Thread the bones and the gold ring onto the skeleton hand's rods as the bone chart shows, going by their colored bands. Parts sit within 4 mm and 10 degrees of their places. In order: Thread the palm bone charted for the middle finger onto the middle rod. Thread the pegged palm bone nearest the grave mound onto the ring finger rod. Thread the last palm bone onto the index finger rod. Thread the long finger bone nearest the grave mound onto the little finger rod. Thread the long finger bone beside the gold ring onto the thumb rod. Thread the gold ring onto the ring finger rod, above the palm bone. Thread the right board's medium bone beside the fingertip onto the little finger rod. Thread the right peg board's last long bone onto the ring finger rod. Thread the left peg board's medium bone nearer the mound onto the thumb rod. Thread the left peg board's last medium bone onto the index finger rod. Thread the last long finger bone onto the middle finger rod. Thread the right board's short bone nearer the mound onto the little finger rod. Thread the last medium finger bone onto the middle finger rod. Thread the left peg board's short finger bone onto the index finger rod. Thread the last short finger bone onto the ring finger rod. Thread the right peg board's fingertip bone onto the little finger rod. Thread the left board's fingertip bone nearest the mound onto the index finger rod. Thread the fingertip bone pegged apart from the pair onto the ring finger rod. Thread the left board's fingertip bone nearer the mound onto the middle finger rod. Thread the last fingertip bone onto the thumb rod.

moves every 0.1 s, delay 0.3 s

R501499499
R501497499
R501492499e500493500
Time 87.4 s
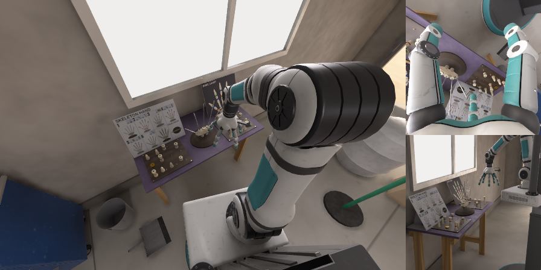C552 R534651370500600500403500476158t500410647i585472647m553573647r447573647l415472647e543531286

R501485500e500485501
R501479500e500480500
R501474499e500479497
R501474499e500479497
R501477499e500479499
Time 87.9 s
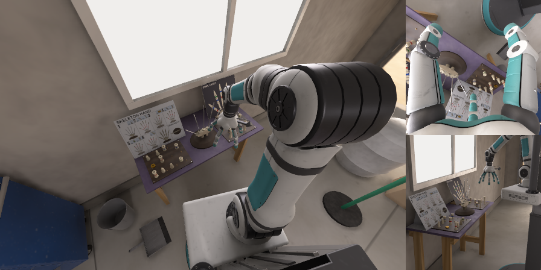C552 R535651370500600500403500476158t500410647i585472647m553573647r447573647l415472647e543532286

R501479500e500479501
R501479500e500479501
R501480499e500479501
R501479499e500479500
R501479499e500479500
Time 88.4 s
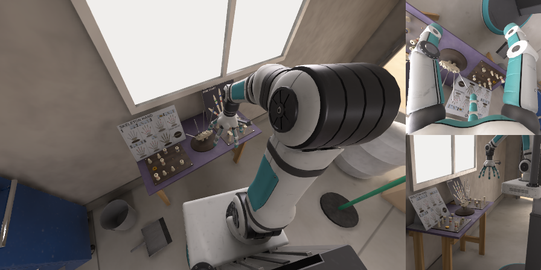C552 R535649370500600500403500476158t500410647i585472647m553573647r447573647l415472647e543532285

R501479499e500479500
R501479499e500479500
R501481500e500479502
R501487500e500482504
hold
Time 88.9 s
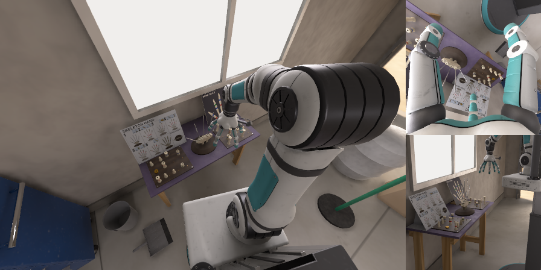C552 R535650370500600500403500476158t500410647i585472647m553573647r447573647l415472647e543532285

hold
hold
hold
hold
R500498499500502500500t500502500i498501500m499498500r501498500l502501500
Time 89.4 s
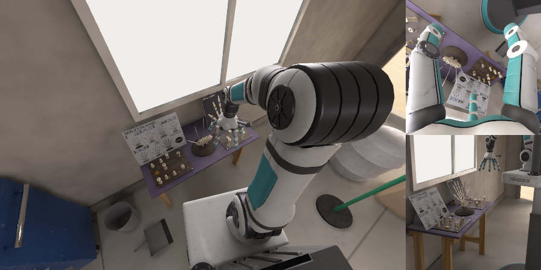C552 R535652370500600500403500476158t500410647i585472647m553573647r447573647l415472647e543531286

R499497498500506500500t500505500i495502500m497496500r503496500l505502500
R497496498500511500500t500508500i492503500m495493500r505493500l508503500
R496496498500514500500t500510500i491503500m494492500r506492500l509503500
R496496498500516500500t500510500i490503500m494492500r506492500l510503500
R496496498500518500500t500507500i490503500m494492500r506492500l510503500
R496497498500518501500t500506500i490503500m494491500r506491500l510503500
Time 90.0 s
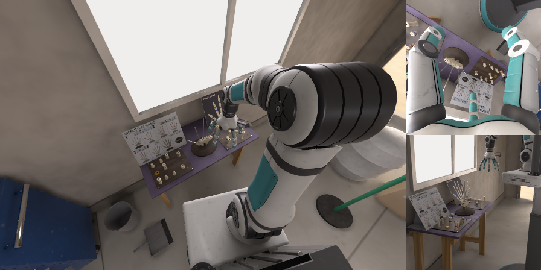C552 R534651370500600500401500485153t500415647i580474647m550568647r450568647l420474647e543531286

R496497498500518501500t500505500i490503500m494491500r506491500l510503500
R496497498500518500500t500506500i490503500m494491500r506491500l510503500
R496497498500518500500t500507500i490503500m493491500r507491500l510503500
R496498498500518500500t500508500i489503500m493491500r507491500l511503500
R496498498500517500500t500508500i489504500m493491500r507491500l511504500
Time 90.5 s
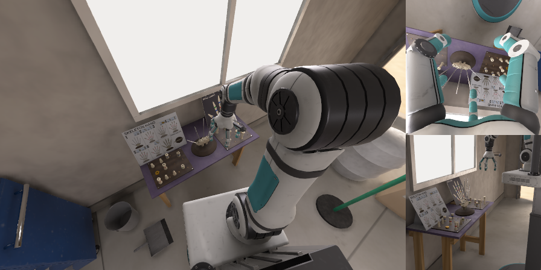C552 R531649369500600500402500518123t500428647i565479647m540555647r460555647l435479647e543531284

R496498498500517500500t500509500i489504500m493491500r507491500l511504500
R496498498500518500500t500509500i489504500m493491500r507491500l511504500
R496498497500517500500t500509500i489504500m493491500r507491500l511504500
R496497497500516501500t500509500i489504500m493490500r507490500l511504500
R496497498500512501500t500510500i489504500m493490500r507490500l511504500
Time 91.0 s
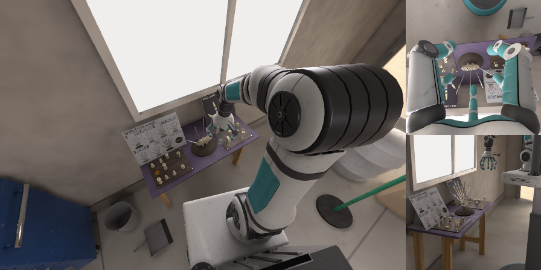C552 R528648368500600500413500549093t500440647i549484647m530542647r470542647l451484647e542531284

R498498499500508500500t500510500i489503500m493490500r507490500l511503500
Rt500511499i494502499m497495499r504495499l506502499
Rt500511499i495501499m497496499r503496499l505501499
R501499499t500511500
Rt500502500i496501499m497497499r502496499l504501499
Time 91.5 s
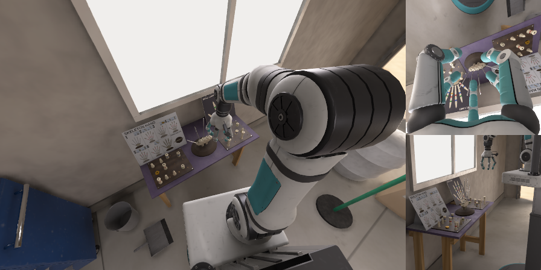C552 R526647368500600500428500569060t500455647i534489647m520528647r480528647l466489647e542531283

Rt500508497i484505494m490487494r509487494l516505494
Rt500502500i499500500m500500501r500500501l501500500
Rt500502500i500500501m500499500r501500500l500500501
R502499499t500508498i493503497m496494497r505494497l507503497
Rt500501500i504499501m503503501r497504501l496499501
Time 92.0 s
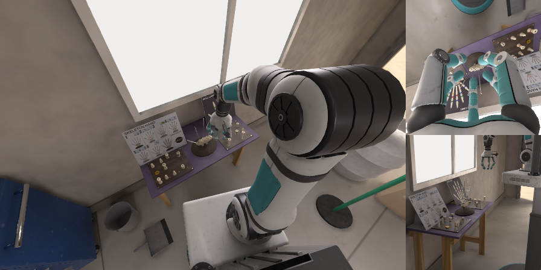C552 R526647367500600500428500570041t500467646i525492645m515521645r485521645l475492645e542531283

Rt500500501
Ri508497503m505507503l492497503
hold
B502498502
B508493508
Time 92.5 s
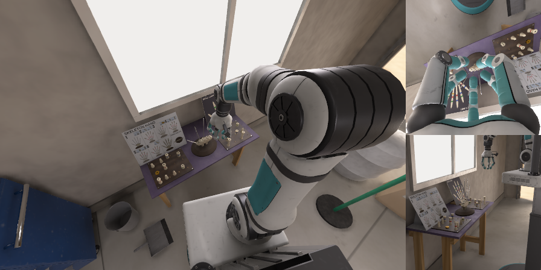C552 R526647367500600500428500570037t500472646i524492645m515520645r485521645l476492645e542531283

B518485516
B528477523
B536470530
B542465537
B547462541
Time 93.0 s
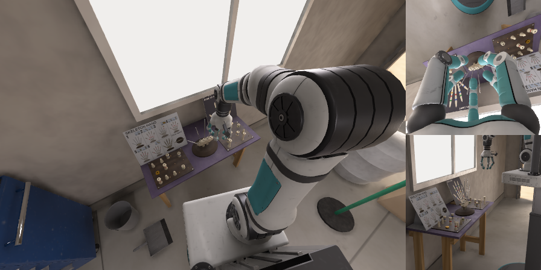C552 R526647368500600500428500570043t500470647i528491646m517523646r483524646l472491646e543531284

B549460543
B550459544
B550460544
B547462541
B542466537
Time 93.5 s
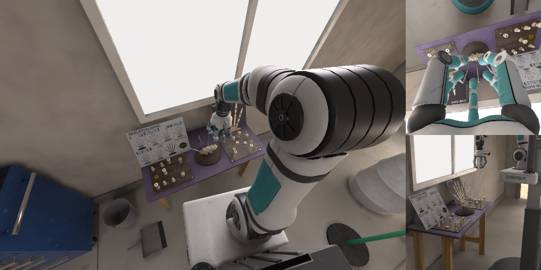C552 R526647367500600500428500570043t500470647i528491646m517523646r483524646l472491646e542531283

B535471531
B526478524
B517485516
R499498497501500500500 B508493507
hold
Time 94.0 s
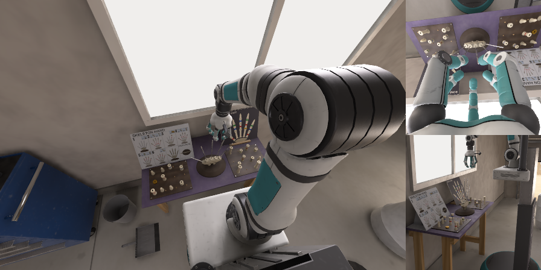C552 R526648367500600499428500570043t500470647i528491646m517523646r483524646l472491646e542531281

hold
R500500499
hold
hold
hold
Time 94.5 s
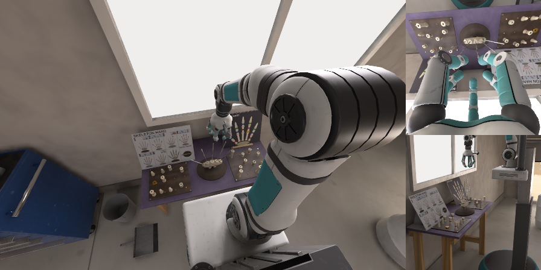C552 R526647367500600500428500570043t500470647i528491646m517523646r483524646l472491646e542531282

hold
R508502497500499500500
R517506496500498500500
R526517494500496500500
R532529493500493500500
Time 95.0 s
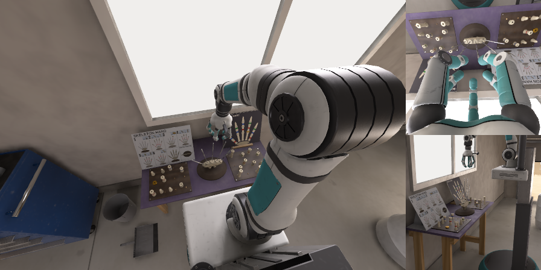C552 R526647367500600500428500570043t500471647i528491646m517523646r483524646l472491646e542531282

R534538493500491500500
R532542493500491500500
R529545493500490500500
R527546494501489499500
R526546494501488499500
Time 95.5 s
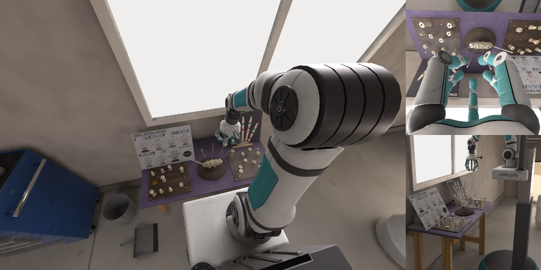C552 R539659365499600500422500562043t500471647i528491646m517523646r483524646l472491646e544531287

R525547494500488499500
R525548494500488499500
R524548495501488500500
R522548495501489500500
R522549495501489499500
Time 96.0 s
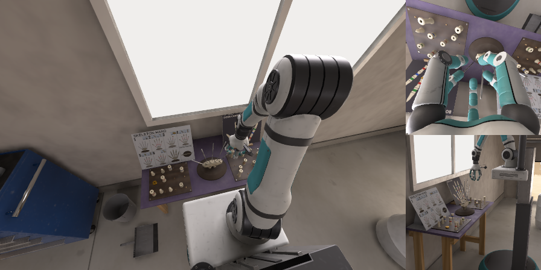C552 R554684362500600499411500545043t500471647i528491646m517523646r483524646l472491646e548537305

R521549495500489499500
R520548495500490500500
R518548495501491500500
R516545495501493499500
R511534497501495499500
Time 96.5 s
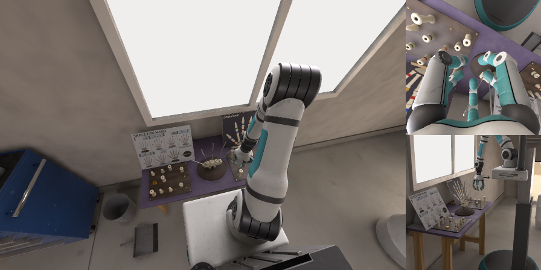C552 R565711360500600499403500525043t500471647i528491646m517523646r483524646l472491646e558552327

R506521498501497500500
R502509498
hold
R500499499
hold
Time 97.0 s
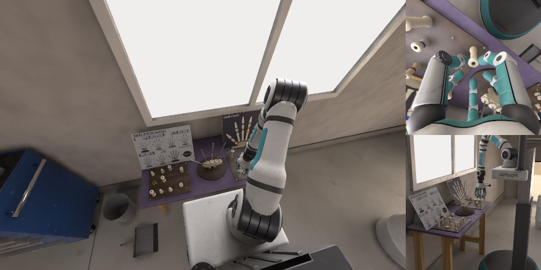C552 R572732358500600500401500513043t500471647i528491646m517523646r483524646l472491646e567569340

hold
hold
hold
R499499499
hold
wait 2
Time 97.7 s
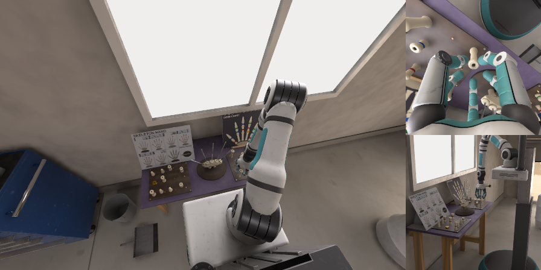C552 R572732358500600500401500513043t500471647i528491646m517523646r483524646l472491646e567569340

R500504499t500503500i497501500m498498500r502498500l503501500
R500509499t500505500i496502500m497496500r502497500l504502500
R500516499t500505500i496502500r503496500l504502500
R500520499t500505500i495502500m497496500r503496500l505502500
R500518499t500505500i495501500m497496500r503496500l505501500
R500512499t500505500i495501500m497496500r503496500l505501500
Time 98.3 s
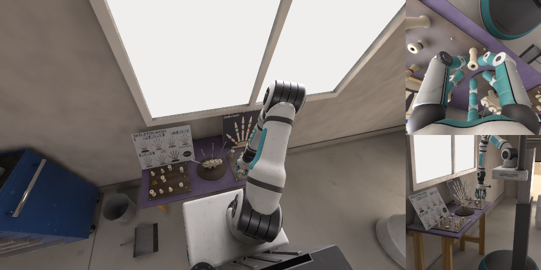C552 R572734358500600500401500513039t500473647i526492647m516522646r484523646l474492647e567571341

Rt500505500i495501500m497496500r503496500l505501500
R500501499t500505500i495502500m497496500r503496500l505502500
Rt500505500i495502500m497496500r503496500l505502500
Rt500505500i495502500m497496500r503496500l505502500
Rt500505500i495502500m497495500r503496500l505502500
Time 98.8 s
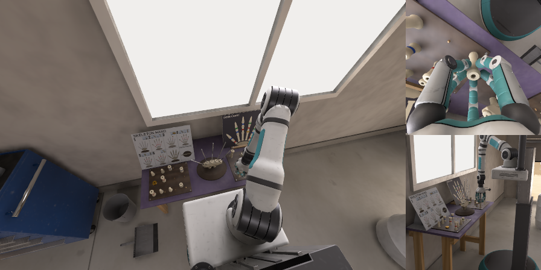C552 R572742358500600500401500513025t500481647i519494647m512516647r488517647l481494647e568578345

R500498499t500501499i498501499m499498499r501498499l503501499
R500491499t500504497i493502496m496494496r504494496l507502496
R500481500500499500500t500508495i489503492m493490492r507491493l511503492
R497467500500498499500t500509495i487504492m492489492r508490493l513504492
R492455500500496499500
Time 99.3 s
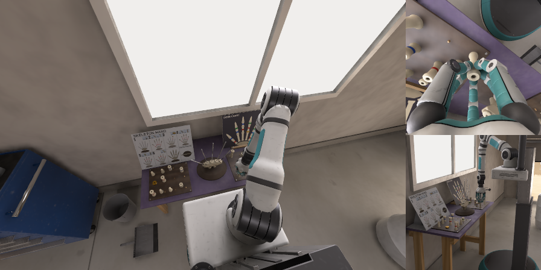C552 R572742358500600500401500513017t500485648i515495648m510514648r490514648l485495648e568578345

R487449502500493500500r507491494
R482448503499492500500
R479448504499491500500
R477449505500490500500
R476450506500490500500
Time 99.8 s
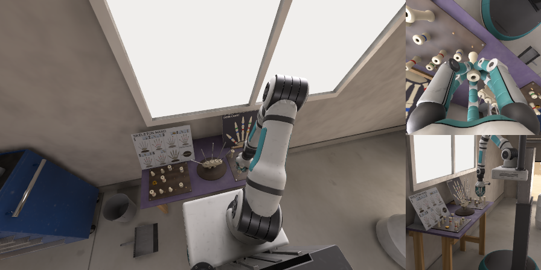C552 R569724359500600501400500507014t500486646i514495646m509512646r491513646l486495646e563562335

R475450506500489500500
R473451507499489500500
R472452507499489501500
R472452508500489501500
R472453509500489500500
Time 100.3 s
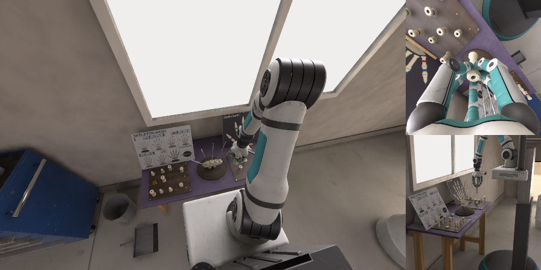C552 R557696362502600501401502489014t500486646i514495646m509512646r491513646l486495646e550543315

R471454509499489500500
R470454509499489500500
R469455510500490501500
R468456511500491501500
R468459511499492500500
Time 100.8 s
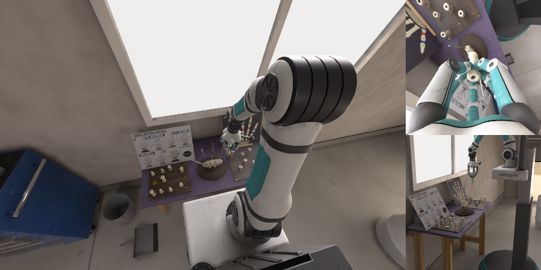C552 R541671366502600500405502469014t500486646i514495646m509512646r491513646l486495646e543534296

R470464510499493500500
R477475508500495501500
R485486505500497501500
R493494502
hold
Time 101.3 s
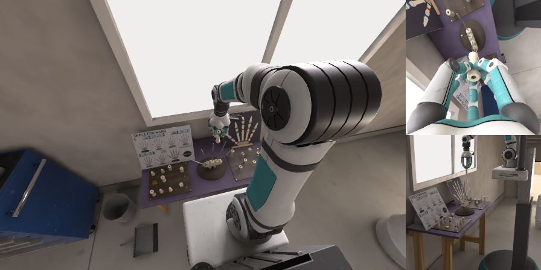C552 R524648372503600500411502454014t500486646i514495646m509512646r491513646l486495646e541532287

hold
hold
hold
hold
R503500499
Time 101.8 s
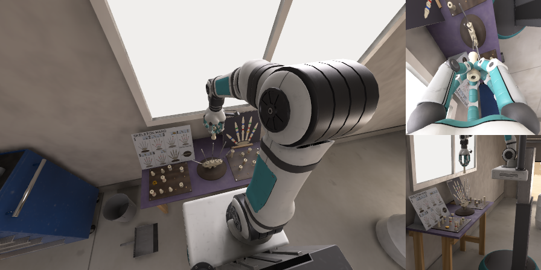C552 R519645373502600500413502451014t500486646i514495646m509512646r491513646l486495646e540532287

hold
hold
hold
R502504500500500502500i489505494m491490493r508491494l512503494
R502511500499500503500
R502518500
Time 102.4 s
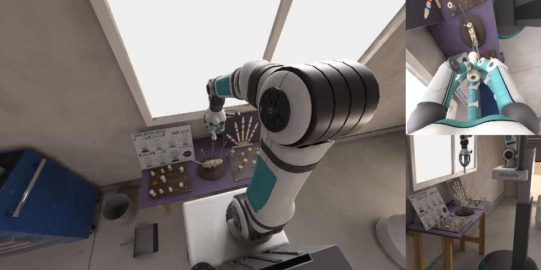C552 R520645373502600500413502451014t500486646i514495646m509512646r491513646l486495646e540532287

R502522499
R502519499500500501500
R502514499
R502511499
R501512499
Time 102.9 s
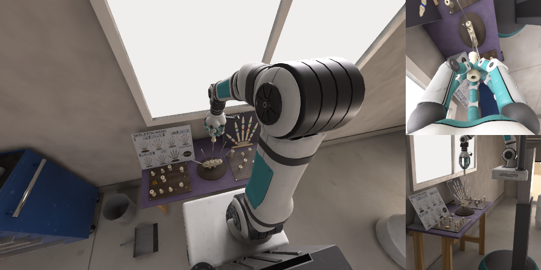C552 R520652373499600499413499451014t500486646i514496646m509513646r491513646l486495647e540533291

R501517499
R502523499
R502530499
R502533499
R502527499t500507496i489503494m492490493l512504493
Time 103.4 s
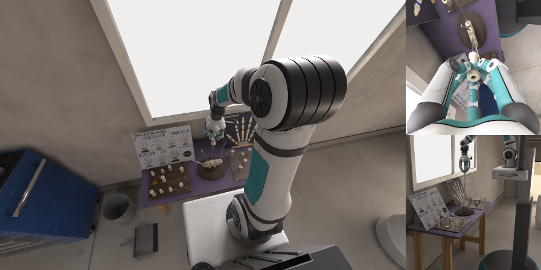C552 R520661374499600499413498451014t500486646i514496646m509513646r491513646l486495647e539534297

R501518499
R501508498
hold
R501499499
hold
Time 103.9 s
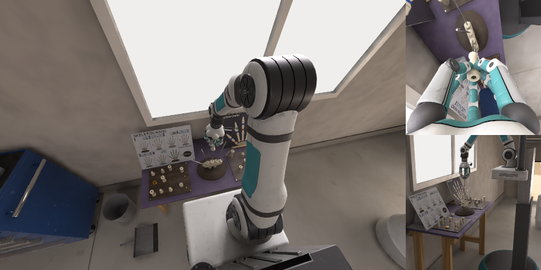C552 R521675373499600499413498451014t500486646i514495646m509513646r491513646l486495647e537538306

hold
hold
R502505499497500499500t500504498i494502497m496495497r504496497l506502497
R502511500494500498500t500501500i499500500m500499500r500499500l501500500
R501518502489500496500t500499500i501500500m500501500r500501500l499500500
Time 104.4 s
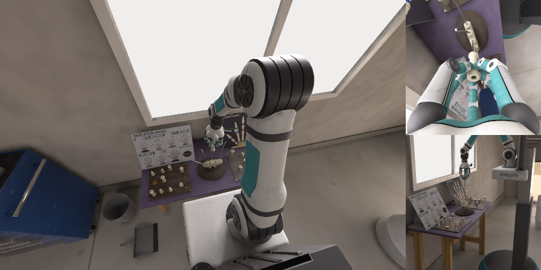C552 R521676373499600499413498451014t500486646i514495646m509513646r491513646l486495646e537538306

R500521502485500495500m500501500
R500523502482500495500t500499499i501500499r500501499l499500499
R501523502481500495500m500501499r499501499
R501523501481500496500t500498500r499501500l499499500
R501523501481500497500t500499500
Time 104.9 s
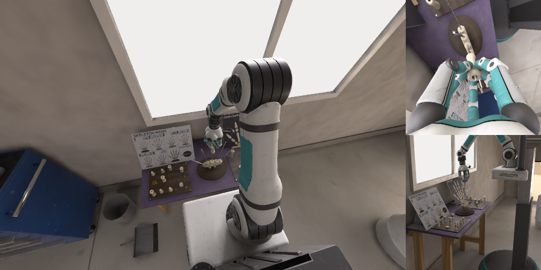C552 R521683374504599484412496452017t500485646i516495647m510514647r490514647l484495647e534545318

R501524502482500497500i499500499
R501526502484500497500
R501531501490500498500m499498499
R502535499496501499500i498500499
R502533499i497500498m498497498r501499500
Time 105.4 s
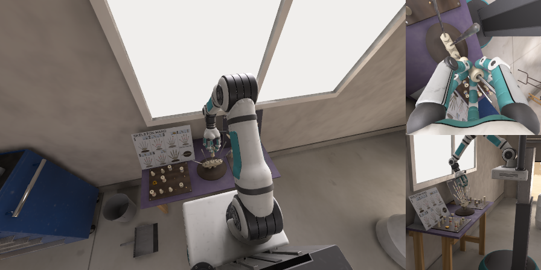C552 R521696374511586451412486455021t500483646i518495647m511516647r489515646l483494647e529565339

R502528499500500500500l500501500
R501520499i496500498m498496498
R501512499
Rm498496498
R501501499i496501498
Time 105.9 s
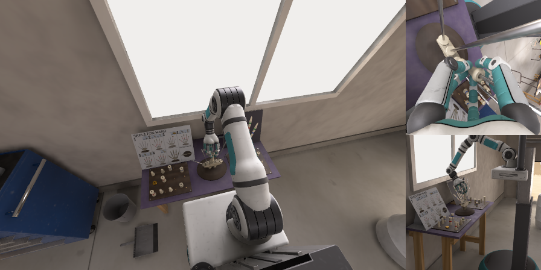C552 R521712374513581443411484457021t500484646i519494647m511517647r489515647l482494647e527581348

Ri496502498r500499499l501501499
Rm497496497
Rt500498500i498502498m498497497r499500499l500501499
Rt500494500i502500499m501501498r496504500l495500500
R501500500t500490500i507499499m504504498r494508500l491498500
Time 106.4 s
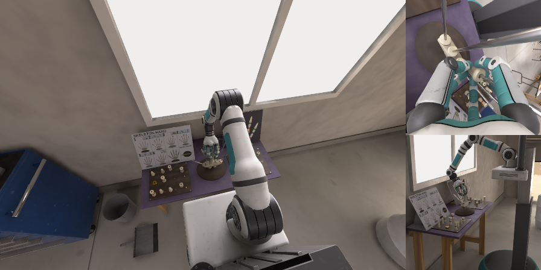C552 R521716374513581443411484457020t500484646i518493646m512516647r490515646l482494646e527584349

R501500500t500489501i510498500m506507499r494509501l488497500
Ri509497501m506508500r496506501l492497501
Rm504505502l497498501
R501498499i502499501m501502502
R501491499
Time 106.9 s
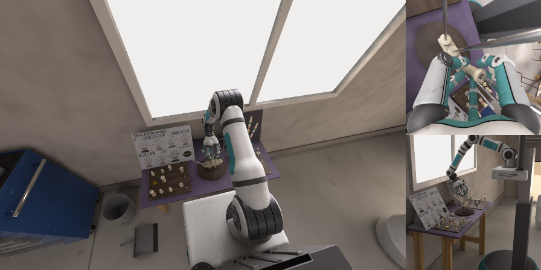C552 R521716374513581443411484457038t500473646i525492645m515521644r484522646l473492646e527584349

R501482499
R500468499
R500458498
R500459498505500501500
R501466497510500502500
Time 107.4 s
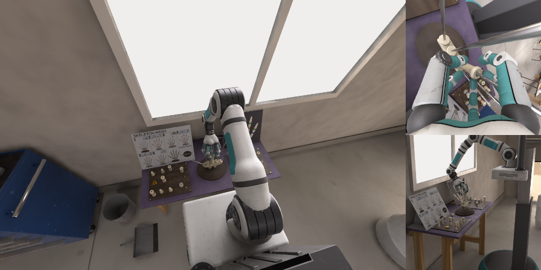C552 R521711374513581443411484457043t500470647i528491647m517524647r483523647l472491647e527581348

R501471497514500503500
R501474497517499503500
R501476497518499504500
R501477496518500504500
R501477496519500503500
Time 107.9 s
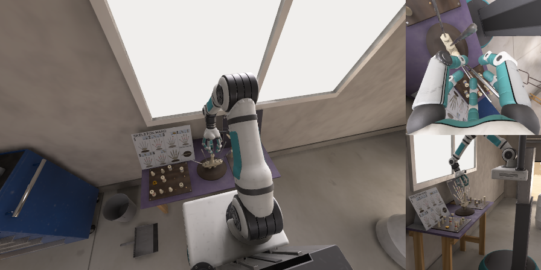C552 R521693374510590457412488454043t500470647i528491647m517524647r483523647l472491647e529562336

R501476496518499503500
R501475497517499503500
R502474498514500503500
R503470501508500502500
R505468507503500501500
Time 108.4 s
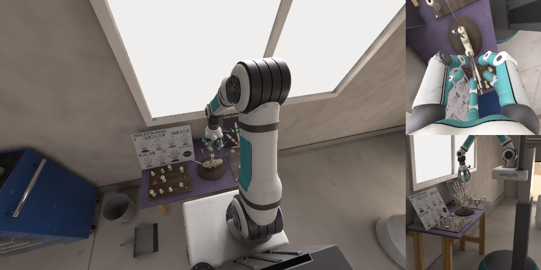C552 R521681373504599490413499451043t500470647i528491647m517524647r483523647l472491647e534543316

R510474516
R517485524500501500500
R524501532
R529513536499501500500
R531525535
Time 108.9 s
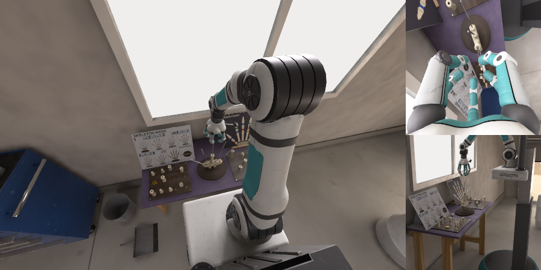C552 R523666379502600501413502451043t500470647i528491647m517524647r483524647l472491647e538536303

R531532530
R530537524501501500500
R530540520
R529544515501501500500
R527546511
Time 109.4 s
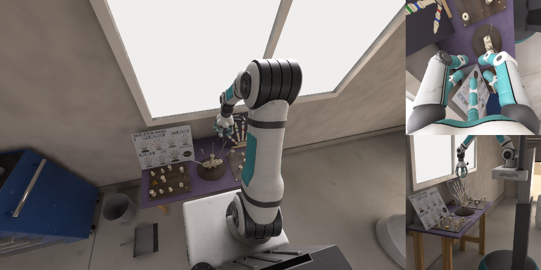C552 R538678396501600499412501452043t500470647i528491647m517524647r483523647l472491647e541545319

R526548506501501500500
R525549502
R523549498501501500500
R521549495
R518549492
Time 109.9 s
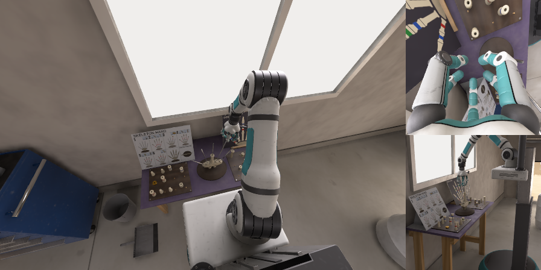C552 R553702403501600499411500454043t500470647i528491647m517524647r483523647l472491647e548560336

R516546490501501500500
R510535491
R505522495
R501510497500500500500
hold
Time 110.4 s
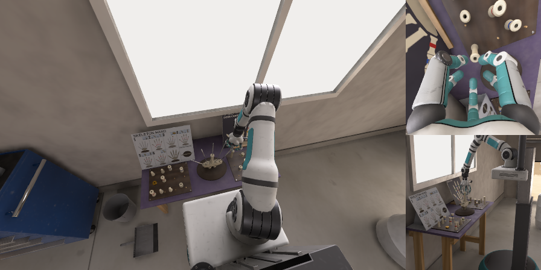C552 R562728400500600500411500455043t500470647i528491647m517524647r483523647l472491647e555577347

R500499499
hold
hold
hold
R499499499
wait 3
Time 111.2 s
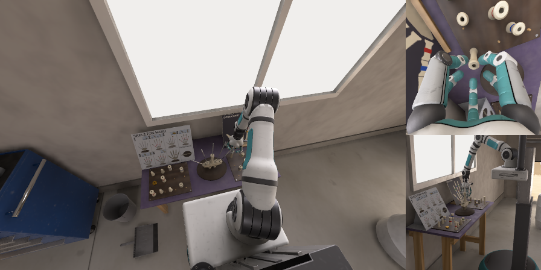C552 R563732399500600500411500455043t500470647i528491647m517524647r483523647l472491647e556581349

R500503499t500504500i497501500m498497500r502497500l504501500
R500508499t500506500i495502500m497496500r503496500l505502500
R500515499m497496500r503496500l505502500
R500520500t500506500i495502500m497496500r503496500l506502500
R500518499t500505500i495501500m497496500r503496500l506502500
R500511499t500505500i495501500m497496500r503496500l506502500
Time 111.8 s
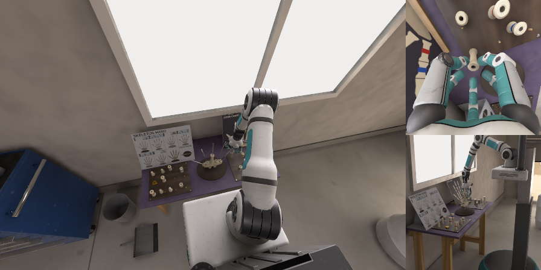C552 R563735399500600500411500455036t500475647i525492647m516521647r485521647l475492647e556583350

R500504499t500506500i495501500m497496500r503495500l506502500
Rt500506500i495502500m497496500r503495500l506502500
R500500499t500506500i495502500m497496500r504495500l506502500
R500498499t500501499i495502499m496495499r504495499l507502499
R500491499i497501500m499499499r501499499l502501499
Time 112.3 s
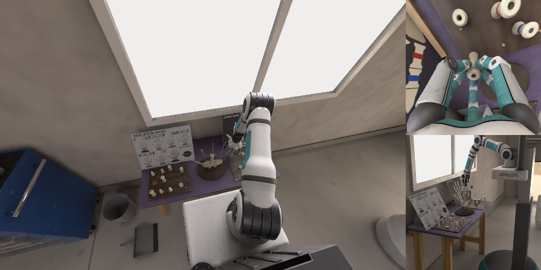C552 R563742399500600500411500455022t500483647i518494647m512516647r489515647l483495647e556589352

R500482499t500505497i495502497m496495496r504495496l506502496
R499467501500500501500t500509496i490503494m493492494r506491494l510504493
R497454503t500511495i487504492m491489492r508488492l514505491
R495447503500501502500t500509496m492489493l513505493
R493446502499501503500r508488492
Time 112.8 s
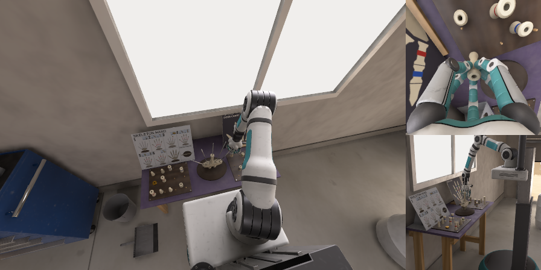C552 R562737399500600500411500455016t500486646i515495647m511514647r490513647l486495647e556586351

R492445501499500503500
R491445498499500503500
R490446494499501504500
R490446492499501504500
R490446490498501503500
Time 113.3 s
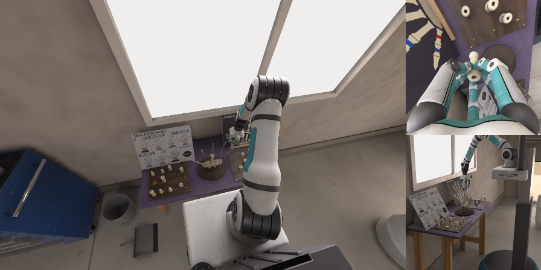C552 R559709401496600500410496456015t500487646i515496646m510514646r491513647l487496647e554567341

R489447487498501503500
R489448484499501504500
R489449481499500504500
R490449479498500504500r509489493l512506493
R489451477498501503500
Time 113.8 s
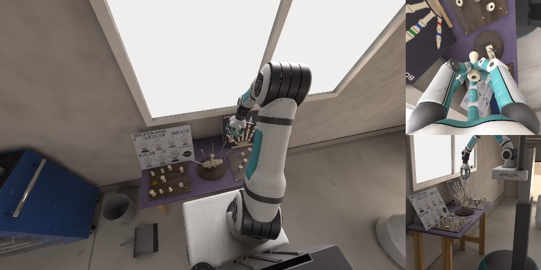C552 R553680396490599498410490458015t500487646i515496646m510514646r491513647l487496647e551549325

R489454475499501503500
R490459475
R492471480499500502500
R495484486
R498494493
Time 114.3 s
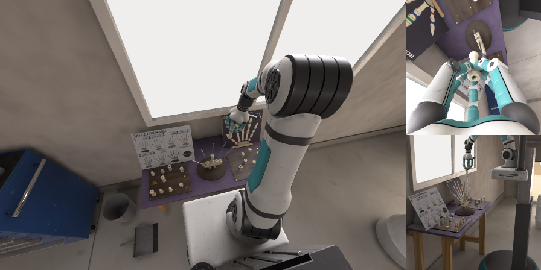C552 R547654384484599497410485459015t500487646i515496646m511514646r491513647l487496647e548537303

Rm491490493r508488492
hold
R501499499
R501500499
R501504499500500502500
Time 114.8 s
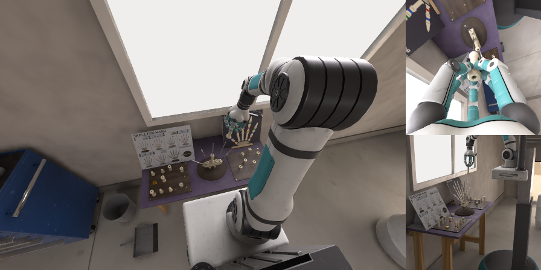C552 R545648379483598496410483459015t500487646i515496646m510514646r491513647l487496647e547533295

R500510499500500504500
R499517499
R497521499500500502500
R497519498
R498515498
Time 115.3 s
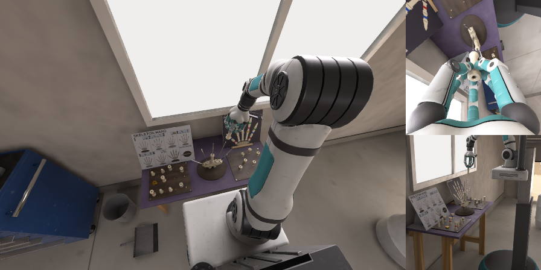C552 R544651379480598496411480459015t500487646i515496646m510514646r491513647l487496647e547534296

R498512498
R498512498
R498517498
R497523498t500507496m490490493l512507492
R495529498
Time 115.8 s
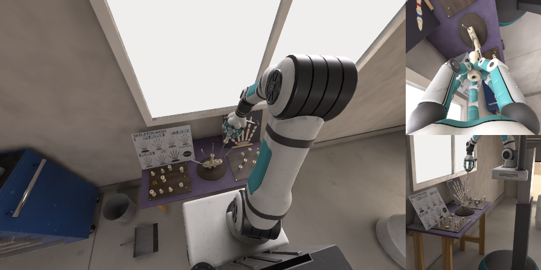C552 R543661379479598496411479459015t500487646i515496646m510514646r491513647l487496647e548536302

R495532498501501500500
R496527498
R497518498
R499508498
R500502498
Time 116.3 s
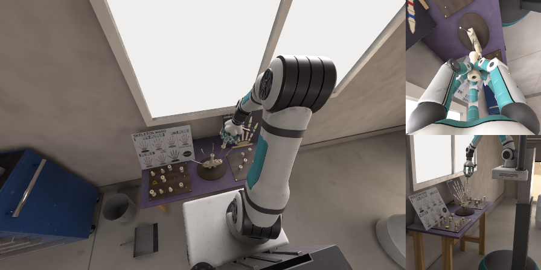C552 R540675378479598496411479460015t500487646i515496646m510514647r491513647l487496647e548539310

hold
hold
R500504500497499499500t500505497i491502495m493493495r506491494l509505494
R498510500494498498500t500502499i497501498m498497498r502497498l503502498
R496517500489497497500t500499500i501500500m500501500r500501500l499500500
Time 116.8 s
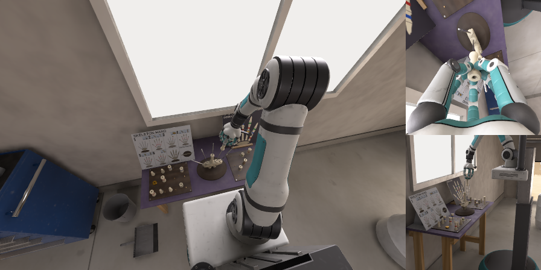C552 R540679378479598497411479460015t500487646i515496646m510514647r491513647l487496647e548541313

R496520500485497496500
R496522500482497496500t500499500m500501500r499501500l499500500
R496521500481497497500t500499500i500500499
R496522500481497498500t500498500i501499500m500501500r499502500l498500500
R496522501481496498500t500498500i501499499m500501499r499502500
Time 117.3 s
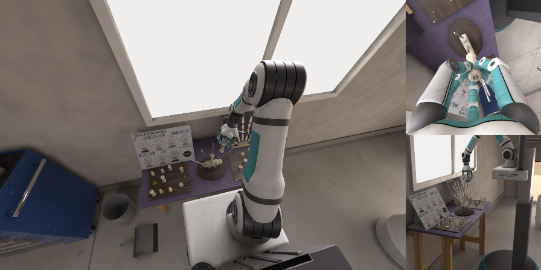C552 R538687378484596478411476460018t500486646i517495647m512515647r490514647l486495647e546548323

R496524500481496498500r499501500
R495526500483497498500
R494531499489498499500l500500499
R494534498495499500500i499500499m498499498
R495532497498500500500
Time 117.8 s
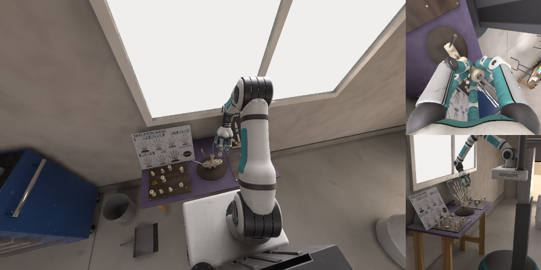C552 R536699377491583445412467465023t500483646i519494647m513518647r489516647l483495647e543568342

R496527498i498501499l501501500
R497519498
R498511498i497502499m498497499l502501500
R499505498
Rl503501500
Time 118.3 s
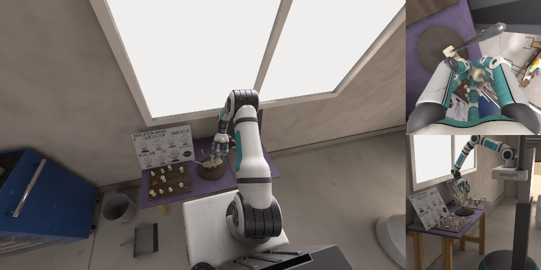C552 R533715377493578438413465466024t500483646i520493646m513519647r489516647l482495647e541585352

Rm497497499
Rm497496499
Rt500499500i498502498m498497498r499501500l501500499
Rt500494500i502500498m501501498r497504500l495498499
R501501499t500490500i506499499m504505498r496506500l491497499
Rt500489500i510498499m507508499r495507500l487496499
Ri509497500l490497499
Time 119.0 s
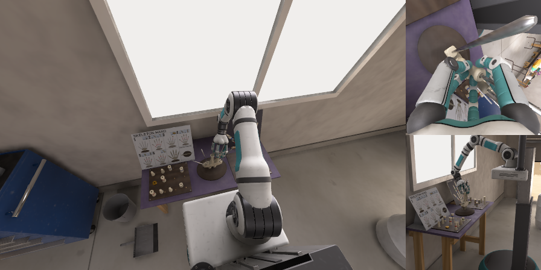C552 R533717377493579439413465466023t500483646i520494647m512518647r489516647l483495647e540587352

R500499499i505498501m503504501l496498500
R500498499i501499501m500500501
R502491499i499500501l501500501
R504482500
R506469501
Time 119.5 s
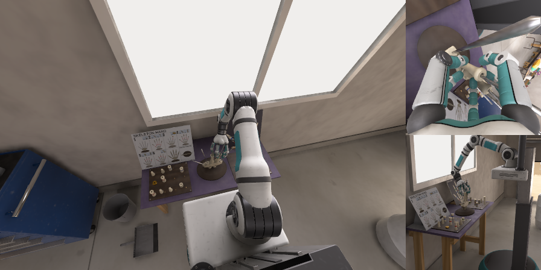C552 R533718377493578438413465466044t500471646i529491645m518525645r483523647l471491645e541588353

R507460501501500500500
R507461499506501501500
R506468498511502501500
R506472497515503501500
R505475498517503502500
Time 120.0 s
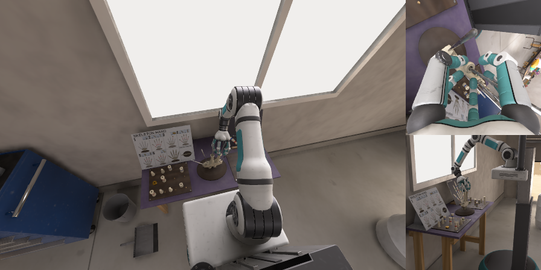C552 R535706377493579439413465466043t500471646i528491646m518524646r483524647l472491646e542579349

R505476498518503502500
R505477497518503502500
R505477497518503502500
R504477497518503502500
R505476498516503501500
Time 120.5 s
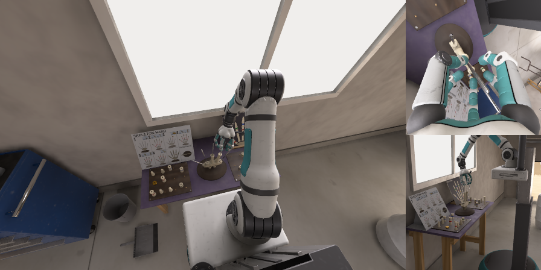C552 R537691377488592463412473462043t500471646i528491646m518524646r483524647l472491646e545557333

R506474498513503501500
R510472499508503500500
R516473499503503499500
R526483497500504499500
R536495496499505499500
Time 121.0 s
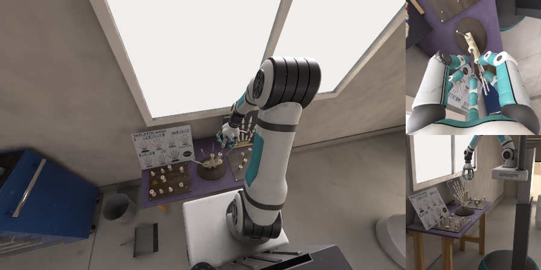C552 R540679378483598493410482460043t500471646i528491646m518524646r483524647l472491646e547541314

R544509494499507498500
R547519493499509497500
R546527492499509497500
R544531492499509496500
R542534491499510496500
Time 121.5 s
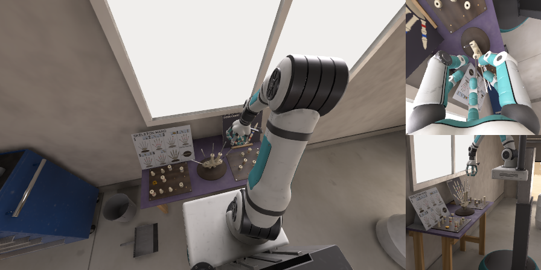C552 R555673377485599497407485468043t500471646i528491646m518524646r483524647l472491646e551539308

R540536491500511496500
R538537492500511496500
R536539492500511495500
R535540492500510495500
R534541491501510496500
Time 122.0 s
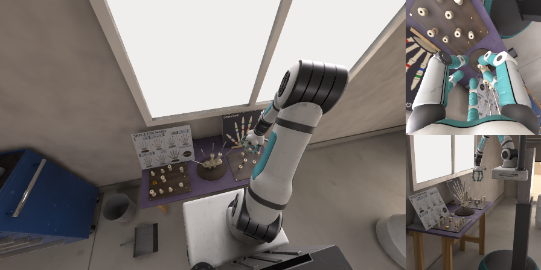C552 R578690373490599498402490486043t500471646i528491646m518524646r483524647l472491646e563546318

R533542492501510496500
R531543492501509496500
R528543492501508497500
R524541493501507497500
R516532495500505498500
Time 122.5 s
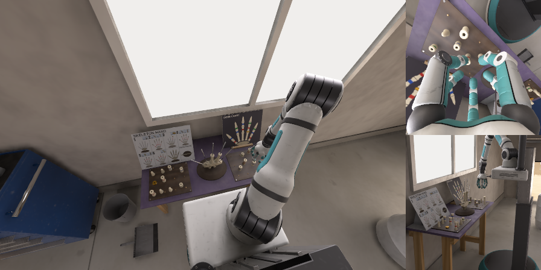C552 R597713369496600499400496505043t500471646i528491646m518524646r483524647l472491646e576560328

R508521496500503499500
R503510498
hold
hold
hold
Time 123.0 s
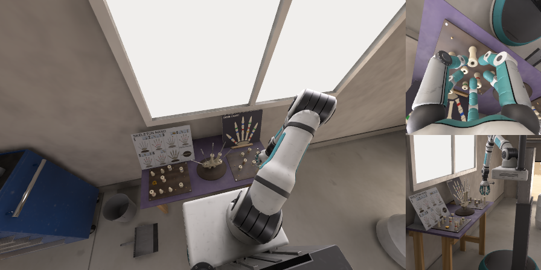C552 R608732366499600499401499516043t500471646i528491646m518524646r483524647l472491646e587575334

R499503499t500501500i499500500r502498499l501501500
R499508499t500505500i496501500m498497500r504495499l504502500
R499515499
R500520499501500499500t500505500i496501500m498497500r503496500l505501500
R500518499t500505500i496501500m498497500r502496500l505501500
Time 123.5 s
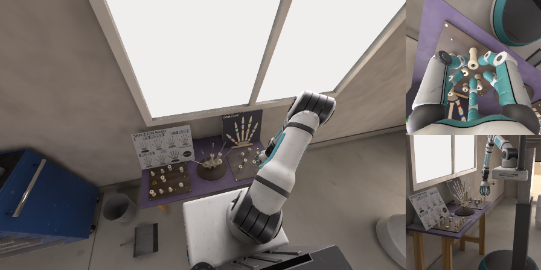C552 R609733367499600500401500516043t500471646i528491646m518524646r483523647l472491646e587576335

R499511499t500505500i496501500m498497500r502496500l505501500
R499504499t500505500i496501500m498497500r503496500l505502500
Rt500505500i495502500m497497500r503496500l505502500
Rt500505500i495502500m497497500r503496500l505502500
Rt500505500i495502500m497496500r503496500l505502500
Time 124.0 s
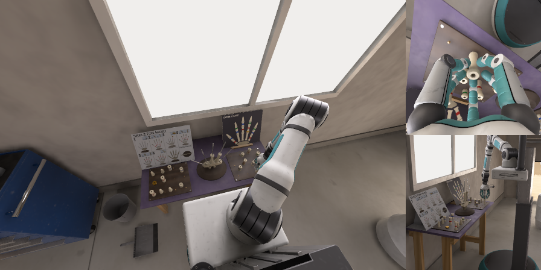C552 R608742366500600500401500516029t500479647i522493647m515520646r487517646l479493647e589583337

Rt500505500i495502500m498496500r503496500l505502500
R500498499t500499500i495502500m498496501r500500499l506502500
R500491499i499500499m499498500r500500499l501500499
R499482499t500505497i494501496m497496497r504494496l506501496
R493471497500502500500t500509496i490503494m495493494r507489494l510503493
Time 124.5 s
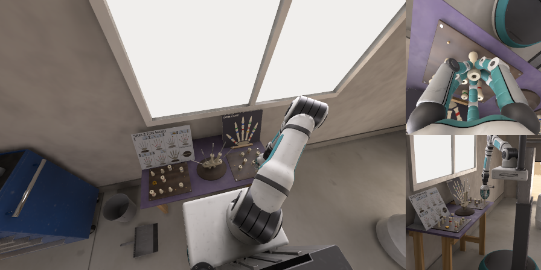C552 R608742366500600500401500516018t500485647i517495647m511516647r490513648l485495647e589583338

R486463494500503500500t500511495i487504492m493491493r509487492l514504492
R475459492500504499500m493491494l512504493
R466460491500505499500i489506493r510489492
R460462491500506499500t500506497i490507495r511491493l509504495
R458463491500507499500i491507495r512491493
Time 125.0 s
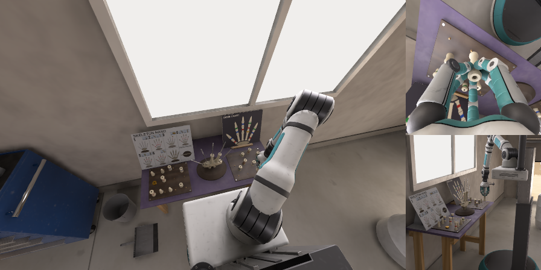C552 R606731365500600500402500518014t500487646i514494646m511514646r490511646l488496646e585573334

R457465492500507498500
R457466493501507498500
R456467494501508498500i491508494m491490493r512491492l508504495
R455467495501508498500
R454468496501508498500
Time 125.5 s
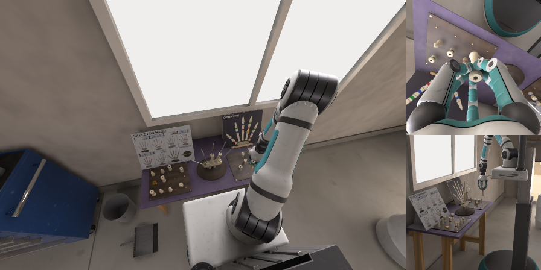C552 R585711361504600501404503529015t500488646i513494646m512515647r490511647l489496645e568554325

R454469497501508498500i491509494r513491491
R454469498501509498500
R454469500501509498500t500505497r514491491l507504496
R454470501501508498500
R454471502501508498500
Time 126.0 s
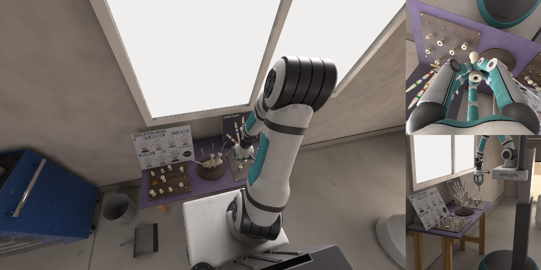C552 R561693359509600503410507543015t500489645i513494646m512515647r490512647l489496645e550540311

R453471504502508498500
R453471505502508499500t500504498i492510494m490490493r514490491l506503497
R453471506501508499500
R453472507501508499500
R453473508501507499500
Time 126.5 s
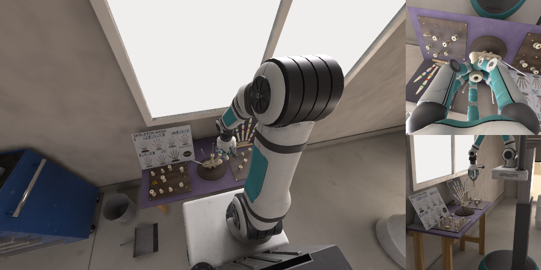C552 R536677360515599504418510557015t500489645i514495646m512515647r490512647l489497645e539534297

R453473510501506499500
R455475511501506499500
R458479511501505500500
R468486509501503500500
R481492507501502500500t500503498i493507495m491491493r513491492l503503497
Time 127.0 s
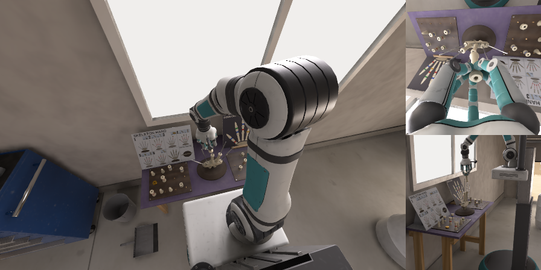C552 R511662363519598505427511568015t500489645i514495646m512516647r490512647l489497646e533533292

R492497503i492508495m490489492r514490491l504504497
Rt500501499i494506496m492492494r511493493l502503498
R501499499r511493494
hold
Rm491491493
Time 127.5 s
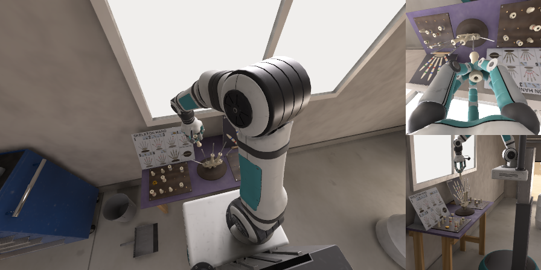C552 R496656367521598505432511572015t500489645i514495646m512516647r490512647l488497645e529535295

hold
R502499499m491491494
R503499499r511492493
hold
hold
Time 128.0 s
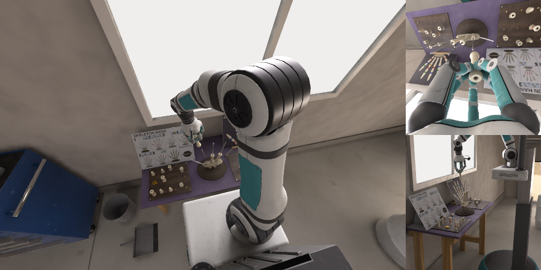C552 R496656367521598505431511572016t500488645i514495646m511516646r490512647l488497646e528535295

hold
R504503499502500501500l503502499
R506508498503499502500
R508514498503499502500
R509519499503500502500
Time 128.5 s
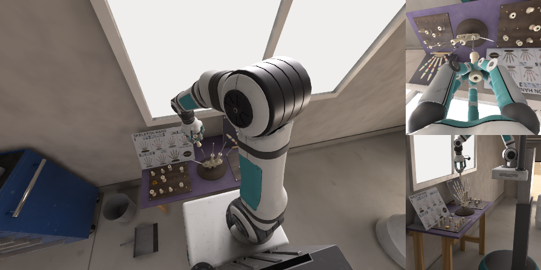C552 R496656367520598505431510572016t500488645i514495646m511516646r490512647l488497646e529535295

R507519500l503503498
R505516500
R504513500
R504513500t500505498i496505498l502502499
R505516500
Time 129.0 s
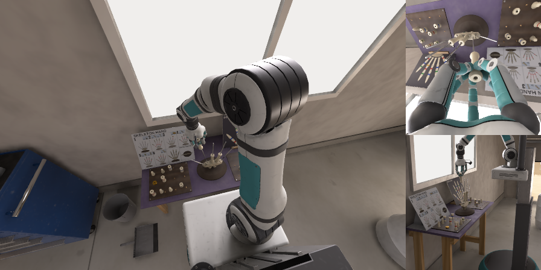C552 R499665368518598510431505572016t500488645i514495646m511516646r490512647l488497646e528535296

R506521500t500503498i496506497
R508529500
R509533501m491490493
R508528501i495506497r512492493l503502498
R505519500t500505498i494507496m490489492r513491492l504503497
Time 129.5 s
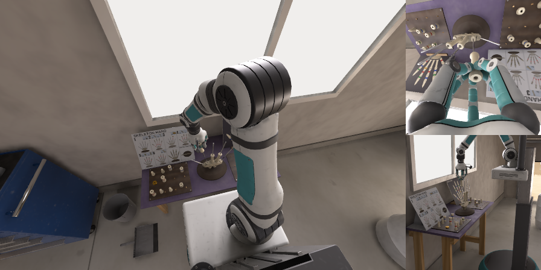C552 R501675368518598510431506572015t500488645i514495646m511516647r490512647l488497646e526538302

R503509499t500504499i495506497m491490493r512492493l503502498
Rt500503499m492492494r511493494l502502499
hold
Rm491491494
R501500499i496504498m493493495r508494495l502501499
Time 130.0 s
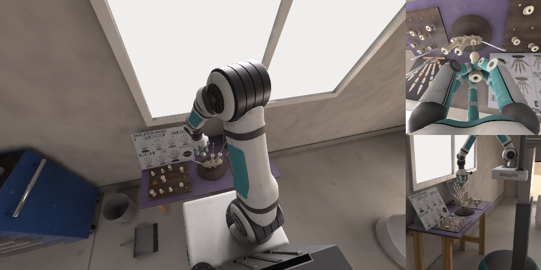C552 R504687368518598509431506572015t500488646i514495646m511516646r490512647l488497646e522543310

R502503500499500498500t500501500i499502500m498497499r503498499l501500500
R502508500499500495500t500499500i501500500m501500500r500501500l499500500
R501513501497501490500m500501500r500501500
R500517502495502486500t500499499i501500499m500501499
R500518502495502485500t500499500i501500500r500501500l499500500
R500518502496502484500t500498500i503500500m501502500r499502500l498499500
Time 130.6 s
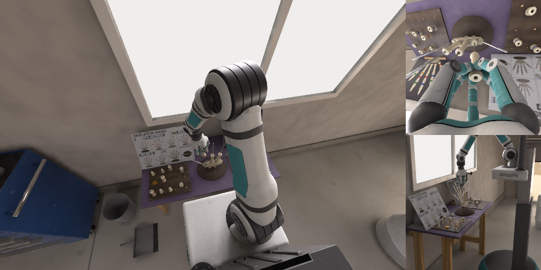C552 R504688369521597509431509572017t500488646i515494647m512517647r489512648l487496646e521544312

R501519501496502483500m501501500r499502499l498500499
R502520501497502482500i502500500
R503521501497501482500t500500499i499500500m499499500
R503522501497501483500t500501499m499498500
R503524501497501485500m498497500
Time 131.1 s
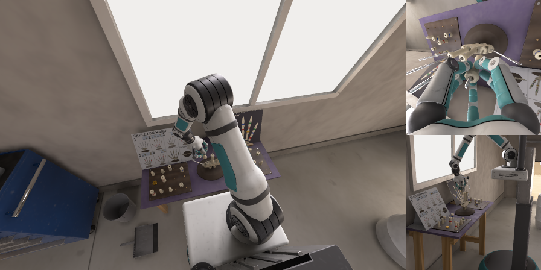C552 R505698370548588499440533573022t500484647i517494646m513518646r488514647l484495647e508558323

R504525501498501487500m498497500l501500500
R505524501499501492500t500503498
R505521501t500505498l503501499
R504515500m498498500
R503509500t500506497m498497499l504502498
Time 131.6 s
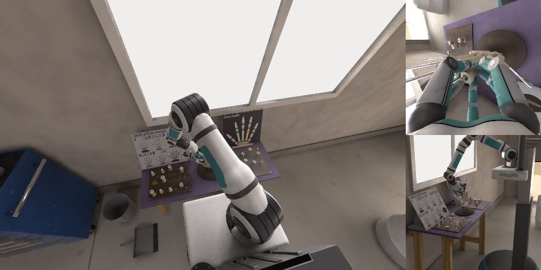C552 R507710370572569493455553572023t500482647i516494646m512516647r488515647l482495647e495579332

Rt500507497m498497499
Rl505502498
Rt500508497m498497499
Rt500508496m498496499l505502498
R501500500i501500500m498497499
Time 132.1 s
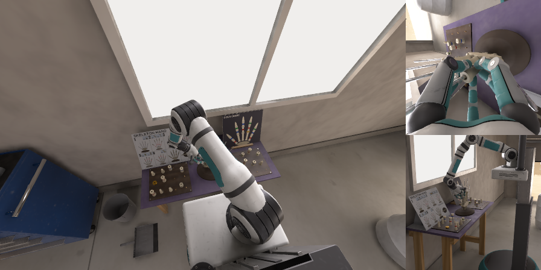C552 R508717371573568493456554572022t500482647i516494646m511516647r488515647l482495647e494586335

R501501500t500502496i505499500m500500498r498504500l499500497
Rt500496496i508498500m503504498r496506500l495498497
Rt500492497i510497501m506508499r495508500l490497498
R501499499t500491498m507509500l489496499
Rt500492500m504506501l493497502
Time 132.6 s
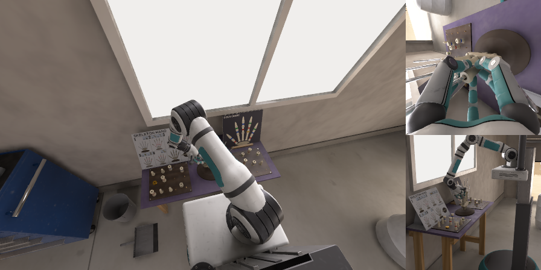C552 R508718371573568493456554572024t500481646i518494646m511516646r487517647l482494646e494586335

R501498499t500496502i503499500m502502501l497499502
R500491499t500498503m500500501
R498482498500500501500
R497473497501500505500t500500501
R496469498502499509500
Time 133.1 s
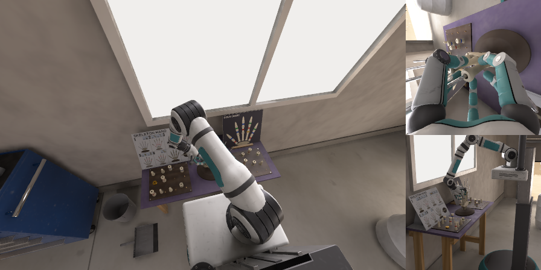C552 R508717370573568493456555572043t500470645i527491647m518524646r482523647l471491646e494586335

R497469498503499514500
R498472498503499517500
R499474498503499519500
R499476498503498519500
R500476497503498519500
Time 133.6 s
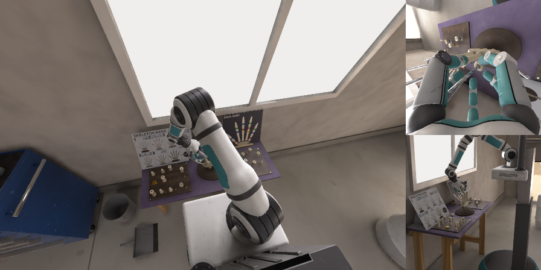C552 R506703370562579497447544573043t500470646i528491647m517524647r482523647l472491646e500571329

R499475497503499519500
R499474498503499517500
R499472498503499515500
R500467494501499509500
R504463490500499504500
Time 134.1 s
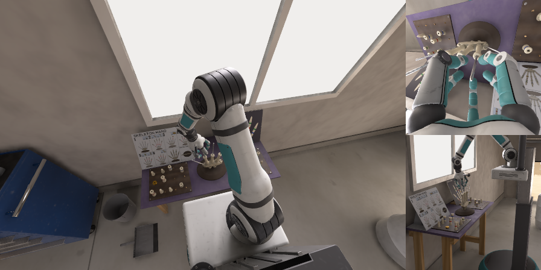C552 R504691369531595503434519573043t500470646i528491647m517524647r482523647l472491646e515550318

R514467484499499502500
R527475478
R540486476499499502500
R548497477499499502500
R553508482499499502500
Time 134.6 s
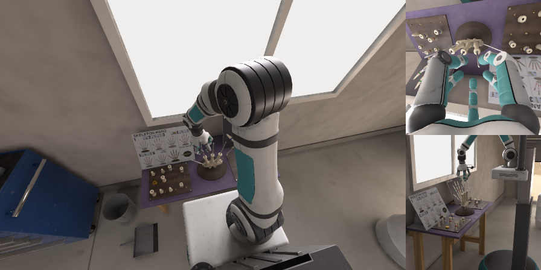C552 R507674364519598505431510571043t500470646i528491647m517524647r482524647l472491646e527538303

R553516487499499502500
R552523493499499502500
R550528499499498502500
R549531504499498503500
R547533507499499503500
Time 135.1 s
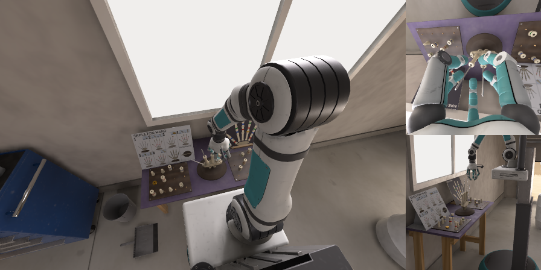C552 R532677355514599504429508570043t500470646i528491647m517524647r482524647l472491646e538533293

R545535511499499503500
R542537515499498503500
R540539518500498503500
R537540520500498502500
R535540522500499502500
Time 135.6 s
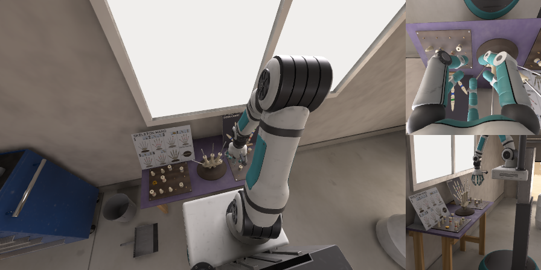C552 R557695359507600501426505568043t500470646i528491647m517524647r482524647l472491646e547540310

R533540524500499502500
R531541525500498502500
R528542526
R525542526500499501500
R521540524
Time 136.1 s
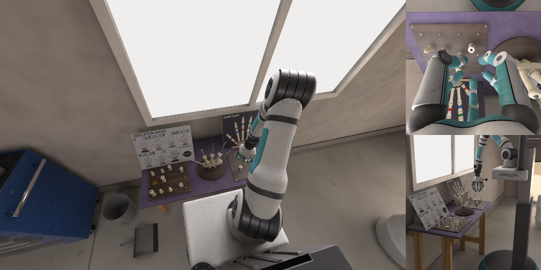C552 R575716370502600500424501565043t500470646i528491647m517524647r482524647l472491646e562557331

R514532517501499500500
R507521510
R503510504
hold
hold
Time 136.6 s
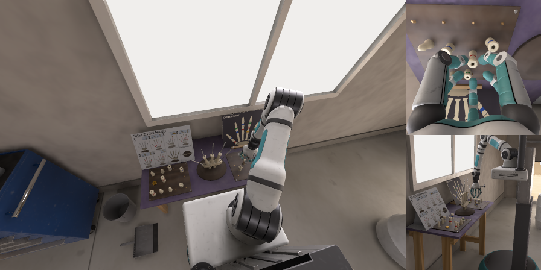C552 R585737382500600500423500564043t500470646i528491647m517524647r482524647l472491646e571579344

R499499499500500500500
hold
Rt500501500i498501500m499499500r501499500l501500500
R499503499t500504500i495502500m497496500r503496500l504501500
R499508499t500504500
R499515499t500504500i495502500m497496500r503496500l504501500
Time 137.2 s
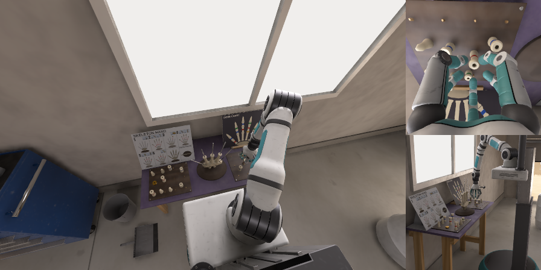C552 R586739383500600500423500564043t500470646i528491647m517524647r482523647l472491646e572582345

R499520499t500504500i495502500m497496500r503496500l504501500
R499517499t500504500i495502500m497496500r503496500l504501500
R499511499t500504500i494502500m497496500r503496500l504501500
R499505499t500504500i494501500m497495500r504496500l504502500
R500501499t500504500i494502500m497495500r504496500l504502500
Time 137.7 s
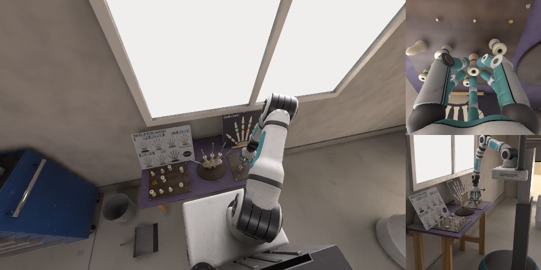C552 R586746383500600500423500564031t500476646i522493647m513519647r486518647l477492646e573587348

Rt500504500i494502499m497495499r504495499l504502500
Rt500505500i494502499m496495499r503495499l505501500
Rt500499500i499500499m496496500r500499499l505501500
R500498499t500501499i497501498m499499499r502498498l502500499
R500491499t500505497i493503496m497495496r505494496l506502496
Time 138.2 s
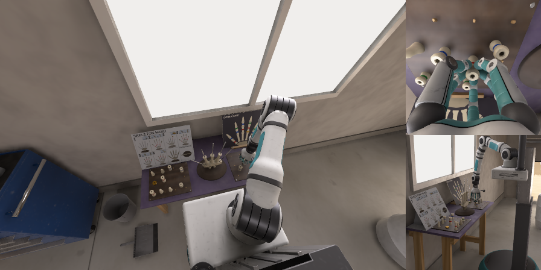C552 R585748383500600500423500564018t500482647i515495647m509512647r490514647l482495647e573590349

R499482499t500509496i488504494m495492494r508490494l509504494
R497468500500502502500t500509496i486505493m493490493r509488493l512504494
R495456499499503504500i487505493m493490493l511504494
R492448499498504506500
R488447499498506508500
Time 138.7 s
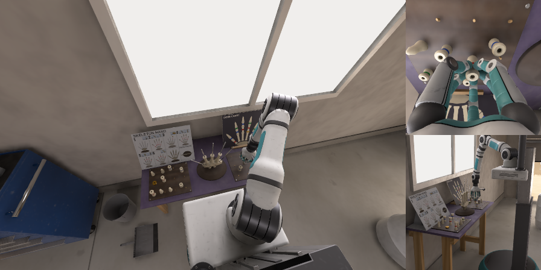C552 R585743383500600500423500564014t500484646i513495647m508511646r491513647l484495646e572587347

R485447500497507510500
R484447500496507511500
R484447501496507512500
R484448500496507512500
R484448500495507511500
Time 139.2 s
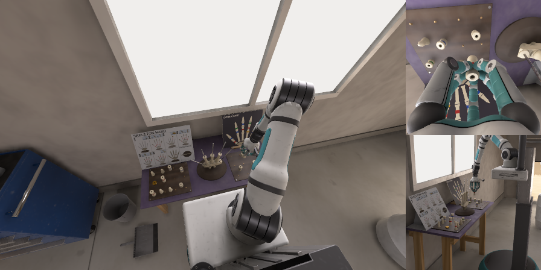C552 R579716383486599497431493572014t500484646i513495647m508511646r492512647l484495646e570567337

R483448500495506510500
R483450501496506509500
R484455500496505508500
R487467499497503506500
R490480499498501504500i488506492m494489493r507488492
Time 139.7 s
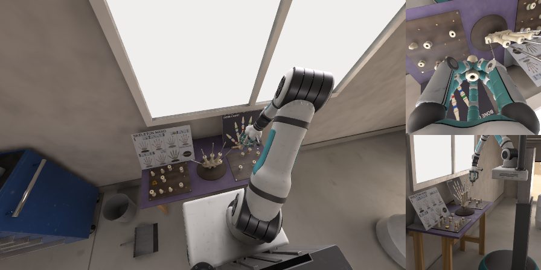C552 R570688383468594493442486580014t500484646i513495647m508511646r492512647l484495646e566553326

R494491499
hold
hold
hold
hold
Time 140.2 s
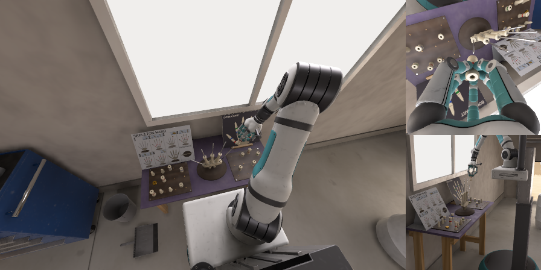C552 R564675383461591491447486583014t500484646i513496646m508511646r491512647l484495646e563548320

hold
R499499499
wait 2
R500499498
hold
R500500499501501500500
R497504498502501501500
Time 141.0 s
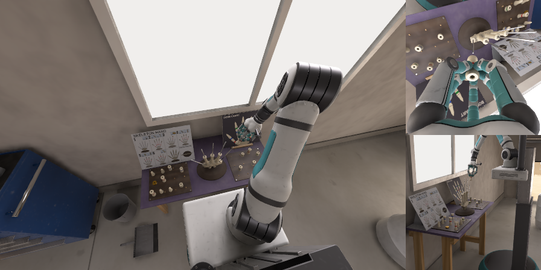C552 R564675383460591490447486583014t500484646i513496646m508511646r491512647l484495646e563548320

R494510497503502501500
R492516497
R491519497
R492517498i489507493m495489493
R494512498
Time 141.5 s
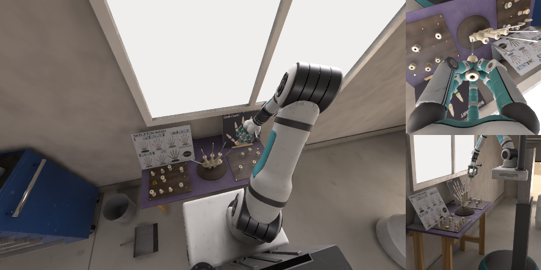C552 R562679383459591494449483584014t500484646i513496646m508511646r491512647l484495646e563548320

R496510497
R495512497
R491519497
R489524497
R490522496
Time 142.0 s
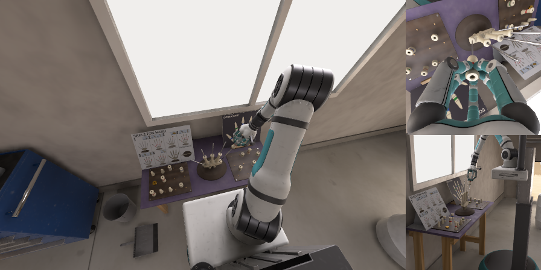C552 R559687382459591494449483584014t500484646i513496646m508511646r491512647l484495646e563551324

R493516497
R497508498
hold
R500499499l511505493
hold
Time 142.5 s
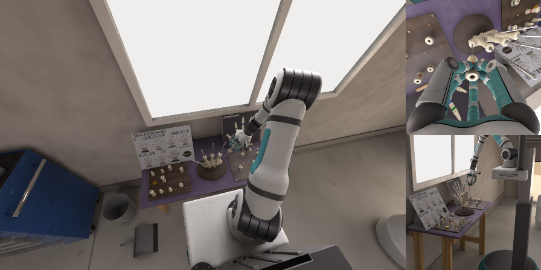C552 R554698381459591494449483584014t500484646i513496646m508511646r491512647l484495646e563556329

Rt500505497i491505495m496492495r505491494l508504495
R499503499500500502500t500502499i497502498m499497498r502497498l503501498
R497508499499499505500t500499500i501500500m500501500r499500500l500499500
R496514499497499509500l499500500
R495518498495499513500t500499500i501500500m500500499r499500500l499500500
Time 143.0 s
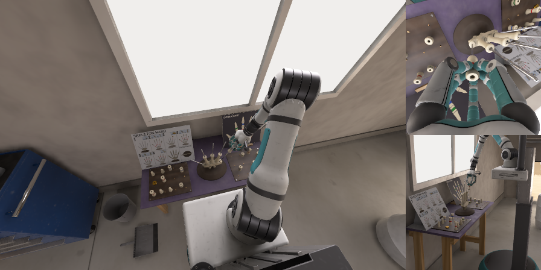C552 R554698381459591494449482584014t500484646i513496647m508511646r491512647l484495646e563556330

R495519498494499515500
R495519498494499516500
R495519498495499517500
R495519498496499517500i499500499m500499500
R494520498496500517500
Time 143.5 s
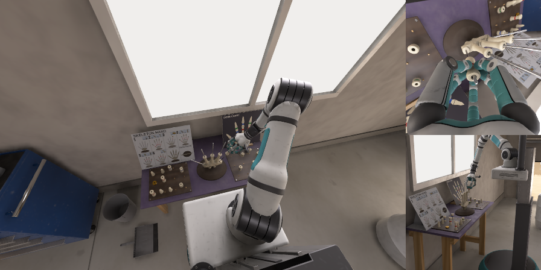C552 R551706380442580486451479585018t500482646i515495647m509513646r490514647l482495646e568567338

R494521497496500516500
R492522497496500514500m498498499r501500499l501500500
R491522497497500512500i497500498
R491521497i496501498m497497498l501499500
R492519497500500502500i495501498
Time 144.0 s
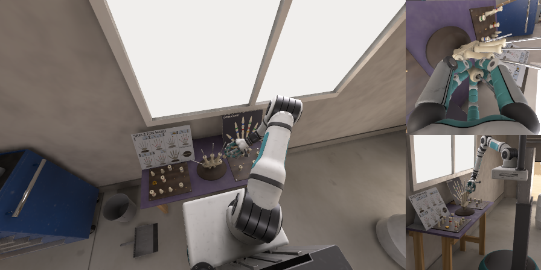C552 R547717379421557479457473586019t500482646i517495648m511514647r490514647l482495646e577589347

R494513498i494501497m496496497
R496508498
R498503499i493502497m496496497
R499501499i493502497m496496497r500500501
Ri492502496l502500499
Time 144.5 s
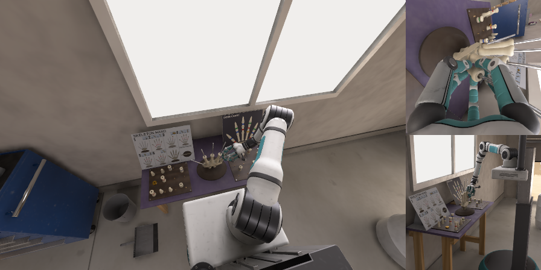C552 R543726378417550478459471587019t500482646i518494648m511514647r491514646l482494646e578603350

Rt500500499m496495496
Rt500498499i493502496m497496496r499501499l501500499
Rt500494500i499500497m500501497r496505500l497499500
R500500499t500490501i505499497m503506498r494508500l492497501
R500500499t500491501i508497497m505508498r493508500l489496501
R500499499500500501500t500495501i509497499m506509500l490497501
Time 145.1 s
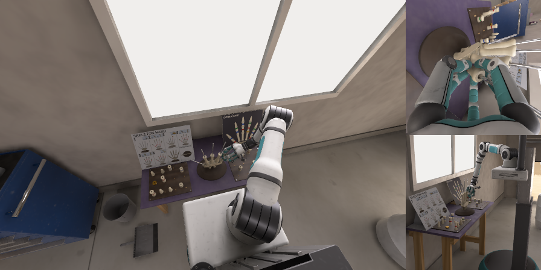C552 R543727378417551478459471587020t500481645i517494647m510514646r490514646l482494646e578604351

R500499499i507498501m505505502l496499500
R500498499i504499503l501500500
R503492499m501500502l502501500
R506484500500500499500m500500501
R509476501501500496500
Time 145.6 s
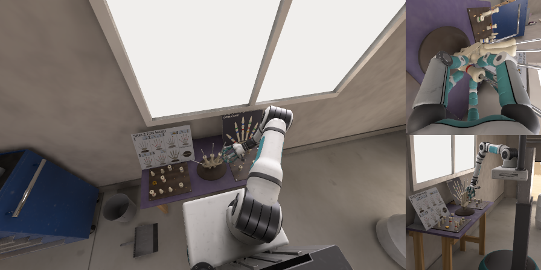C552 R543727378416550478460471587041t500471647i526491644m516523645r483523646l471491647e578604351

R511472502502500493500
R510472501503500488500
R508474501504500484500
R506475501505500482500
R506477500505500481500
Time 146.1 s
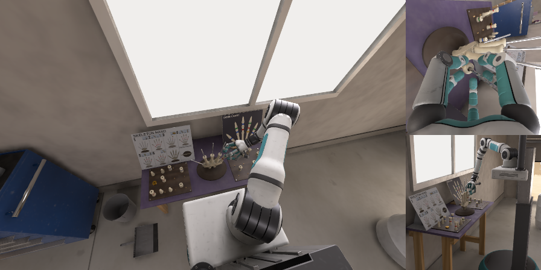C552 R547717379420557479458472586042t500471647i527491647m517523646r483523646l473491647e578594348

R506478500505500481500
R506478500505500482500
R507476501505500483500
R508474501504501484500
R510467500503500489500
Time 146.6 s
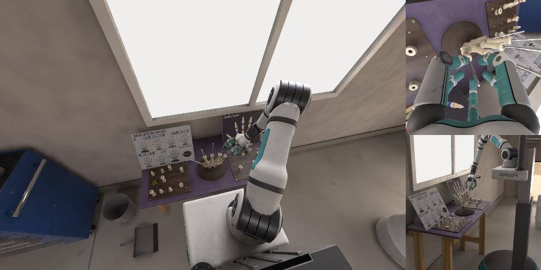C552 R551706380444581486450480584042t500471647i527491647m517523646r483523646l473491647e570570339

R511460498501499494500
R505455492501499497500
R496455486501499497500
R482460479501499497500
R471467473500499497500
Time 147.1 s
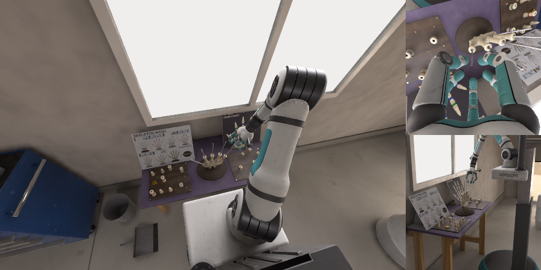C552 R557689381462592491447485583042t500471647i527491647m517523646r483523646l473491647e562553326

R462476471500499497500
R456484471501499497500
R453493472501498497500
R451499474501498497500
R450504477501499497500
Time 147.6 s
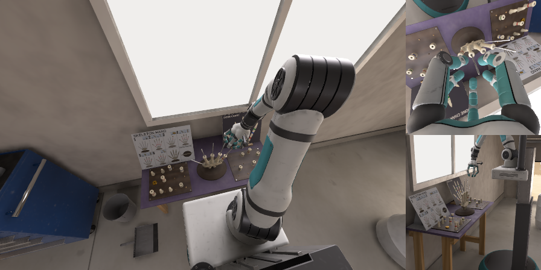C552 R543671368468594493445487582042t500471647i527491647m517523646r483523646l473491647e552538307

R450508479501499496500
R451512481501498496500
R451515483501498497500
R451518485501499497500
R451521487501499497500
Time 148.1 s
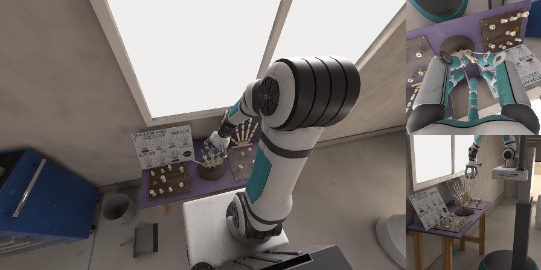C552 R517673356475597494441490580042t500471647i527491647m517523646r483523646l473491647e542533295

R451524489501499497500
R452525491501499497500
R453527493502498496500
R454529494501498496500
R455531495501499497500
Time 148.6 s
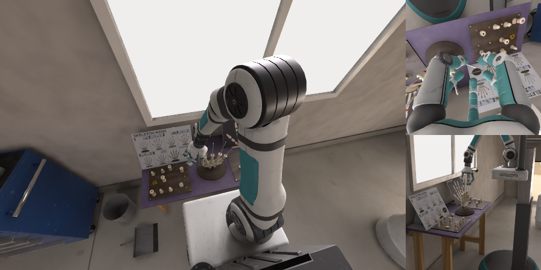C552 R491684348483598496439493579042t500471647i527491647m517523646r483523646l473491647e530536300

R456532497501499497500
R457533498501499497500
R458534500501499498500
R459536501501499498500
R460537502501499497500
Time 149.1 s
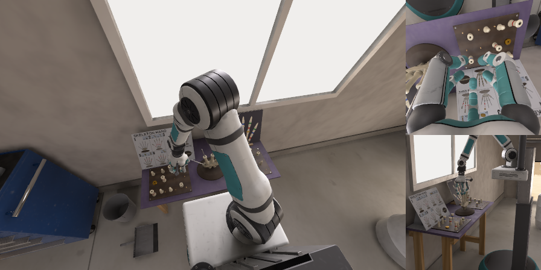C552 R466701345491600498436496577042t500471647i527491647m517523646r483523646l473491647e509548310

R462538503501499497500
R465540504501499498500
R469541504501499499500
R473540505501499499500
R482531504501499499500
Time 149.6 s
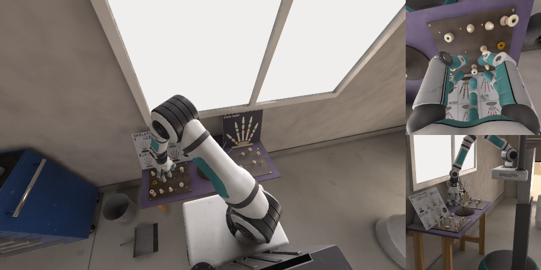C552 R445721346498600499435499576042t500471647i527491647m517523646r483523646l473491647e489567315

R492521502
R498509500
hold
hold
hold
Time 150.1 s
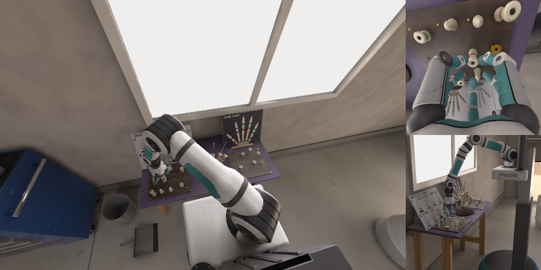C552 R434738348500600500434501575042t500471647i527491647m517523646r483523646l473491647e478587318

hold
hold
R501499500
R502499500
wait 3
R501505498t500504500i497501500m498498500r502498500l503501500
R501512497t500506500i495502500m497496500r503497500l505501500
R502516498t500506500r503497500
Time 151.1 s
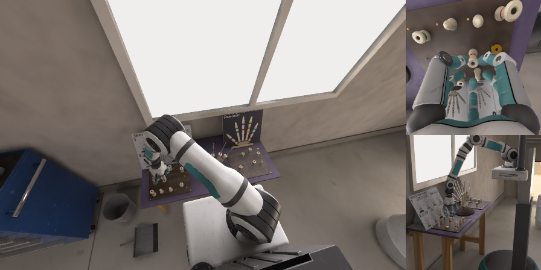C552 R434738348500600500434500575042t500471647i527491647m517523646r483523646l473491647e477587318

R501514499t500506500i495502500m497496500r503496500l505501500
R501508500t500506500i495502500m497496500r503496500l505502500
Rt500506500i495502500m497496500r503496500l505502500
Rt500506500i495502500m497496500r503496500l505502500
R501498499t500502500i494502500m497496500r501498500l505502500
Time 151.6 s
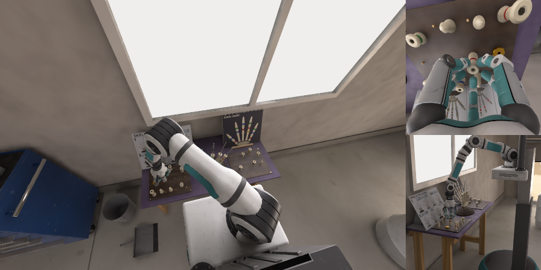C552 R435744348500600500434500575031t500478647i522493647m514519646r486520646l478493647e476592319

R501492499t500503498i496501498m498497498r502497498l503501498
R502484499501500499500t500506496i492502495m495493495r505493495l508502495
R504472501501499497500t500510494i488504492m493490493r508489493l512504492
R508463502501499494500i488504493m493490493l512504493
R515457505502498489500
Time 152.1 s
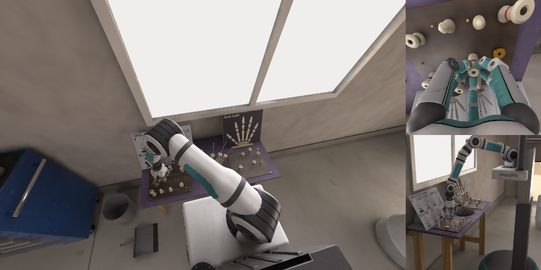C552 R434744348500600500434500575023t500482648i518494648m512516648r487517647l482494648e476592319

R522457507503497485500m493490494l512503494
R525460509503497483500r508490494
R526463509503498482500
R526464509503497482500
R526465509503497482500
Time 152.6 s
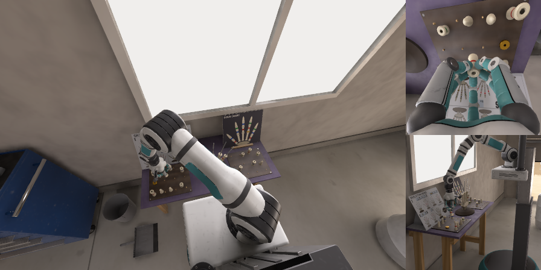C552 R440725350514599504432507573021t500484646i517494646m511516646r488516646l482495646e480579315

R527465510503497482500
R528465510503498482500
R529465511502498483500
R528467510502498485500
R523476507501499489500t500508496i490506494r509491494l511502495
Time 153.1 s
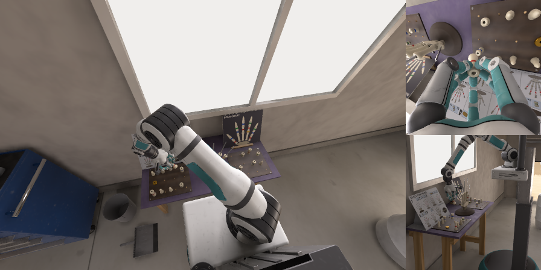C552 R455706356544589510433525570021t500484646i517494646m511516646r488516646l482495646e483572312

R516486504501499494500
R509494502500500497500i491508494r510493494l510500495
hold
hold
Ri491509494m491489493r511493494
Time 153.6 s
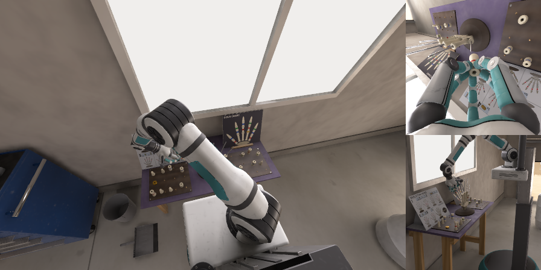C552 R467692361561578515437537569021t500484646i516493646m512517647r487515646l484496646e486568312

hold
Rt500506497l508504495
R504502500
R509506500500499501500
R514510501
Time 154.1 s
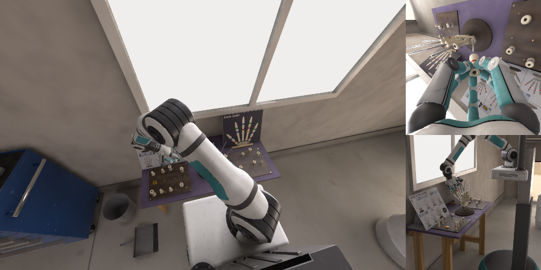C552 R468691361562577514438538569021t500485646i516494646m512517647r488516646l485494646e486568312

R515513502m491487492l508503496
R514514502501500501500
R512512502
R510510501
R510510501
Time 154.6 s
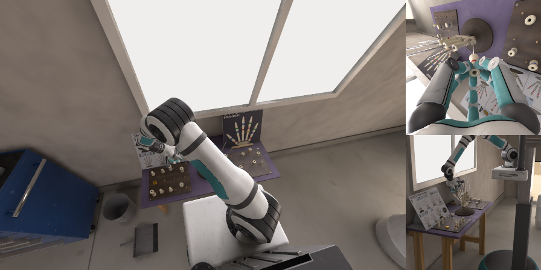C552 R472696362562577514437537568022t500485646i516494646m513517647r488516646l484494645e486569314

R513513502t500505498i491509494m490487492r511493494l507504497
R518520503
R523526504
R525528505
R526529505
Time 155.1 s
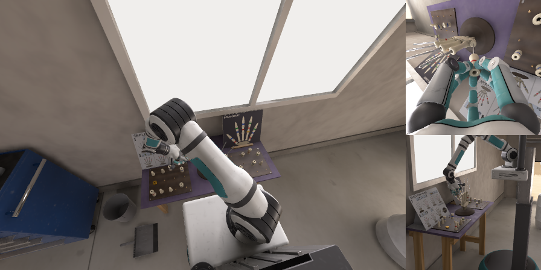C552 R478703363561578515437536569022t500485646i516494646m513517647r488516646l484494646e487571317

R525529505t500504498m490487491r512492493
R523526505
R518520504
R513514502
R508508501
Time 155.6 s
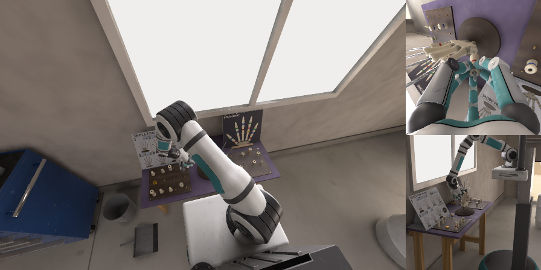C552 R490718366561578515437537569022t500485646i517494646m513517647r488516646l484495646e487579324

R505504500
hold
hold
R502500500t500503498i493506496m491490493r508494495l505503497
R502501500t500501500i498502499m497497498r503498499l502501499
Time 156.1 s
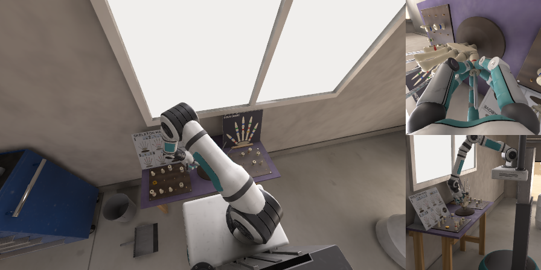C552 R496726367561578515437536569021t500485646i517494646m513517647r488516646l484495646e488584328

Rt500499500i501500500m500501500r500501500l499500500
Rr500501500
Rt500499500i501501500m500501500r500501500l499500500
Ri501501500m501501500r500501500l499500500
Rt500497500i503500500m502502500r498503500l497499500
Rt500491500i507499500m504505500r496506500l493498500
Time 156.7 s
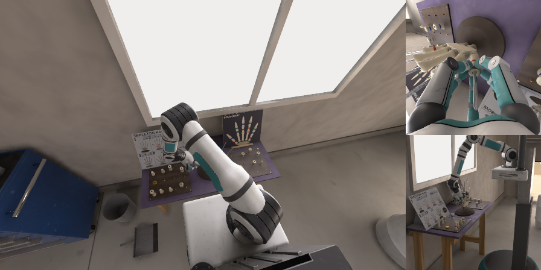C552 R496726367561578515437536569024t500483647i518493646m514518647r487517646l483494646e488584328

Rt500487500i512498500m505507500r494508500l491497500
Ri509498500m504507500r495507500l491497500
R500500499i505499500m502504500r497504500
Rm500501500r499501500
Rm499499500r501499500
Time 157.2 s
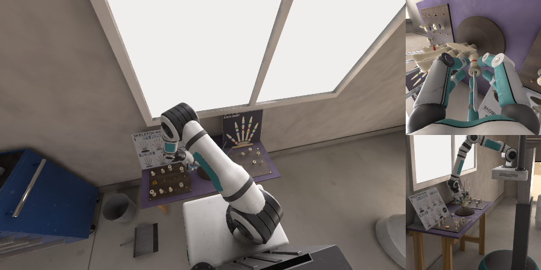C552 R497726367561578515437536569041t500473647i526492646m518523647r483523646l476492646e488584328

R500498500r501499500
R495493498
R490486497
R485479496
R482475495
R480474494
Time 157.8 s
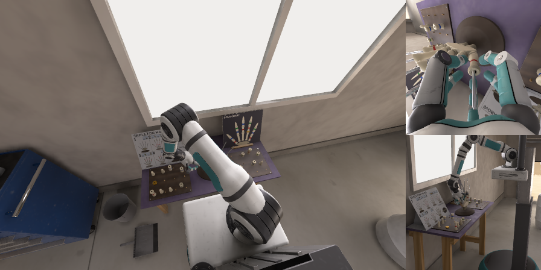C552 R495725367561578515437536569045t500469647i529491646m518525647r482524646l471490646e487584327

R480474494499500500500
R476477494497498502500
R471482493495495504500
R464493489492491505500
R460504487490489507500
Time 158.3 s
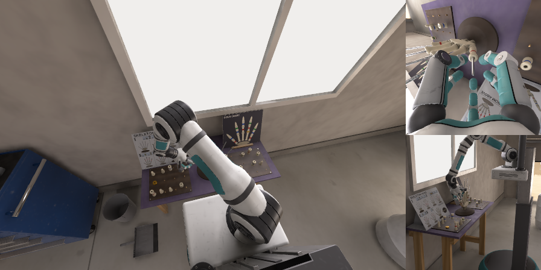C552 R485713364561578515437536568045t500469647i529491646m518525647r482524646l471490646e486576321

R460512487490487508500
R462516488490487509500
R466519488490487509500
R469520489491486509500
R471520490492485509500
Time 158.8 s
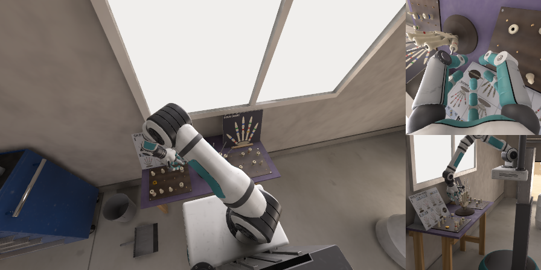C552 R465712359550585513423538551045t500469647i529491646m518525647r482524646l471490646e483575316

R472521490492485510500
R473522490492486510500
R473522490493486510500
R473523490494485510500
R473524490495485510500
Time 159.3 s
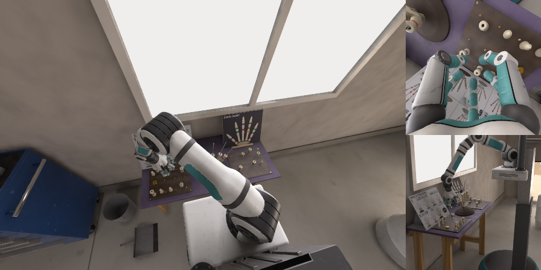C552 R447723353534594508408531522045t500469647i529491646m518525647r482524646l471490646e478582314

R473526489495485510500
R472528489495484511500
R471530489496485511500
R473531489497486510500
R480526491498490507500
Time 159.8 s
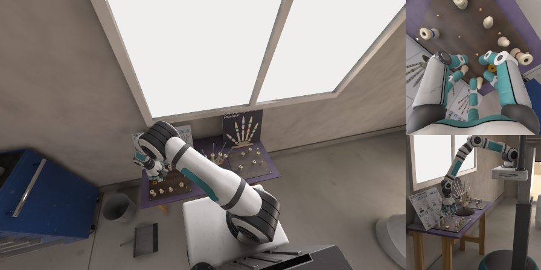C552 R431737348516599504402516493045t500469647i529491646m518525647r482524646l471490646e473592314

R489518494499494505500
R496509497
hold
hold
hold
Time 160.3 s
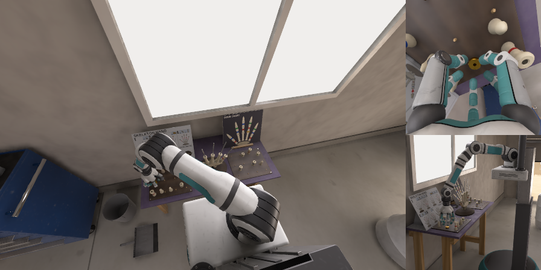C552 R419751343501600500404501471045t500469647i529491646m518525647r482524646l471490646e469605314

R501505500t500504500i497501500m498497500r502498500l503501500
R502511499t500505500i495501500m497495500r503496500l504502500
R502513499t500505500m497495500
R501512499t500505500i495501500m497495500r503496500l504502500
R501507499t500505500i495502500m496495500r503496500l504501500
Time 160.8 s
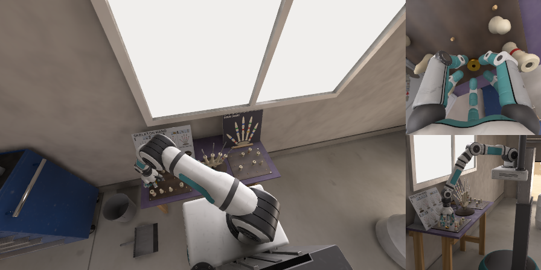C552 R418754343500600500404500471042t500471647i528491647m517524647r483524646l472491646e469606314

Rt500505500i495502500m496495500r503496500l504501500
Rt500505500i495502500m496496500r503496500l504501500
R501498500t500501500i495502500m499499499r500499500l504501500
R501491500t500502499i499500499m498497498r501499499l501500499
R502482500t500505497i495502497m495493496r504495497l505502497
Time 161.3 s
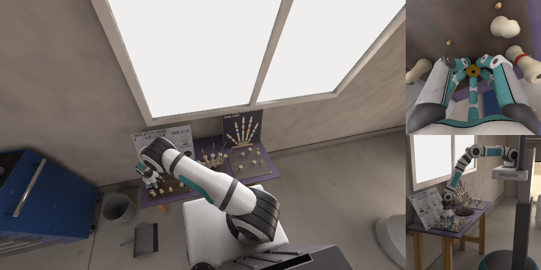C552 R418758342500600500404500471028t500478647i521493647m513518648r487518647l478493647e469611314

R507467499t500509495i490503494m492489494r507491494l509503495
R513456499500499501500t500510495i487504493m491487493r509488493l512504494
R521451500
R529452500499500501500r508489494
R533453501499500501500r508490494
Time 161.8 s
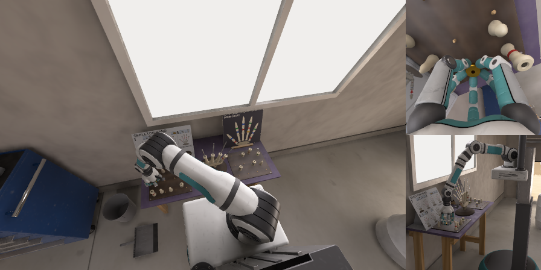C552 R420749342500600500404500471026t500479647i519494646m512517647r487517646l479493646e470603314

R535455502
R538457503499500501500
R539458504499500502500
R540459505
R541461505500499501500
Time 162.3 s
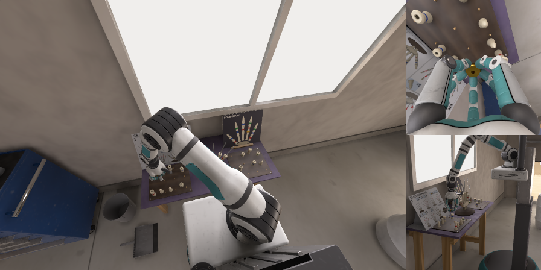C552 R436724343497600500405497470026t500479647i519494646m512516647r487517646l480493646e480576314

R542462506500499501500
R543463507499500501500
R544464508499500501500
R545466509499499502500
R546467510
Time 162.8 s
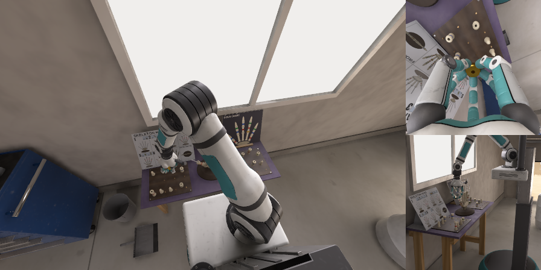C552 R457703347493600499405493469026t500479647i519494646m512516647r487517646l480493646e499555311

R546468510500500501500
R547469511500500501500
R548471513499499501500
R548473514499499501500
R548475515500500501500i489503495
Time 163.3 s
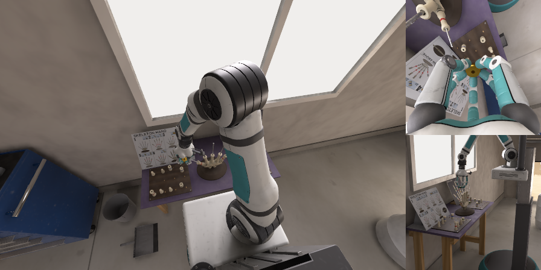C552 R481685352490599498406490469026t500479647i519494646m512516647r487517646l480493646e519541305

R549476516500500501500
R550478518500500501500
R551480519500500501500
R551483521499500501500
R551486522499499501500
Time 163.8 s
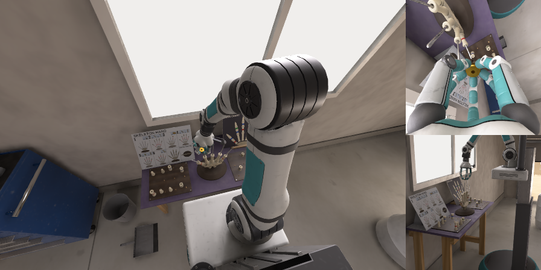C552 R506672361486599497406486468026t500479647i519494646m512516647r487517646l480493646e535535298

R550490523
R546496523500500500500
R540502521500500500500
R527507515
R515509508500500500500
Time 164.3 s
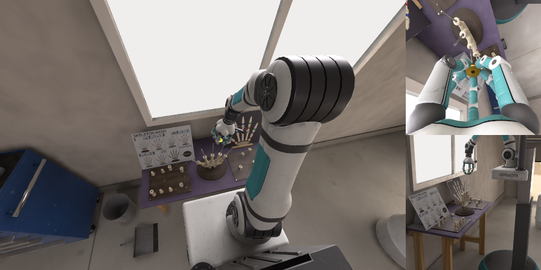C552 R532665372483599496407483467026t500479647i519494646m512516647r487517646l480493646e543534298

R506505502
R502501500
R500499499
hold
hold
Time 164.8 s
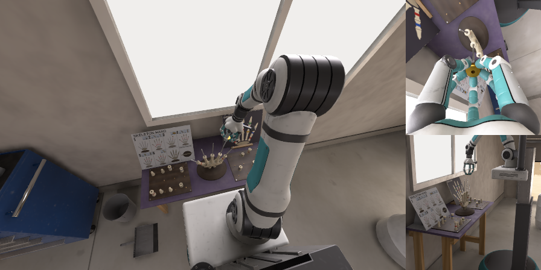C552 R542668378483598496407482467026t500479647i519494646m512516647r487517646l480493646e547537305

hold
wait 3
R499507498t500508497i491503495m493490494r507492495l509503496
R497513497t500507497i492503496m494491495r506493496l507503497
R497516498t500506498i493502497m494492496r505494497l506503498
R498515498i494502497m495493496r505495497
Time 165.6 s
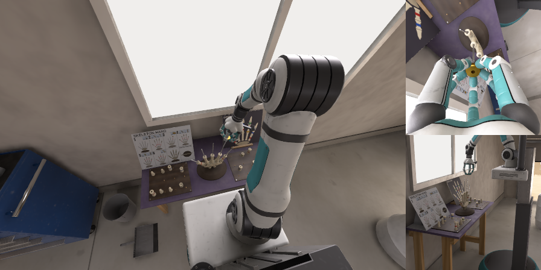C552 R541668378483598496407483467026t500479647i519494646m512516647r487517646l480493646e547537306

R498514498t500505497i495502497l505502497
R498512498t500505497m495494496l505502497
R498514499497499500500t500505498i495502498r504495498
R497517500493499500500l504501498
R497521501488498500500m496494497
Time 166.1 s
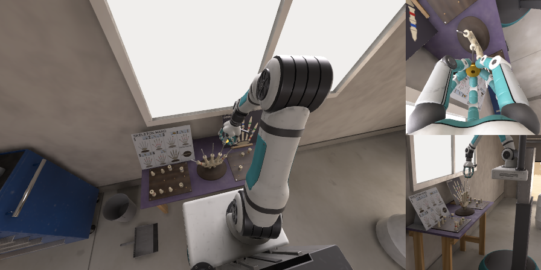C552 R540676378483598496407483468026t500479647i519494647m512517647r487518647l479493647e547540310

R497522501484497500500i495502498
R497521501482497500500t500505498r504496497
R497520501482497500500
R497520500483497500500
R496522500483497500500r503496498l503502499
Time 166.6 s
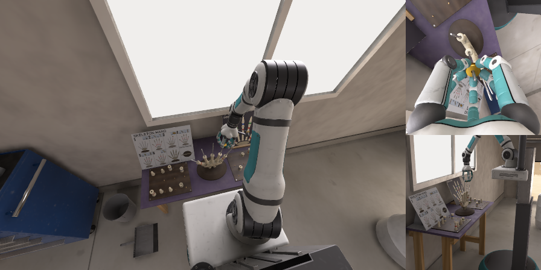C552 R538686377484596479408477468027t500479647i520494647m512517647r487518647l479493646e546548324

R496524500482497500500
R496526500483497500500
R496525499489498500500
R496521498495499500500
R497515498498499500500
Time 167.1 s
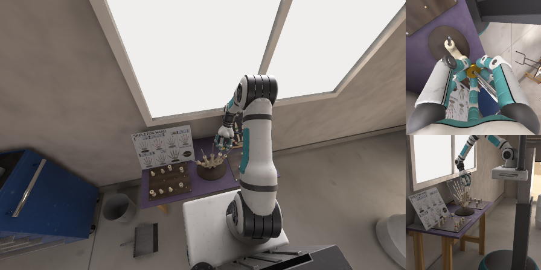C552 R536697378486584448410468472027t500479647i521494647m513517648r488518646l479493646e545568343

R498510498t500504498i492501496m494494496l503500499
hold
hold
R500500499
hold
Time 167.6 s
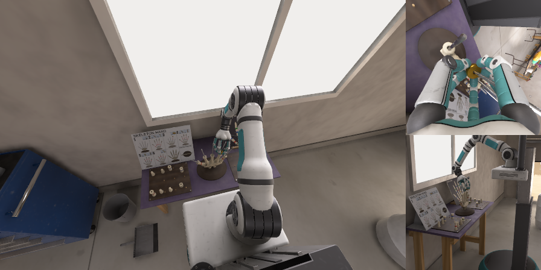C552 R535706377488578438410465474027t500479647i522494648m514517648r488518646l479494646e543580350

Rt500503498i494501497m495495497r501497499l503500499
R500501499t500501500i498500499m498498499r500499500l501500500
Rt500499500i501500500m500501500r500501500l499500500
Rr500501500
Rt500499500i501500500m501501500r500501500l499500500
Rt500499500r499501500l499500500
Rt500497500i503499500m502502500r498503500l497499500
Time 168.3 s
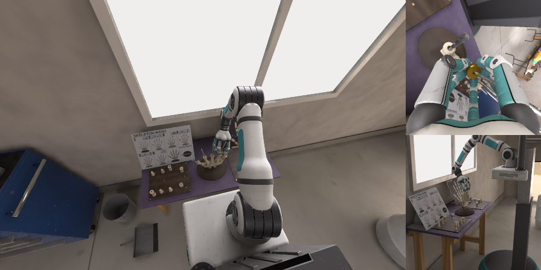C552 R535707377488578438410465474029t500478647i522493648m514518648r487518647l478493646e543580350

Rt500494500i505498500m504505500r496505500l494498500
R501498499i504498499m503505499r497504500l493498499
R502491499t500497499m501503499r498502500l495498500
R504483500501501500500l499499500
R505477500506502500500l502500501
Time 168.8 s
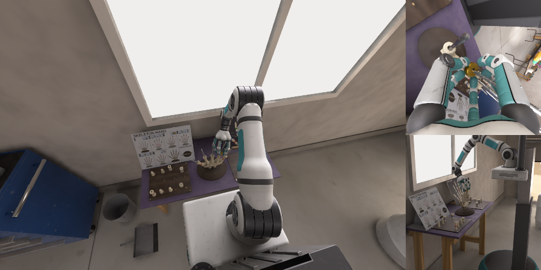C552 R535707377488578438410465474036t500474647i525493648m516520648r486521647l474492647e543580350

R506475498512502500500l503501500
R505474497516502500500
R505474497518503500500
R504476498519503500500
R504477498519503500500
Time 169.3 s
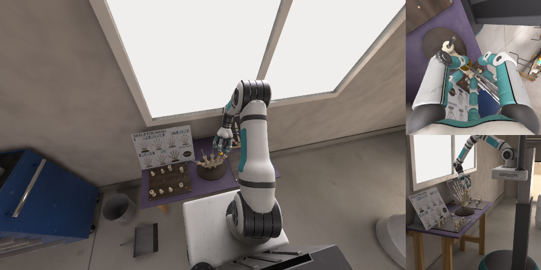C552 R536699377487583446410467472041t500471646i527491647m517523647r484523647l471490647e545570343

R504477497519503500500
R505476497518503501500
R506474497515503501500
R507473498512503500500
R511473501507503499500
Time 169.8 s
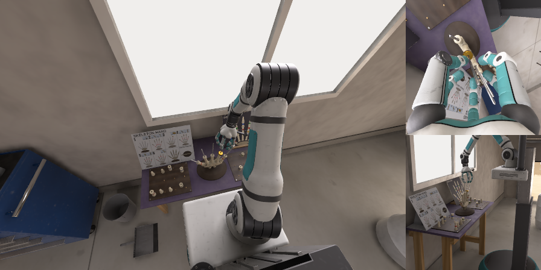C552 R538687377484596478408478468041t500471646i528491647m517523647r484523647l473491646e546549324

R518477503502504499500
R529489504499505499500
R539502505499506498500
R544516505499508497500
R545526505499509497500
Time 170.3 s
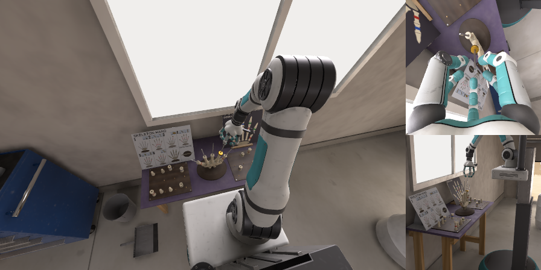C552 R544673379484599497406484470041t500471646i528491647m517523647r484523647l473491646e548539309

R543533504499510497500
R541537503500511496500
R539540501500511496500
R536542500500511496500
R534543500500512496500
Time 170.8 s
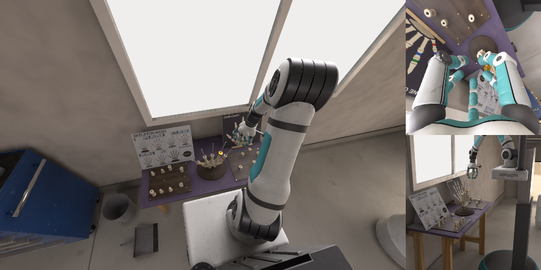C552 R566683382487599497402487485041t500471646i528491647m517523647r484523647l473491646e557545317

R532544500500512496500
R531546499500511496500
R529547499501511496500
R527547498501510496500
R525548497501509496500
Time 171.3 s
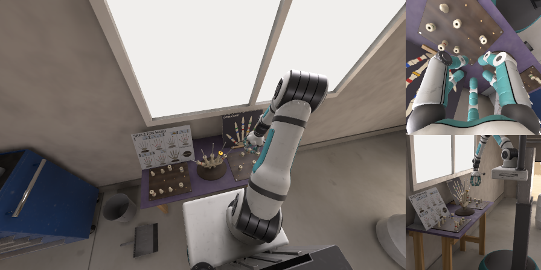C552 R585706383493600498400493506041t500471646i528491647m517523647r484523647l473491646e568559331

R523548497501509497500
R520545497501508498500
R513535498501505498500
R506523498501503498500
R501510499
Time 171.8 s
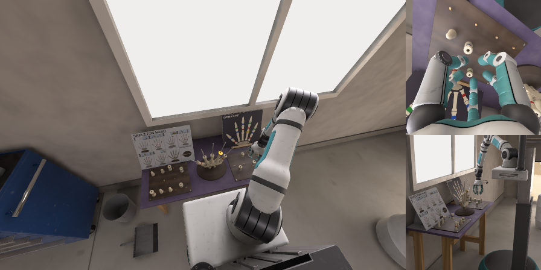C552 R600732382498600499403498524041t500471646i528491647m517523647r484523647l473491646e580579340

R500502499
hold
hold
hold
R499499499
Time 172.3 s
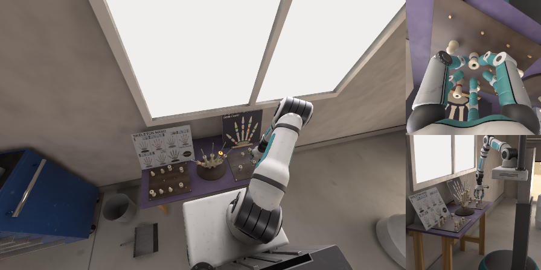C552 R604743382500600500404500530041t500471646i528491647m517523647r484523647l473491646e583588343

R498499499
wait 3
R500505499t500503500i497501500m497496499r502497500l503501500
R500512499t500504500i495501500m496495499r503496500l504502500
R499515499t500504500m497495500r503496500l504502500
R499513499500500500500t500504500i495502500m497496500r503495500l504502500
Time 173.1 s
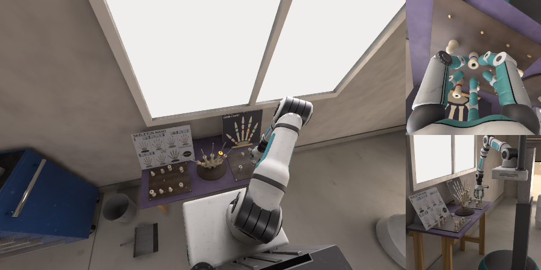C552 R603743382500600500404500530041t500471646i528491647m517523647r484523647l473491646e583588343

R499508498t500504500i495502500m497496500r503495500l505501500
R500502499t500504500i495502500m497496500r503495500l505501500
Rt500504500i495502500m497496500r503495500l505501500
R500498499t500504501i495502500m497496500r503495500l505502500
R500492499t500501500i498500499m499498499r501498499l502501499
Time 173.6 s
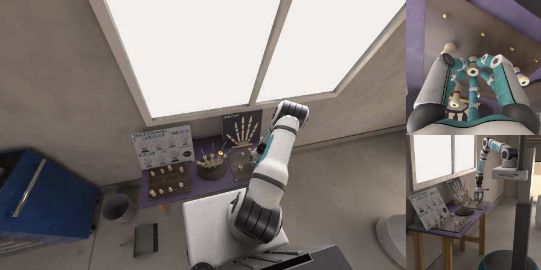C552 R603750382500600500404500530028t500477646i521493647m513517647r488517647l478493647e584594345

R499484499t500503498i494502496m496494496r504495496l506502496
R496470500500502501500t500507495i489503493m493491493r507491493l511504493
R491460499499503503500t500509495i487504493m492489493r508489493l513504493
R485454500498505505500t500508496i488504494m492490494
R478453500498507507500l512504494
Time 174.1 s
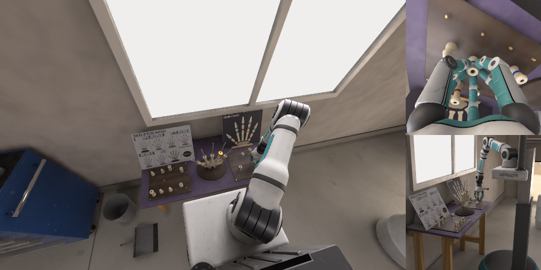C552 R603747382500600500404500530022t500480647i518494647m511515647r489515647l481493647e583591344

R474454500498508508500m492491494
R473455500497508509500
R472455501496509510500
R471455501496510510500
R471456500496509510500
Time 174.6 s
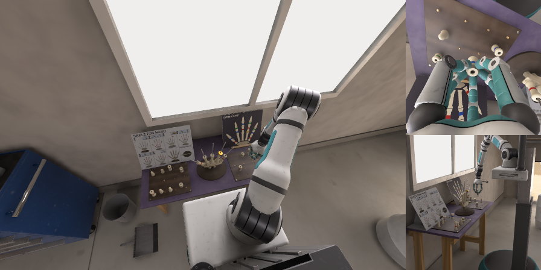C552 R594724382491600498408492539020t500480646i517495646m511514647r490514647l481493646e578572338

R472456500495509510500
R472456501495509510500
R472456502495508509500
R473457501496507508500i488502494r508491493l512505494
R475461500496505506500
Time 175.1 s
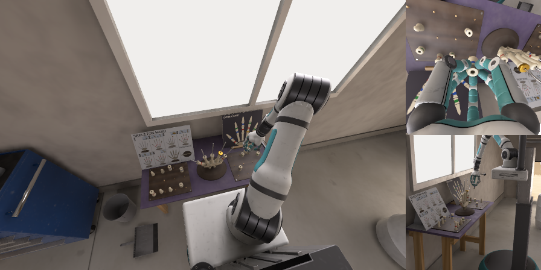C552 R579700382474596494419481555020t500480646i517495646m510514647r489514647l481493646e570558329

R481473500497504504500
R487484500498502503500
R493493500
R498497499500500501500
hold
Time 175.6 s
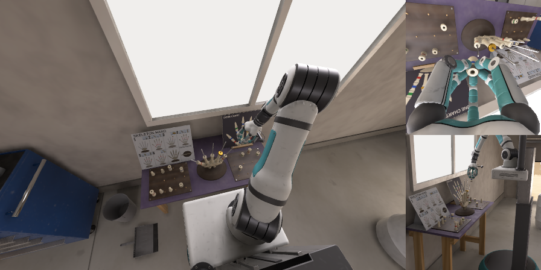C552 R565680383462592491428477566020t500480646i517494646m511514647r490514646l481494646e564549322

hold
hold
hold
R501500499
hold
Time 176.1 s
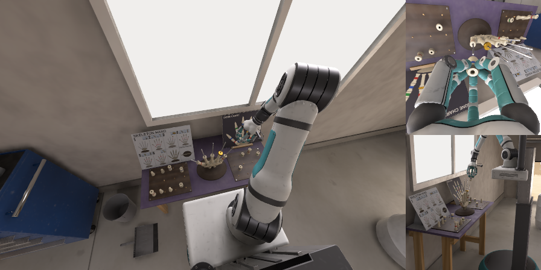C552 R563678383460591491429476566020t500480646i517494646m511514647r490514646l481494646e563549321

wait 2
R497505499
R493511498
R492515498
R493515498
R493514497
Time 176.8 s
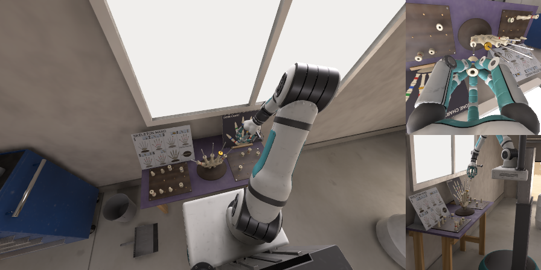C552 R563679383460591491429476566020t500480646i517494646m511514647r490514646l481494646e563549322

R494512497
R494512497
R494514498
R491521497
R487528496t500508496r507491495l512504494
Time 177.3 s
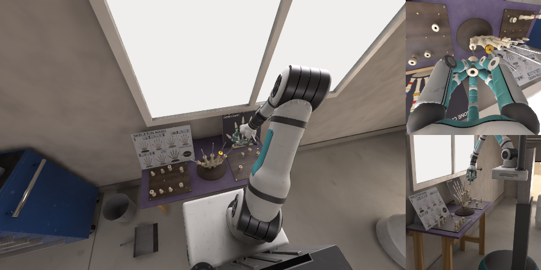C552 R559687382460591491429476566020t500480646i517494646m511514647r490514646l481494646e563552325

R485533495
R485532496
R489526497
R492519497
R495512498
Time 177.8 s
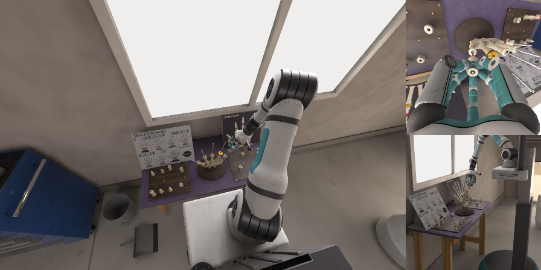C552 R553700381460591490429476566020t500480646i517494646m511514647r490514647l481494646e562558332

R497507498
R499502499
hold
R500499499
hold
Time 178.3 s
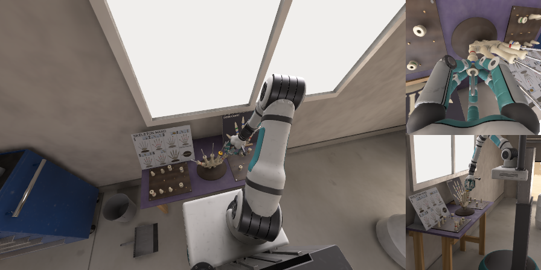C552 R549710380460591491429476566020t500480646i517494646m511514647r490514647l481494646e562564337

Rt500506497i491502496m494493495r506493496l509503496
R500500499t500502499i497501499m498498499r502498499l503501499
Rt500499500i501500500m500501500r500501500l499500500
hold
Rt500499500m500501500r500501500
Rt500499500i501499500m501501500r499501500l499500500
Rt500497500i503499500m502502500r498502500l497499500
Rt500494500i508497499m505507499r495507499l493498499
R500498499t500494500r495507499
R503493499i505498500l496499500
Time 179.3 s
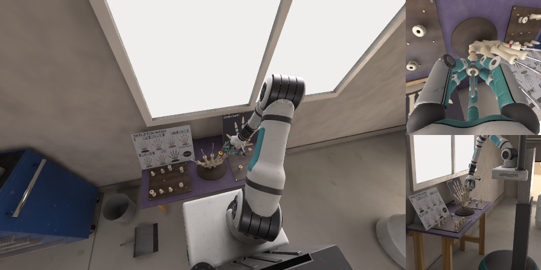C552 R549710380460591491429476566025t500478646i519494647m512516647r488516647l479493647e562564338

R507485500
R513472502i501500501
R517463503
R519465504500500499500
R521473506500500498500
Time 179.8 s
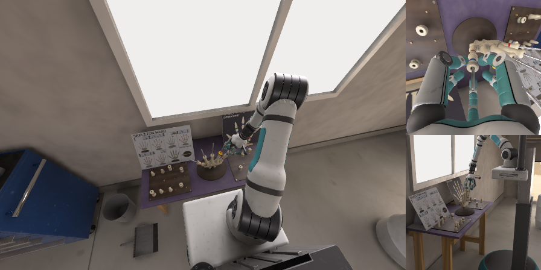C552 R551706380460591491429476566040t500472646i527491646m517523646r483523646l473491646e562562336

R526486512501500496500
R532500517501500495500
R536513520501500493500
R537523521502500492500
R535530521503500491500
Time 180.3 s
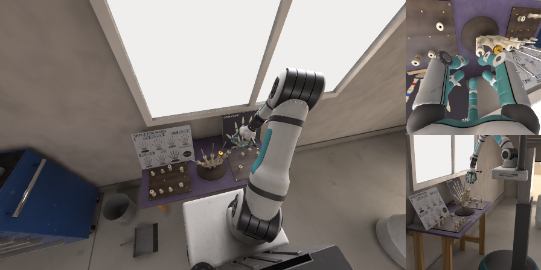C552 R563693385464593492428478566041t500472646i527491647m517523646r483523646l473491646e564555329

R533534520503500490500
R531536518502500489500
R529538517503500489500
R526541517503500489500
R525542516503500490500
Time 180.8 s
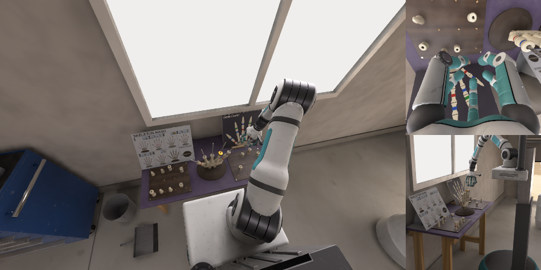C552 R582708397479598495426487566041t500472646i527491647m517523646r483523646l473491646e571568337

R522543514503500491500
R519541511502500492500
R512531507502500494500
R506520504
R502509501
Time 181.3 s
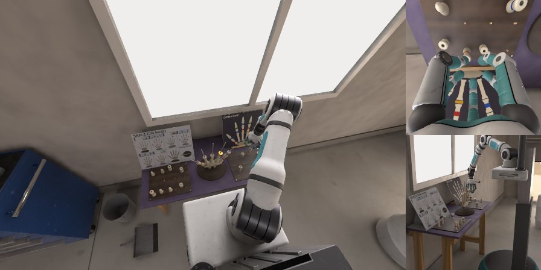C552 R596731406495600499424497565041t500472646i527491647m517523646r483523646l473491646e575586346

hold
hold
R499499499500500499500
hold
hold
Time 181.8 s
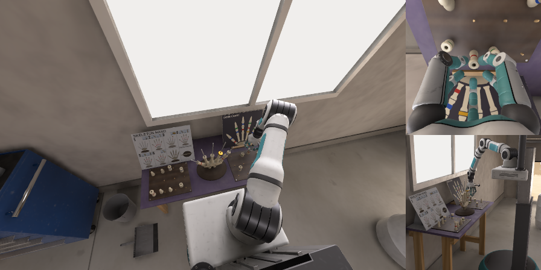C552 R599738408499600500424499565041t500472646i527491647m517523646r483523646l473491646e576595349

hold
hold
hold
R499498499
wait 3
R499506499t500503500i496501499m499498500r502498500l503501500
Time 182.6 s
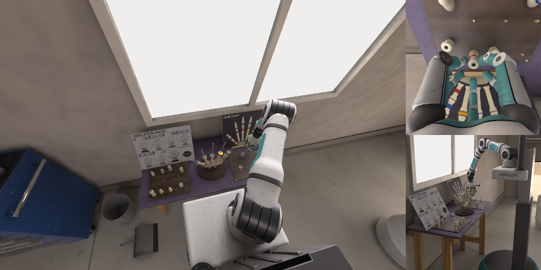C552 R599738408500600500424500565041t500472646i527491647m517523646r483523646l473491646e576595349

R499513499t500504500i495502499m498497500r503497500l504501500
R499516499t500504500i495501500r503497500l505502500
R500514499t500504500i496501500m497497500r503496500l505502500
R500508499t500504500i496501500m497497500r502496500l505502500
Rt500504500i495502500m497497500r502496500l505501500
Rt500504500m498496500r503496500l505501500
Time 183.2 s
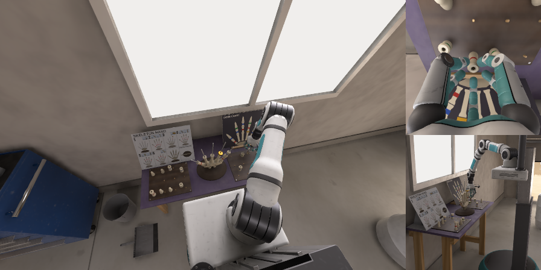C552 R599743408500600500424500565035t500475646i523493646m515521646r485521646l476492647e576599350

R499498499t500504500i495502500m498496500r503496500l505502500
R499491499i500500499m498496500r501500500l501500500
R499481498t500501500i498501499m499499500r501498499l502501499
R495467496500501501500t500504498i493502496m497496497r504494496l507502496
R489458493t500507496i488504495m494492495r507490494l512504494
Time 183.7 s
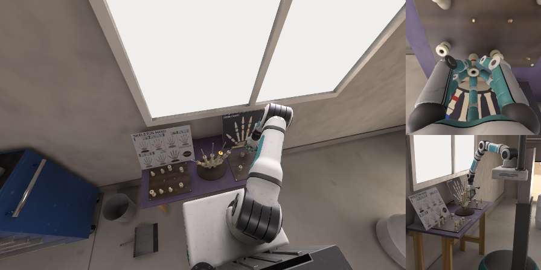C552 R599745408500600500424500565024t500480647i519494647m512516647r488516647l482494647e576601350

R482452490500500502500t500509495i486504493m493490493r508488493l514504492
R476452487l513504493
R473452485499500502500
R471453485498500503500i488505493l513503493
R471454484499500504500
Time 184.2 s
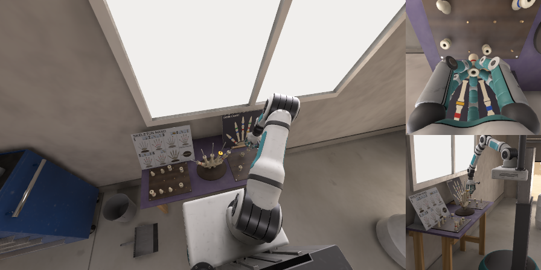C552 R594728405498600500425499566022t500482646i518494647m511515646r489516647l483495647e573584346

R470455484499500504500
R471455484499500503500
R470454484498499503500
R470454484499499504500
R470455484499500504500
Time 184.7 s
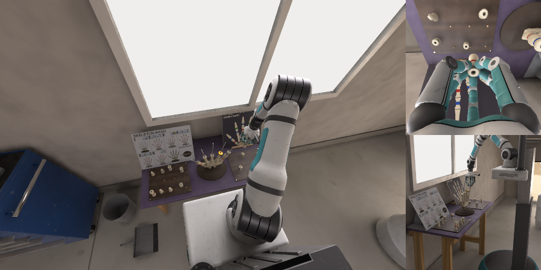C552 R579703397494600499425496566021t500482646i517494646m511515646r489515646l483495647e564562335

R471455483499500504500
R470455483498500503500
R470454484498500503500
R470455485499500503500
R472457484499500503500
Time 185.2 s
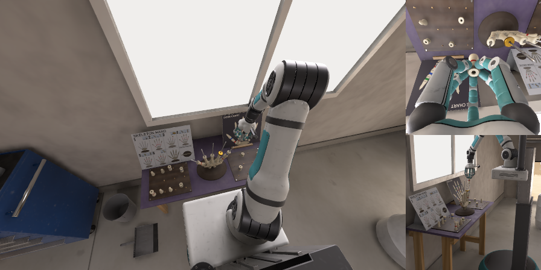C552 R563679389488599498425492566021t500482646i517494646m511515646r489515646l483495647e555545319

R473460485499500503500
R479471489
R486483492
R494493496
Ri489506494m493492495r508490494l513502494
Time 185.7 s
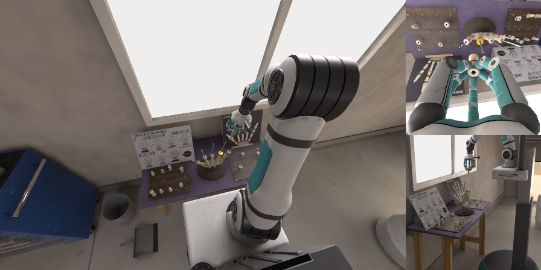C552 R548656381484599497425490566021t500482646i517494646m511515646r489515646l483495647e548535300

R501499500
hold
hold
hold
hold
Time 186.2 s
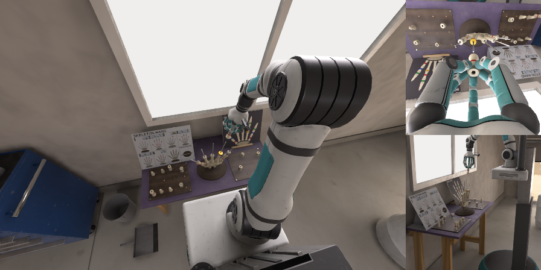C552 R544652379483599496425490566022t500482646i518495646m511516646r488515647l483494647e547534296

R502500499
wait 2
Ri488505494m494490494r509490493l513503493
hold
R500503499
R499510498501500500500
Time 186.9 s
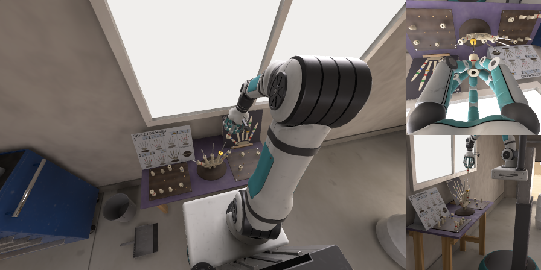C552 R544652379483599496425490566022t500482646i518495646m511516646r488516647l483494647e547534296

R498516498
R497520498501500500500
R497519498
R498515498
R498514499
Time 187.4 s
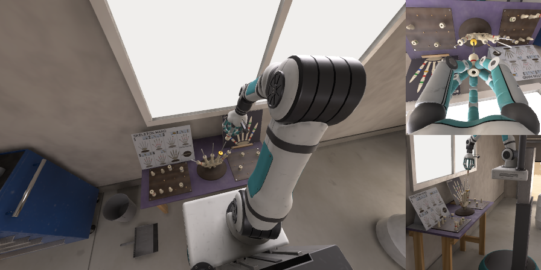C552 R543657379483599497425489566022t500482646i518494647m511515646r489516646l484495647e547534298

R497516498
R496523498
R495532497
R494538498
R494540498
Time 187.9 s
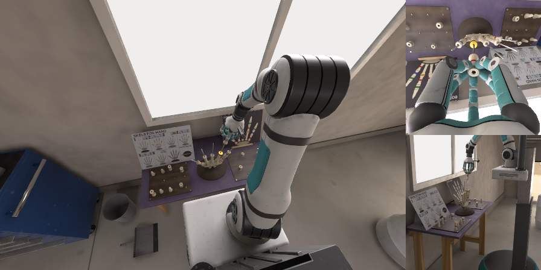C552 R542667378483599497425489566022t500482646i518494647m511515646r489516646l484495647e547536303

R494537498
R495530497
R497520497
R499512498
R500506499
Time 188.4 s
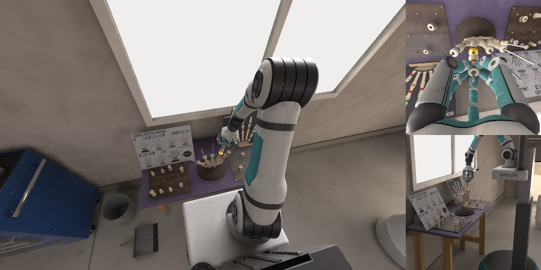C552 R538687377483599497425489566022t500482646i518494647m511515646r489516646l484495647e546543316

hold
hold
hold
R500500499t500504498i494503497m496495497r504495497l507502497
Rt500499500i499500500m500499500r500499500l501500500
Ri501500500m500501500r500501500l499500500
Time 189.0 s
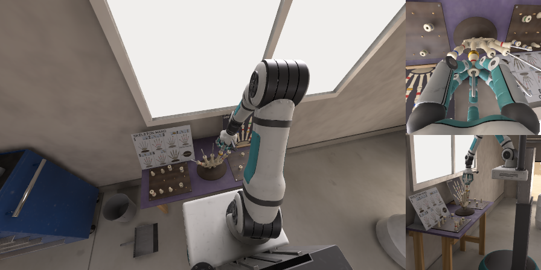C552 R537692377483599497425489566022t500482646i518494647m511515646r489516646l484495647e546546321

Rm500501500r500501500
Rt500500499i501500499m501501499r500501499l499500499
Rt500499499r499501499l499499499
Rt500495500i505498500m503504500r497504500l495498500
R501498499t500491501i508497500m505507501r495506500l491497500
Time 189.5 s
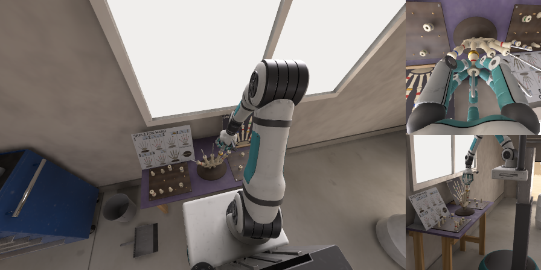C552 R537692377483599498425489566025t500480647i519494647m512517647r488517647l482494647e546546321

R502491500t500493501i507498500m504506501r496505500
R503482500m502503500l495498500
R506468500
R507458500
R501458500
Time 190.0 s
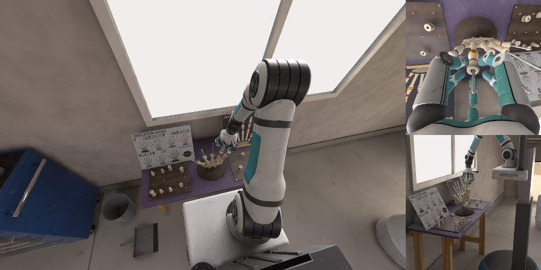C552 R538690377483599498425489566040t500472647i526491646m517523647r484523646l474492647e546545320

R491464499
R476472497500500499500
R463479495500500498500
R452489493
R447498492500500498500
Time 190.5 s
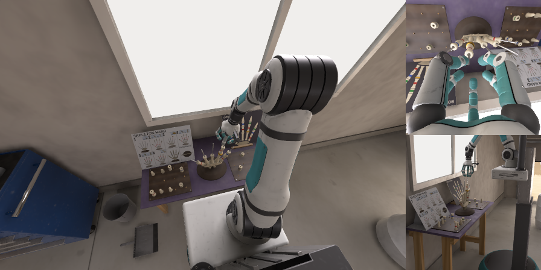C552 R536670378484599498426489566041t500472647i527491647m517523646r483523646l473491647e545538307

R447507492500500498500
R448514492500500499500
R451521493500500499500
R453526493501500498500
R456531494501500498500
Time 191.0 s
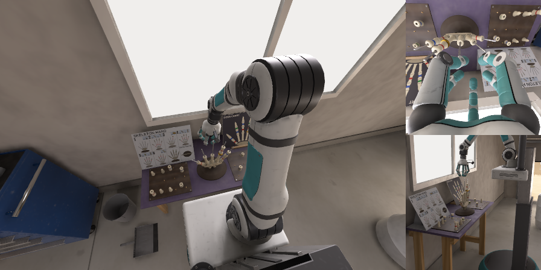C552 R510669374488599498425493566041t500472647i527491647m517523646r483523646l473491647e537536302

R459535494501500499500
R463539494501500499500
R467541494500500499500
R470544495500500499500
R474547496501500498500
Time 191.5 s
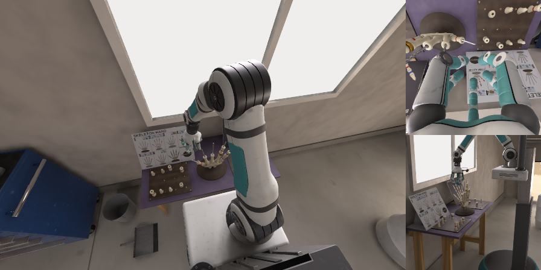C552 R486685370493600499425495566041t500472647i527491647m517523646r483523646l473491647e523543312

R478549496
R481550496501500499500
R484551497501500499500
R487552497501500499500
R491552498501500499500
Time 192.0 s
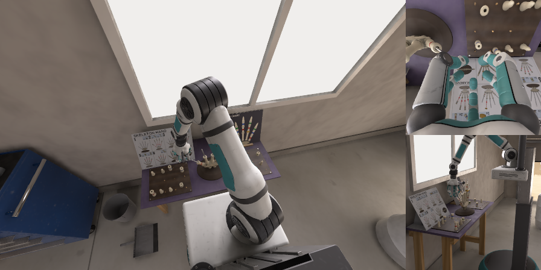C552 R471711368497600499425498566041t500472647i527491647m517523646r483523646l473491647e507559324

R495549498
R498537498500500500500
R500523499
R501510500
hold
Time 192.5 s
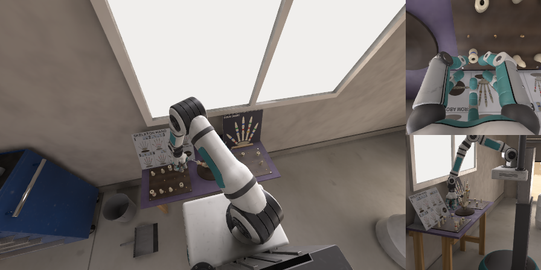C552 R465738367500600500425500566041t500472647i527491647m517523646r483523646l473491647e494581332

hold
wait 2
R501499499
R501503499t500504500i497501500m498498500r502498500l504501500
R501509499t500506500i495501500m498497500r503496500l505502500
R502514499500499499500m498497500l505502500
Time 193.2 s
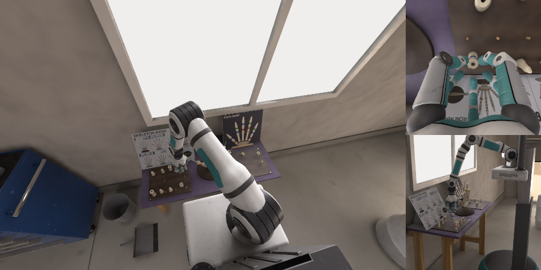C552 R465742367499600500425500566041t500472647i527491647m517523646r483523646l473491647e493587334

R502516499t500506500i495501500m498496500r503496500l505502500
R501512500501500500500t500506500i495502500m497496500r503496500l505502500
R501505499t500506500i495502500r503496500l506502500
Rt500506500i495502500m497496500r503496500l506502500
Rt500502500i495502500m497496500r503496500l506502500
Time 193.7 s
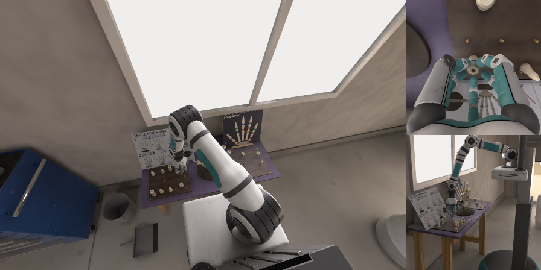C552 R465749367500600500424501565030t500479647i522493647m514519646r486519647l479493647e491592335

R501494499t500503498i497501498m498497498r502497498l504501497
R501487499t500506496i492502495m495494495r505493495l508503494
R501474499500500497500t500509495i488504493m493490493r507490493l512504492
R501459498501500493500t500509495i488504493m492490493r507489493l513504493
R501451496503500488500l512504494
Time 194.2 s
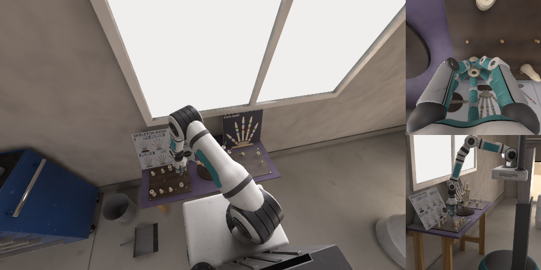C552 R465748367500600500424500565023t500483647i518494647m513517647r488517647l482494648e491592335

R502452494504500484500r507490494
R503457494504500481500i489503494m493491495
R504460495504500480500
R504462495504500480500
R504462494505500481500
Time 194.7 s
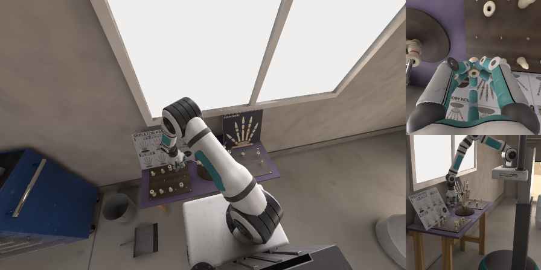C552 R466727365519598505425511566021t500484646i517495646m512516646r488516646l483494646e491578327

R505461494505500481500
R506459493504500481500
R507464494503501484500
R507474496502501489500m492491494l511505494
R505485497501500494500
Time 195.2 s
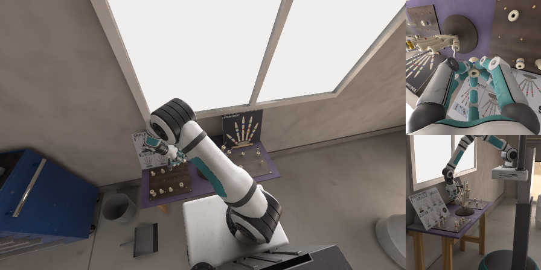C552 R469706363551585513432530567021t500484646i518495646m512516646r489516646l483494646e487572317

hold
R502498499
hold
hold
hold
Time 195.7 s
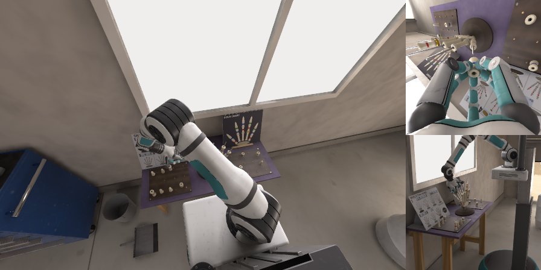C552 R471696361562577515437537568021t500484646i518495646m512516646r489516646l483495646e486569314

R506504499501499500500
R511508499
R514512500501499501500
R514513501
R512512501
R509510501
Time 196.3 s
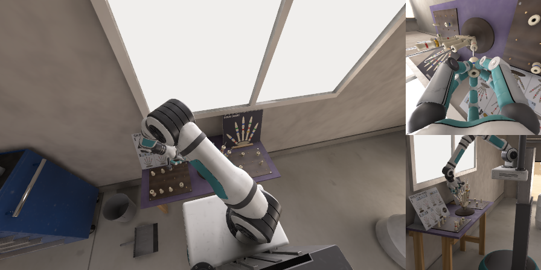C552 R474699362562577516437537568021t500484646i518495646m512516646r489516646l483495646e486570314

R509510501
R512511501
R517517503t500508496r508490494l511506494
R520522504
R519521503
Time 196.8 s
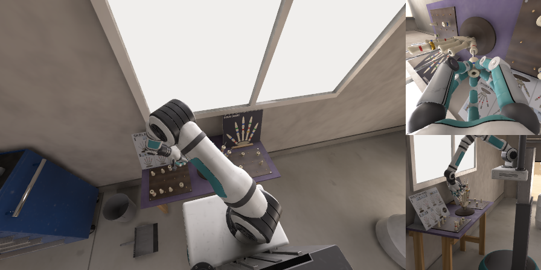C552 R480705363562577517436536568021t500484646i518495646m512516646r489516646l483495646e486572317

R514515502
R509510501
R506505500
R504502500
hold
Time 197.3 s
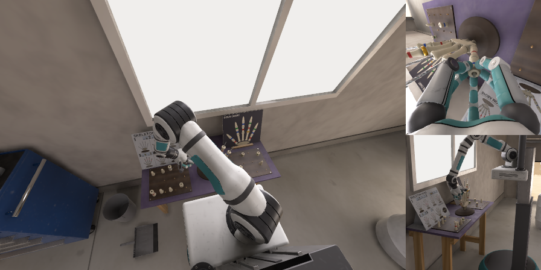C552 R488715364562577517436536568021t500484646i517495646m512516646r489517646l483495647e486577322

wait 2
Rt500504498i494502497m496495497r504494497l506503497
R502500499t500499500i499500500m500499500r500499500l501500500
Ri501500500m500501500r500501500l499500500
Rm500501500r500501500
Rt500499499i501500499r500501499l499500499
Rt500499500m500501500r499501500
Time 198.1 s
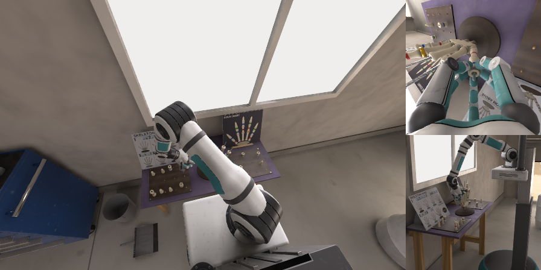C552 R489717365562577517436536568023t500484647i518494646m513517646r489517647l483495647e486578323

Rt500495500i505498500m503504500r497504500l495498500
R501499500t500490500i508497500m506508499r494506500l492497500
Rm505507500r495505500l492497500
Rt500494500i504498501m503504500r497503500l495498500
R500500500m500501500r499500500
Rm499499500r500499500
Rm498498500
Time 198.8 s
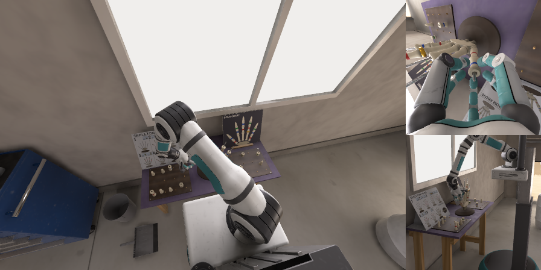C552 R489717365562577517436536568040t500474646i526492646m518524646r484523647l475492646e486578323

R500498500
R495492499
R489485497
R482480496501501502500
R476481496501502505500
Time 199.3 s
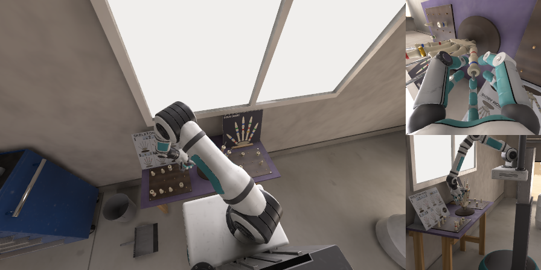C552 R488717365562577517436536568041t500472646i527491647m517523646r483523647l473491646e486579323

R468491500500504509500
R462502503500505513500
R461514505500506516500
R464521506500507517500
R469526506499508518500
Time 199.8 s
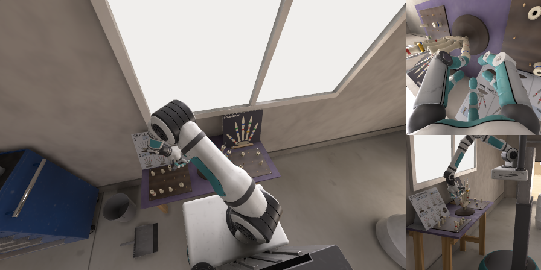C552 R474710365555582515436530571041t500472646i527491647m517523646r483523647l473491646e486574319

R472528506499509519500
R474530506498509519500
R475531506498508518500
R477535506497508518500
R479536505497508517500
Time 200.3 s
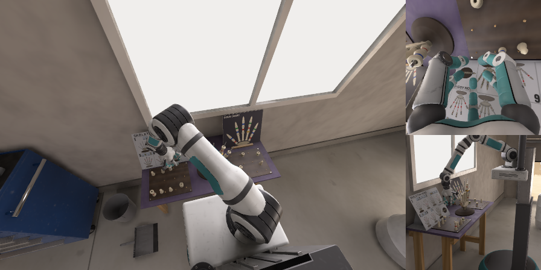C552 R455723367528596508441511580041t500472646i527491647m516523646r483523647l473491646e484580322

R485530504498506513500
R492521502499504508500
R498511501499502504500
hold
hold
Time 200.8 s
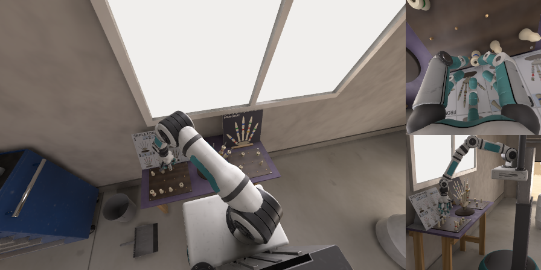C552 R443741370503600501450501587041t500472646i527491647m516523646r483523647l473491646e484593328

R501499499
R501500499t500501500i498501499m500499500r501499500l501500500
R500506499t500504500i495502499m498497500r503496500l505501500
R500512499i495502500
R501515499t500504500m498497500r503496500l505502500
R501514499500500501500t500504500i496501500m498497500r504496500l505502500
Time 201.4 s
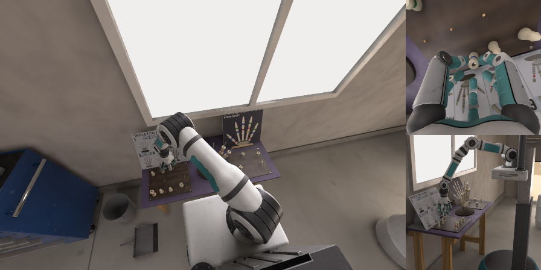C552 R443743370501600500451500587041t500472646i527491647m516523646r483523647l473491646e484596330

R501508499t500504500i495502500m498497500r504496500l505502500
Rt500504500i495502500m497497500r504496500l505502500
Rt500504500i495502500m497497500r503495500l505502500
R501498499t500505500i500500499m497496500r500499499l501500499
R501491500t500499500i500500499l500500499
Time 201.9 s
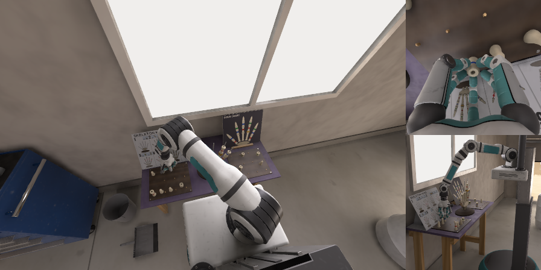C552 R442750370500600500451500587028t500479646i520493647m514519646r488517647l480493647e483602331

R502481500t500501500i497501499m500499500r502497499l503501499
R507467499501498499500t500505497i492502497m498496497r505492496l508502497
R513457498501497498500t500509496i488504495m495493495r508489495l512504495
R521451498500496498500t500510494i485505492m493490493r509487492l514504492
R528451498500495497500t500510495l513504493
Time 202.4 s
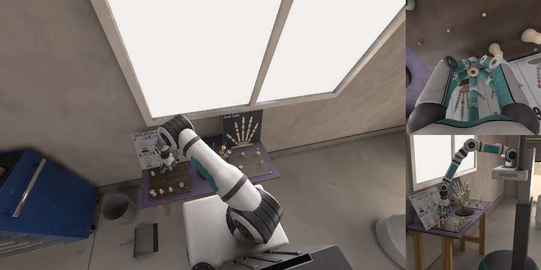C552 R442746370500600500451500587024t500480647i520494647m511516647r488516647l481494647e484598330

R532452498500495496500i486505493m493491494
R533453498500494496500t500509496
R534454498500494496500l513503493
R535454498501494495500
R535454497500493495500
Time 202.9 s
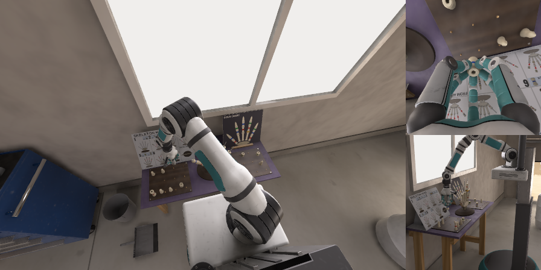C552 R454722369504600501444501583021t500482646i518494647m511515646r489515647l483495647e492575326

R535454497500493495500
R536454498500493495500
R536455498500494495500
R536455498499494495500
R536455498499494495500
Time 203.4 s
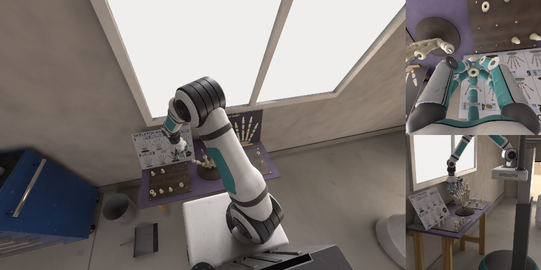C552 R472697369511599503435505576021t500482646i518494647m511515646r489515647l483495647e506555318

R535457498500495496500
R533461498500496496500i487506493r510489493l513502494
R526471498500497497500
R518483499
R510493499
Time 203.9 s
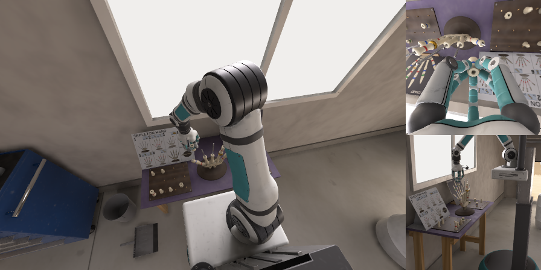C552 R491674368518598505427510568021t500482646i518494647m511515646r489515647l483495647e521541305

hold
R501499500
hold
R502500499
R503507500499500500500
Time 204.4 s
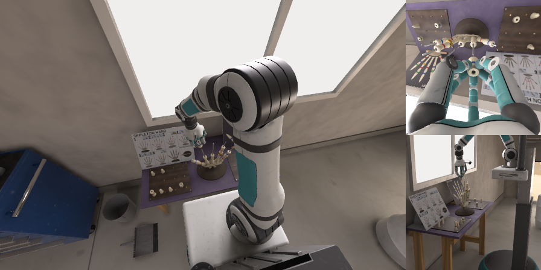C552 R498666368520598505426512566021t500482646i518494647m511515646r489515647l483495647e527537299

R505514501498500501500
R505517502
R505517501
R505516499
R505514499
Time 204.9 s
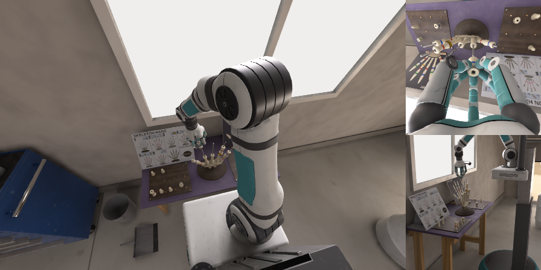C552 R499669368520598504426512566021t500482646i518494647m511515646r489515647l483495647e526538302

R506519500
R507527501
R508535501
R509538501
R509535500
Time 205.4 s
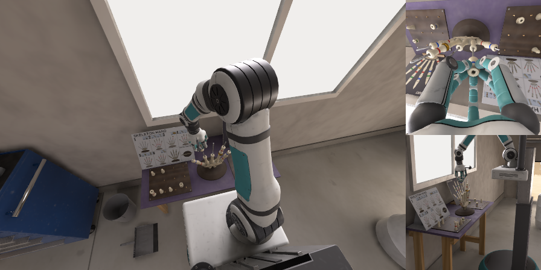C552 R501678369519598503426512566021t500482646i518494647m511515646r489515647l483495647e523541308

R508527500
R505517500
R503510500
R502504499
hold
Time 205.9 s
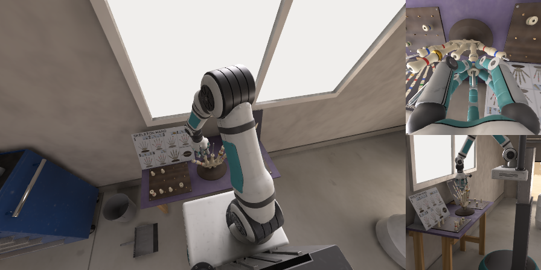C552 R505697369519598503426513566021t500482646i518494647m511515646r489515647l483495647e519549319

hold
hold
Rt500507497i490505495m495493496r508491495l510501495
R501500500t500502499i497502499m498498499r503497499l504500499
Rt500499500i501500500m500501500r500501500l499500500
hold
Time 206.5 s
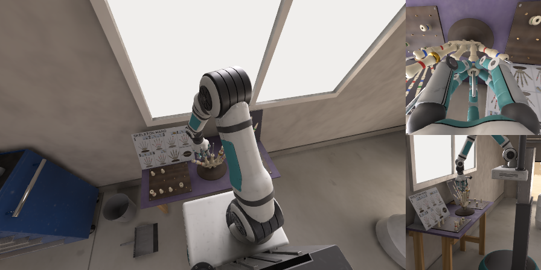C552 R506700370519598503426512566021t500482646i518494647m511515646r489515647l483495647e518551321

R502500499m501501499r500501499l499500499
Rt500499499i501500499r499501499
Rt500497500i503499500m502502500r498502500l497499500
R501498499t500492500i507497500m504505501r495506500l492497500
R499491499t500492500i508497500m505507501r495506499l492497500
R497482498i505498500m504505501
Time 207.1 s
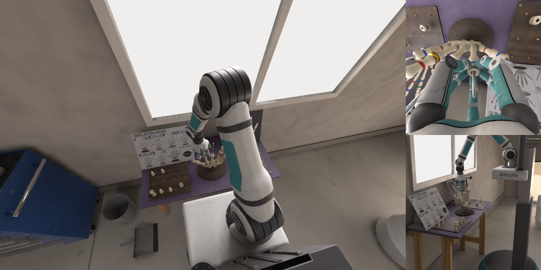C552 R506700370519598503426512566025t500480647i520494647m512517646r488517648l481495647e518551321

R494468497m502502500r499502500
R492458497r500501500
R488459495500500501500
R483469492
R473483486499499501500
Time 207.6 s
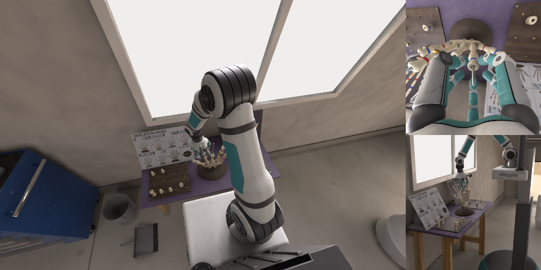C552 R504693369519598504426512566041t500472646i527491647m517523647r483523647l473492647e520547316

R464496481499499502500
R459508477499500502500
R457516475499500503500
R457522475
R459525476500499504500
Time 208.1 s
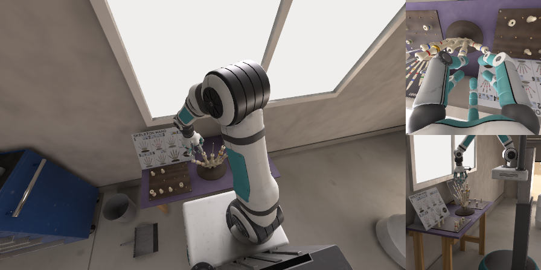C552 R491679364517598504425511565041t500471646i527491647m517523646r483523647l473492647e519541306

R460528476499499504500
R461529477499500504500
R461531476499500504500
R462531477499499505500
R463532477500499505500
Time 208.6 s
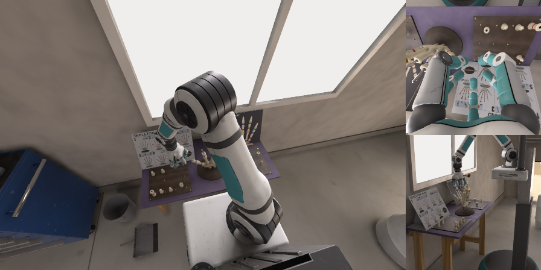C552 R468692350513599503424509564041t500471646i527491647m517523646r483523647l473491647e505548307

R463533477500499504500
R463534478499500504500
R464535478499500504500
R465535478499499504500
R466536479500499504500
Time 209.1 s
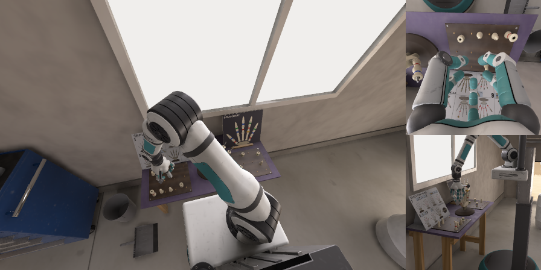C552 R447709338507600502423505563041t500471646i527491647m517523646r483523647l473491647e489561307

R468536480
R471535482500500503500
R479528487
R489519492
R497508497
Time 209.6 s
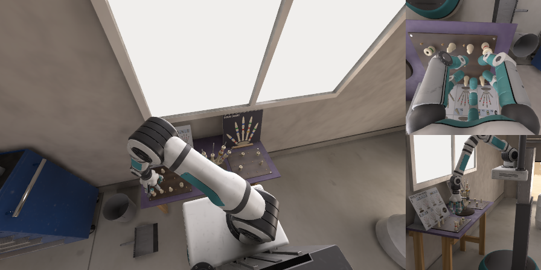C552 R428729326503600501422502563041t500471646i527491647m517523646r483523647l473492647e474578304

R500502499
hold
hold
R501505499t500501500i497501500m499499500r501498500l502500500
R501511499499499501500t500505500i494502500m497496500r503496500l506501500
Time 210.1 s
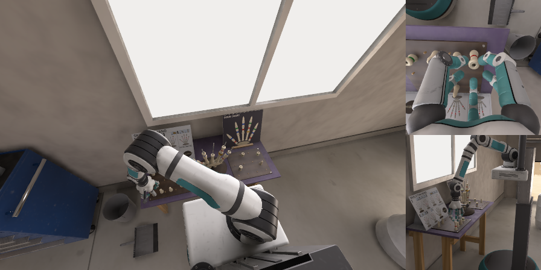C552 R422738322501600500422500563041t500471646i527491647m517523646r483523647l473491647e469587302

R501515499
R501514500t500505500i494502499m497496500r503496500l506502499
R501508500t500505500i494502499m497496500r503496500l506502499
R501502499t500505500i495502500m497496500r503496500l505502500
Rt500505500i495501500m497496500r503495500l504502500
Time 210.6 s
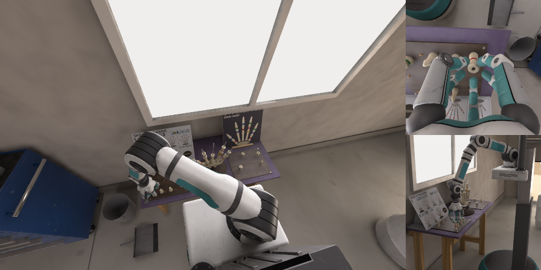C552 R422743322500600499422500562034t500475646i523493647m515520647r485521647l477492647e468591303

R501497499t500505500i500500499m497496500r500499500l502501500
R501491500t500501500i497501499m499498499r502497499l503501499
R502482500t500504497i492503496m496494496r505493495l508502496
R508470502t500507495i488504494m493491493r508489493l512504493
R515462506t500508495i487505493m492490493r508488493l513504493
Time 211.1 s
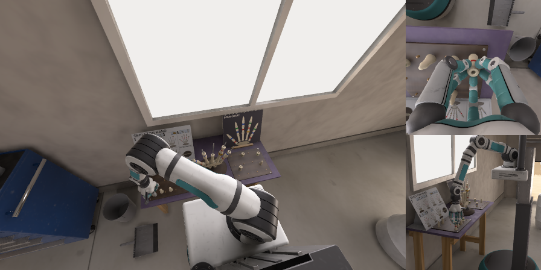C552 R421745322500600499422500562024t500481647i518494647m512516647r488517648l482494647e467593303

R525458512m493491494r508489493
R533459516
R537461517
R538462518
R539463518
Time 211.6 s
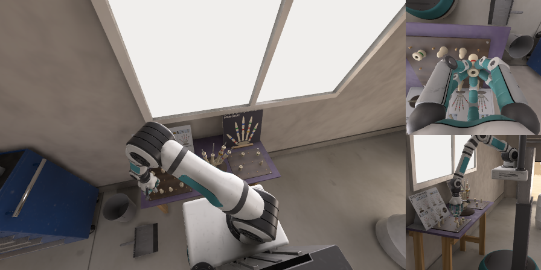C552 R427729325499600500422500562022t500482646i517494646m511515646r489516647l483494646e474578304

R540463519501499499500
R540464519
R540464519
R541465519
R541465519500500499500
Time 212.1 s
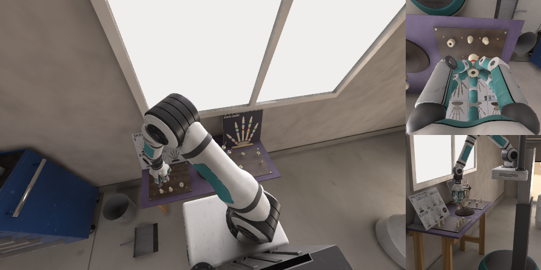C552 R447709336499600500421499562022t500482646i517494646m511515646r489516647l483494646e491558307

R541465519
R540465520500499499500
R541466520
R541466520
R541465519
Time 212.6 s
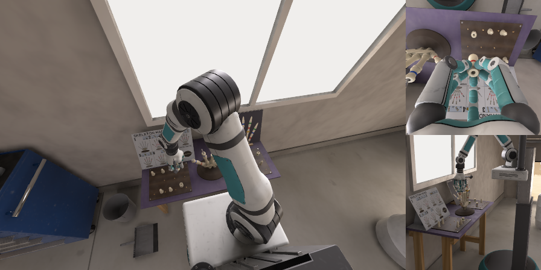C552 R468690346500600500421500561022t500482646i517494646m511515646r489516647l483494646e511544305

R541465519
R542466520500499498500
R542466520
R541466521
R541466521
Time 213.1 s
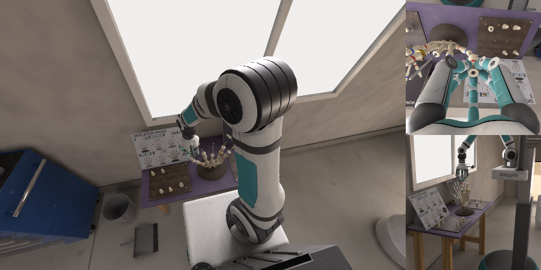C552 R489672357500600500420500561022t500482646i517494646m511515646r489516647l483494646e528536297

R541468520
R539471519
R531479515i489505493m494490494r507489493
R520488510
R510495504
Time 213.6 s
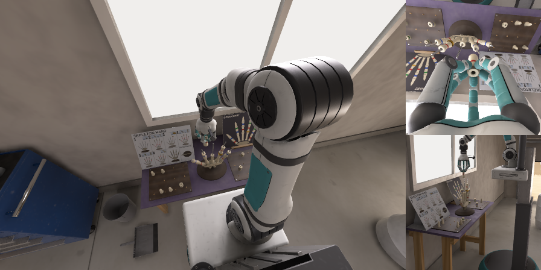C552 R511655369501600500420501560022t500482646i517494646m511515646r489516647l483494646e538533290

hold
hold
hold
R501506499
R501513498501500499500i489506494
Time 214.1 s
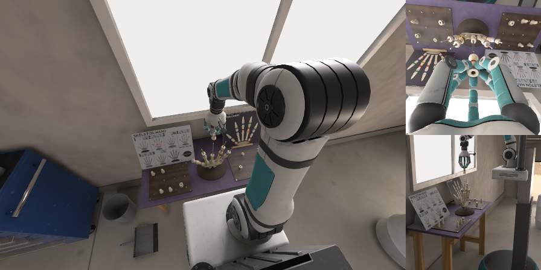C552 R520649373501600500420501560022t500482646i517494646m511515646r489516646l483494646e540532289

R501519498
R501520499
R501517499
R501513499
R501513499
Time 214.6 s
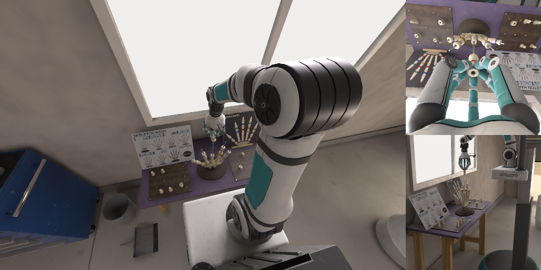C552 R520654373502600501420501560022t500482646i517494646m511515646r489516646l483494646e539533292

R502515499
R502522500
R502531500
R502536499
R502538499
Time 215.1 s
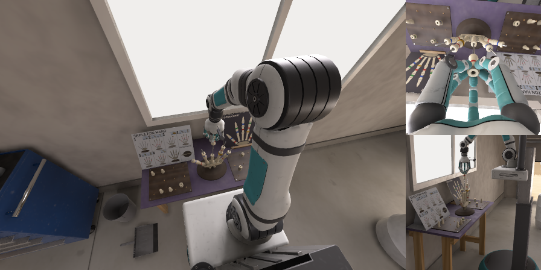C552 R520663373502600501420501560022t500482646i517494646m511515646r489516646l483494646e538534297

R502538499
R501537499
R501530499
R501522499
R502513499i490505495r506489494l513504493
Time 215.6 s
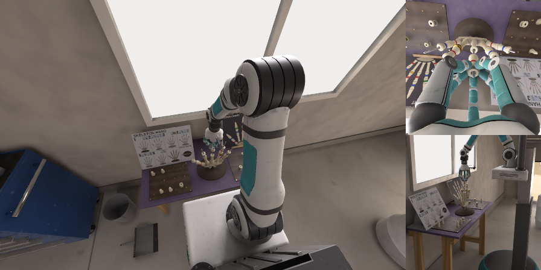C552 R520682373502600500420502560022t500482646i517494646m511515646r489516646l483494646e535540311

R502507499
R501503499
hold
hold
hold
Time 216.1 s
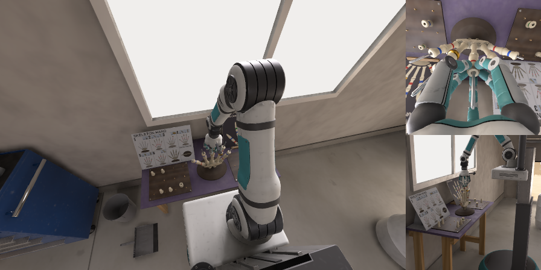C552 R521693373502600501420501560022t500482646i517494646m511515646r488516646l483494646e533545318

Rt500504498i495503497m497495497r504494497l507502496
R501500499t500501500i499500500m500499500r500499500l501500500
Rt500499500i501500500m500501500r500501500l499500500
Ri501500500m500501500r500501500
Rt500499500i501500500m501501500r500501500l499500500
Rt500499500i501500500r499501500
Rt500495500i505498500m503504500r497504500l495498500
R501498499t500492500i508498500m505506500r495506499l491497499
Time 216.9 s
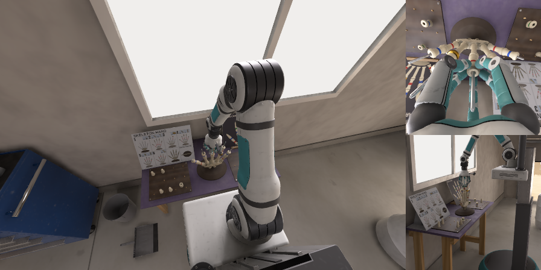C552 R521694373502600501420501560025t500480646i518494647m512517646r487518647l481493647e533546319

R501491500r496505499l493498499
R501482500r498503500l495499500
R501467499
R501456499
R503453500500499500500
R506458502
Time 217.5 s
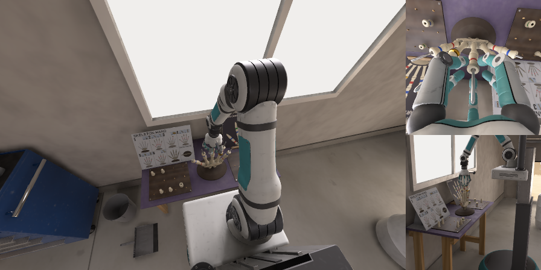C552 R521690373502600501420501560040t500472646i526492647m516522646r483523646l474491646e533544316

R516467507499498500500
R528478511499498500500
R540491515500497501500
R547502519500497501500
R549513519500496500500
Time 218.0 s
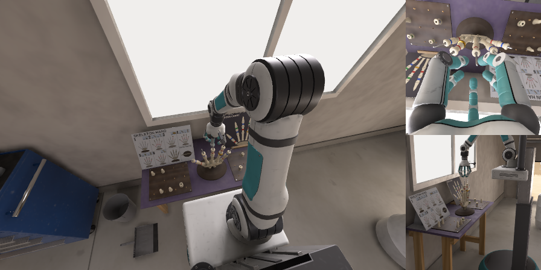C552 R523669375502600501419501558041t500472646i527492647m517523647r483523647l473491646e538536302

R547522519500496499500
R544528518500496499500
R542533516500495500500
R539537515501495500500
R536540514501495500500
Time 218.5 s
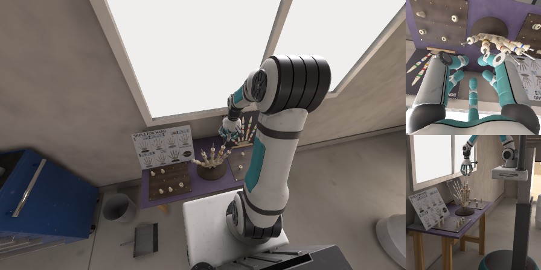C552 R546672385501600500415501553041t500472646i527492647m517523647r483523647l473491646e545539310

R532542513500495500500
R530544512500495499500
R527546511501496499500
R525548510501496500500
R523549509501496500500
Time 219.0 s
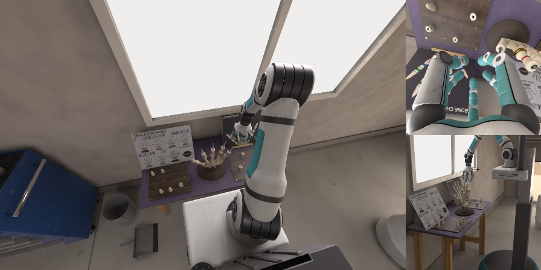C552 R566692393500600500411500545041t500472646i527492647m517523647r483523647l473491646e555552328

R521550509501496500500
R518551508501496500500
R515552507501496500500
R512551505501496499500
R509548503500497499500
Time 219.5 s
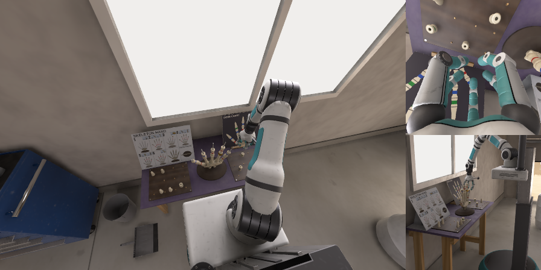C552 R580718399500600500408500538041t500472646i527492647m517523647r483523647l473491646e564572343

R505537502501498500500
R502523501501499500500
R500510500
hold
hold
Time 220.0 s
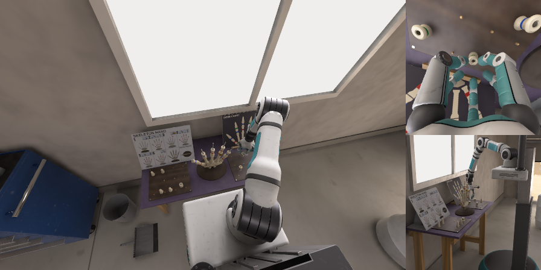C552 R586744402499600499405500532041t500472646i527492647m517523647r483523647l473491646e570595351

R500499499
R500500499t500501500i498500500m499499500r501498500l501500500
R500506498t500504500i495501500m497496500r503496500l504501500
R499512498r503496500
R499515498t500504500i495502500m497496500r503495500l504501500
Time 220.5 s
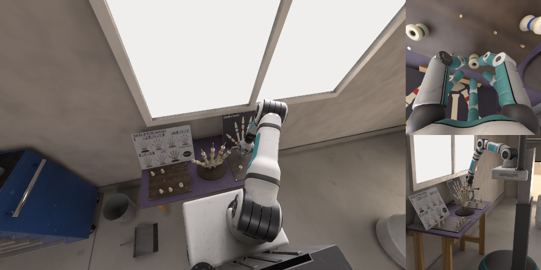C552 R586747402500600500405500532041t500472646i527492647m517523647r483523647l473491646e570597352

R499513499t500504500i495502500m497496500r503495500l504502500
R500508499t500504500i495502500m497496500r503495500l504502500
R500502499t500504500i495502500m497496500r504495500l505502500
Rt500504500i494502500m497496500r504495500l505501500
R500497499t500499500i499500499m499499499r501499499l505501500
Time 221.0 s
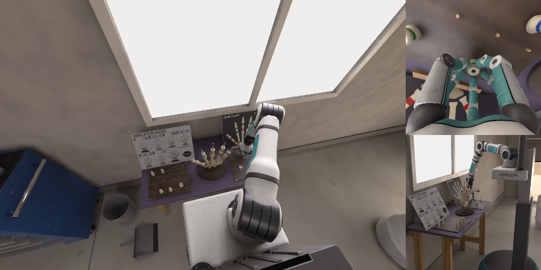C552 R585754402500600500405500532028t500478646i520493647m513518647r487517647l478493647e570602353

R500491499t500502499i495502497m497496498r504496497l504501498
R500481499t500506497i490503494m494492495r506492494l508503495
R498466497500502502500t500510495i486505492m492489493r509488492l512504492
R495453494499504504500r508489493l511504493
R491447491498506507500t500508496
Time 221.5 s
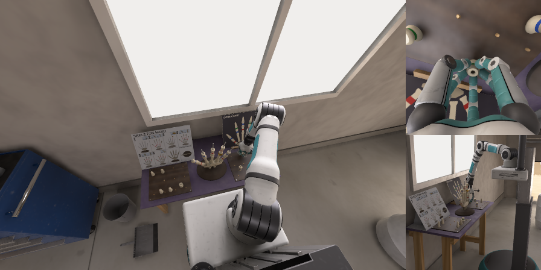C552 R586751402500600500405500532023t500479647i518494647m512515647r489515647l481494647e570602353

R488446488497508509500i487504493
R486447486496509510500
R484447485496509510500
R482448484495509511500
R481449483495510511500
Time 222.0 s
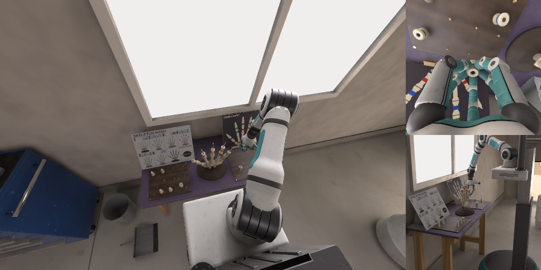C552 R581726398489599498410491542021t500481646i517495647m511515647r489514647l482494646e570582346

R479450483495510511500l510505495
R478450482494509510500
R478453482494508509500
R478458483495506508500
R482470486497504506500
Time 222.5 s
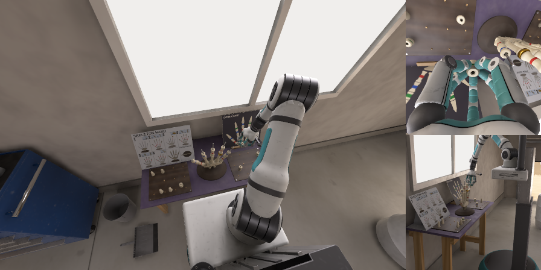C552 R571699390471595494421480558021t500481646i517495647m511515646r489514647l482494646e567562334

R488482491498502504500
R494493495
hold
R500499499
hold
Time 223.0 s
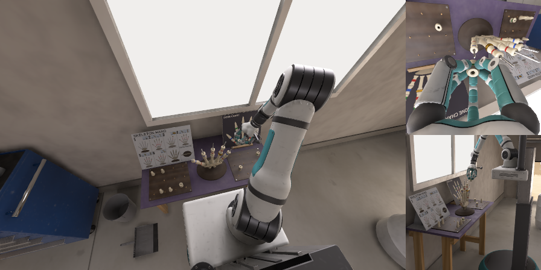C552 R562683383461591491429476566021t500481646i517495647m511515646r489514647l482494646e563551324

hold
hold
R497506498501501500500
R493512497501502501500
R492515497501501501500
R493515497
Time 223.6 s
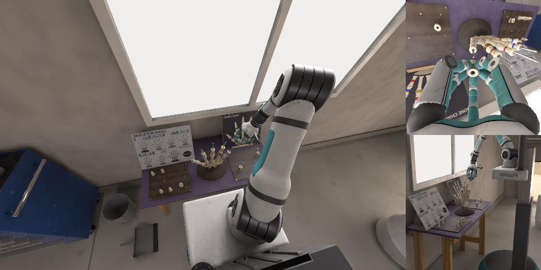C552 R561683383460591490429476566021t500481646i517495647m511515646r489514647l482494646e563550323

R494514497
R494512497
R493515498
R492519497
R491521497i487503493l510506494
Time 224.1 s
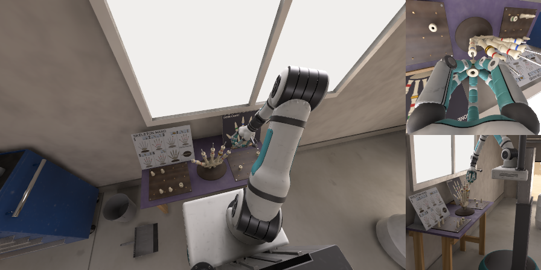C552 R558690382459591492430475567021t500481646i517495647m511515646r489514647l482494646e563553327

R491519497
R494514498
R497508498
hold
hold
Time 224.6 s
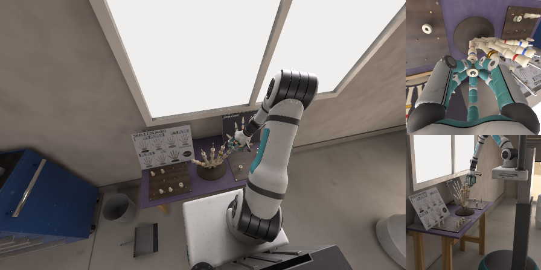C552 R553700381459591492430474567021t500481646i517494647m511515647r489514647l482494646e563558332

R500499499
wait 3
R499500499t500504498i493502497m496495497r504494497l505503498
Rt500501500i499500500m500499500r500499500l501500500
Rt500499500i501500500m500501500r500501500l499500500
Rm500501500r500501500
Rt500499499i501500499m500501499r500501499l499500499
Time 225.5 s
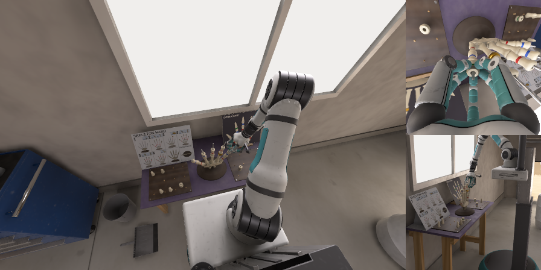C552 R552703381459591492430474567021t500481646i517494647m511515647r489515647l481494646e563559333

Rt500499499m501501499r499501499
Rt500495500i505498500m503504500r497504500l495499500
R501498499t500492501i509497500m505507500r494507500l493498501
R503493499i508497500m504506500r495506500
R507486500t500497500i505498500r497504500
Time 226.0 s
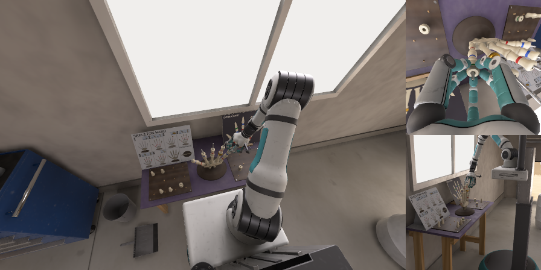C552 R552703381459591492430474567026t500479645i519494646m512517646r488517647l480494646e563559333

R512477501500500499500
R517472500500500498500
R522478497501500497500
R526490494501500496500
R528506491501500495500t500500501
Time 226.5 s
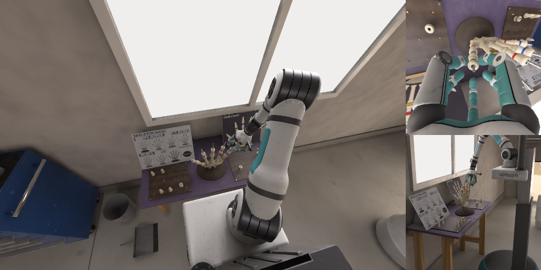C552 R556696381460591492430475567041t500472646i527491646m517523646r483523647l473492647e563556330

R528520489501500493500
R524533487501500491500
R520541487502500489500
R513546488503500486500
R508549489503500485500
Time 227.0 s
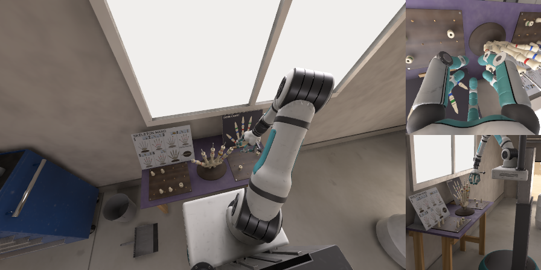C552 R570698378469595494428480566041t500472647i527491647m517523646r483523647l473492647e567554327

R503550491503500486500
R500550492502500487500
R498548493502500490500
R497545495502500494500
R497534497501500497500
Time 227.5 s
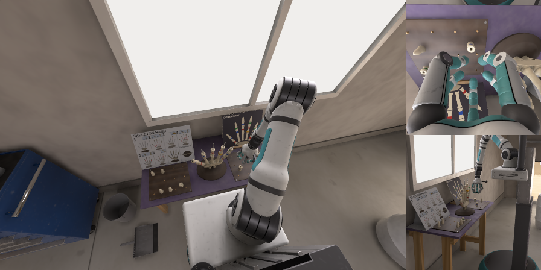C552 R577724372492600498425495566041t500472647i527491647m517523646r483523647l473492647e569565336

R498521498
R499509498
hold
hold
hold
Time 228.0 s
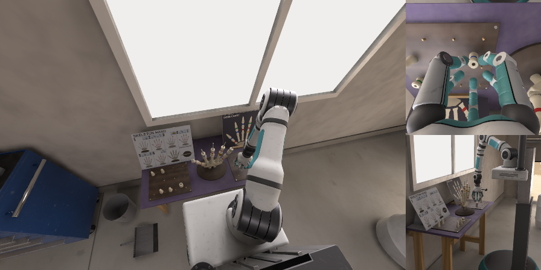C552 R576743371500600500425500566041t500472647i527491647m517523646r483523647l473492647e568581346

hold
R500506500t500504500i497501500m498498500r502497500l504501500
R499513500t500506500i496502500m497496500r503496500l506501500
R499516499t500506500i495502500r503496500
R500514499t500506500i495502500m497496500r503495500l506502500
R500508499t500506500i495501500m497496500r503496500l506502500
Rt500506500i495501500m497496500r503495500l506502500
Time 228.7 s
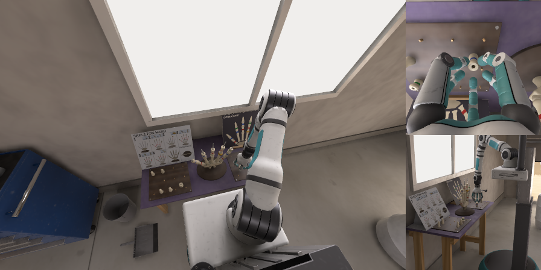C552 R576746371500600500425500566036t500475647i525492647m516522646r484521647l475492647e569584348

Rt500506500i495502500m497496500r504495500l506502500
R500498500t500501499i495502500m500499500r501499499l502501499
R500491499t500503498i498501499m499498499r502497498l504501498
R500481499t500507496i494502496m495494496r505493495l508503495
R499465497t500510496i490503494m492490494r508489494l512504494
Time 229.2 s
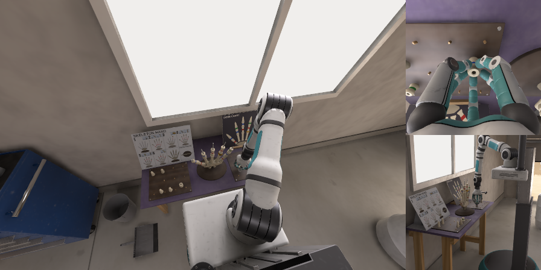C552 R575750371500600500425500566024t500482648i519494647m513518647r488516648l482494648e569588349

R497453495t500511495i488504493m491488493r509487493l514505493
R493447492m491488493
R489445491500500499500i488503494l513505493
R485445491
R482446492
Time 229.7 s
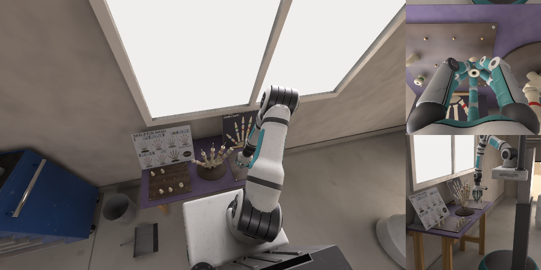C552 R575736370500600500425500566022t500484647i518495646m512517647r489516647l484495647e567575343

R479447494
R477448495
R474449497
R471450499
R468452501500500500500
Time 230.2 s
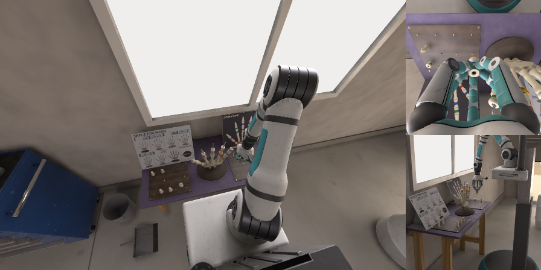C552 R567707366501600501425500566021t500484647i518495646m512517647r489516647l484494647e557551326

R466454502
R465455504
R463457506
R461459508
R459461509499500500500
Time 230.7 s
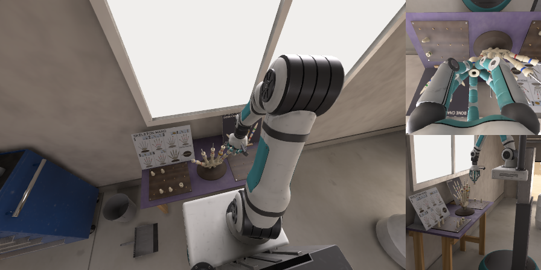C552 R551681366502600501425501566021t500484647i518495646m512517647r489516647l484494647e546537304

R458465511
R460471512i488502494m490489493r509488492l512506493
R469481510
R480491507
R491497503
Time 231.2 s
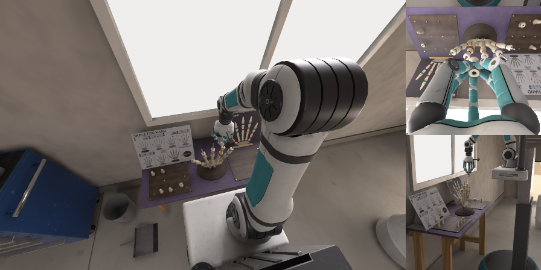C552 R529660370503600501425502566021t500484647i518495646m512517647r489516647l484494647e541533292

R498499501t500507496i492501496m493493495r507491494l509505495
hold
Rm492492495
Rt500507497
hold
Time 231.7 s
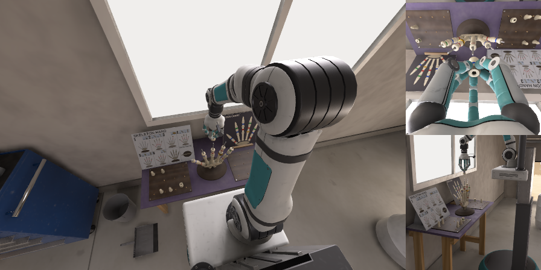C552 R519655373502600500425502566022t500484647i517495646m512517647r489516647l484495647e539533292

R503502499501500501500
R504508498502499501500
R505514498502499501500
R503517499
R502517500
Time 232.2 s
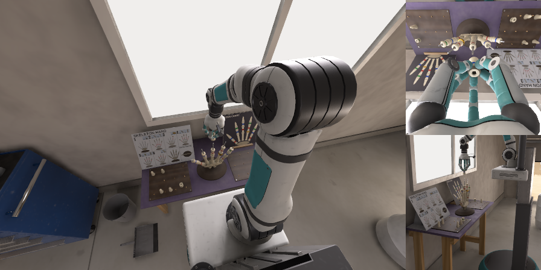C552 R520655373502600501425501566022t500484647i518494646m512517647r489516647l484495647e539533292

R501514499
R501513499
R501514498
R502519499
R502526500
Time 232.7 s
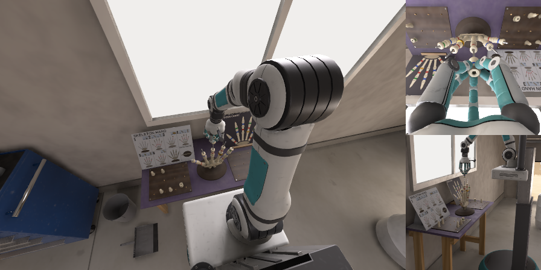C552 R521663373501600502424499565022t500484647i518494646m512517647r489516647l484495647e538534296

R502529500
R501524499
R501516499t500508496i491502495m491491494r507489494l510505494
R502510499
R502505499
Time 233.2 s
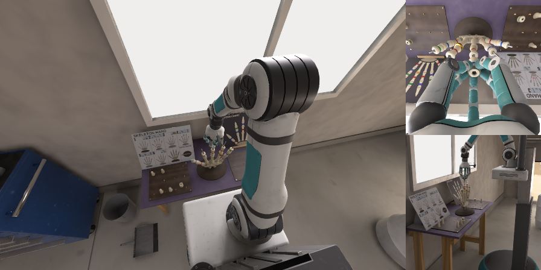C552 R521676373501600502424499565022t500484647i518494646m512517647r489516647l484495647e536538305

R501501499
hold
hold
R501500499t500506497i493501497m493493495r505492495l508504496
Rt500502499i498500499m498498499r502497499l503501499
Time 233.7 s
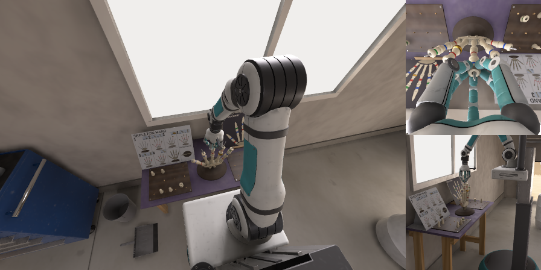C552 R521681373501600502424499565022t500484647i518495646m512517647r489516647l484495647e535539309

R501500499t500499500i501500500m500501500r500501500l499500500
Rm500501500
Rt500499500i501500500m500501500r500501500
Rt500499500m501501500r499501500l499500500
Rt500497500i503499500m502502500r498502500l497499500
R501498499t500492499i506497500m504505499r496505499l492498499
R501491499t500490499i509496500m505507499r495506499l491497499
R500482499i507497500m504505499r497504499
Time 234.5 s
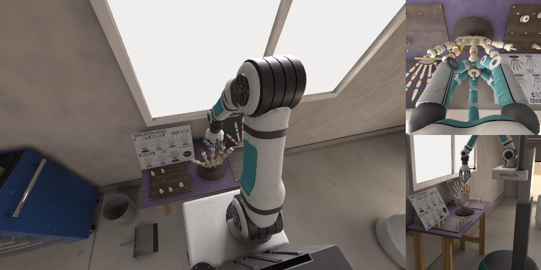C552 R521681373501600502424499565027t500482647i520494646m513519647r487518648l482494648e535539309

R497472498i504499500m502502500
R493467495500501500500i501500500m500499500
R486474490i499500500m499498500
R478487484
R469504479500501500500
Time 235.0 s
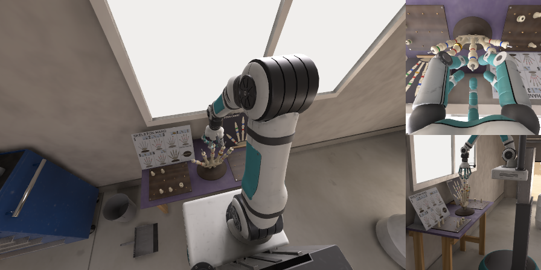C552 R520673372501600502424499565043t500471646i528491646m518525646r483523646l473491647e536537304

R463517475
R462528474499501501500
R465534475499502501500
R468538478
R469541479500502501500
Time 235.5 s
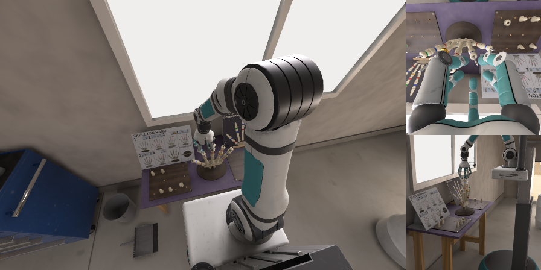C552 R504673362501600503425499567042t500471646i527491646m517523646r483523646l472491647e533535297

R471543480
R474545482499502501500
R476546483
R476547484500502502500
R478548485
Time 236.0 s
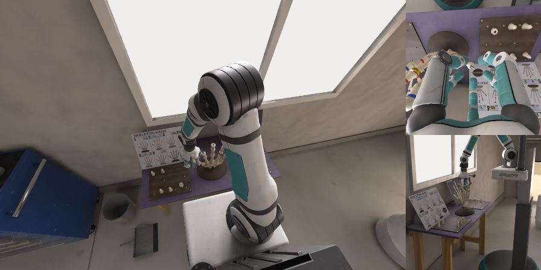C552 R487695351501600502428500569042t500471646i527491646m517523646r483523646l472491647e519542307

R479549487500501501500
R481550487499502501500
R482551488
R485551490500501501500
R487548492
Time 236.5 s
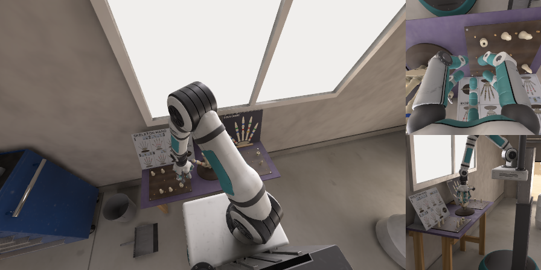C552 R474721343501600501430500571042t500471646i527491646m517523646r483523646l472491647e499560318

R492536495500501501500
R497523497
R500510498
hold
hold
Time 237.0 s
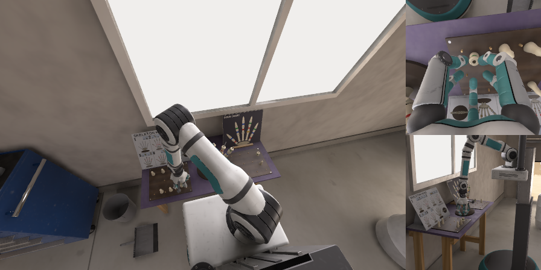C552 R468745339500600500431501573042t500471646i527491646m517523646r483523646l472491647e485582324

R501499500
hold
hold
hold
R501499500
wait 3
R501505499t500503500i498501500m499498500r502498500l503501500
R501512499t500505500i496502500m498497500r503496500l505501500
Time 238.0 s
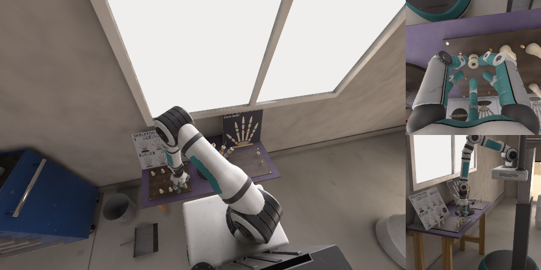C552 R467747339500600500431500573042t500471646i527491646m517523646r483523646l472491647e484584324

R501516499
R500514499t500505500i496502500m497497500r503496500l505502500
R500508499t500505500i496501500r503496500l505502500
R501502499t500505500i496501500m498497500r503496500l505502500
Rt500505500i496501500m498497500r503496500l505502500
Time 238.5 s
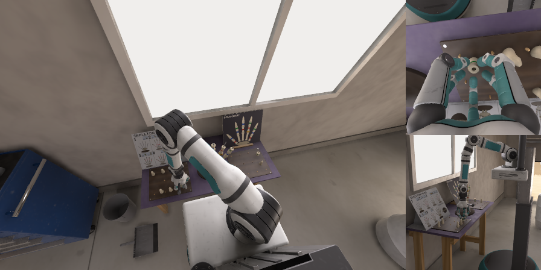C552 R467752339500600500431500573034t500476646i524492646m515521646r486520646l477492647e483589325

R502498499t500505500i496501500m498497501r503496500l505502500
R501491500t500499500i496501500m498497501r500500499l505502500
R501482500i499500500m497496500l501500499
R503468501t500504498i496501498m498497498r503494497l505501497
R505457503500499500500t500509497i492503495m495494495r506490496l509503495
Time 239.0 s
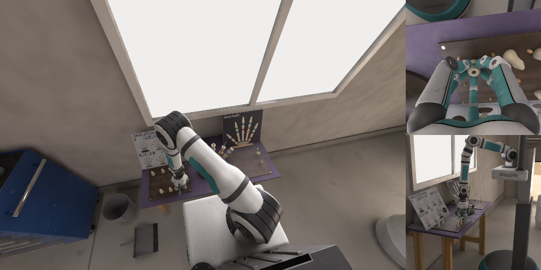C552 R467753338500600500431500573024t500482647i519494647m513517647r489517648l482495647e482591326

R508450507500498499500t500511496i487505493m493490493r509487494l514505493
R511449510500497498500t500510495m492490493r509488493l514504493
R514449512501497497500
R516450513501497496500
R517451515501497495500
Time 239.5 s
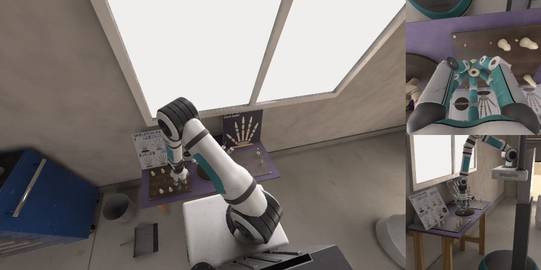C552 R469733341501600500430500571022t500483647i518494646m512516646r489515647l484495647e489574322

R518452516501497494500
R519452517501497494500
R520453517501496494500
R522454518500496494500m492491494r509488492
R523455520500497495500
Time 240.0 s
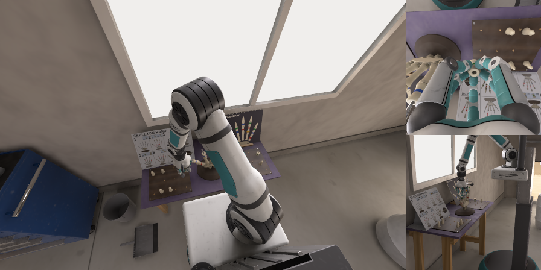C552 R478707349508600503426504567021t500483647i518494646m512516646r489515647l484496647e503555315

R524456521501497495500
R525457521501497495500
R525461520500498496500
R524467519500498497500
R519478515i489506494r510488492l513502493
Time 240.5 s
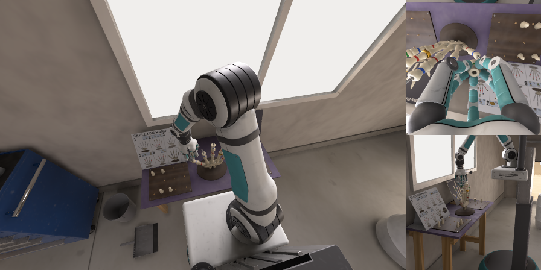C552 R490682360517598505422510562021t500483647i518494646m512516646r489515647l484496647e517543306

R513488509500499499500
R507496503
hold
hold
hold
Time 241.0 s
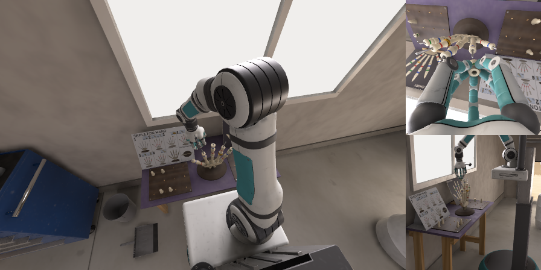C552 R499670368520598505421513560021t500483647i518494646m512516646r489515647l484495647e525538302

R502499499
hold
R502499499
Rm492492495r511488491
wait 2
R503505499502500500500
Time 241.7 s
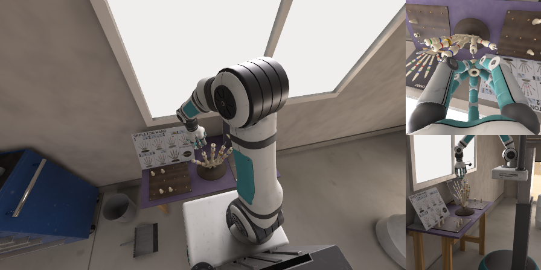C552 R499670368520598505421513560021t500483647i518494646m512516646r489515647l484495647e525538302

R505512500503500501500
R506516500503499501500
R506516500i490506494r511487491
R505514500500500500500
R504513500
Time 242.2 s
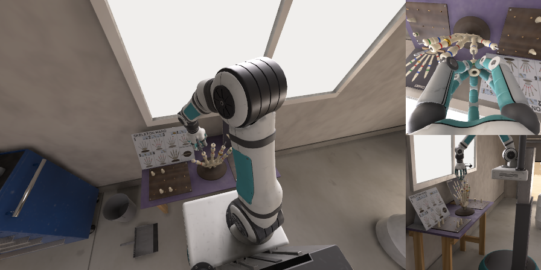C552 R500674368520598507421511560021t500483647i518494646m512516647r490516647l484495647e525539303

R505516500
R506521500
R506522500
R506520500
R504514500
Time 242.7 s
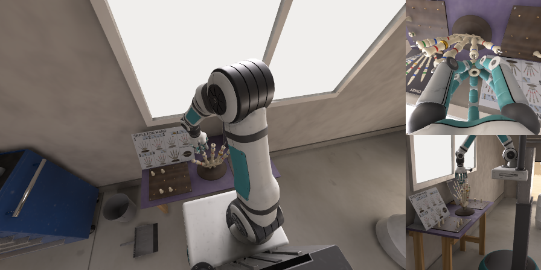C552 R503683369520598508421511560021t500483647i518494646m512516647r490516647l484495647e523541308

R503508499
R502503499t501509495i489506494l512501494
hold
hold
R501499500t501507497i492505496m494494496r509490493l509501496
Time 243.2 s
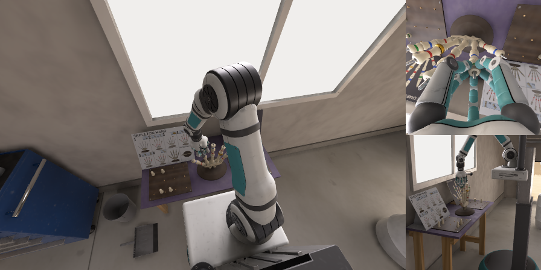C552 R504691369520598508421511560021t500483647i518494646m512516647r490516647l484495647e520545314

R501500500t500502499i497502499m498498499r503496498l503500499
Rt500499500i501500500m500501500r500501500l499500500
hold
Rt500499500m501501500r500501500
R502500499i501500500l500499500
Rt500497500i503499500m502502500r498502500l497499500
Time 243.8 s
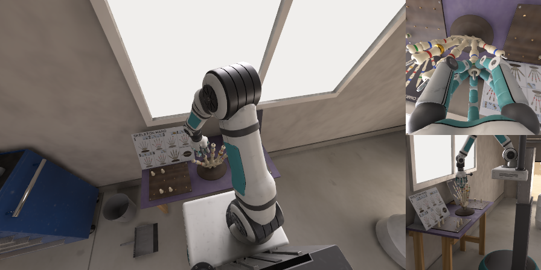C552 R504691369520598508421511560024t500481647i519494647m513517647r489517647l483495647e520546314

R501498499t500493499i507498499m503505499r496505499l491497499
R499491499t500491499i508497499m504506499r494506499l490496499
R497481498t500494500i505498500m503505500r496505500l493497500
R498468498m501502500r498502500
R502459500500499501500
R513458504499498501500
R527463509499498501500
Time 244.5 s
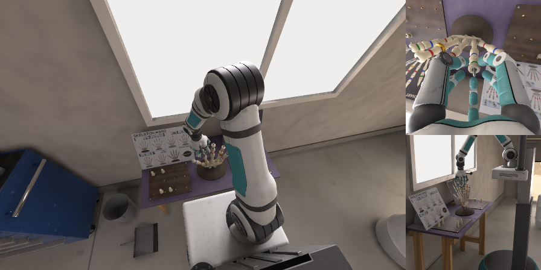C552 R504688369520598508421511560040t500472646i527491646m517523646r484523646l474492646e521544312

R540472514499498501500
R549481516499498501500
R554490517499497502500
R555497517499497502500
R555504516499497501500
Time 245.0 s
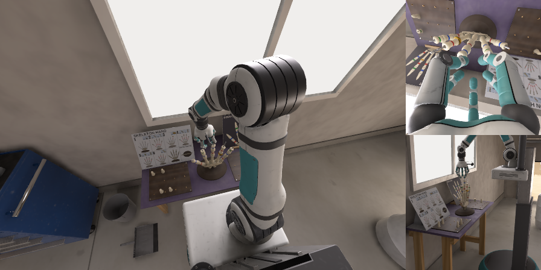C552 R513669373517598508419510557041t500472647i527491646m517523646r484523646l473491647e532536301

R555510516499497501500
R554515515499496501500
R552518515499496501500
R551521514499497501500
R550524514499497501500
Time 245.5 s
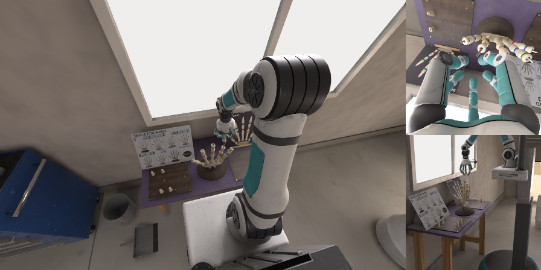C552 R541668382513599506415508553041t500472647i527491646m517523646r484523646l473491647e541537305

R549527513499496502500
R547530512499496502500
R545532511499497501500
R544534511500497501500
R542536511500497501500
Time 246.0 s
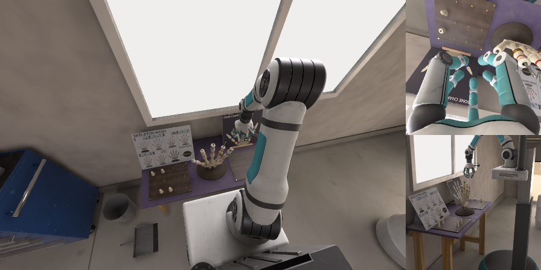C552 R568681391509600504412506546041t500472647i527491646m517523646r484523646l473491647e552545318

R541537510500497501500
R539539510500497502500
R537541509499496502500
R534543508499497501500
R532545508500497501500
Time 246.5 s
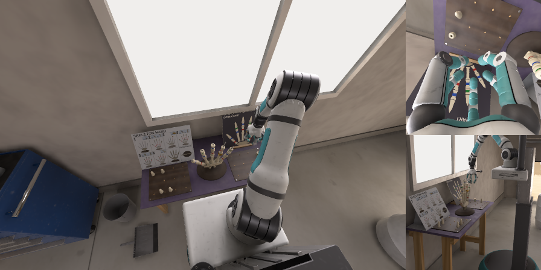C552 R591700397505600502409504541041t500472647i527491646m517523646r484523646l473491647e566560333

R530546507500497501500
R527548506500498501500
R523549505500498501500
R518547503
R510536502501499500500
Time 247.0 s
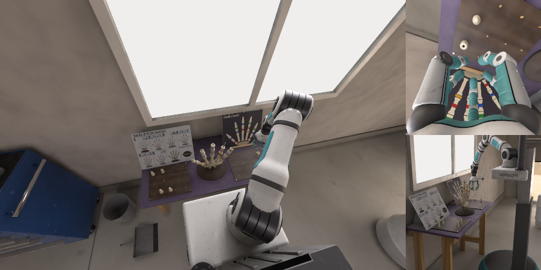C552 R609724402501600500406501535041t500472647i527491646m517523646r484523646l473491647e580583343

R504523501501499500500
R501510500
R499503499
hold
hold
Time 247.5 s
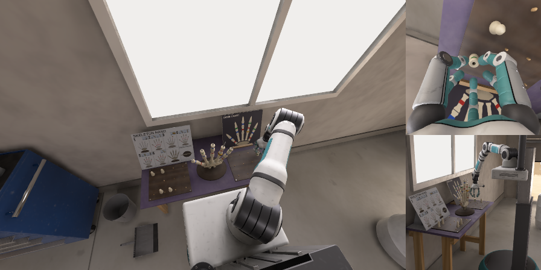C552 R618746404499600500405500532041t500472647i527491646m517523646r484523646l473491647e586605346

hold
hold
R499498499
R497498499
hold
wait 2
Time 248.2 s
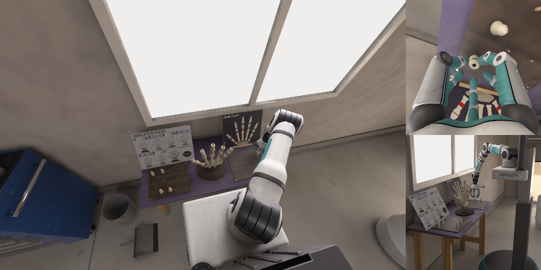C552 R618747404500600500405500532041t500472647i527491646m517523646r484523646l473491647e586606347

R500506499t500502500i498501500m499499500r501498500l502501500
R500513499t500505500i496502500m498497500r503496500l505502500
R499516498t500505500i496502500
R499514499t500505500i495501500m498497500r503496500l505502500
R499508499t500505500i495501500m498497500r503496500l505502500
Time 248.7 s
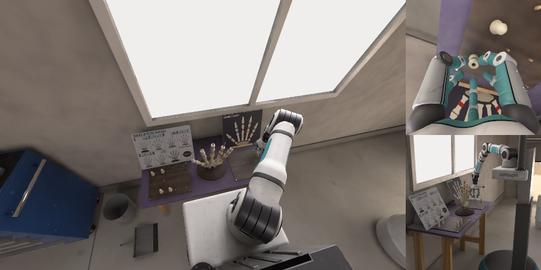C552 R617747405500600500405500532040t500472647i527491646m517523646r484523646l473491647e586606347

Rt500505500i495501500m498497500r503496500l505501500
R500499499t500505500i495502500m497497500r503496500l505501500
R500498499t500505500i495502500m497496500r503496500l506502500
R500491499t500501500i499500500r500499500l501500500
R498482499t500503498i495501497m498497498r503496497l505501497
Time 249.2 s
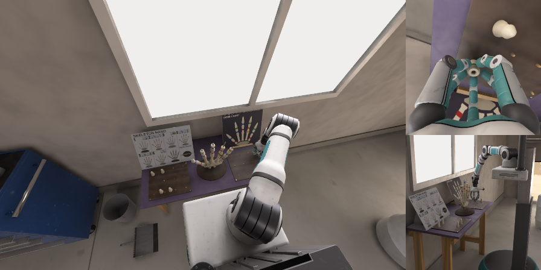C552 R617754404500600500405500532027t500480647i520493647m514519646r488517647l481494647e586612347

R494469498t500506496i491503494m495493495r506491494l509503494
R487460495500502501500t500510494i487504492m493490493r508488492l514505492
R479455492499503501500t500509495i487504493m493491494r508489493l512504493
R471456489499504502500t500508496i488503494
R467457488499505502500
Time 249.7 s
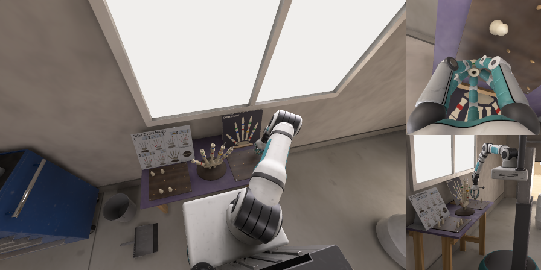C552 R616747404500600500405500532022t500483647i519494647m512517646r489515647l483494647e585605347

R465458487499505503500
R464458487499505503500
R464459487499506503500
R463459487499506503500
R463460487498506503500
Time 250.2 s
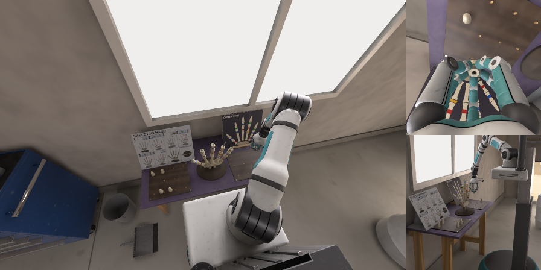C552 R602724399497600500408497540021t500483646i518494646m512516646r489515646l484494646e577580342

R463460487498506503500
R463460487498506504500
R463460487498506504500
R463461487498506503500l511505494
R463461487498506503500
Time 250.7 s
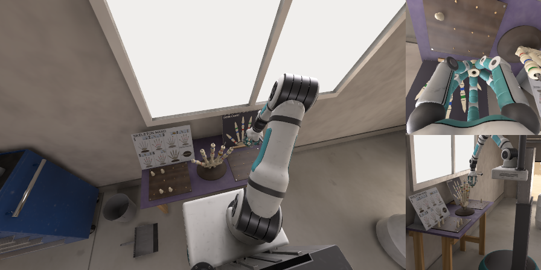C552 R582702392493600499413494550021t500483646i518494646m512516646r489515646l484494646e566560333

R463461487499506503500
R463461486499505503500
R463461486498504503500
R464463487498504503500
R466466489499504502500
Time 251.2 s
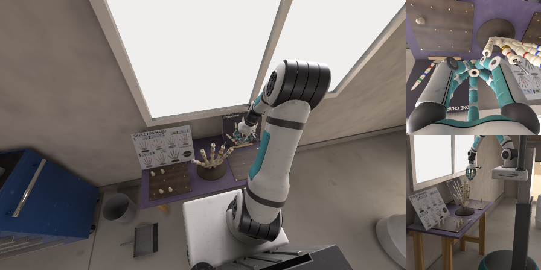C552 R562681385488599498420491559021t500483646i518494646m512516646r489515646l484495646e555545318

R474476491499503502500
R483487493
R493494497
hold
hold
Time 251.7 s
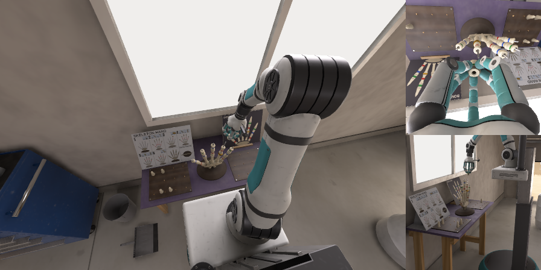C552 R544664379484599497425490565021t500483646i518494646m512516646r489515646l484495646e547536303

Ri488502495m492492495l511505494
hold
hold
R501500499
hold
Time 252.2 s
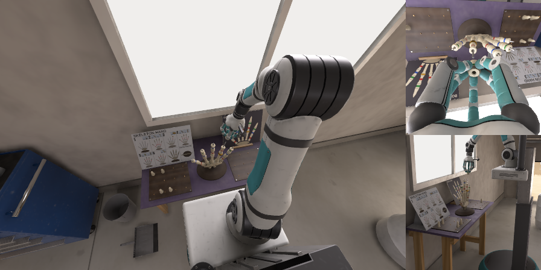C552 R542662378483599496425490565021t500483646i518494646m512516646r489515646l484495646e547536302

hold
hold
R501506499501500501500
R501514499
R500517498500500501500
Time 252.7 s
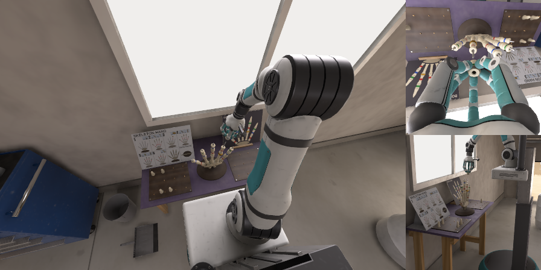C552 R542662378483599496425490565021t500483646i518494647m512517646r489515646l483495646e547536302

R498516498
R498514498
R498513498
R498516498
R497521498
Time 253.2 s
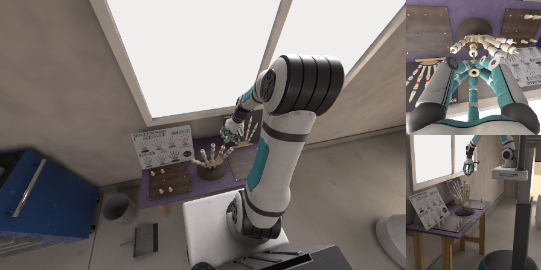C552 R542670378482598496425489565021t500483646i518494647m512517646r489515646l483495646e547538306

R497522498
R497520498i488503494m491492494
R498514498
R499508499
R500503499
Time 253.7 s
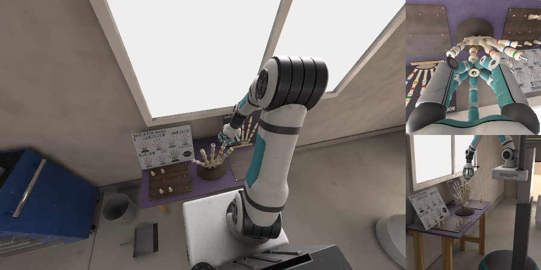C552 R540680377482598496425489565021t500483646i518494647m512517646r489515646l483495646e547541313

hold
hold
R500500499t500506497i491502495m494494495r506491495l508504495
R500501499t500502500i497501499m498498499r502497499l503501499
Rt500499500i501500500m500501500r500501500l499500500
hold
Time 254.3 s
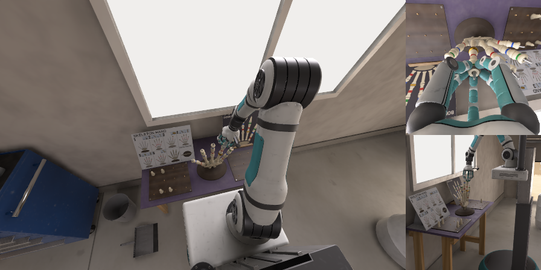C552 R539684377482598497425489565021t500483646i518494647m512517646r489515646l483495646e547543316

Rm500501500r500501500
Rt500499500i501499500m500501500r499501500l499500500
Rt500497500i503499500m502502500r498502500l497499500
R501498499t500495500i505498500m503504500r497503500l495498500
R502491499i503499500m502503500l496499500
R503482499t500497500m501501500l497499500
R507474500t500498500
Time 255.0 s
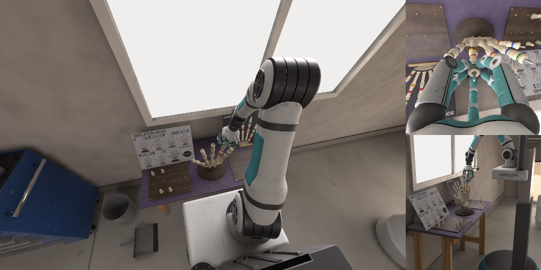C552 R539684377482598497425489565028t500480646i521493647m514519646r487518647l480494647e547543316

R513470501m499499500
R524478502500501499500m499498500
R534491503
R543506503500500498500
R549517503501500497500
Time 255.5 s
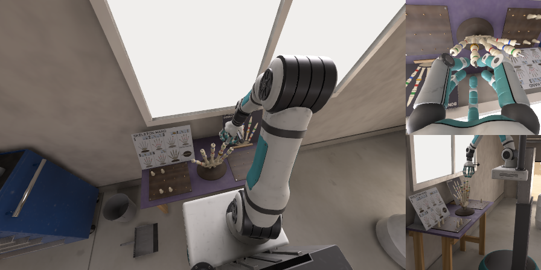C552 R543673378482598497425488565034t500476646i524493647m515521646r485520647l477493647e548539309

R549525503501500497500
R547529502500500497500
R545533502501500497500
R543535502501500496500
R541537501501500496500
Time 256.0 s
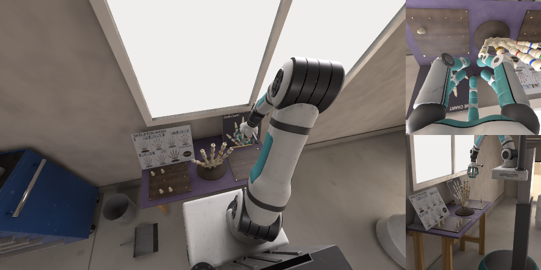C552 R567680380486599498425491566033t500476646i524493647m514519646r485520647l477493647e556542314

R540538501501500496500
R539539500501500496500
R537540500501500496500
R535542500501500496500
R535543500501500496500
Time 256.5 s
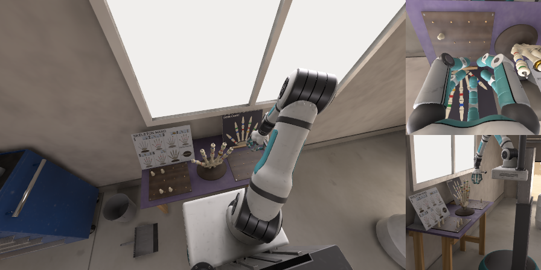C552 R589700382491600498425494566033t500476646i524493647m514519646r485520647l477493647e569554326

R534543500501500496500
R532544500501500497500
R529544500501500497500
R526542499501500497500
R517533499
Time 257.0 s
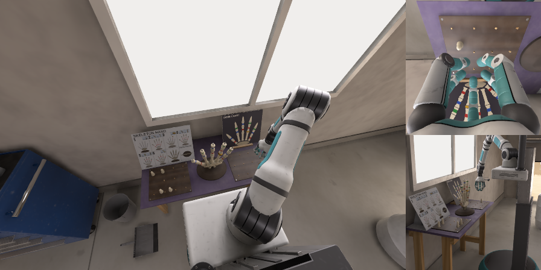C552 R609723382497600499424498565033t500476646i524493647m514519646r485520647l477493647e582572335

R509522499
R503510500
R500502499500500499500
hold
hold
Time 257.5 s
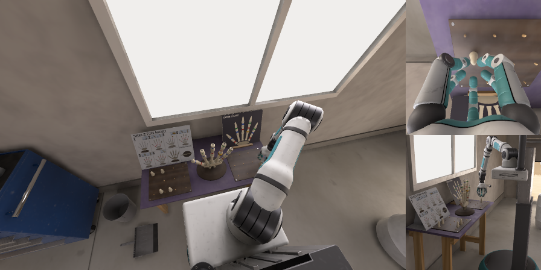C552 R619741383499600500424499565033t500476646i524493647m514519646r485520647l477493647e590590339

hold
hold
R498499499
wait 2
R499498500
hold
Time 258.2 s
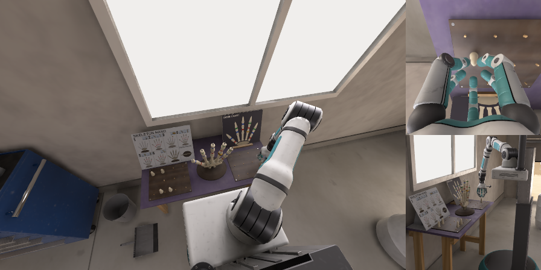C552 R618741383500600500424500565033t500476646i524493647m514519646r485520647l477493647e590591340

R499499499
R499502499t500503500i496501500m498498500r503496499l503501500
R499506499t500504500i495501500m497497500r504495499l505501500
R499514499t500504500i495502500m497497500r503495500
R499522499t500505500i494502500m497496500r503496500l505502500
R500523499t500504500i494502500m498496500r503496500l505502500
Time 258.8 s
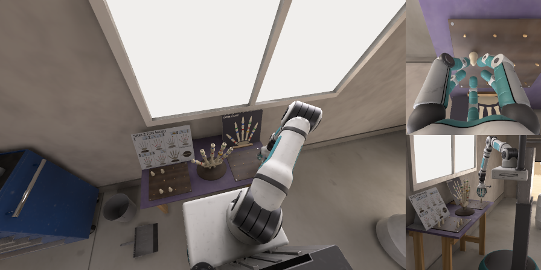C552 R618742383500600500424500565032t500476646i523493647m514519646r486520647l477493647e590591340

R500517499t500505500i494502500m498496500r503496500l505502500
R499509499t500505500i494502499m497496500r503496500l506502500
R499503499t500505500i494502499m497496500r503496500l506502500
Rt500499500i499500499m497496500r500500499l501500499
Rt500503498i494502497m498497498r503495497l505502497
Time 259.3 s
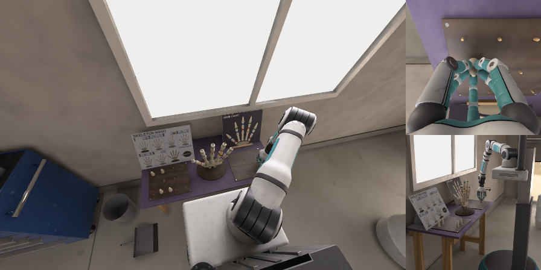C552 R618752383500600500424500565018t500483646i515495647m510514647r491513647l484495647e592599342

R499496499t500506496i489503494m495493495r506491494l510503494
R499487499t500510495i486504492m493490492r509488492l514504492
R496474499
R490461499500500502500m493491493
R481454499499500505500
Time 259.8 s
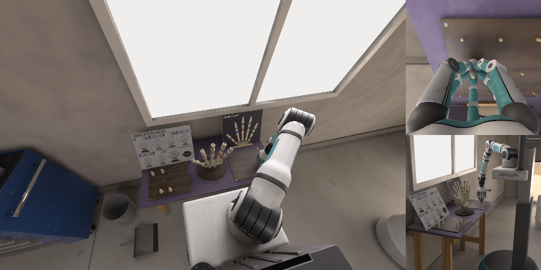C552 R618752383500600500424500565014t500485647i513496647m509512647r491512647l486496647e592600342

R473453499499500506500
R466454499498500507500
R463455499498500509500
R461456499498500510500
R461457500498500510500
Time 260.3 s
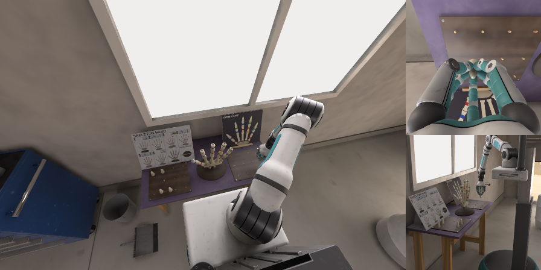C552 R611733383495600499424496565012t500486646i513496647m509511646r491511647l487496647e586582339

R461457500497500510500
R460457500497500510500
R460458500498500510500
R460458500498500510500
R461459500498500509500
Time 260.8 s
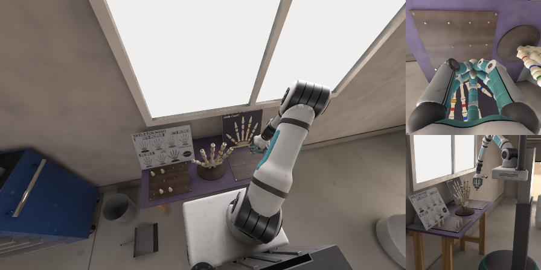C552 R590709383479598495426487566012t500486646i513496647m509511646r491511647l487496647e576565333

R461460500498500508500
R466467500499500506500
R475479499499500504500
R486490499499500503500
R495496499
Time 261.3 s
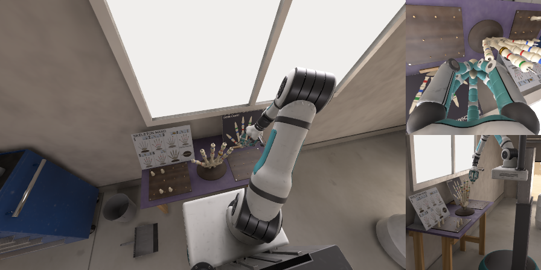C552 R569687383464593492429478567012t500486646i513496647m509511646r491511647l487496647e566553325

hold
hold
hold
hold
hold
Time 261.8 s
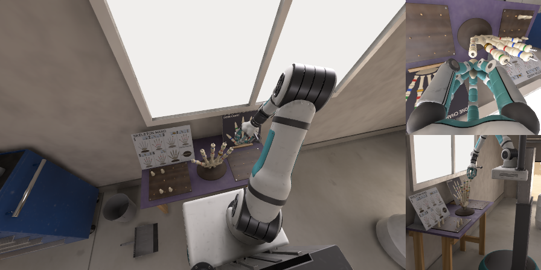C552 R561682383461592491429476567012t500486646i513496647m509511646r491511647l487496647e563550322

R501500499
Rm493492494r509490493l514503492
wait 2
R497504499499499499500
R494510500498498498500
R493514499
R493514498
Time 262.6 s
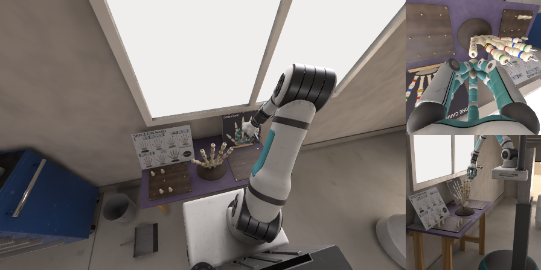C552 R562682383460591491430476567012t500486646i513496647m509511646r492511647l487496647e563550323

R495512497
R495510498
R496510498
R495510498
R496508498
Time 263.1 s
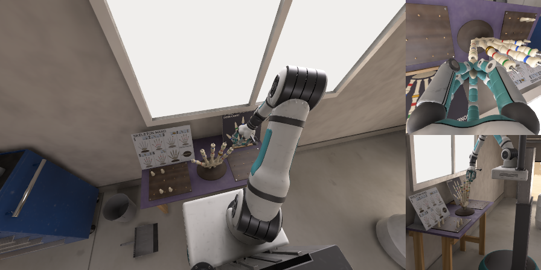C552 R558689382462592488428479566012t500486646i513496647m509511646r492511647l487496647e562553327

R497505498
hold
R500500499
hold
hold
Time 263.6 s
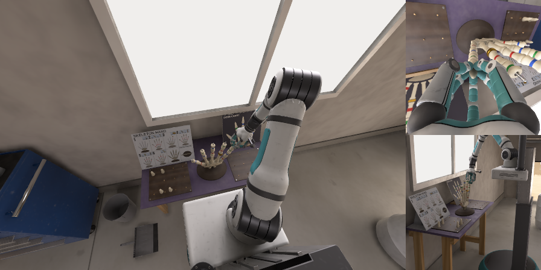C552 R556694382462592489428479566012t500486646i513496647m509511646r492511647l487496647e562555329

R500500499t500506497i490502495m494494496r506492495l511502495
Rt500502499i496501498m498498498r502497498l504501498
Rt500499500i501500500m500501500r500501500l499500500
R499500499r500501500
Rt500499500m500501500r500501500
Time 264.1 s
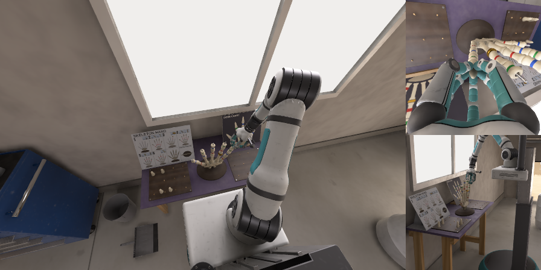C552 R556694382462592489428479566013t500486646i513496647m509511646r492511647l487496647e562555329

Ri501500500m501501500r499501500l499500500
Rt500497500i503499500m502503500r498502500l497499500
R501499499t500493499i508497499m504506499r496506499l492497499
R503493499t500491500i509497499m505506500r495507500l492497499
R507484499t500494500i506498500m503505501r496505500
R509474497r498503500
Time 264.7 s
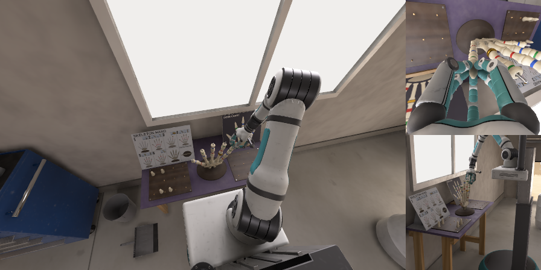C552 R556694382462592489428479566019t500482647i516495647m511514646r490514647l484495647e562555329

R509468494500500499500
R503469486500500498500
R494475477500501498500
R481485467500501498500
R471493462500500497500
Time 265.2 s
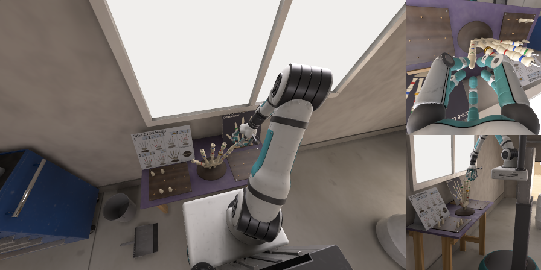C552 R560683380463592489428479566033t500475646i523493647m514520647r486520646l476492646e562550323

R464501462501500496500
R461506464501501496500
R459511467501501497500
R458515470501500497500
R457518472501500496500
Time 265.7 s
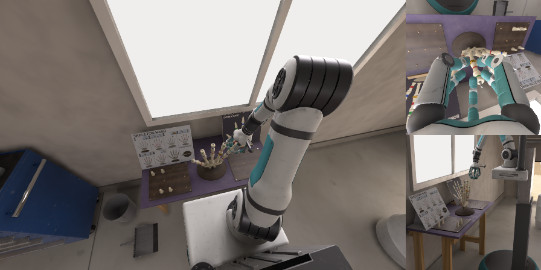C552 R547678363469595491428483567033t500475646i523493647m514520647r485520646l476492646e554539309

R456519475501501495500
R456520477501501494500
R456522479502501493500
R456524481503501492500
R455525482503501492500
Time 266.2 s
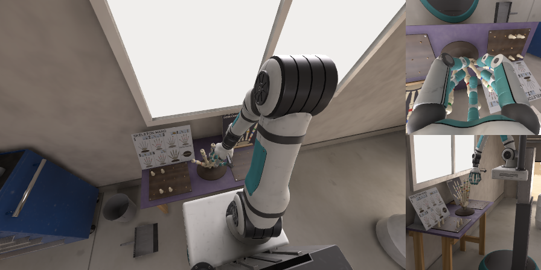C552 R524688348477597493427488567033t500475646i523493647m514520647r485520646l476492646e543537304

R455525484502501493500
R456526486502501494500
R456527488502501496500
R456527489501501497500
R456528491501501498500
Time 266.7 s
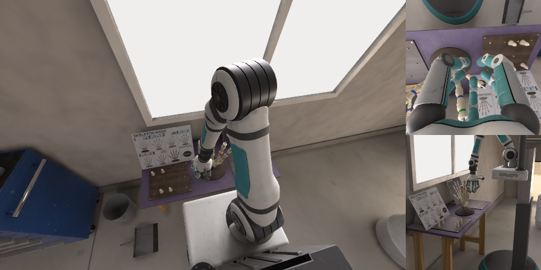C552 R500701338492600497427496568033t500475646i523493647m514520647r485520646l476492646e524542310

R456529492501501498500
R457530493
R457530494
R458531495500500500500
R459532496500501500500
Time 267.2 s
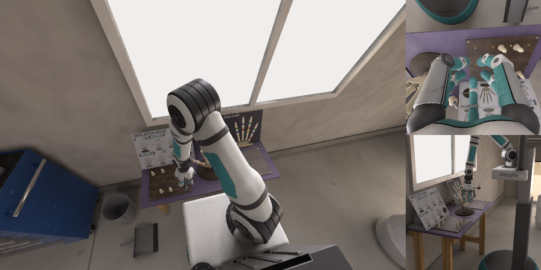C552 R477717333499600500428499569033t500475646i523493647m514520647r485520646l476492646e501555313

R461532497500501500500
R465531498
R476525499501500500500
R487517500
R495507500
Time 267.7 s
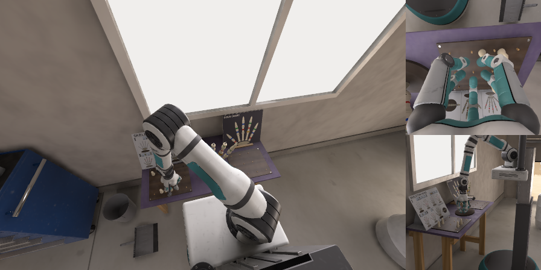C552 R454735330500600500429500570033t500475646i523493647m514520647r485520646l476492646e482573313

hold
hold
hold
hold
hold
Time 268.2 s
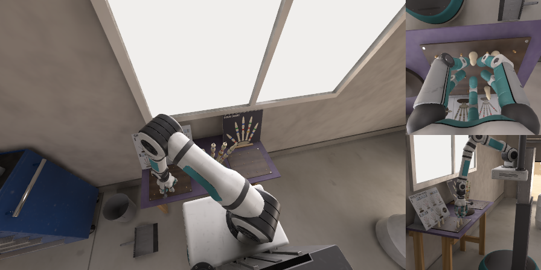C552 R449741330500600500429500570033t500475646i523493647m514520647r485520646l476492646e477582313

hold
R502499500
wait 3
R501504499t500503500i496501499m498496499r502498500l503501500
R501510499t500505500i494502499m497495499r503496500l504501500
R501518499i495502500m497495500l504501500
R501523499t500505500i496501500m497496500r503496500l504501500
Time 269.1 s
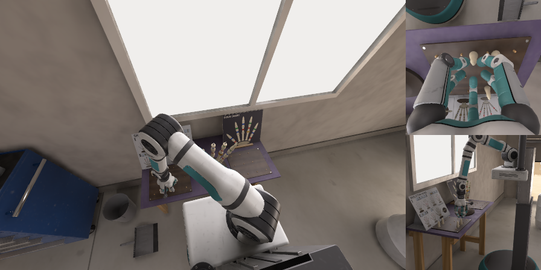C552 R449741330500600500429500570033t500475646i523493647m514520647r485520646l476492646e477582313

R501521499t500505500i496501500m497496500r503496500l504502500
R501513499t500505500i495501500m497496500r503496500l504502500
R501506499t500505500i495501500m497496500r503496500l505502500
Rt500505500i495502500m497496500r503496500l505501500
Rt500499500i499501500m500500499r500499500l505501500
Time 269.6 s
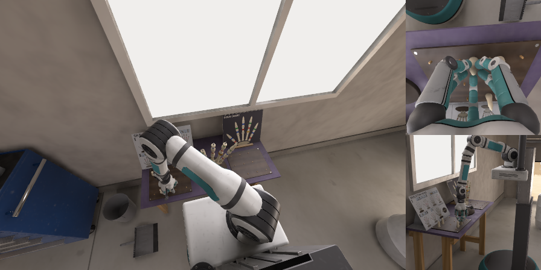C552 R449751330500600500429500570020t500482647i517495647m510514647r489515647l481494647e474590315

R501498500t500503498i496502498m497496497r503496498l504501498
R501492500t500507495i491503494m494492494r505492494l508503494
R502483500t500510495i487504492m491488492r508489492l512504492
R505471502m492489493
R509461505
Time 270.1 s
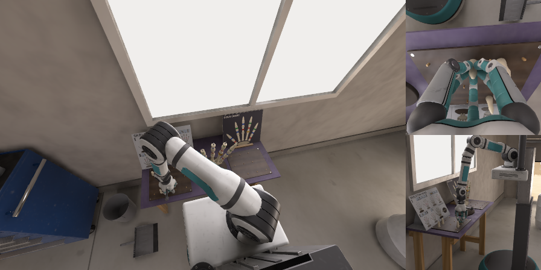C552 R449752330500600501429500570015t500485647i514495647m509512647r491513647l485495648e473592315

R515456510500499499500
R521455514500499498500
R525456517500499497500
R526457518500499497500
R527458519500499496500
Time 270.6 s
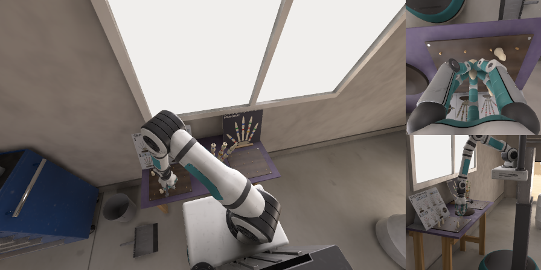C552 R453737333500600501428500570012t500486646i513496646m508511646r492512646l486495646e480577314

R528458519501499495500
R528458519501499495500
R528459519501499495500
R528460520501499495500
R528460521501499495500
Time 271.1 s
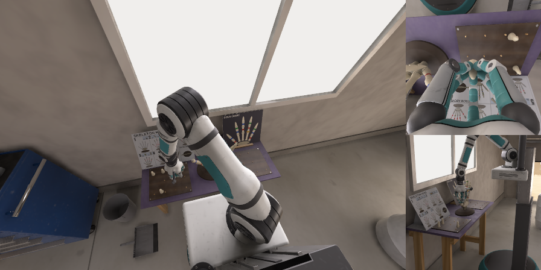C552 R466714343506600501427503568012t500486646i513496646m508511646r492512646l486495646e496559313

R529460521501499495500
R529460521501499495500
R529460520501499496500
R529461520501499496500
R529463520501499497500m494489493
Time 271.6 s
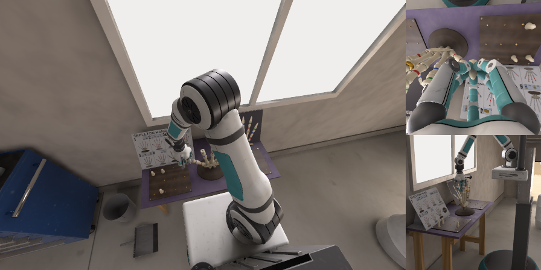C552 R481692354514599503426508567012t500486646i513496646m508511646r492512646l486495646e511546309

R526467519500499497500
R521477514
R514488509
R507495504501500499500
R503498501
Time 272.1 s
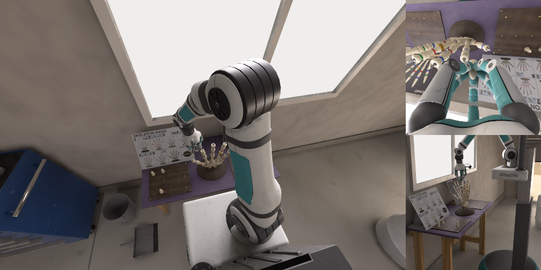C552 R495672365519598504426512566012t500486646i513496646m508511646r492512646l486495646e523539303

hold
hold
hold
R502505499l511505494
R503511500499500500500
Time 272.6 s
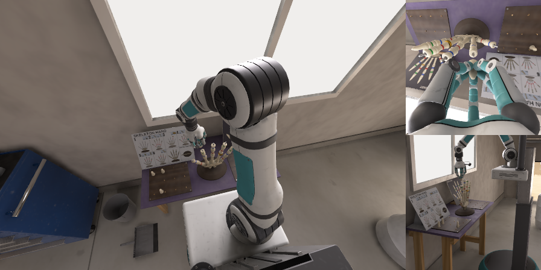C552 R499669368521598505426512566012t500486646i513496646m508511646r492512646l486495646e525538302

R504515500
R505515500
R505514499
R504511500
R504510500
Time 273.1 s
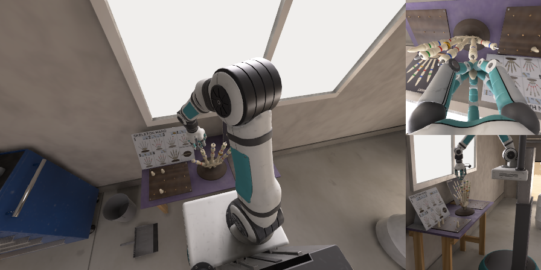C552 R500675368521598504426513566012t500486646i513496646m508511646r492512646l486496646e524540305

R504510500
R503508499
R502506499
R502503499
hold
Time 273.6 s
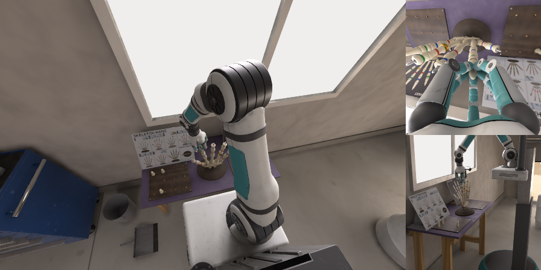C552 R501681369521598504426513566012t500486646i513496646m508511646r492512646l486496646e522542309

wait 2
Rt500504498i494502497m497495497r503495497l506502497
R501500499t500501500i499500500m500499500r500499500l501500500
Rt500499500i501500500m500501500r500501500l499500500
Rr500501500
Rt500499499i501500499m500501499r500501499l499500499
Rt500499499m501501499r499501499
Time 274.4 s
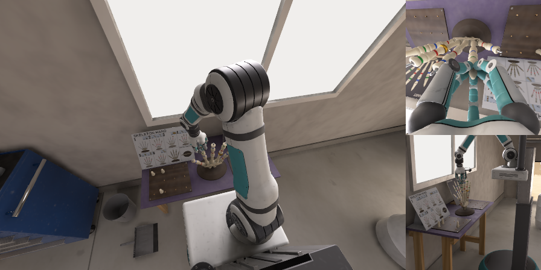C552 R502683369521598504426513566014t500485647i514495647m509512647r491513647l485495647e522543310

Rt500495500i505498500m504504500r497504500l495498500
R501498500t500492500i508497500m506507500r495506500l492497500
R500491499m505506500
R498483498l496499500
R494476496t500498500m501502500
R488473494500500501500
R479481489i501500500
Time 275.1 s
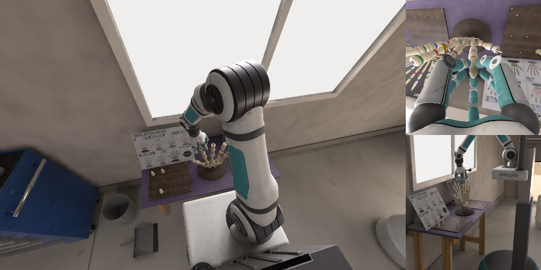C552 R501681369521598504426513566029t500477646i521493646m514518646r487518646l478493646e522542309

R470493483499500502500
R463507479499499502500
R460518477499499503500
R460526476499499504500
R462530476499499504500
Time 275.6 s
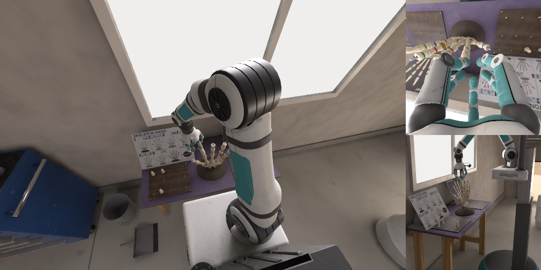C552 R492672364519598504425512566033t500475646i523492646m515520646r486520646l477493646e522539302

R464533476499499504500
R466535477499499504500
R467536478499499504500
R468538479499499505500
R469539479500499505500
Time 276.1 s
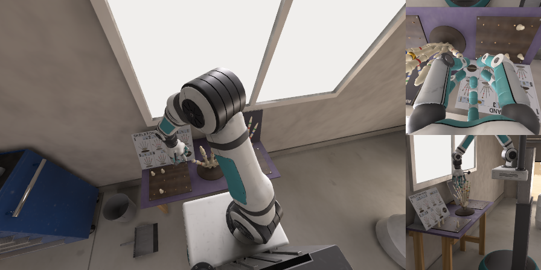C552 R471686351514599503424510564033t500475646i523492647m515520646r486520646l477493646e509545305

R470540479500498504500
R471541480499498504500
R472542481499499505500
R474543482499499505500
R475544482499499504500
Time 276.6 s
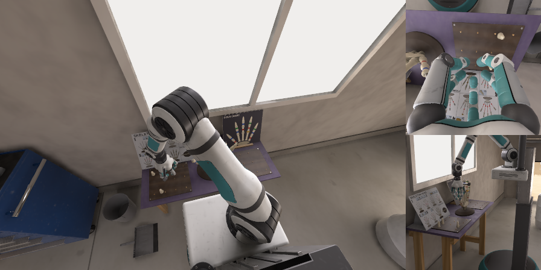C552 R453707340508600502422505562033t500475646i523492647m515520646r486520646l477493646e492558307

R477544483500499503500
R479542485500499503500
R486532489
R493521494500500502500
R498509498
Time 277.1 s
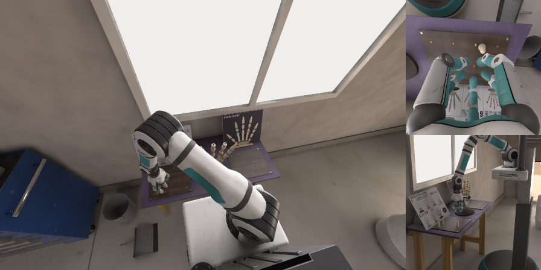C552 R438731330503600500420502560033t500475646i523492647m515520646r486520646l477493646e477577308

R501502499
hold
hold
R501504499t500503500i497501500m498498500r501498500l503500500
R501510499t500504500i496502500m497497500r502496500l504501500
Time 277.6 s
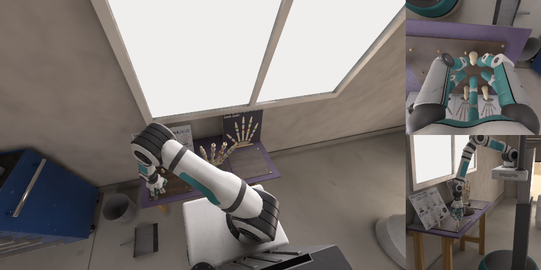C552 R434741327500600500420500560033t500475646i523492647m515520646r486520646l477493646e472586308

R501519499t500504500i495502500m497497500l504501500
R501523500t500504500i495502500m497496500r503496500l504501500
R502521499t500504500i495501500m498496500r503496500l504501500
R501513499t500504500i495501500m498496500l504501500
R501506499t500504500i495502500m497496500r503496500l504501500
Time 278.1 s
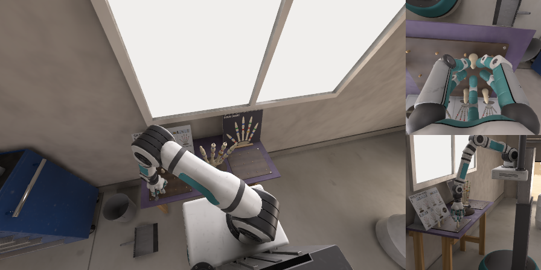C552 R433746327500600500420500560027t500479646i520494647m512518646r487517646l480493646e470590308

Rt500504500i495502500m497496500r503496500l505502500
Rt500505500i495502500m497496500r503496500l505502500
R501498500t500501500i498501499m499499499r501499499l501500499
R501491500t500503497i493502495m496495496r504495496l505502496
R502482499t500506495i488504492m493491493r507491493l510503493
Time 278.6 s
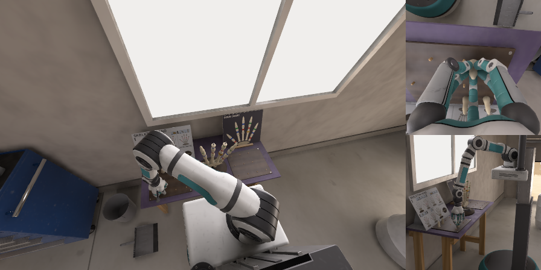C552 R434753327500600500420500560015t500485647i514495647m509513647r491513647l485495647e469596309

R507470500t500508495i487505492m492489493r508489492l512504493
R515461500
R525457502499500501500r508490493
R533457503m493491494
R538459505500501501500
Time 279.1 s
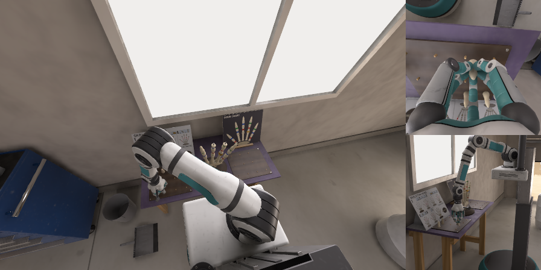C552 R435746327500600500420500560013t500486646i513495647m508511646r491512646l486495646e471589309

R539460506500501501500
R541462508
R541463510499501501500
R542465511
R543465511500501501500
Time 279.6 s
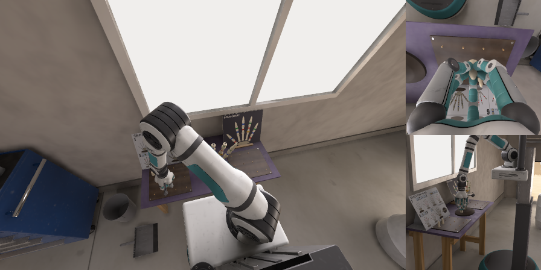C552 R451723330497600500421498561012t500486646i513495647m508511646r491511646l486495646e485566309

R543466512500501502500
R543467514499501502500
R543468516499501502500
R543468517499501502500
R543469517499501502500
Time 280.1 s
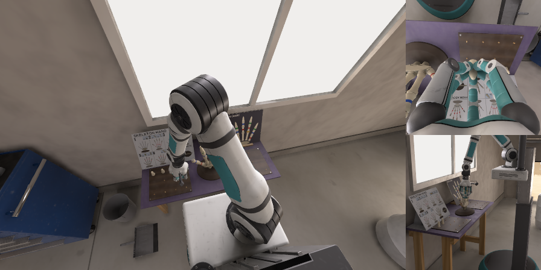C552 R473705336494600499422496562012t500486646i513496647m508511646r491511646l486495646e506548308

R543470518
R543471520500500501500
R544471522500501502500
R544472523
R543473525499501501500
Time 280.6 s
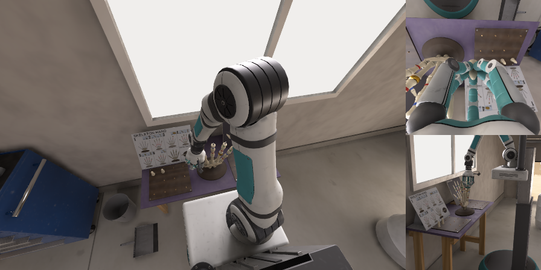C552 R495688346489599497423494563012t500486646i513496647m508511646r491511646l486495646e527538302

R543474526
R543475528500501501500
R542476529500501501500
R542477530
R540480530499500500500
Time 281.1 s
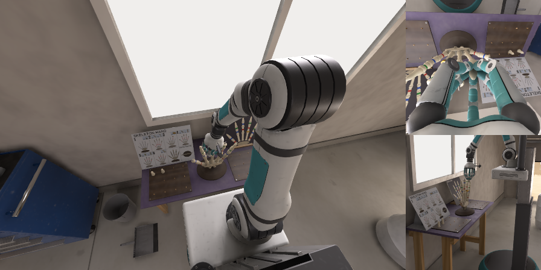C552 R518673358486599496424491565012t500486646i513496647m508511646r491511646l486495646e540534296

R536484529499500501500
R527491523m493490493l511503494
R517497515
R508500506
hold
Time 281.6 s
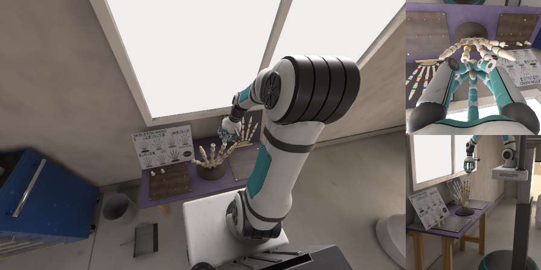C552 R538662374483598495425490565012t500486646i513496647m508511646r491511646l486495646e546535299

hold
hold
hold
hold
R500500499
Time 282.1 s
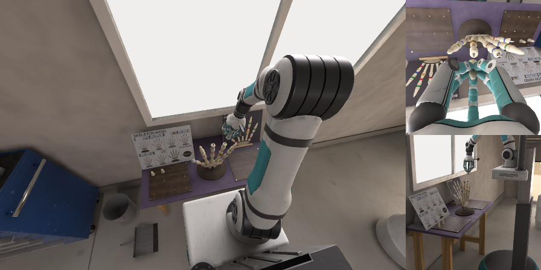C552 R543662378483598495425490565012t500486646i513495647m508511646r491511646l486495646e547536302

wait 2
R500499499
hold
R500502498501500501500
R499508498501501502500
R498513498
R498515498
R498514498
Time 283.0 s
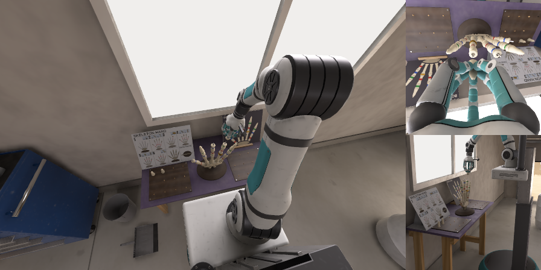C552 R542663378482598496425489565012t500486646i513495647m508511646r491511646l486495646e547536302

R498512498
R498511498
R499511498
R499509498
R499507499
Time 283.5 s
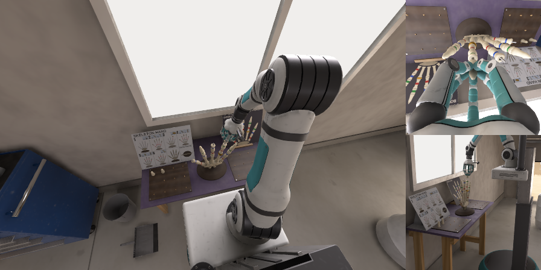C552 R541670378481598496426488566012t500486646i513495647m508511646r491511646l486495646e547538307

R500504499
hold
hold
hold
Rt500503499i494502497m497495497r504495497l506502498
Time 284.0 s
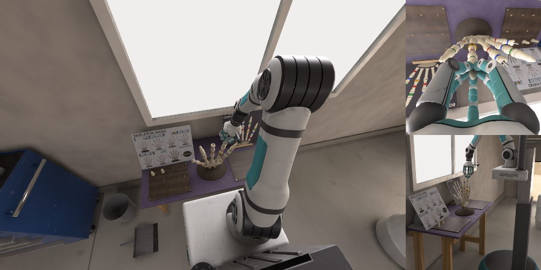C552 R540675378482598496426488566012t500486646i513495647m508511646r491511646l486495646e547539310

R500500499t500500501i499500500m500499500r500499500l501500500
Rt500499500i501500500m500501500r500501500l499500500
hold
R501500499t500499499i501500499m500501499r500501499l499500499
Rt500499499m501501499r499501499
Rt500495500i505498500m503504500r497504500l495498500
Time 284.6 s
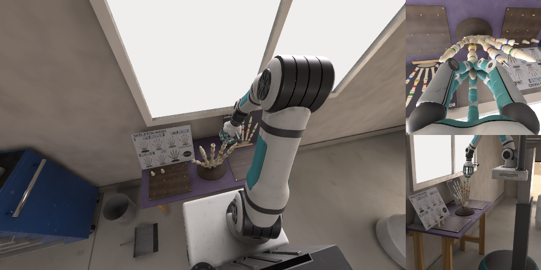C552 R540675378482598496426488566015t500484647i514495647m509512647r490513647l484495647e547539310

R501498499t500492500i509497500m506507500r495507500l492497500
R502491499i508498500m505506500l493498500
R503482500r498504500l496499500
R501473499500499500500t500499501m501502501l499500501
R495469497
R479473494501499499500
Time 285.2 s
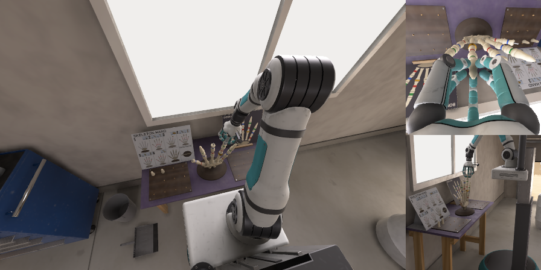C552 R540674378482598496426488566030t500477646i521493646m513518646r486518646l478493646e547539309

R464481492501498499500
R453491490500497499500
R447499489500497499500
R445507489501498499500
R446512490501498499500
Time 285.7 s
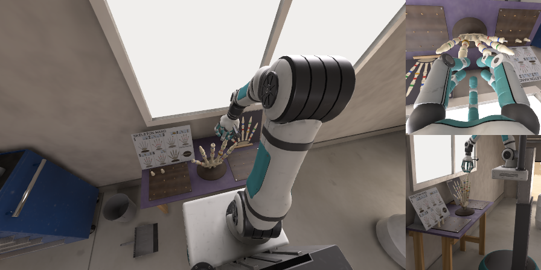C552 R532661376483598497424489564033t500476647i523492646m515520647r486520646l477492647e544535299

R448516490501497499500
R448519491501496499500
R449523492501496499500
R451526493501497499500
R453529494501497499500
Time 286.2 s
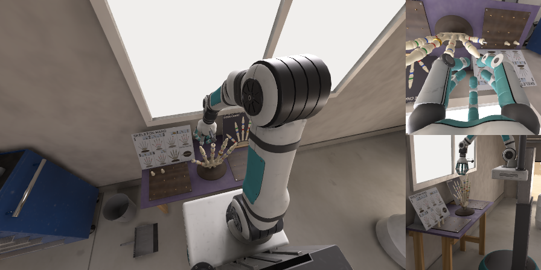C552 R503665371487599498421491560033t500476647i523492646m515520647r486520646l477492647e535535299

R454531494501497498500
R455533494501496498500
R456534495501496499500
R459536496501497499500
R460538496501497499500
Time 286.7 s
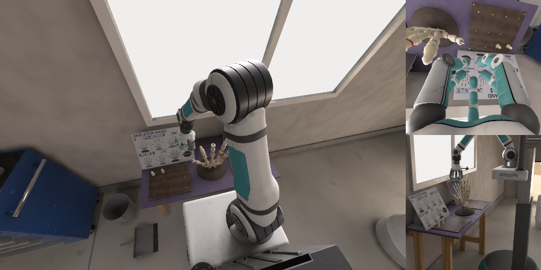C552 R477679367491600498417494555033t500476647i523492646m515520647r486520646l477492647e520543309

R461540497501497499500
R462541497501497499500
R465542498501497499500
R467543499501497499500
R468545499500497499500
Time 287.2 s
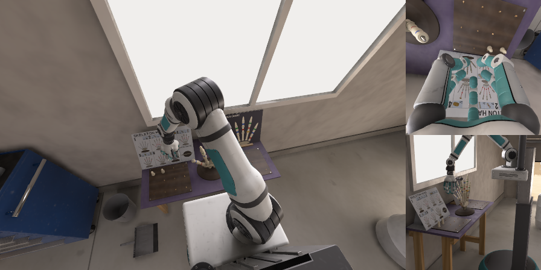C552 R454700365495600499413496549033t500476647i523492646m515520647r486520646l477492647e501558318

R470547499500497499500
R474548500501497499500
R479545501501498499500
R487535501
R495523500501499501500
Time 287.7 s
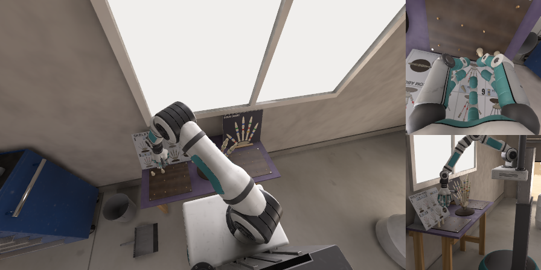C552 R436724364499600499410499544033t500476647i523492646m515520647r486520646l477492647e485581323

R499511500501499501500
hold
hold
hold
hold
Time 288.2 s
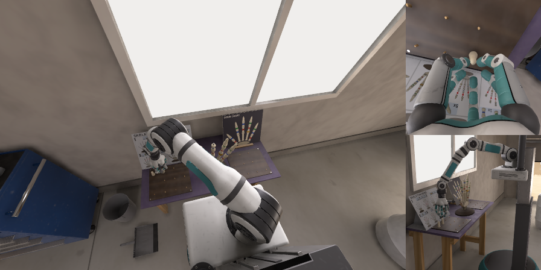C552 R429741364500600500409500542033t500476647i523492646m515520647r486520646l477492647e478598324

hold
R502498499
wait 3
R501503500t500504500i497501500m497497500r501498500l504501500
R501510499t500505500i496501500m497495500r502497500l505502500
R501519499t500505500i495501500m497495500l505502500
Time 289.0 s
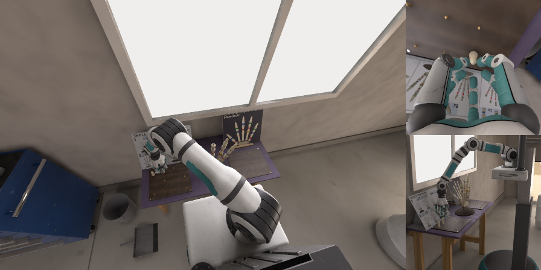C552 R429741364500600500409500542033t500476647i523492646m515520647r486520646l477492647e478598324

R501524499t500505500i495502500m496495500r502496501l506502500
R502521499t500505500i495502500m496495500r502496501l506502500
R501513499t500505500i495502500m496495500r503496500l506502500
R501505500t500506500i495502500m496495499r504495499l506502499
R501500500t500501500i495502500m499499499r504495500l502500499
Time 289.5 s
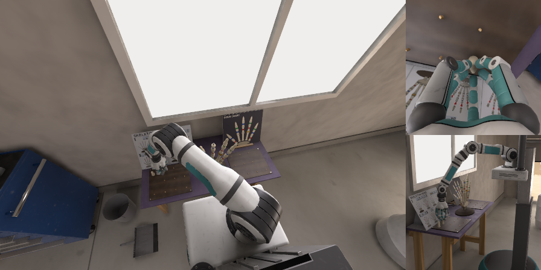C552 R429750364500600500409500542021t500483647i518494647m511515647r488516647l483495647e477604325

R502492499t500500499i499500500r503496500l501500499
R502482500t500505498i496501498m496494497r502497498l506502497
R506468503500501500500t500509496i491503495m493490495r505494495l511504495
R512458506t500512494i487505492m491487492r507491492l515505492
R520453511500502500500i486505492m491487491r507490492l515504492
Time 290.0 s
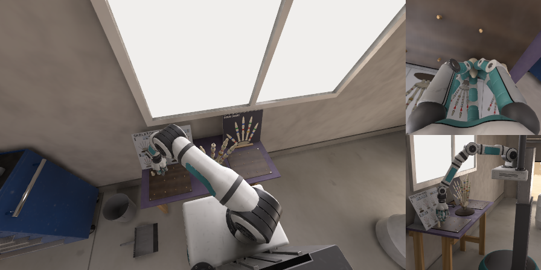C552 R429750364500600500409500542015t500485647i515495648m509513648r491512648l485495648e477606325

R528453514500503499500i487504492
R532455514500503499500
R534456514500503499500
R536457513500504500500
R537458512500504500500
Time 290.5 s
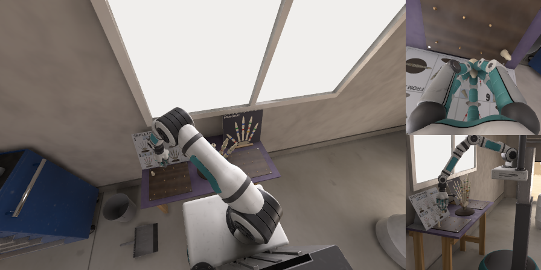C552 R439728370500600501411500545012t500487647i513496647m508512648r492512646l487496647e484587326

R538459510499504499500
R539460509499504499500
R541460508500504499500
R541461506500504499500
R542461504500504499500
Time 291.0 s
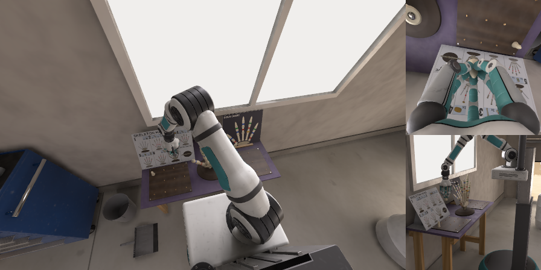C552 R458706376500600500414500551012t500487647i513496647m508512647r492512646l487496647e499567325

R543462503500504499500
R544463501500504499500
R544464500500504499500
R545464498500504499500
R545465495500503499500
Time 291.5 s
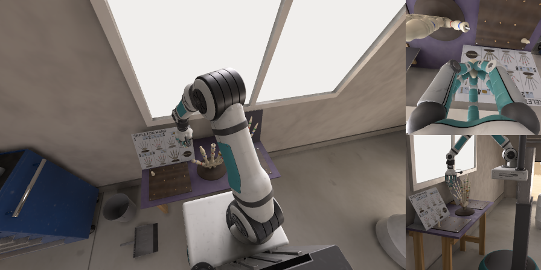C552 R480685380501600500418500558012t500487647i513496647m508512647r492512646l487496647e515551319

R546466493500503499500
R546468491500503499500
R545471488499503499500
R542475487499502500500
R532485489500502500500i488505492m493487492r506490494l515503492
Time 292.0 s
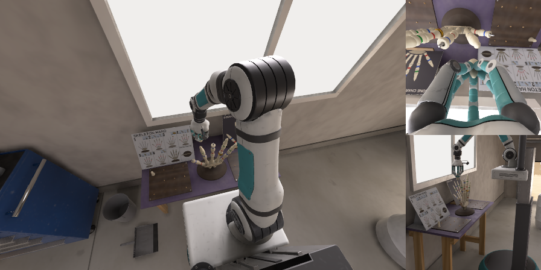C552 R503667378501600501422500563012t500487647i513496647m508512647r492512646l487496647e530539306

R521493492
R510498496
hold
hold
hold
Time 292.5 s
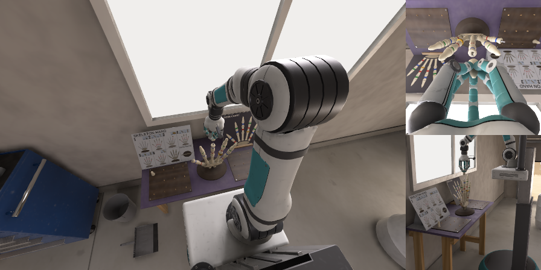C552 R520658373501600501424500565012t500487647i513496647m508512647r491512646l487496647e538534295

hold
hold
hold
R501500498
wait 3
R502504501498500500500
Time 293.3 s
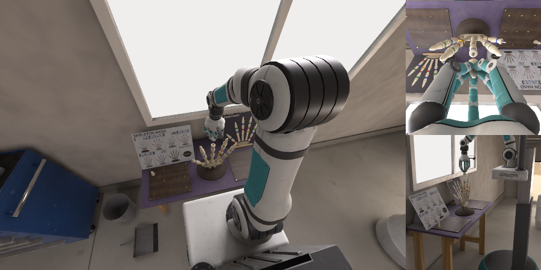C552 R520658373501600500424501565012t500487647i513496647m508512647r492512646l487496647e539533294

R502510502496500500500
R502515502
R501516501499500501500
R501514500
R502512499
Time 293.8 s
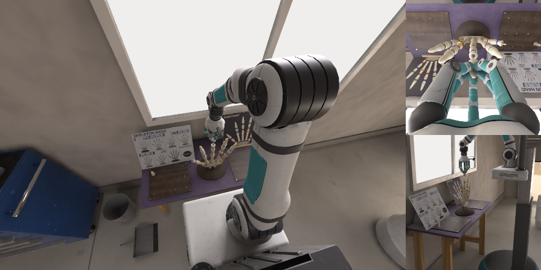C552 R520661374502600497424503565012t500487647i513496647m508512647r492512646l487496647e538534297

R502511499
R501511499
R501508499
R501506499
hold
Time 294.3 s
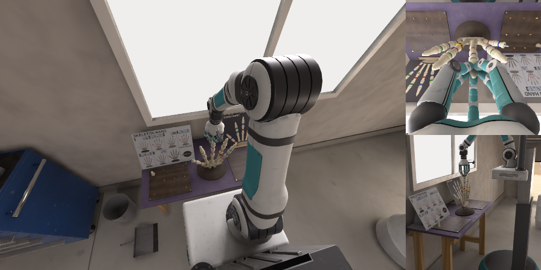C552 R520669374501600496424503565012t500487647i513496647m508512647r492512646l487496647e537537303

hold
R501502500t500508496i490504494m494490494r504492495l511502493
Rt500503499i497501498m498497498r501497498l504501498
Rt500499500i501500500m500501500r500501500l499500500
Rr500501500
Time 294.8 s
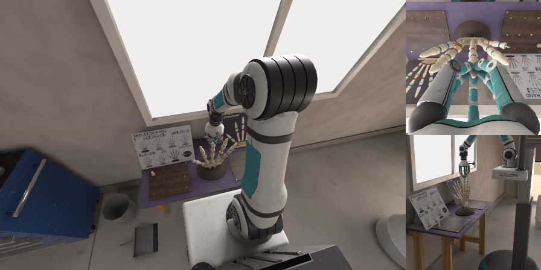C552 R520671374501600496424503565012t500487647i514496647m508512647r492511646l487496647e536537305

Rt500499499m500501500r499501500l499500500
Ri501500500m501501500r499501500l499500500
Rt500497500i502500500m502502500r498503500l497499500
R501499499t500493499i506498499m504505499r496505500l493498499
R501492498t500490499i510497499m505506499r494508500l491497499
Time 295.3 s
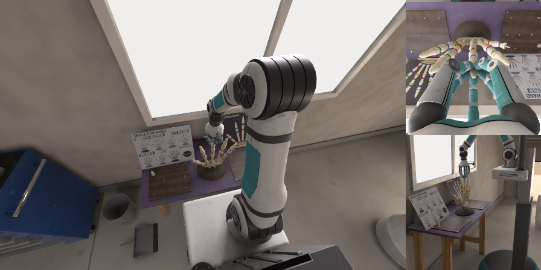C552 R520672374501600496424503565016t500484647i516495647m509513648r491513646l486496648e536538305

R501483498t500493500i508498500r496506501
R498475497t500497500i503499500m502503500r498503500l496498500
R493472497500499500500
R482479497i499500500
R471490497500498500500
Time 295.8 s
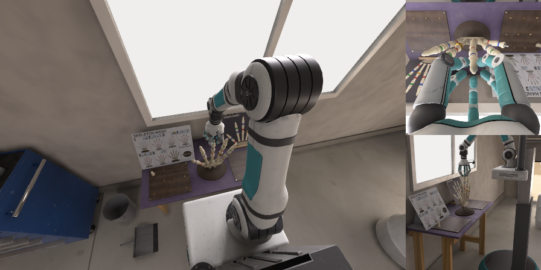C552 R520667373501600497424503565033t500475647i524492646m514519647r486520646l477493646e537537303

R460503497500497500500
R453512496500497500500
R451519495500497501500
R453523494500496501500
R455526495501496501500
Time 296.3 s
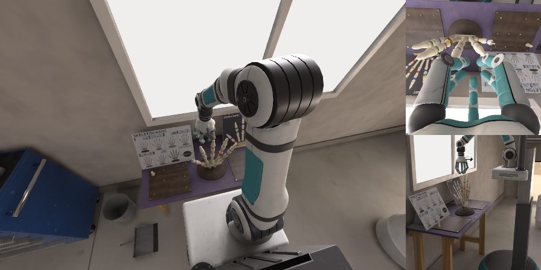C552 R505662372502600497422503563033t500475646i523492646m514520647r486520646l477492646e534535299

R456528494501496501500
R457529494500496501500
R458530494500496502500
R458532495501496502500
R459532494501495501500
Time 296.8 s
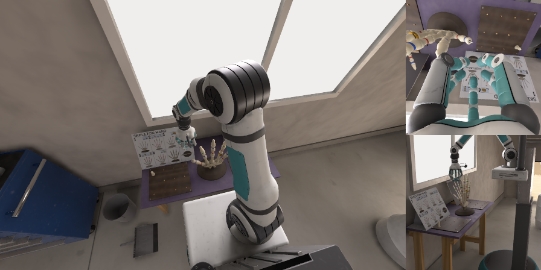C552 R480676369502600497418503557033t500475646i523492646m514520647r486520646l477492646e521542308

R460532494501495501500
R460533494501496501500
R461534494501496501500
R461535494501495501500
R462535494500495501500
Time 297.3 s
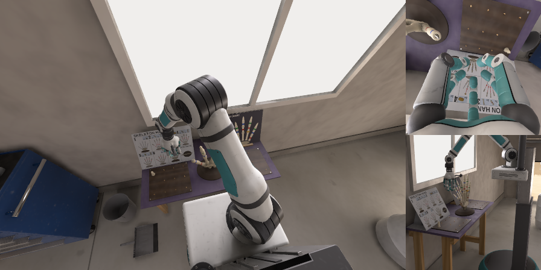C552 R457693366501600498413502550033t500475646i523492646m514520647r486520646l477492646e505554315

R462535494500496501500
R463536494501496502500
R464537493501496502500
R464538493501497501500
R465538494501497501500
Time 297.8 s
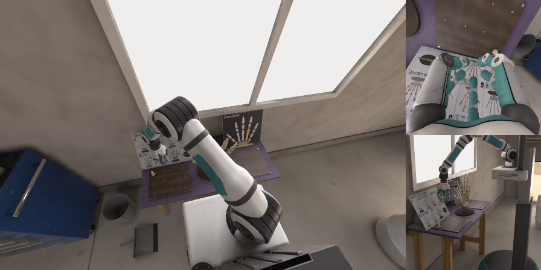C552 R435713363501600499410502543033t500475646i523492646m514520647r486520646l477492646e488572320

R468538494501497501500
R472536494501497501500
R480528496
R489518498500499501500
R496508499
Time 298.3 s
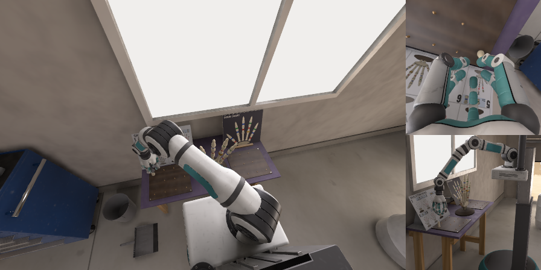C552 R417734360501600500407501537033t500475646i523492646m514520647r486520646l477492646e476595319

hold
hold
hold
hold
hold
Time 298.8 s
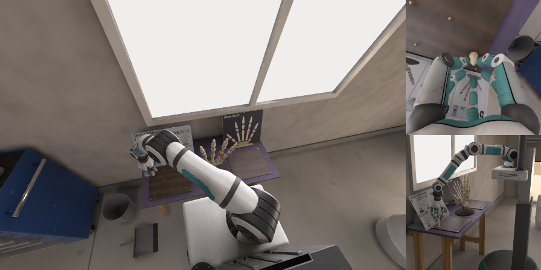C552 R412741359500600500407500536033t500475646i523492646m514520647r486520646l477492646e472606319

hold
hold
R501498500
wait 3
R501504499t500503500i497501500m498497500r501498500l503501500
R502510499t500505500i496501500m497496500r502497500l504502500
R502518499i496501500m497496500l504502500
R501523499t500505500i496501500m497495500r502497501l505502500
R501521499t500505500i496502500m497495500r502497500l505501500
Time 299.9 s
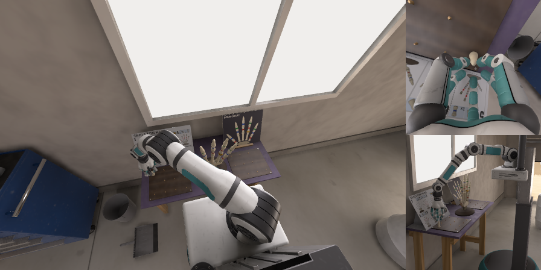C552 R412743359500600500407500536031t500477646i522493646m514519647r486519646l478492647e472607319

R501514499i496502500m497495500r503496500l505501500
R501506499t500505500i495502500m496495500r503496500l505502500
Rt500505500i495501500m496495499r503496500l505502500
Rt500499500i495501500m499499499r503496500l501500500
R501498499t500499500i497501500r501499500
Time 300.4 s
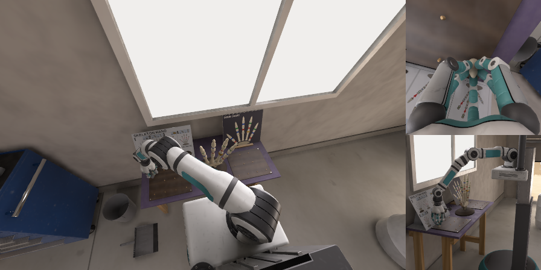C552 R412753359500600500407500536017t500484646i517495647m509512647r490515647l484495647e472616319

R501491499t500505497i495502497m495493496r503496497l507502496
R502482499t500509496i491503494m492489494r506492494l512504494
R506471500501501498500t500511495i488504492m490487492r508489492l515505492
R512463500502502495500
R522459500502504492500
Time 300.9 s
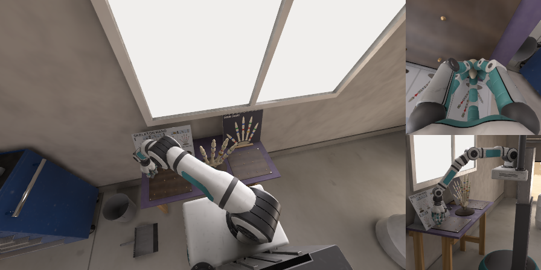C552 R412750359500600500407500536014t500485647i513496647m508511647r491512647l485495647e472615319

R532460500503506489500
R539462501504507486500m491487491
R542464501504507485500
R543467501505508485500
R545468501506508484500
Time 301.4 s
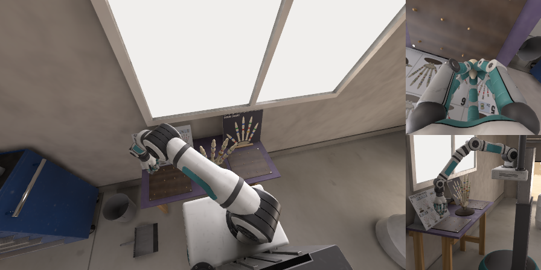C552 R423731359513599504410510542012t500486647i513496646m508511647r492512646l486495647e474597318

R546469501506508484500
R546470501506507484500
R546471501507507485500
R546472501507507486500
R546473501506506487500
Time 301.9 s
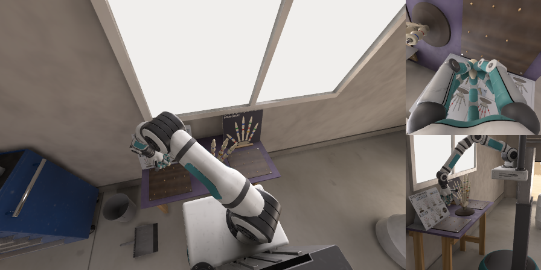C552 R447714361540591510422528556012t500486647i513496646m508511647r492512646l486495647e478582316

R544476501505505489500
R534484501504503492500
R523491501503502495500i489503494r507491494l513506492
R512497500501501497500
hold
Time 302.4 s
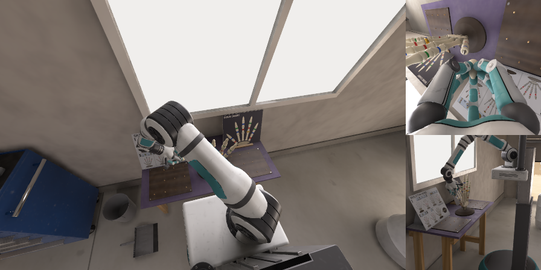C552 R470700362559579514436537567012t500486647i513496646m508511647r492512646l486495647e484572315

hold
hold
R505503501499501500500
R508508502i490503494m490486490
R511512502499501501500
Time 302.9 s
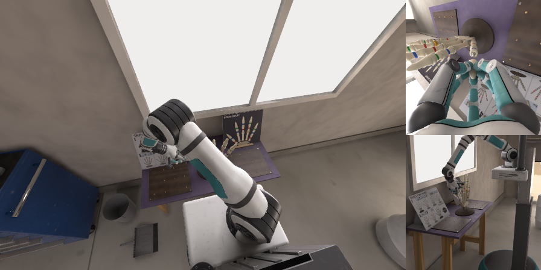C552 R474699362562577514438538568012t500486647i513496646m508511647r492512646l486495647e486570315

R511512502
R510510502
R509509501500500500500
R509509500
R509508500
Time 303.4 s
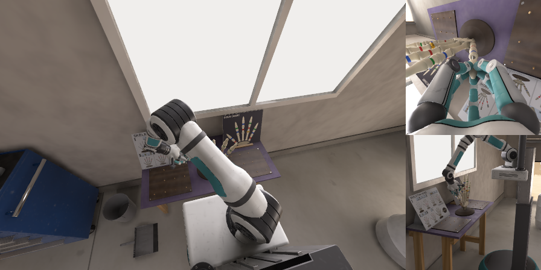C552 R478704363562577512438538569012t500486647i513496646m508511647r492512646l486495647e486573318

R507506501
R505504500
R503501500
hold
hold
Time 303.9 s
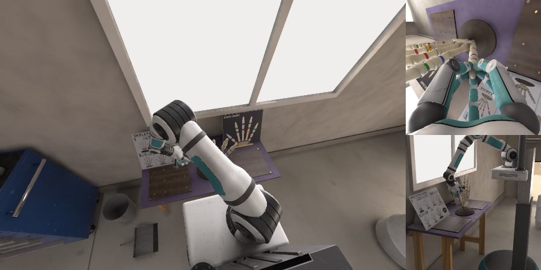C552 R482709364562577512439539569012t500486647i513496646m508511647r492512646l486495647e486575320

R501499499
Rt500508496i493502496m492489492r504493496l511504494
Rt500503499i498501499m497496498r502498499l504501498
R502500499t500499500i501500500m500501500r500501500l499500500
hold
Rt500499500m500500499r499501500l499500500
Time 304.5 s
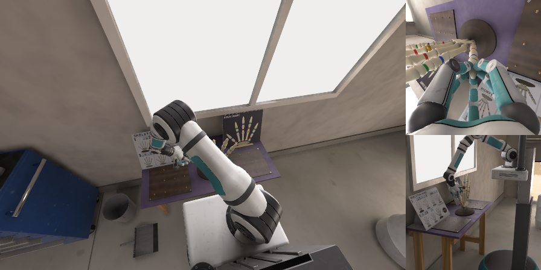C552 R482709364562577512439539569012t500486647i513496646m508511647r492512646l486495647e486575320

Ri501500500m501500500
Rt500497500i503499500m502502500r498502500l497499500
Rt500493499i506498499m505507499r496505499l493498499
R500498499t500490499i509497500m507510499r494507500l491497499
R496493498t500489499i511496500m507510499r493509500l490497499
R492486497t500490500i511496500m506509500r493510500l490497500
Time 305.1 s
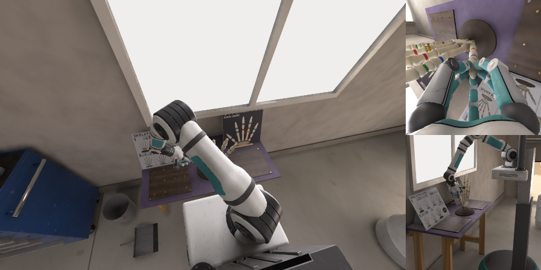C552 R482710364562577512438539569019t500483647i516495647m510513648r490515647l483494647e486575320

R489477496500500502500t500490500i511496500m506509500r493510500l489497500
R490468496499500504500t500491500i510496500m506508500r494509500l490497500
R498457497498500508500r496505500
R507450499498500511500m502503500
R517448500498500513500
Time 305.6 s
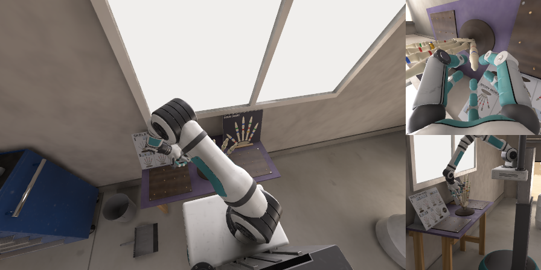C552 R478703363561579512438538569051t500467646i531490646m519526646r480527646l469490646e487572318

R522449501497500514500
R525450502497501515500
R526451502497501515500
R528452502497500515500
R529453503497500515500
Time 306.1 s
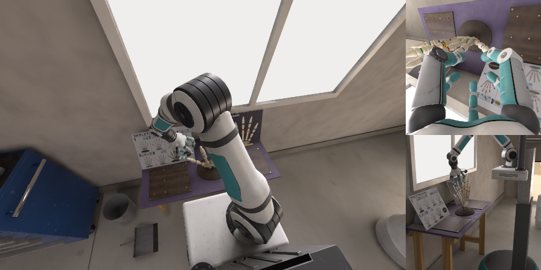C552 R484677363541591509430526567060t500462646i536488646m522530646r478531646l464488646e505549309

R530454503497500514500
R531455503497500514500
R531457503497500512500
R529460503498500510500
R521469502498500507500
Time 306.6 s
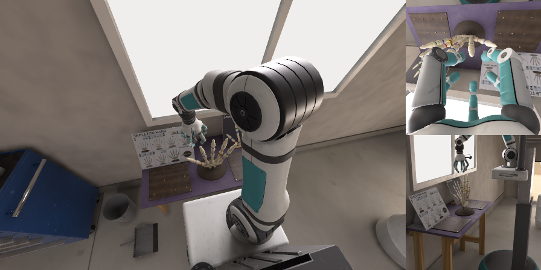C552 R497652365514599503425509566060t500462646i536488646m522531646r478531646l464488646e530534292

R514480501499500504500
R507491501
R503497500
hold
hold
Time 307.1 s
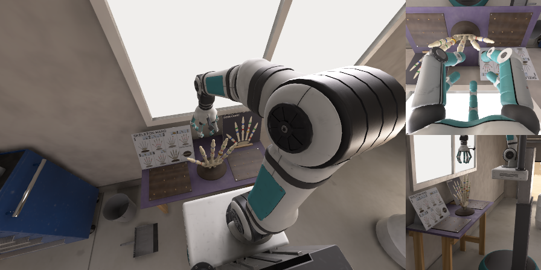C552 R508636367500600500425499566060t500462646i536488646m522531646r478531646l464488646e541531280

hold
hold
R501500499
hold
hold
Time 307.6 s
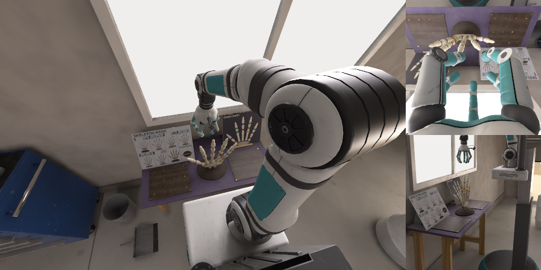C552 R508636367500600500425500566060t500462646i536488646m522531646r478531646l464488646e541531280

hold
hold
hold
hold
hold
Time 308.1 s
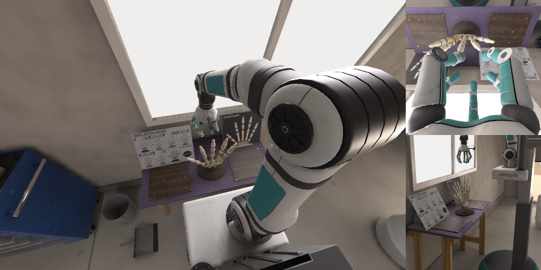C552 R508636366500600500425500566060t500462646i536488646m522531646r478531646l464488646e541531280

done
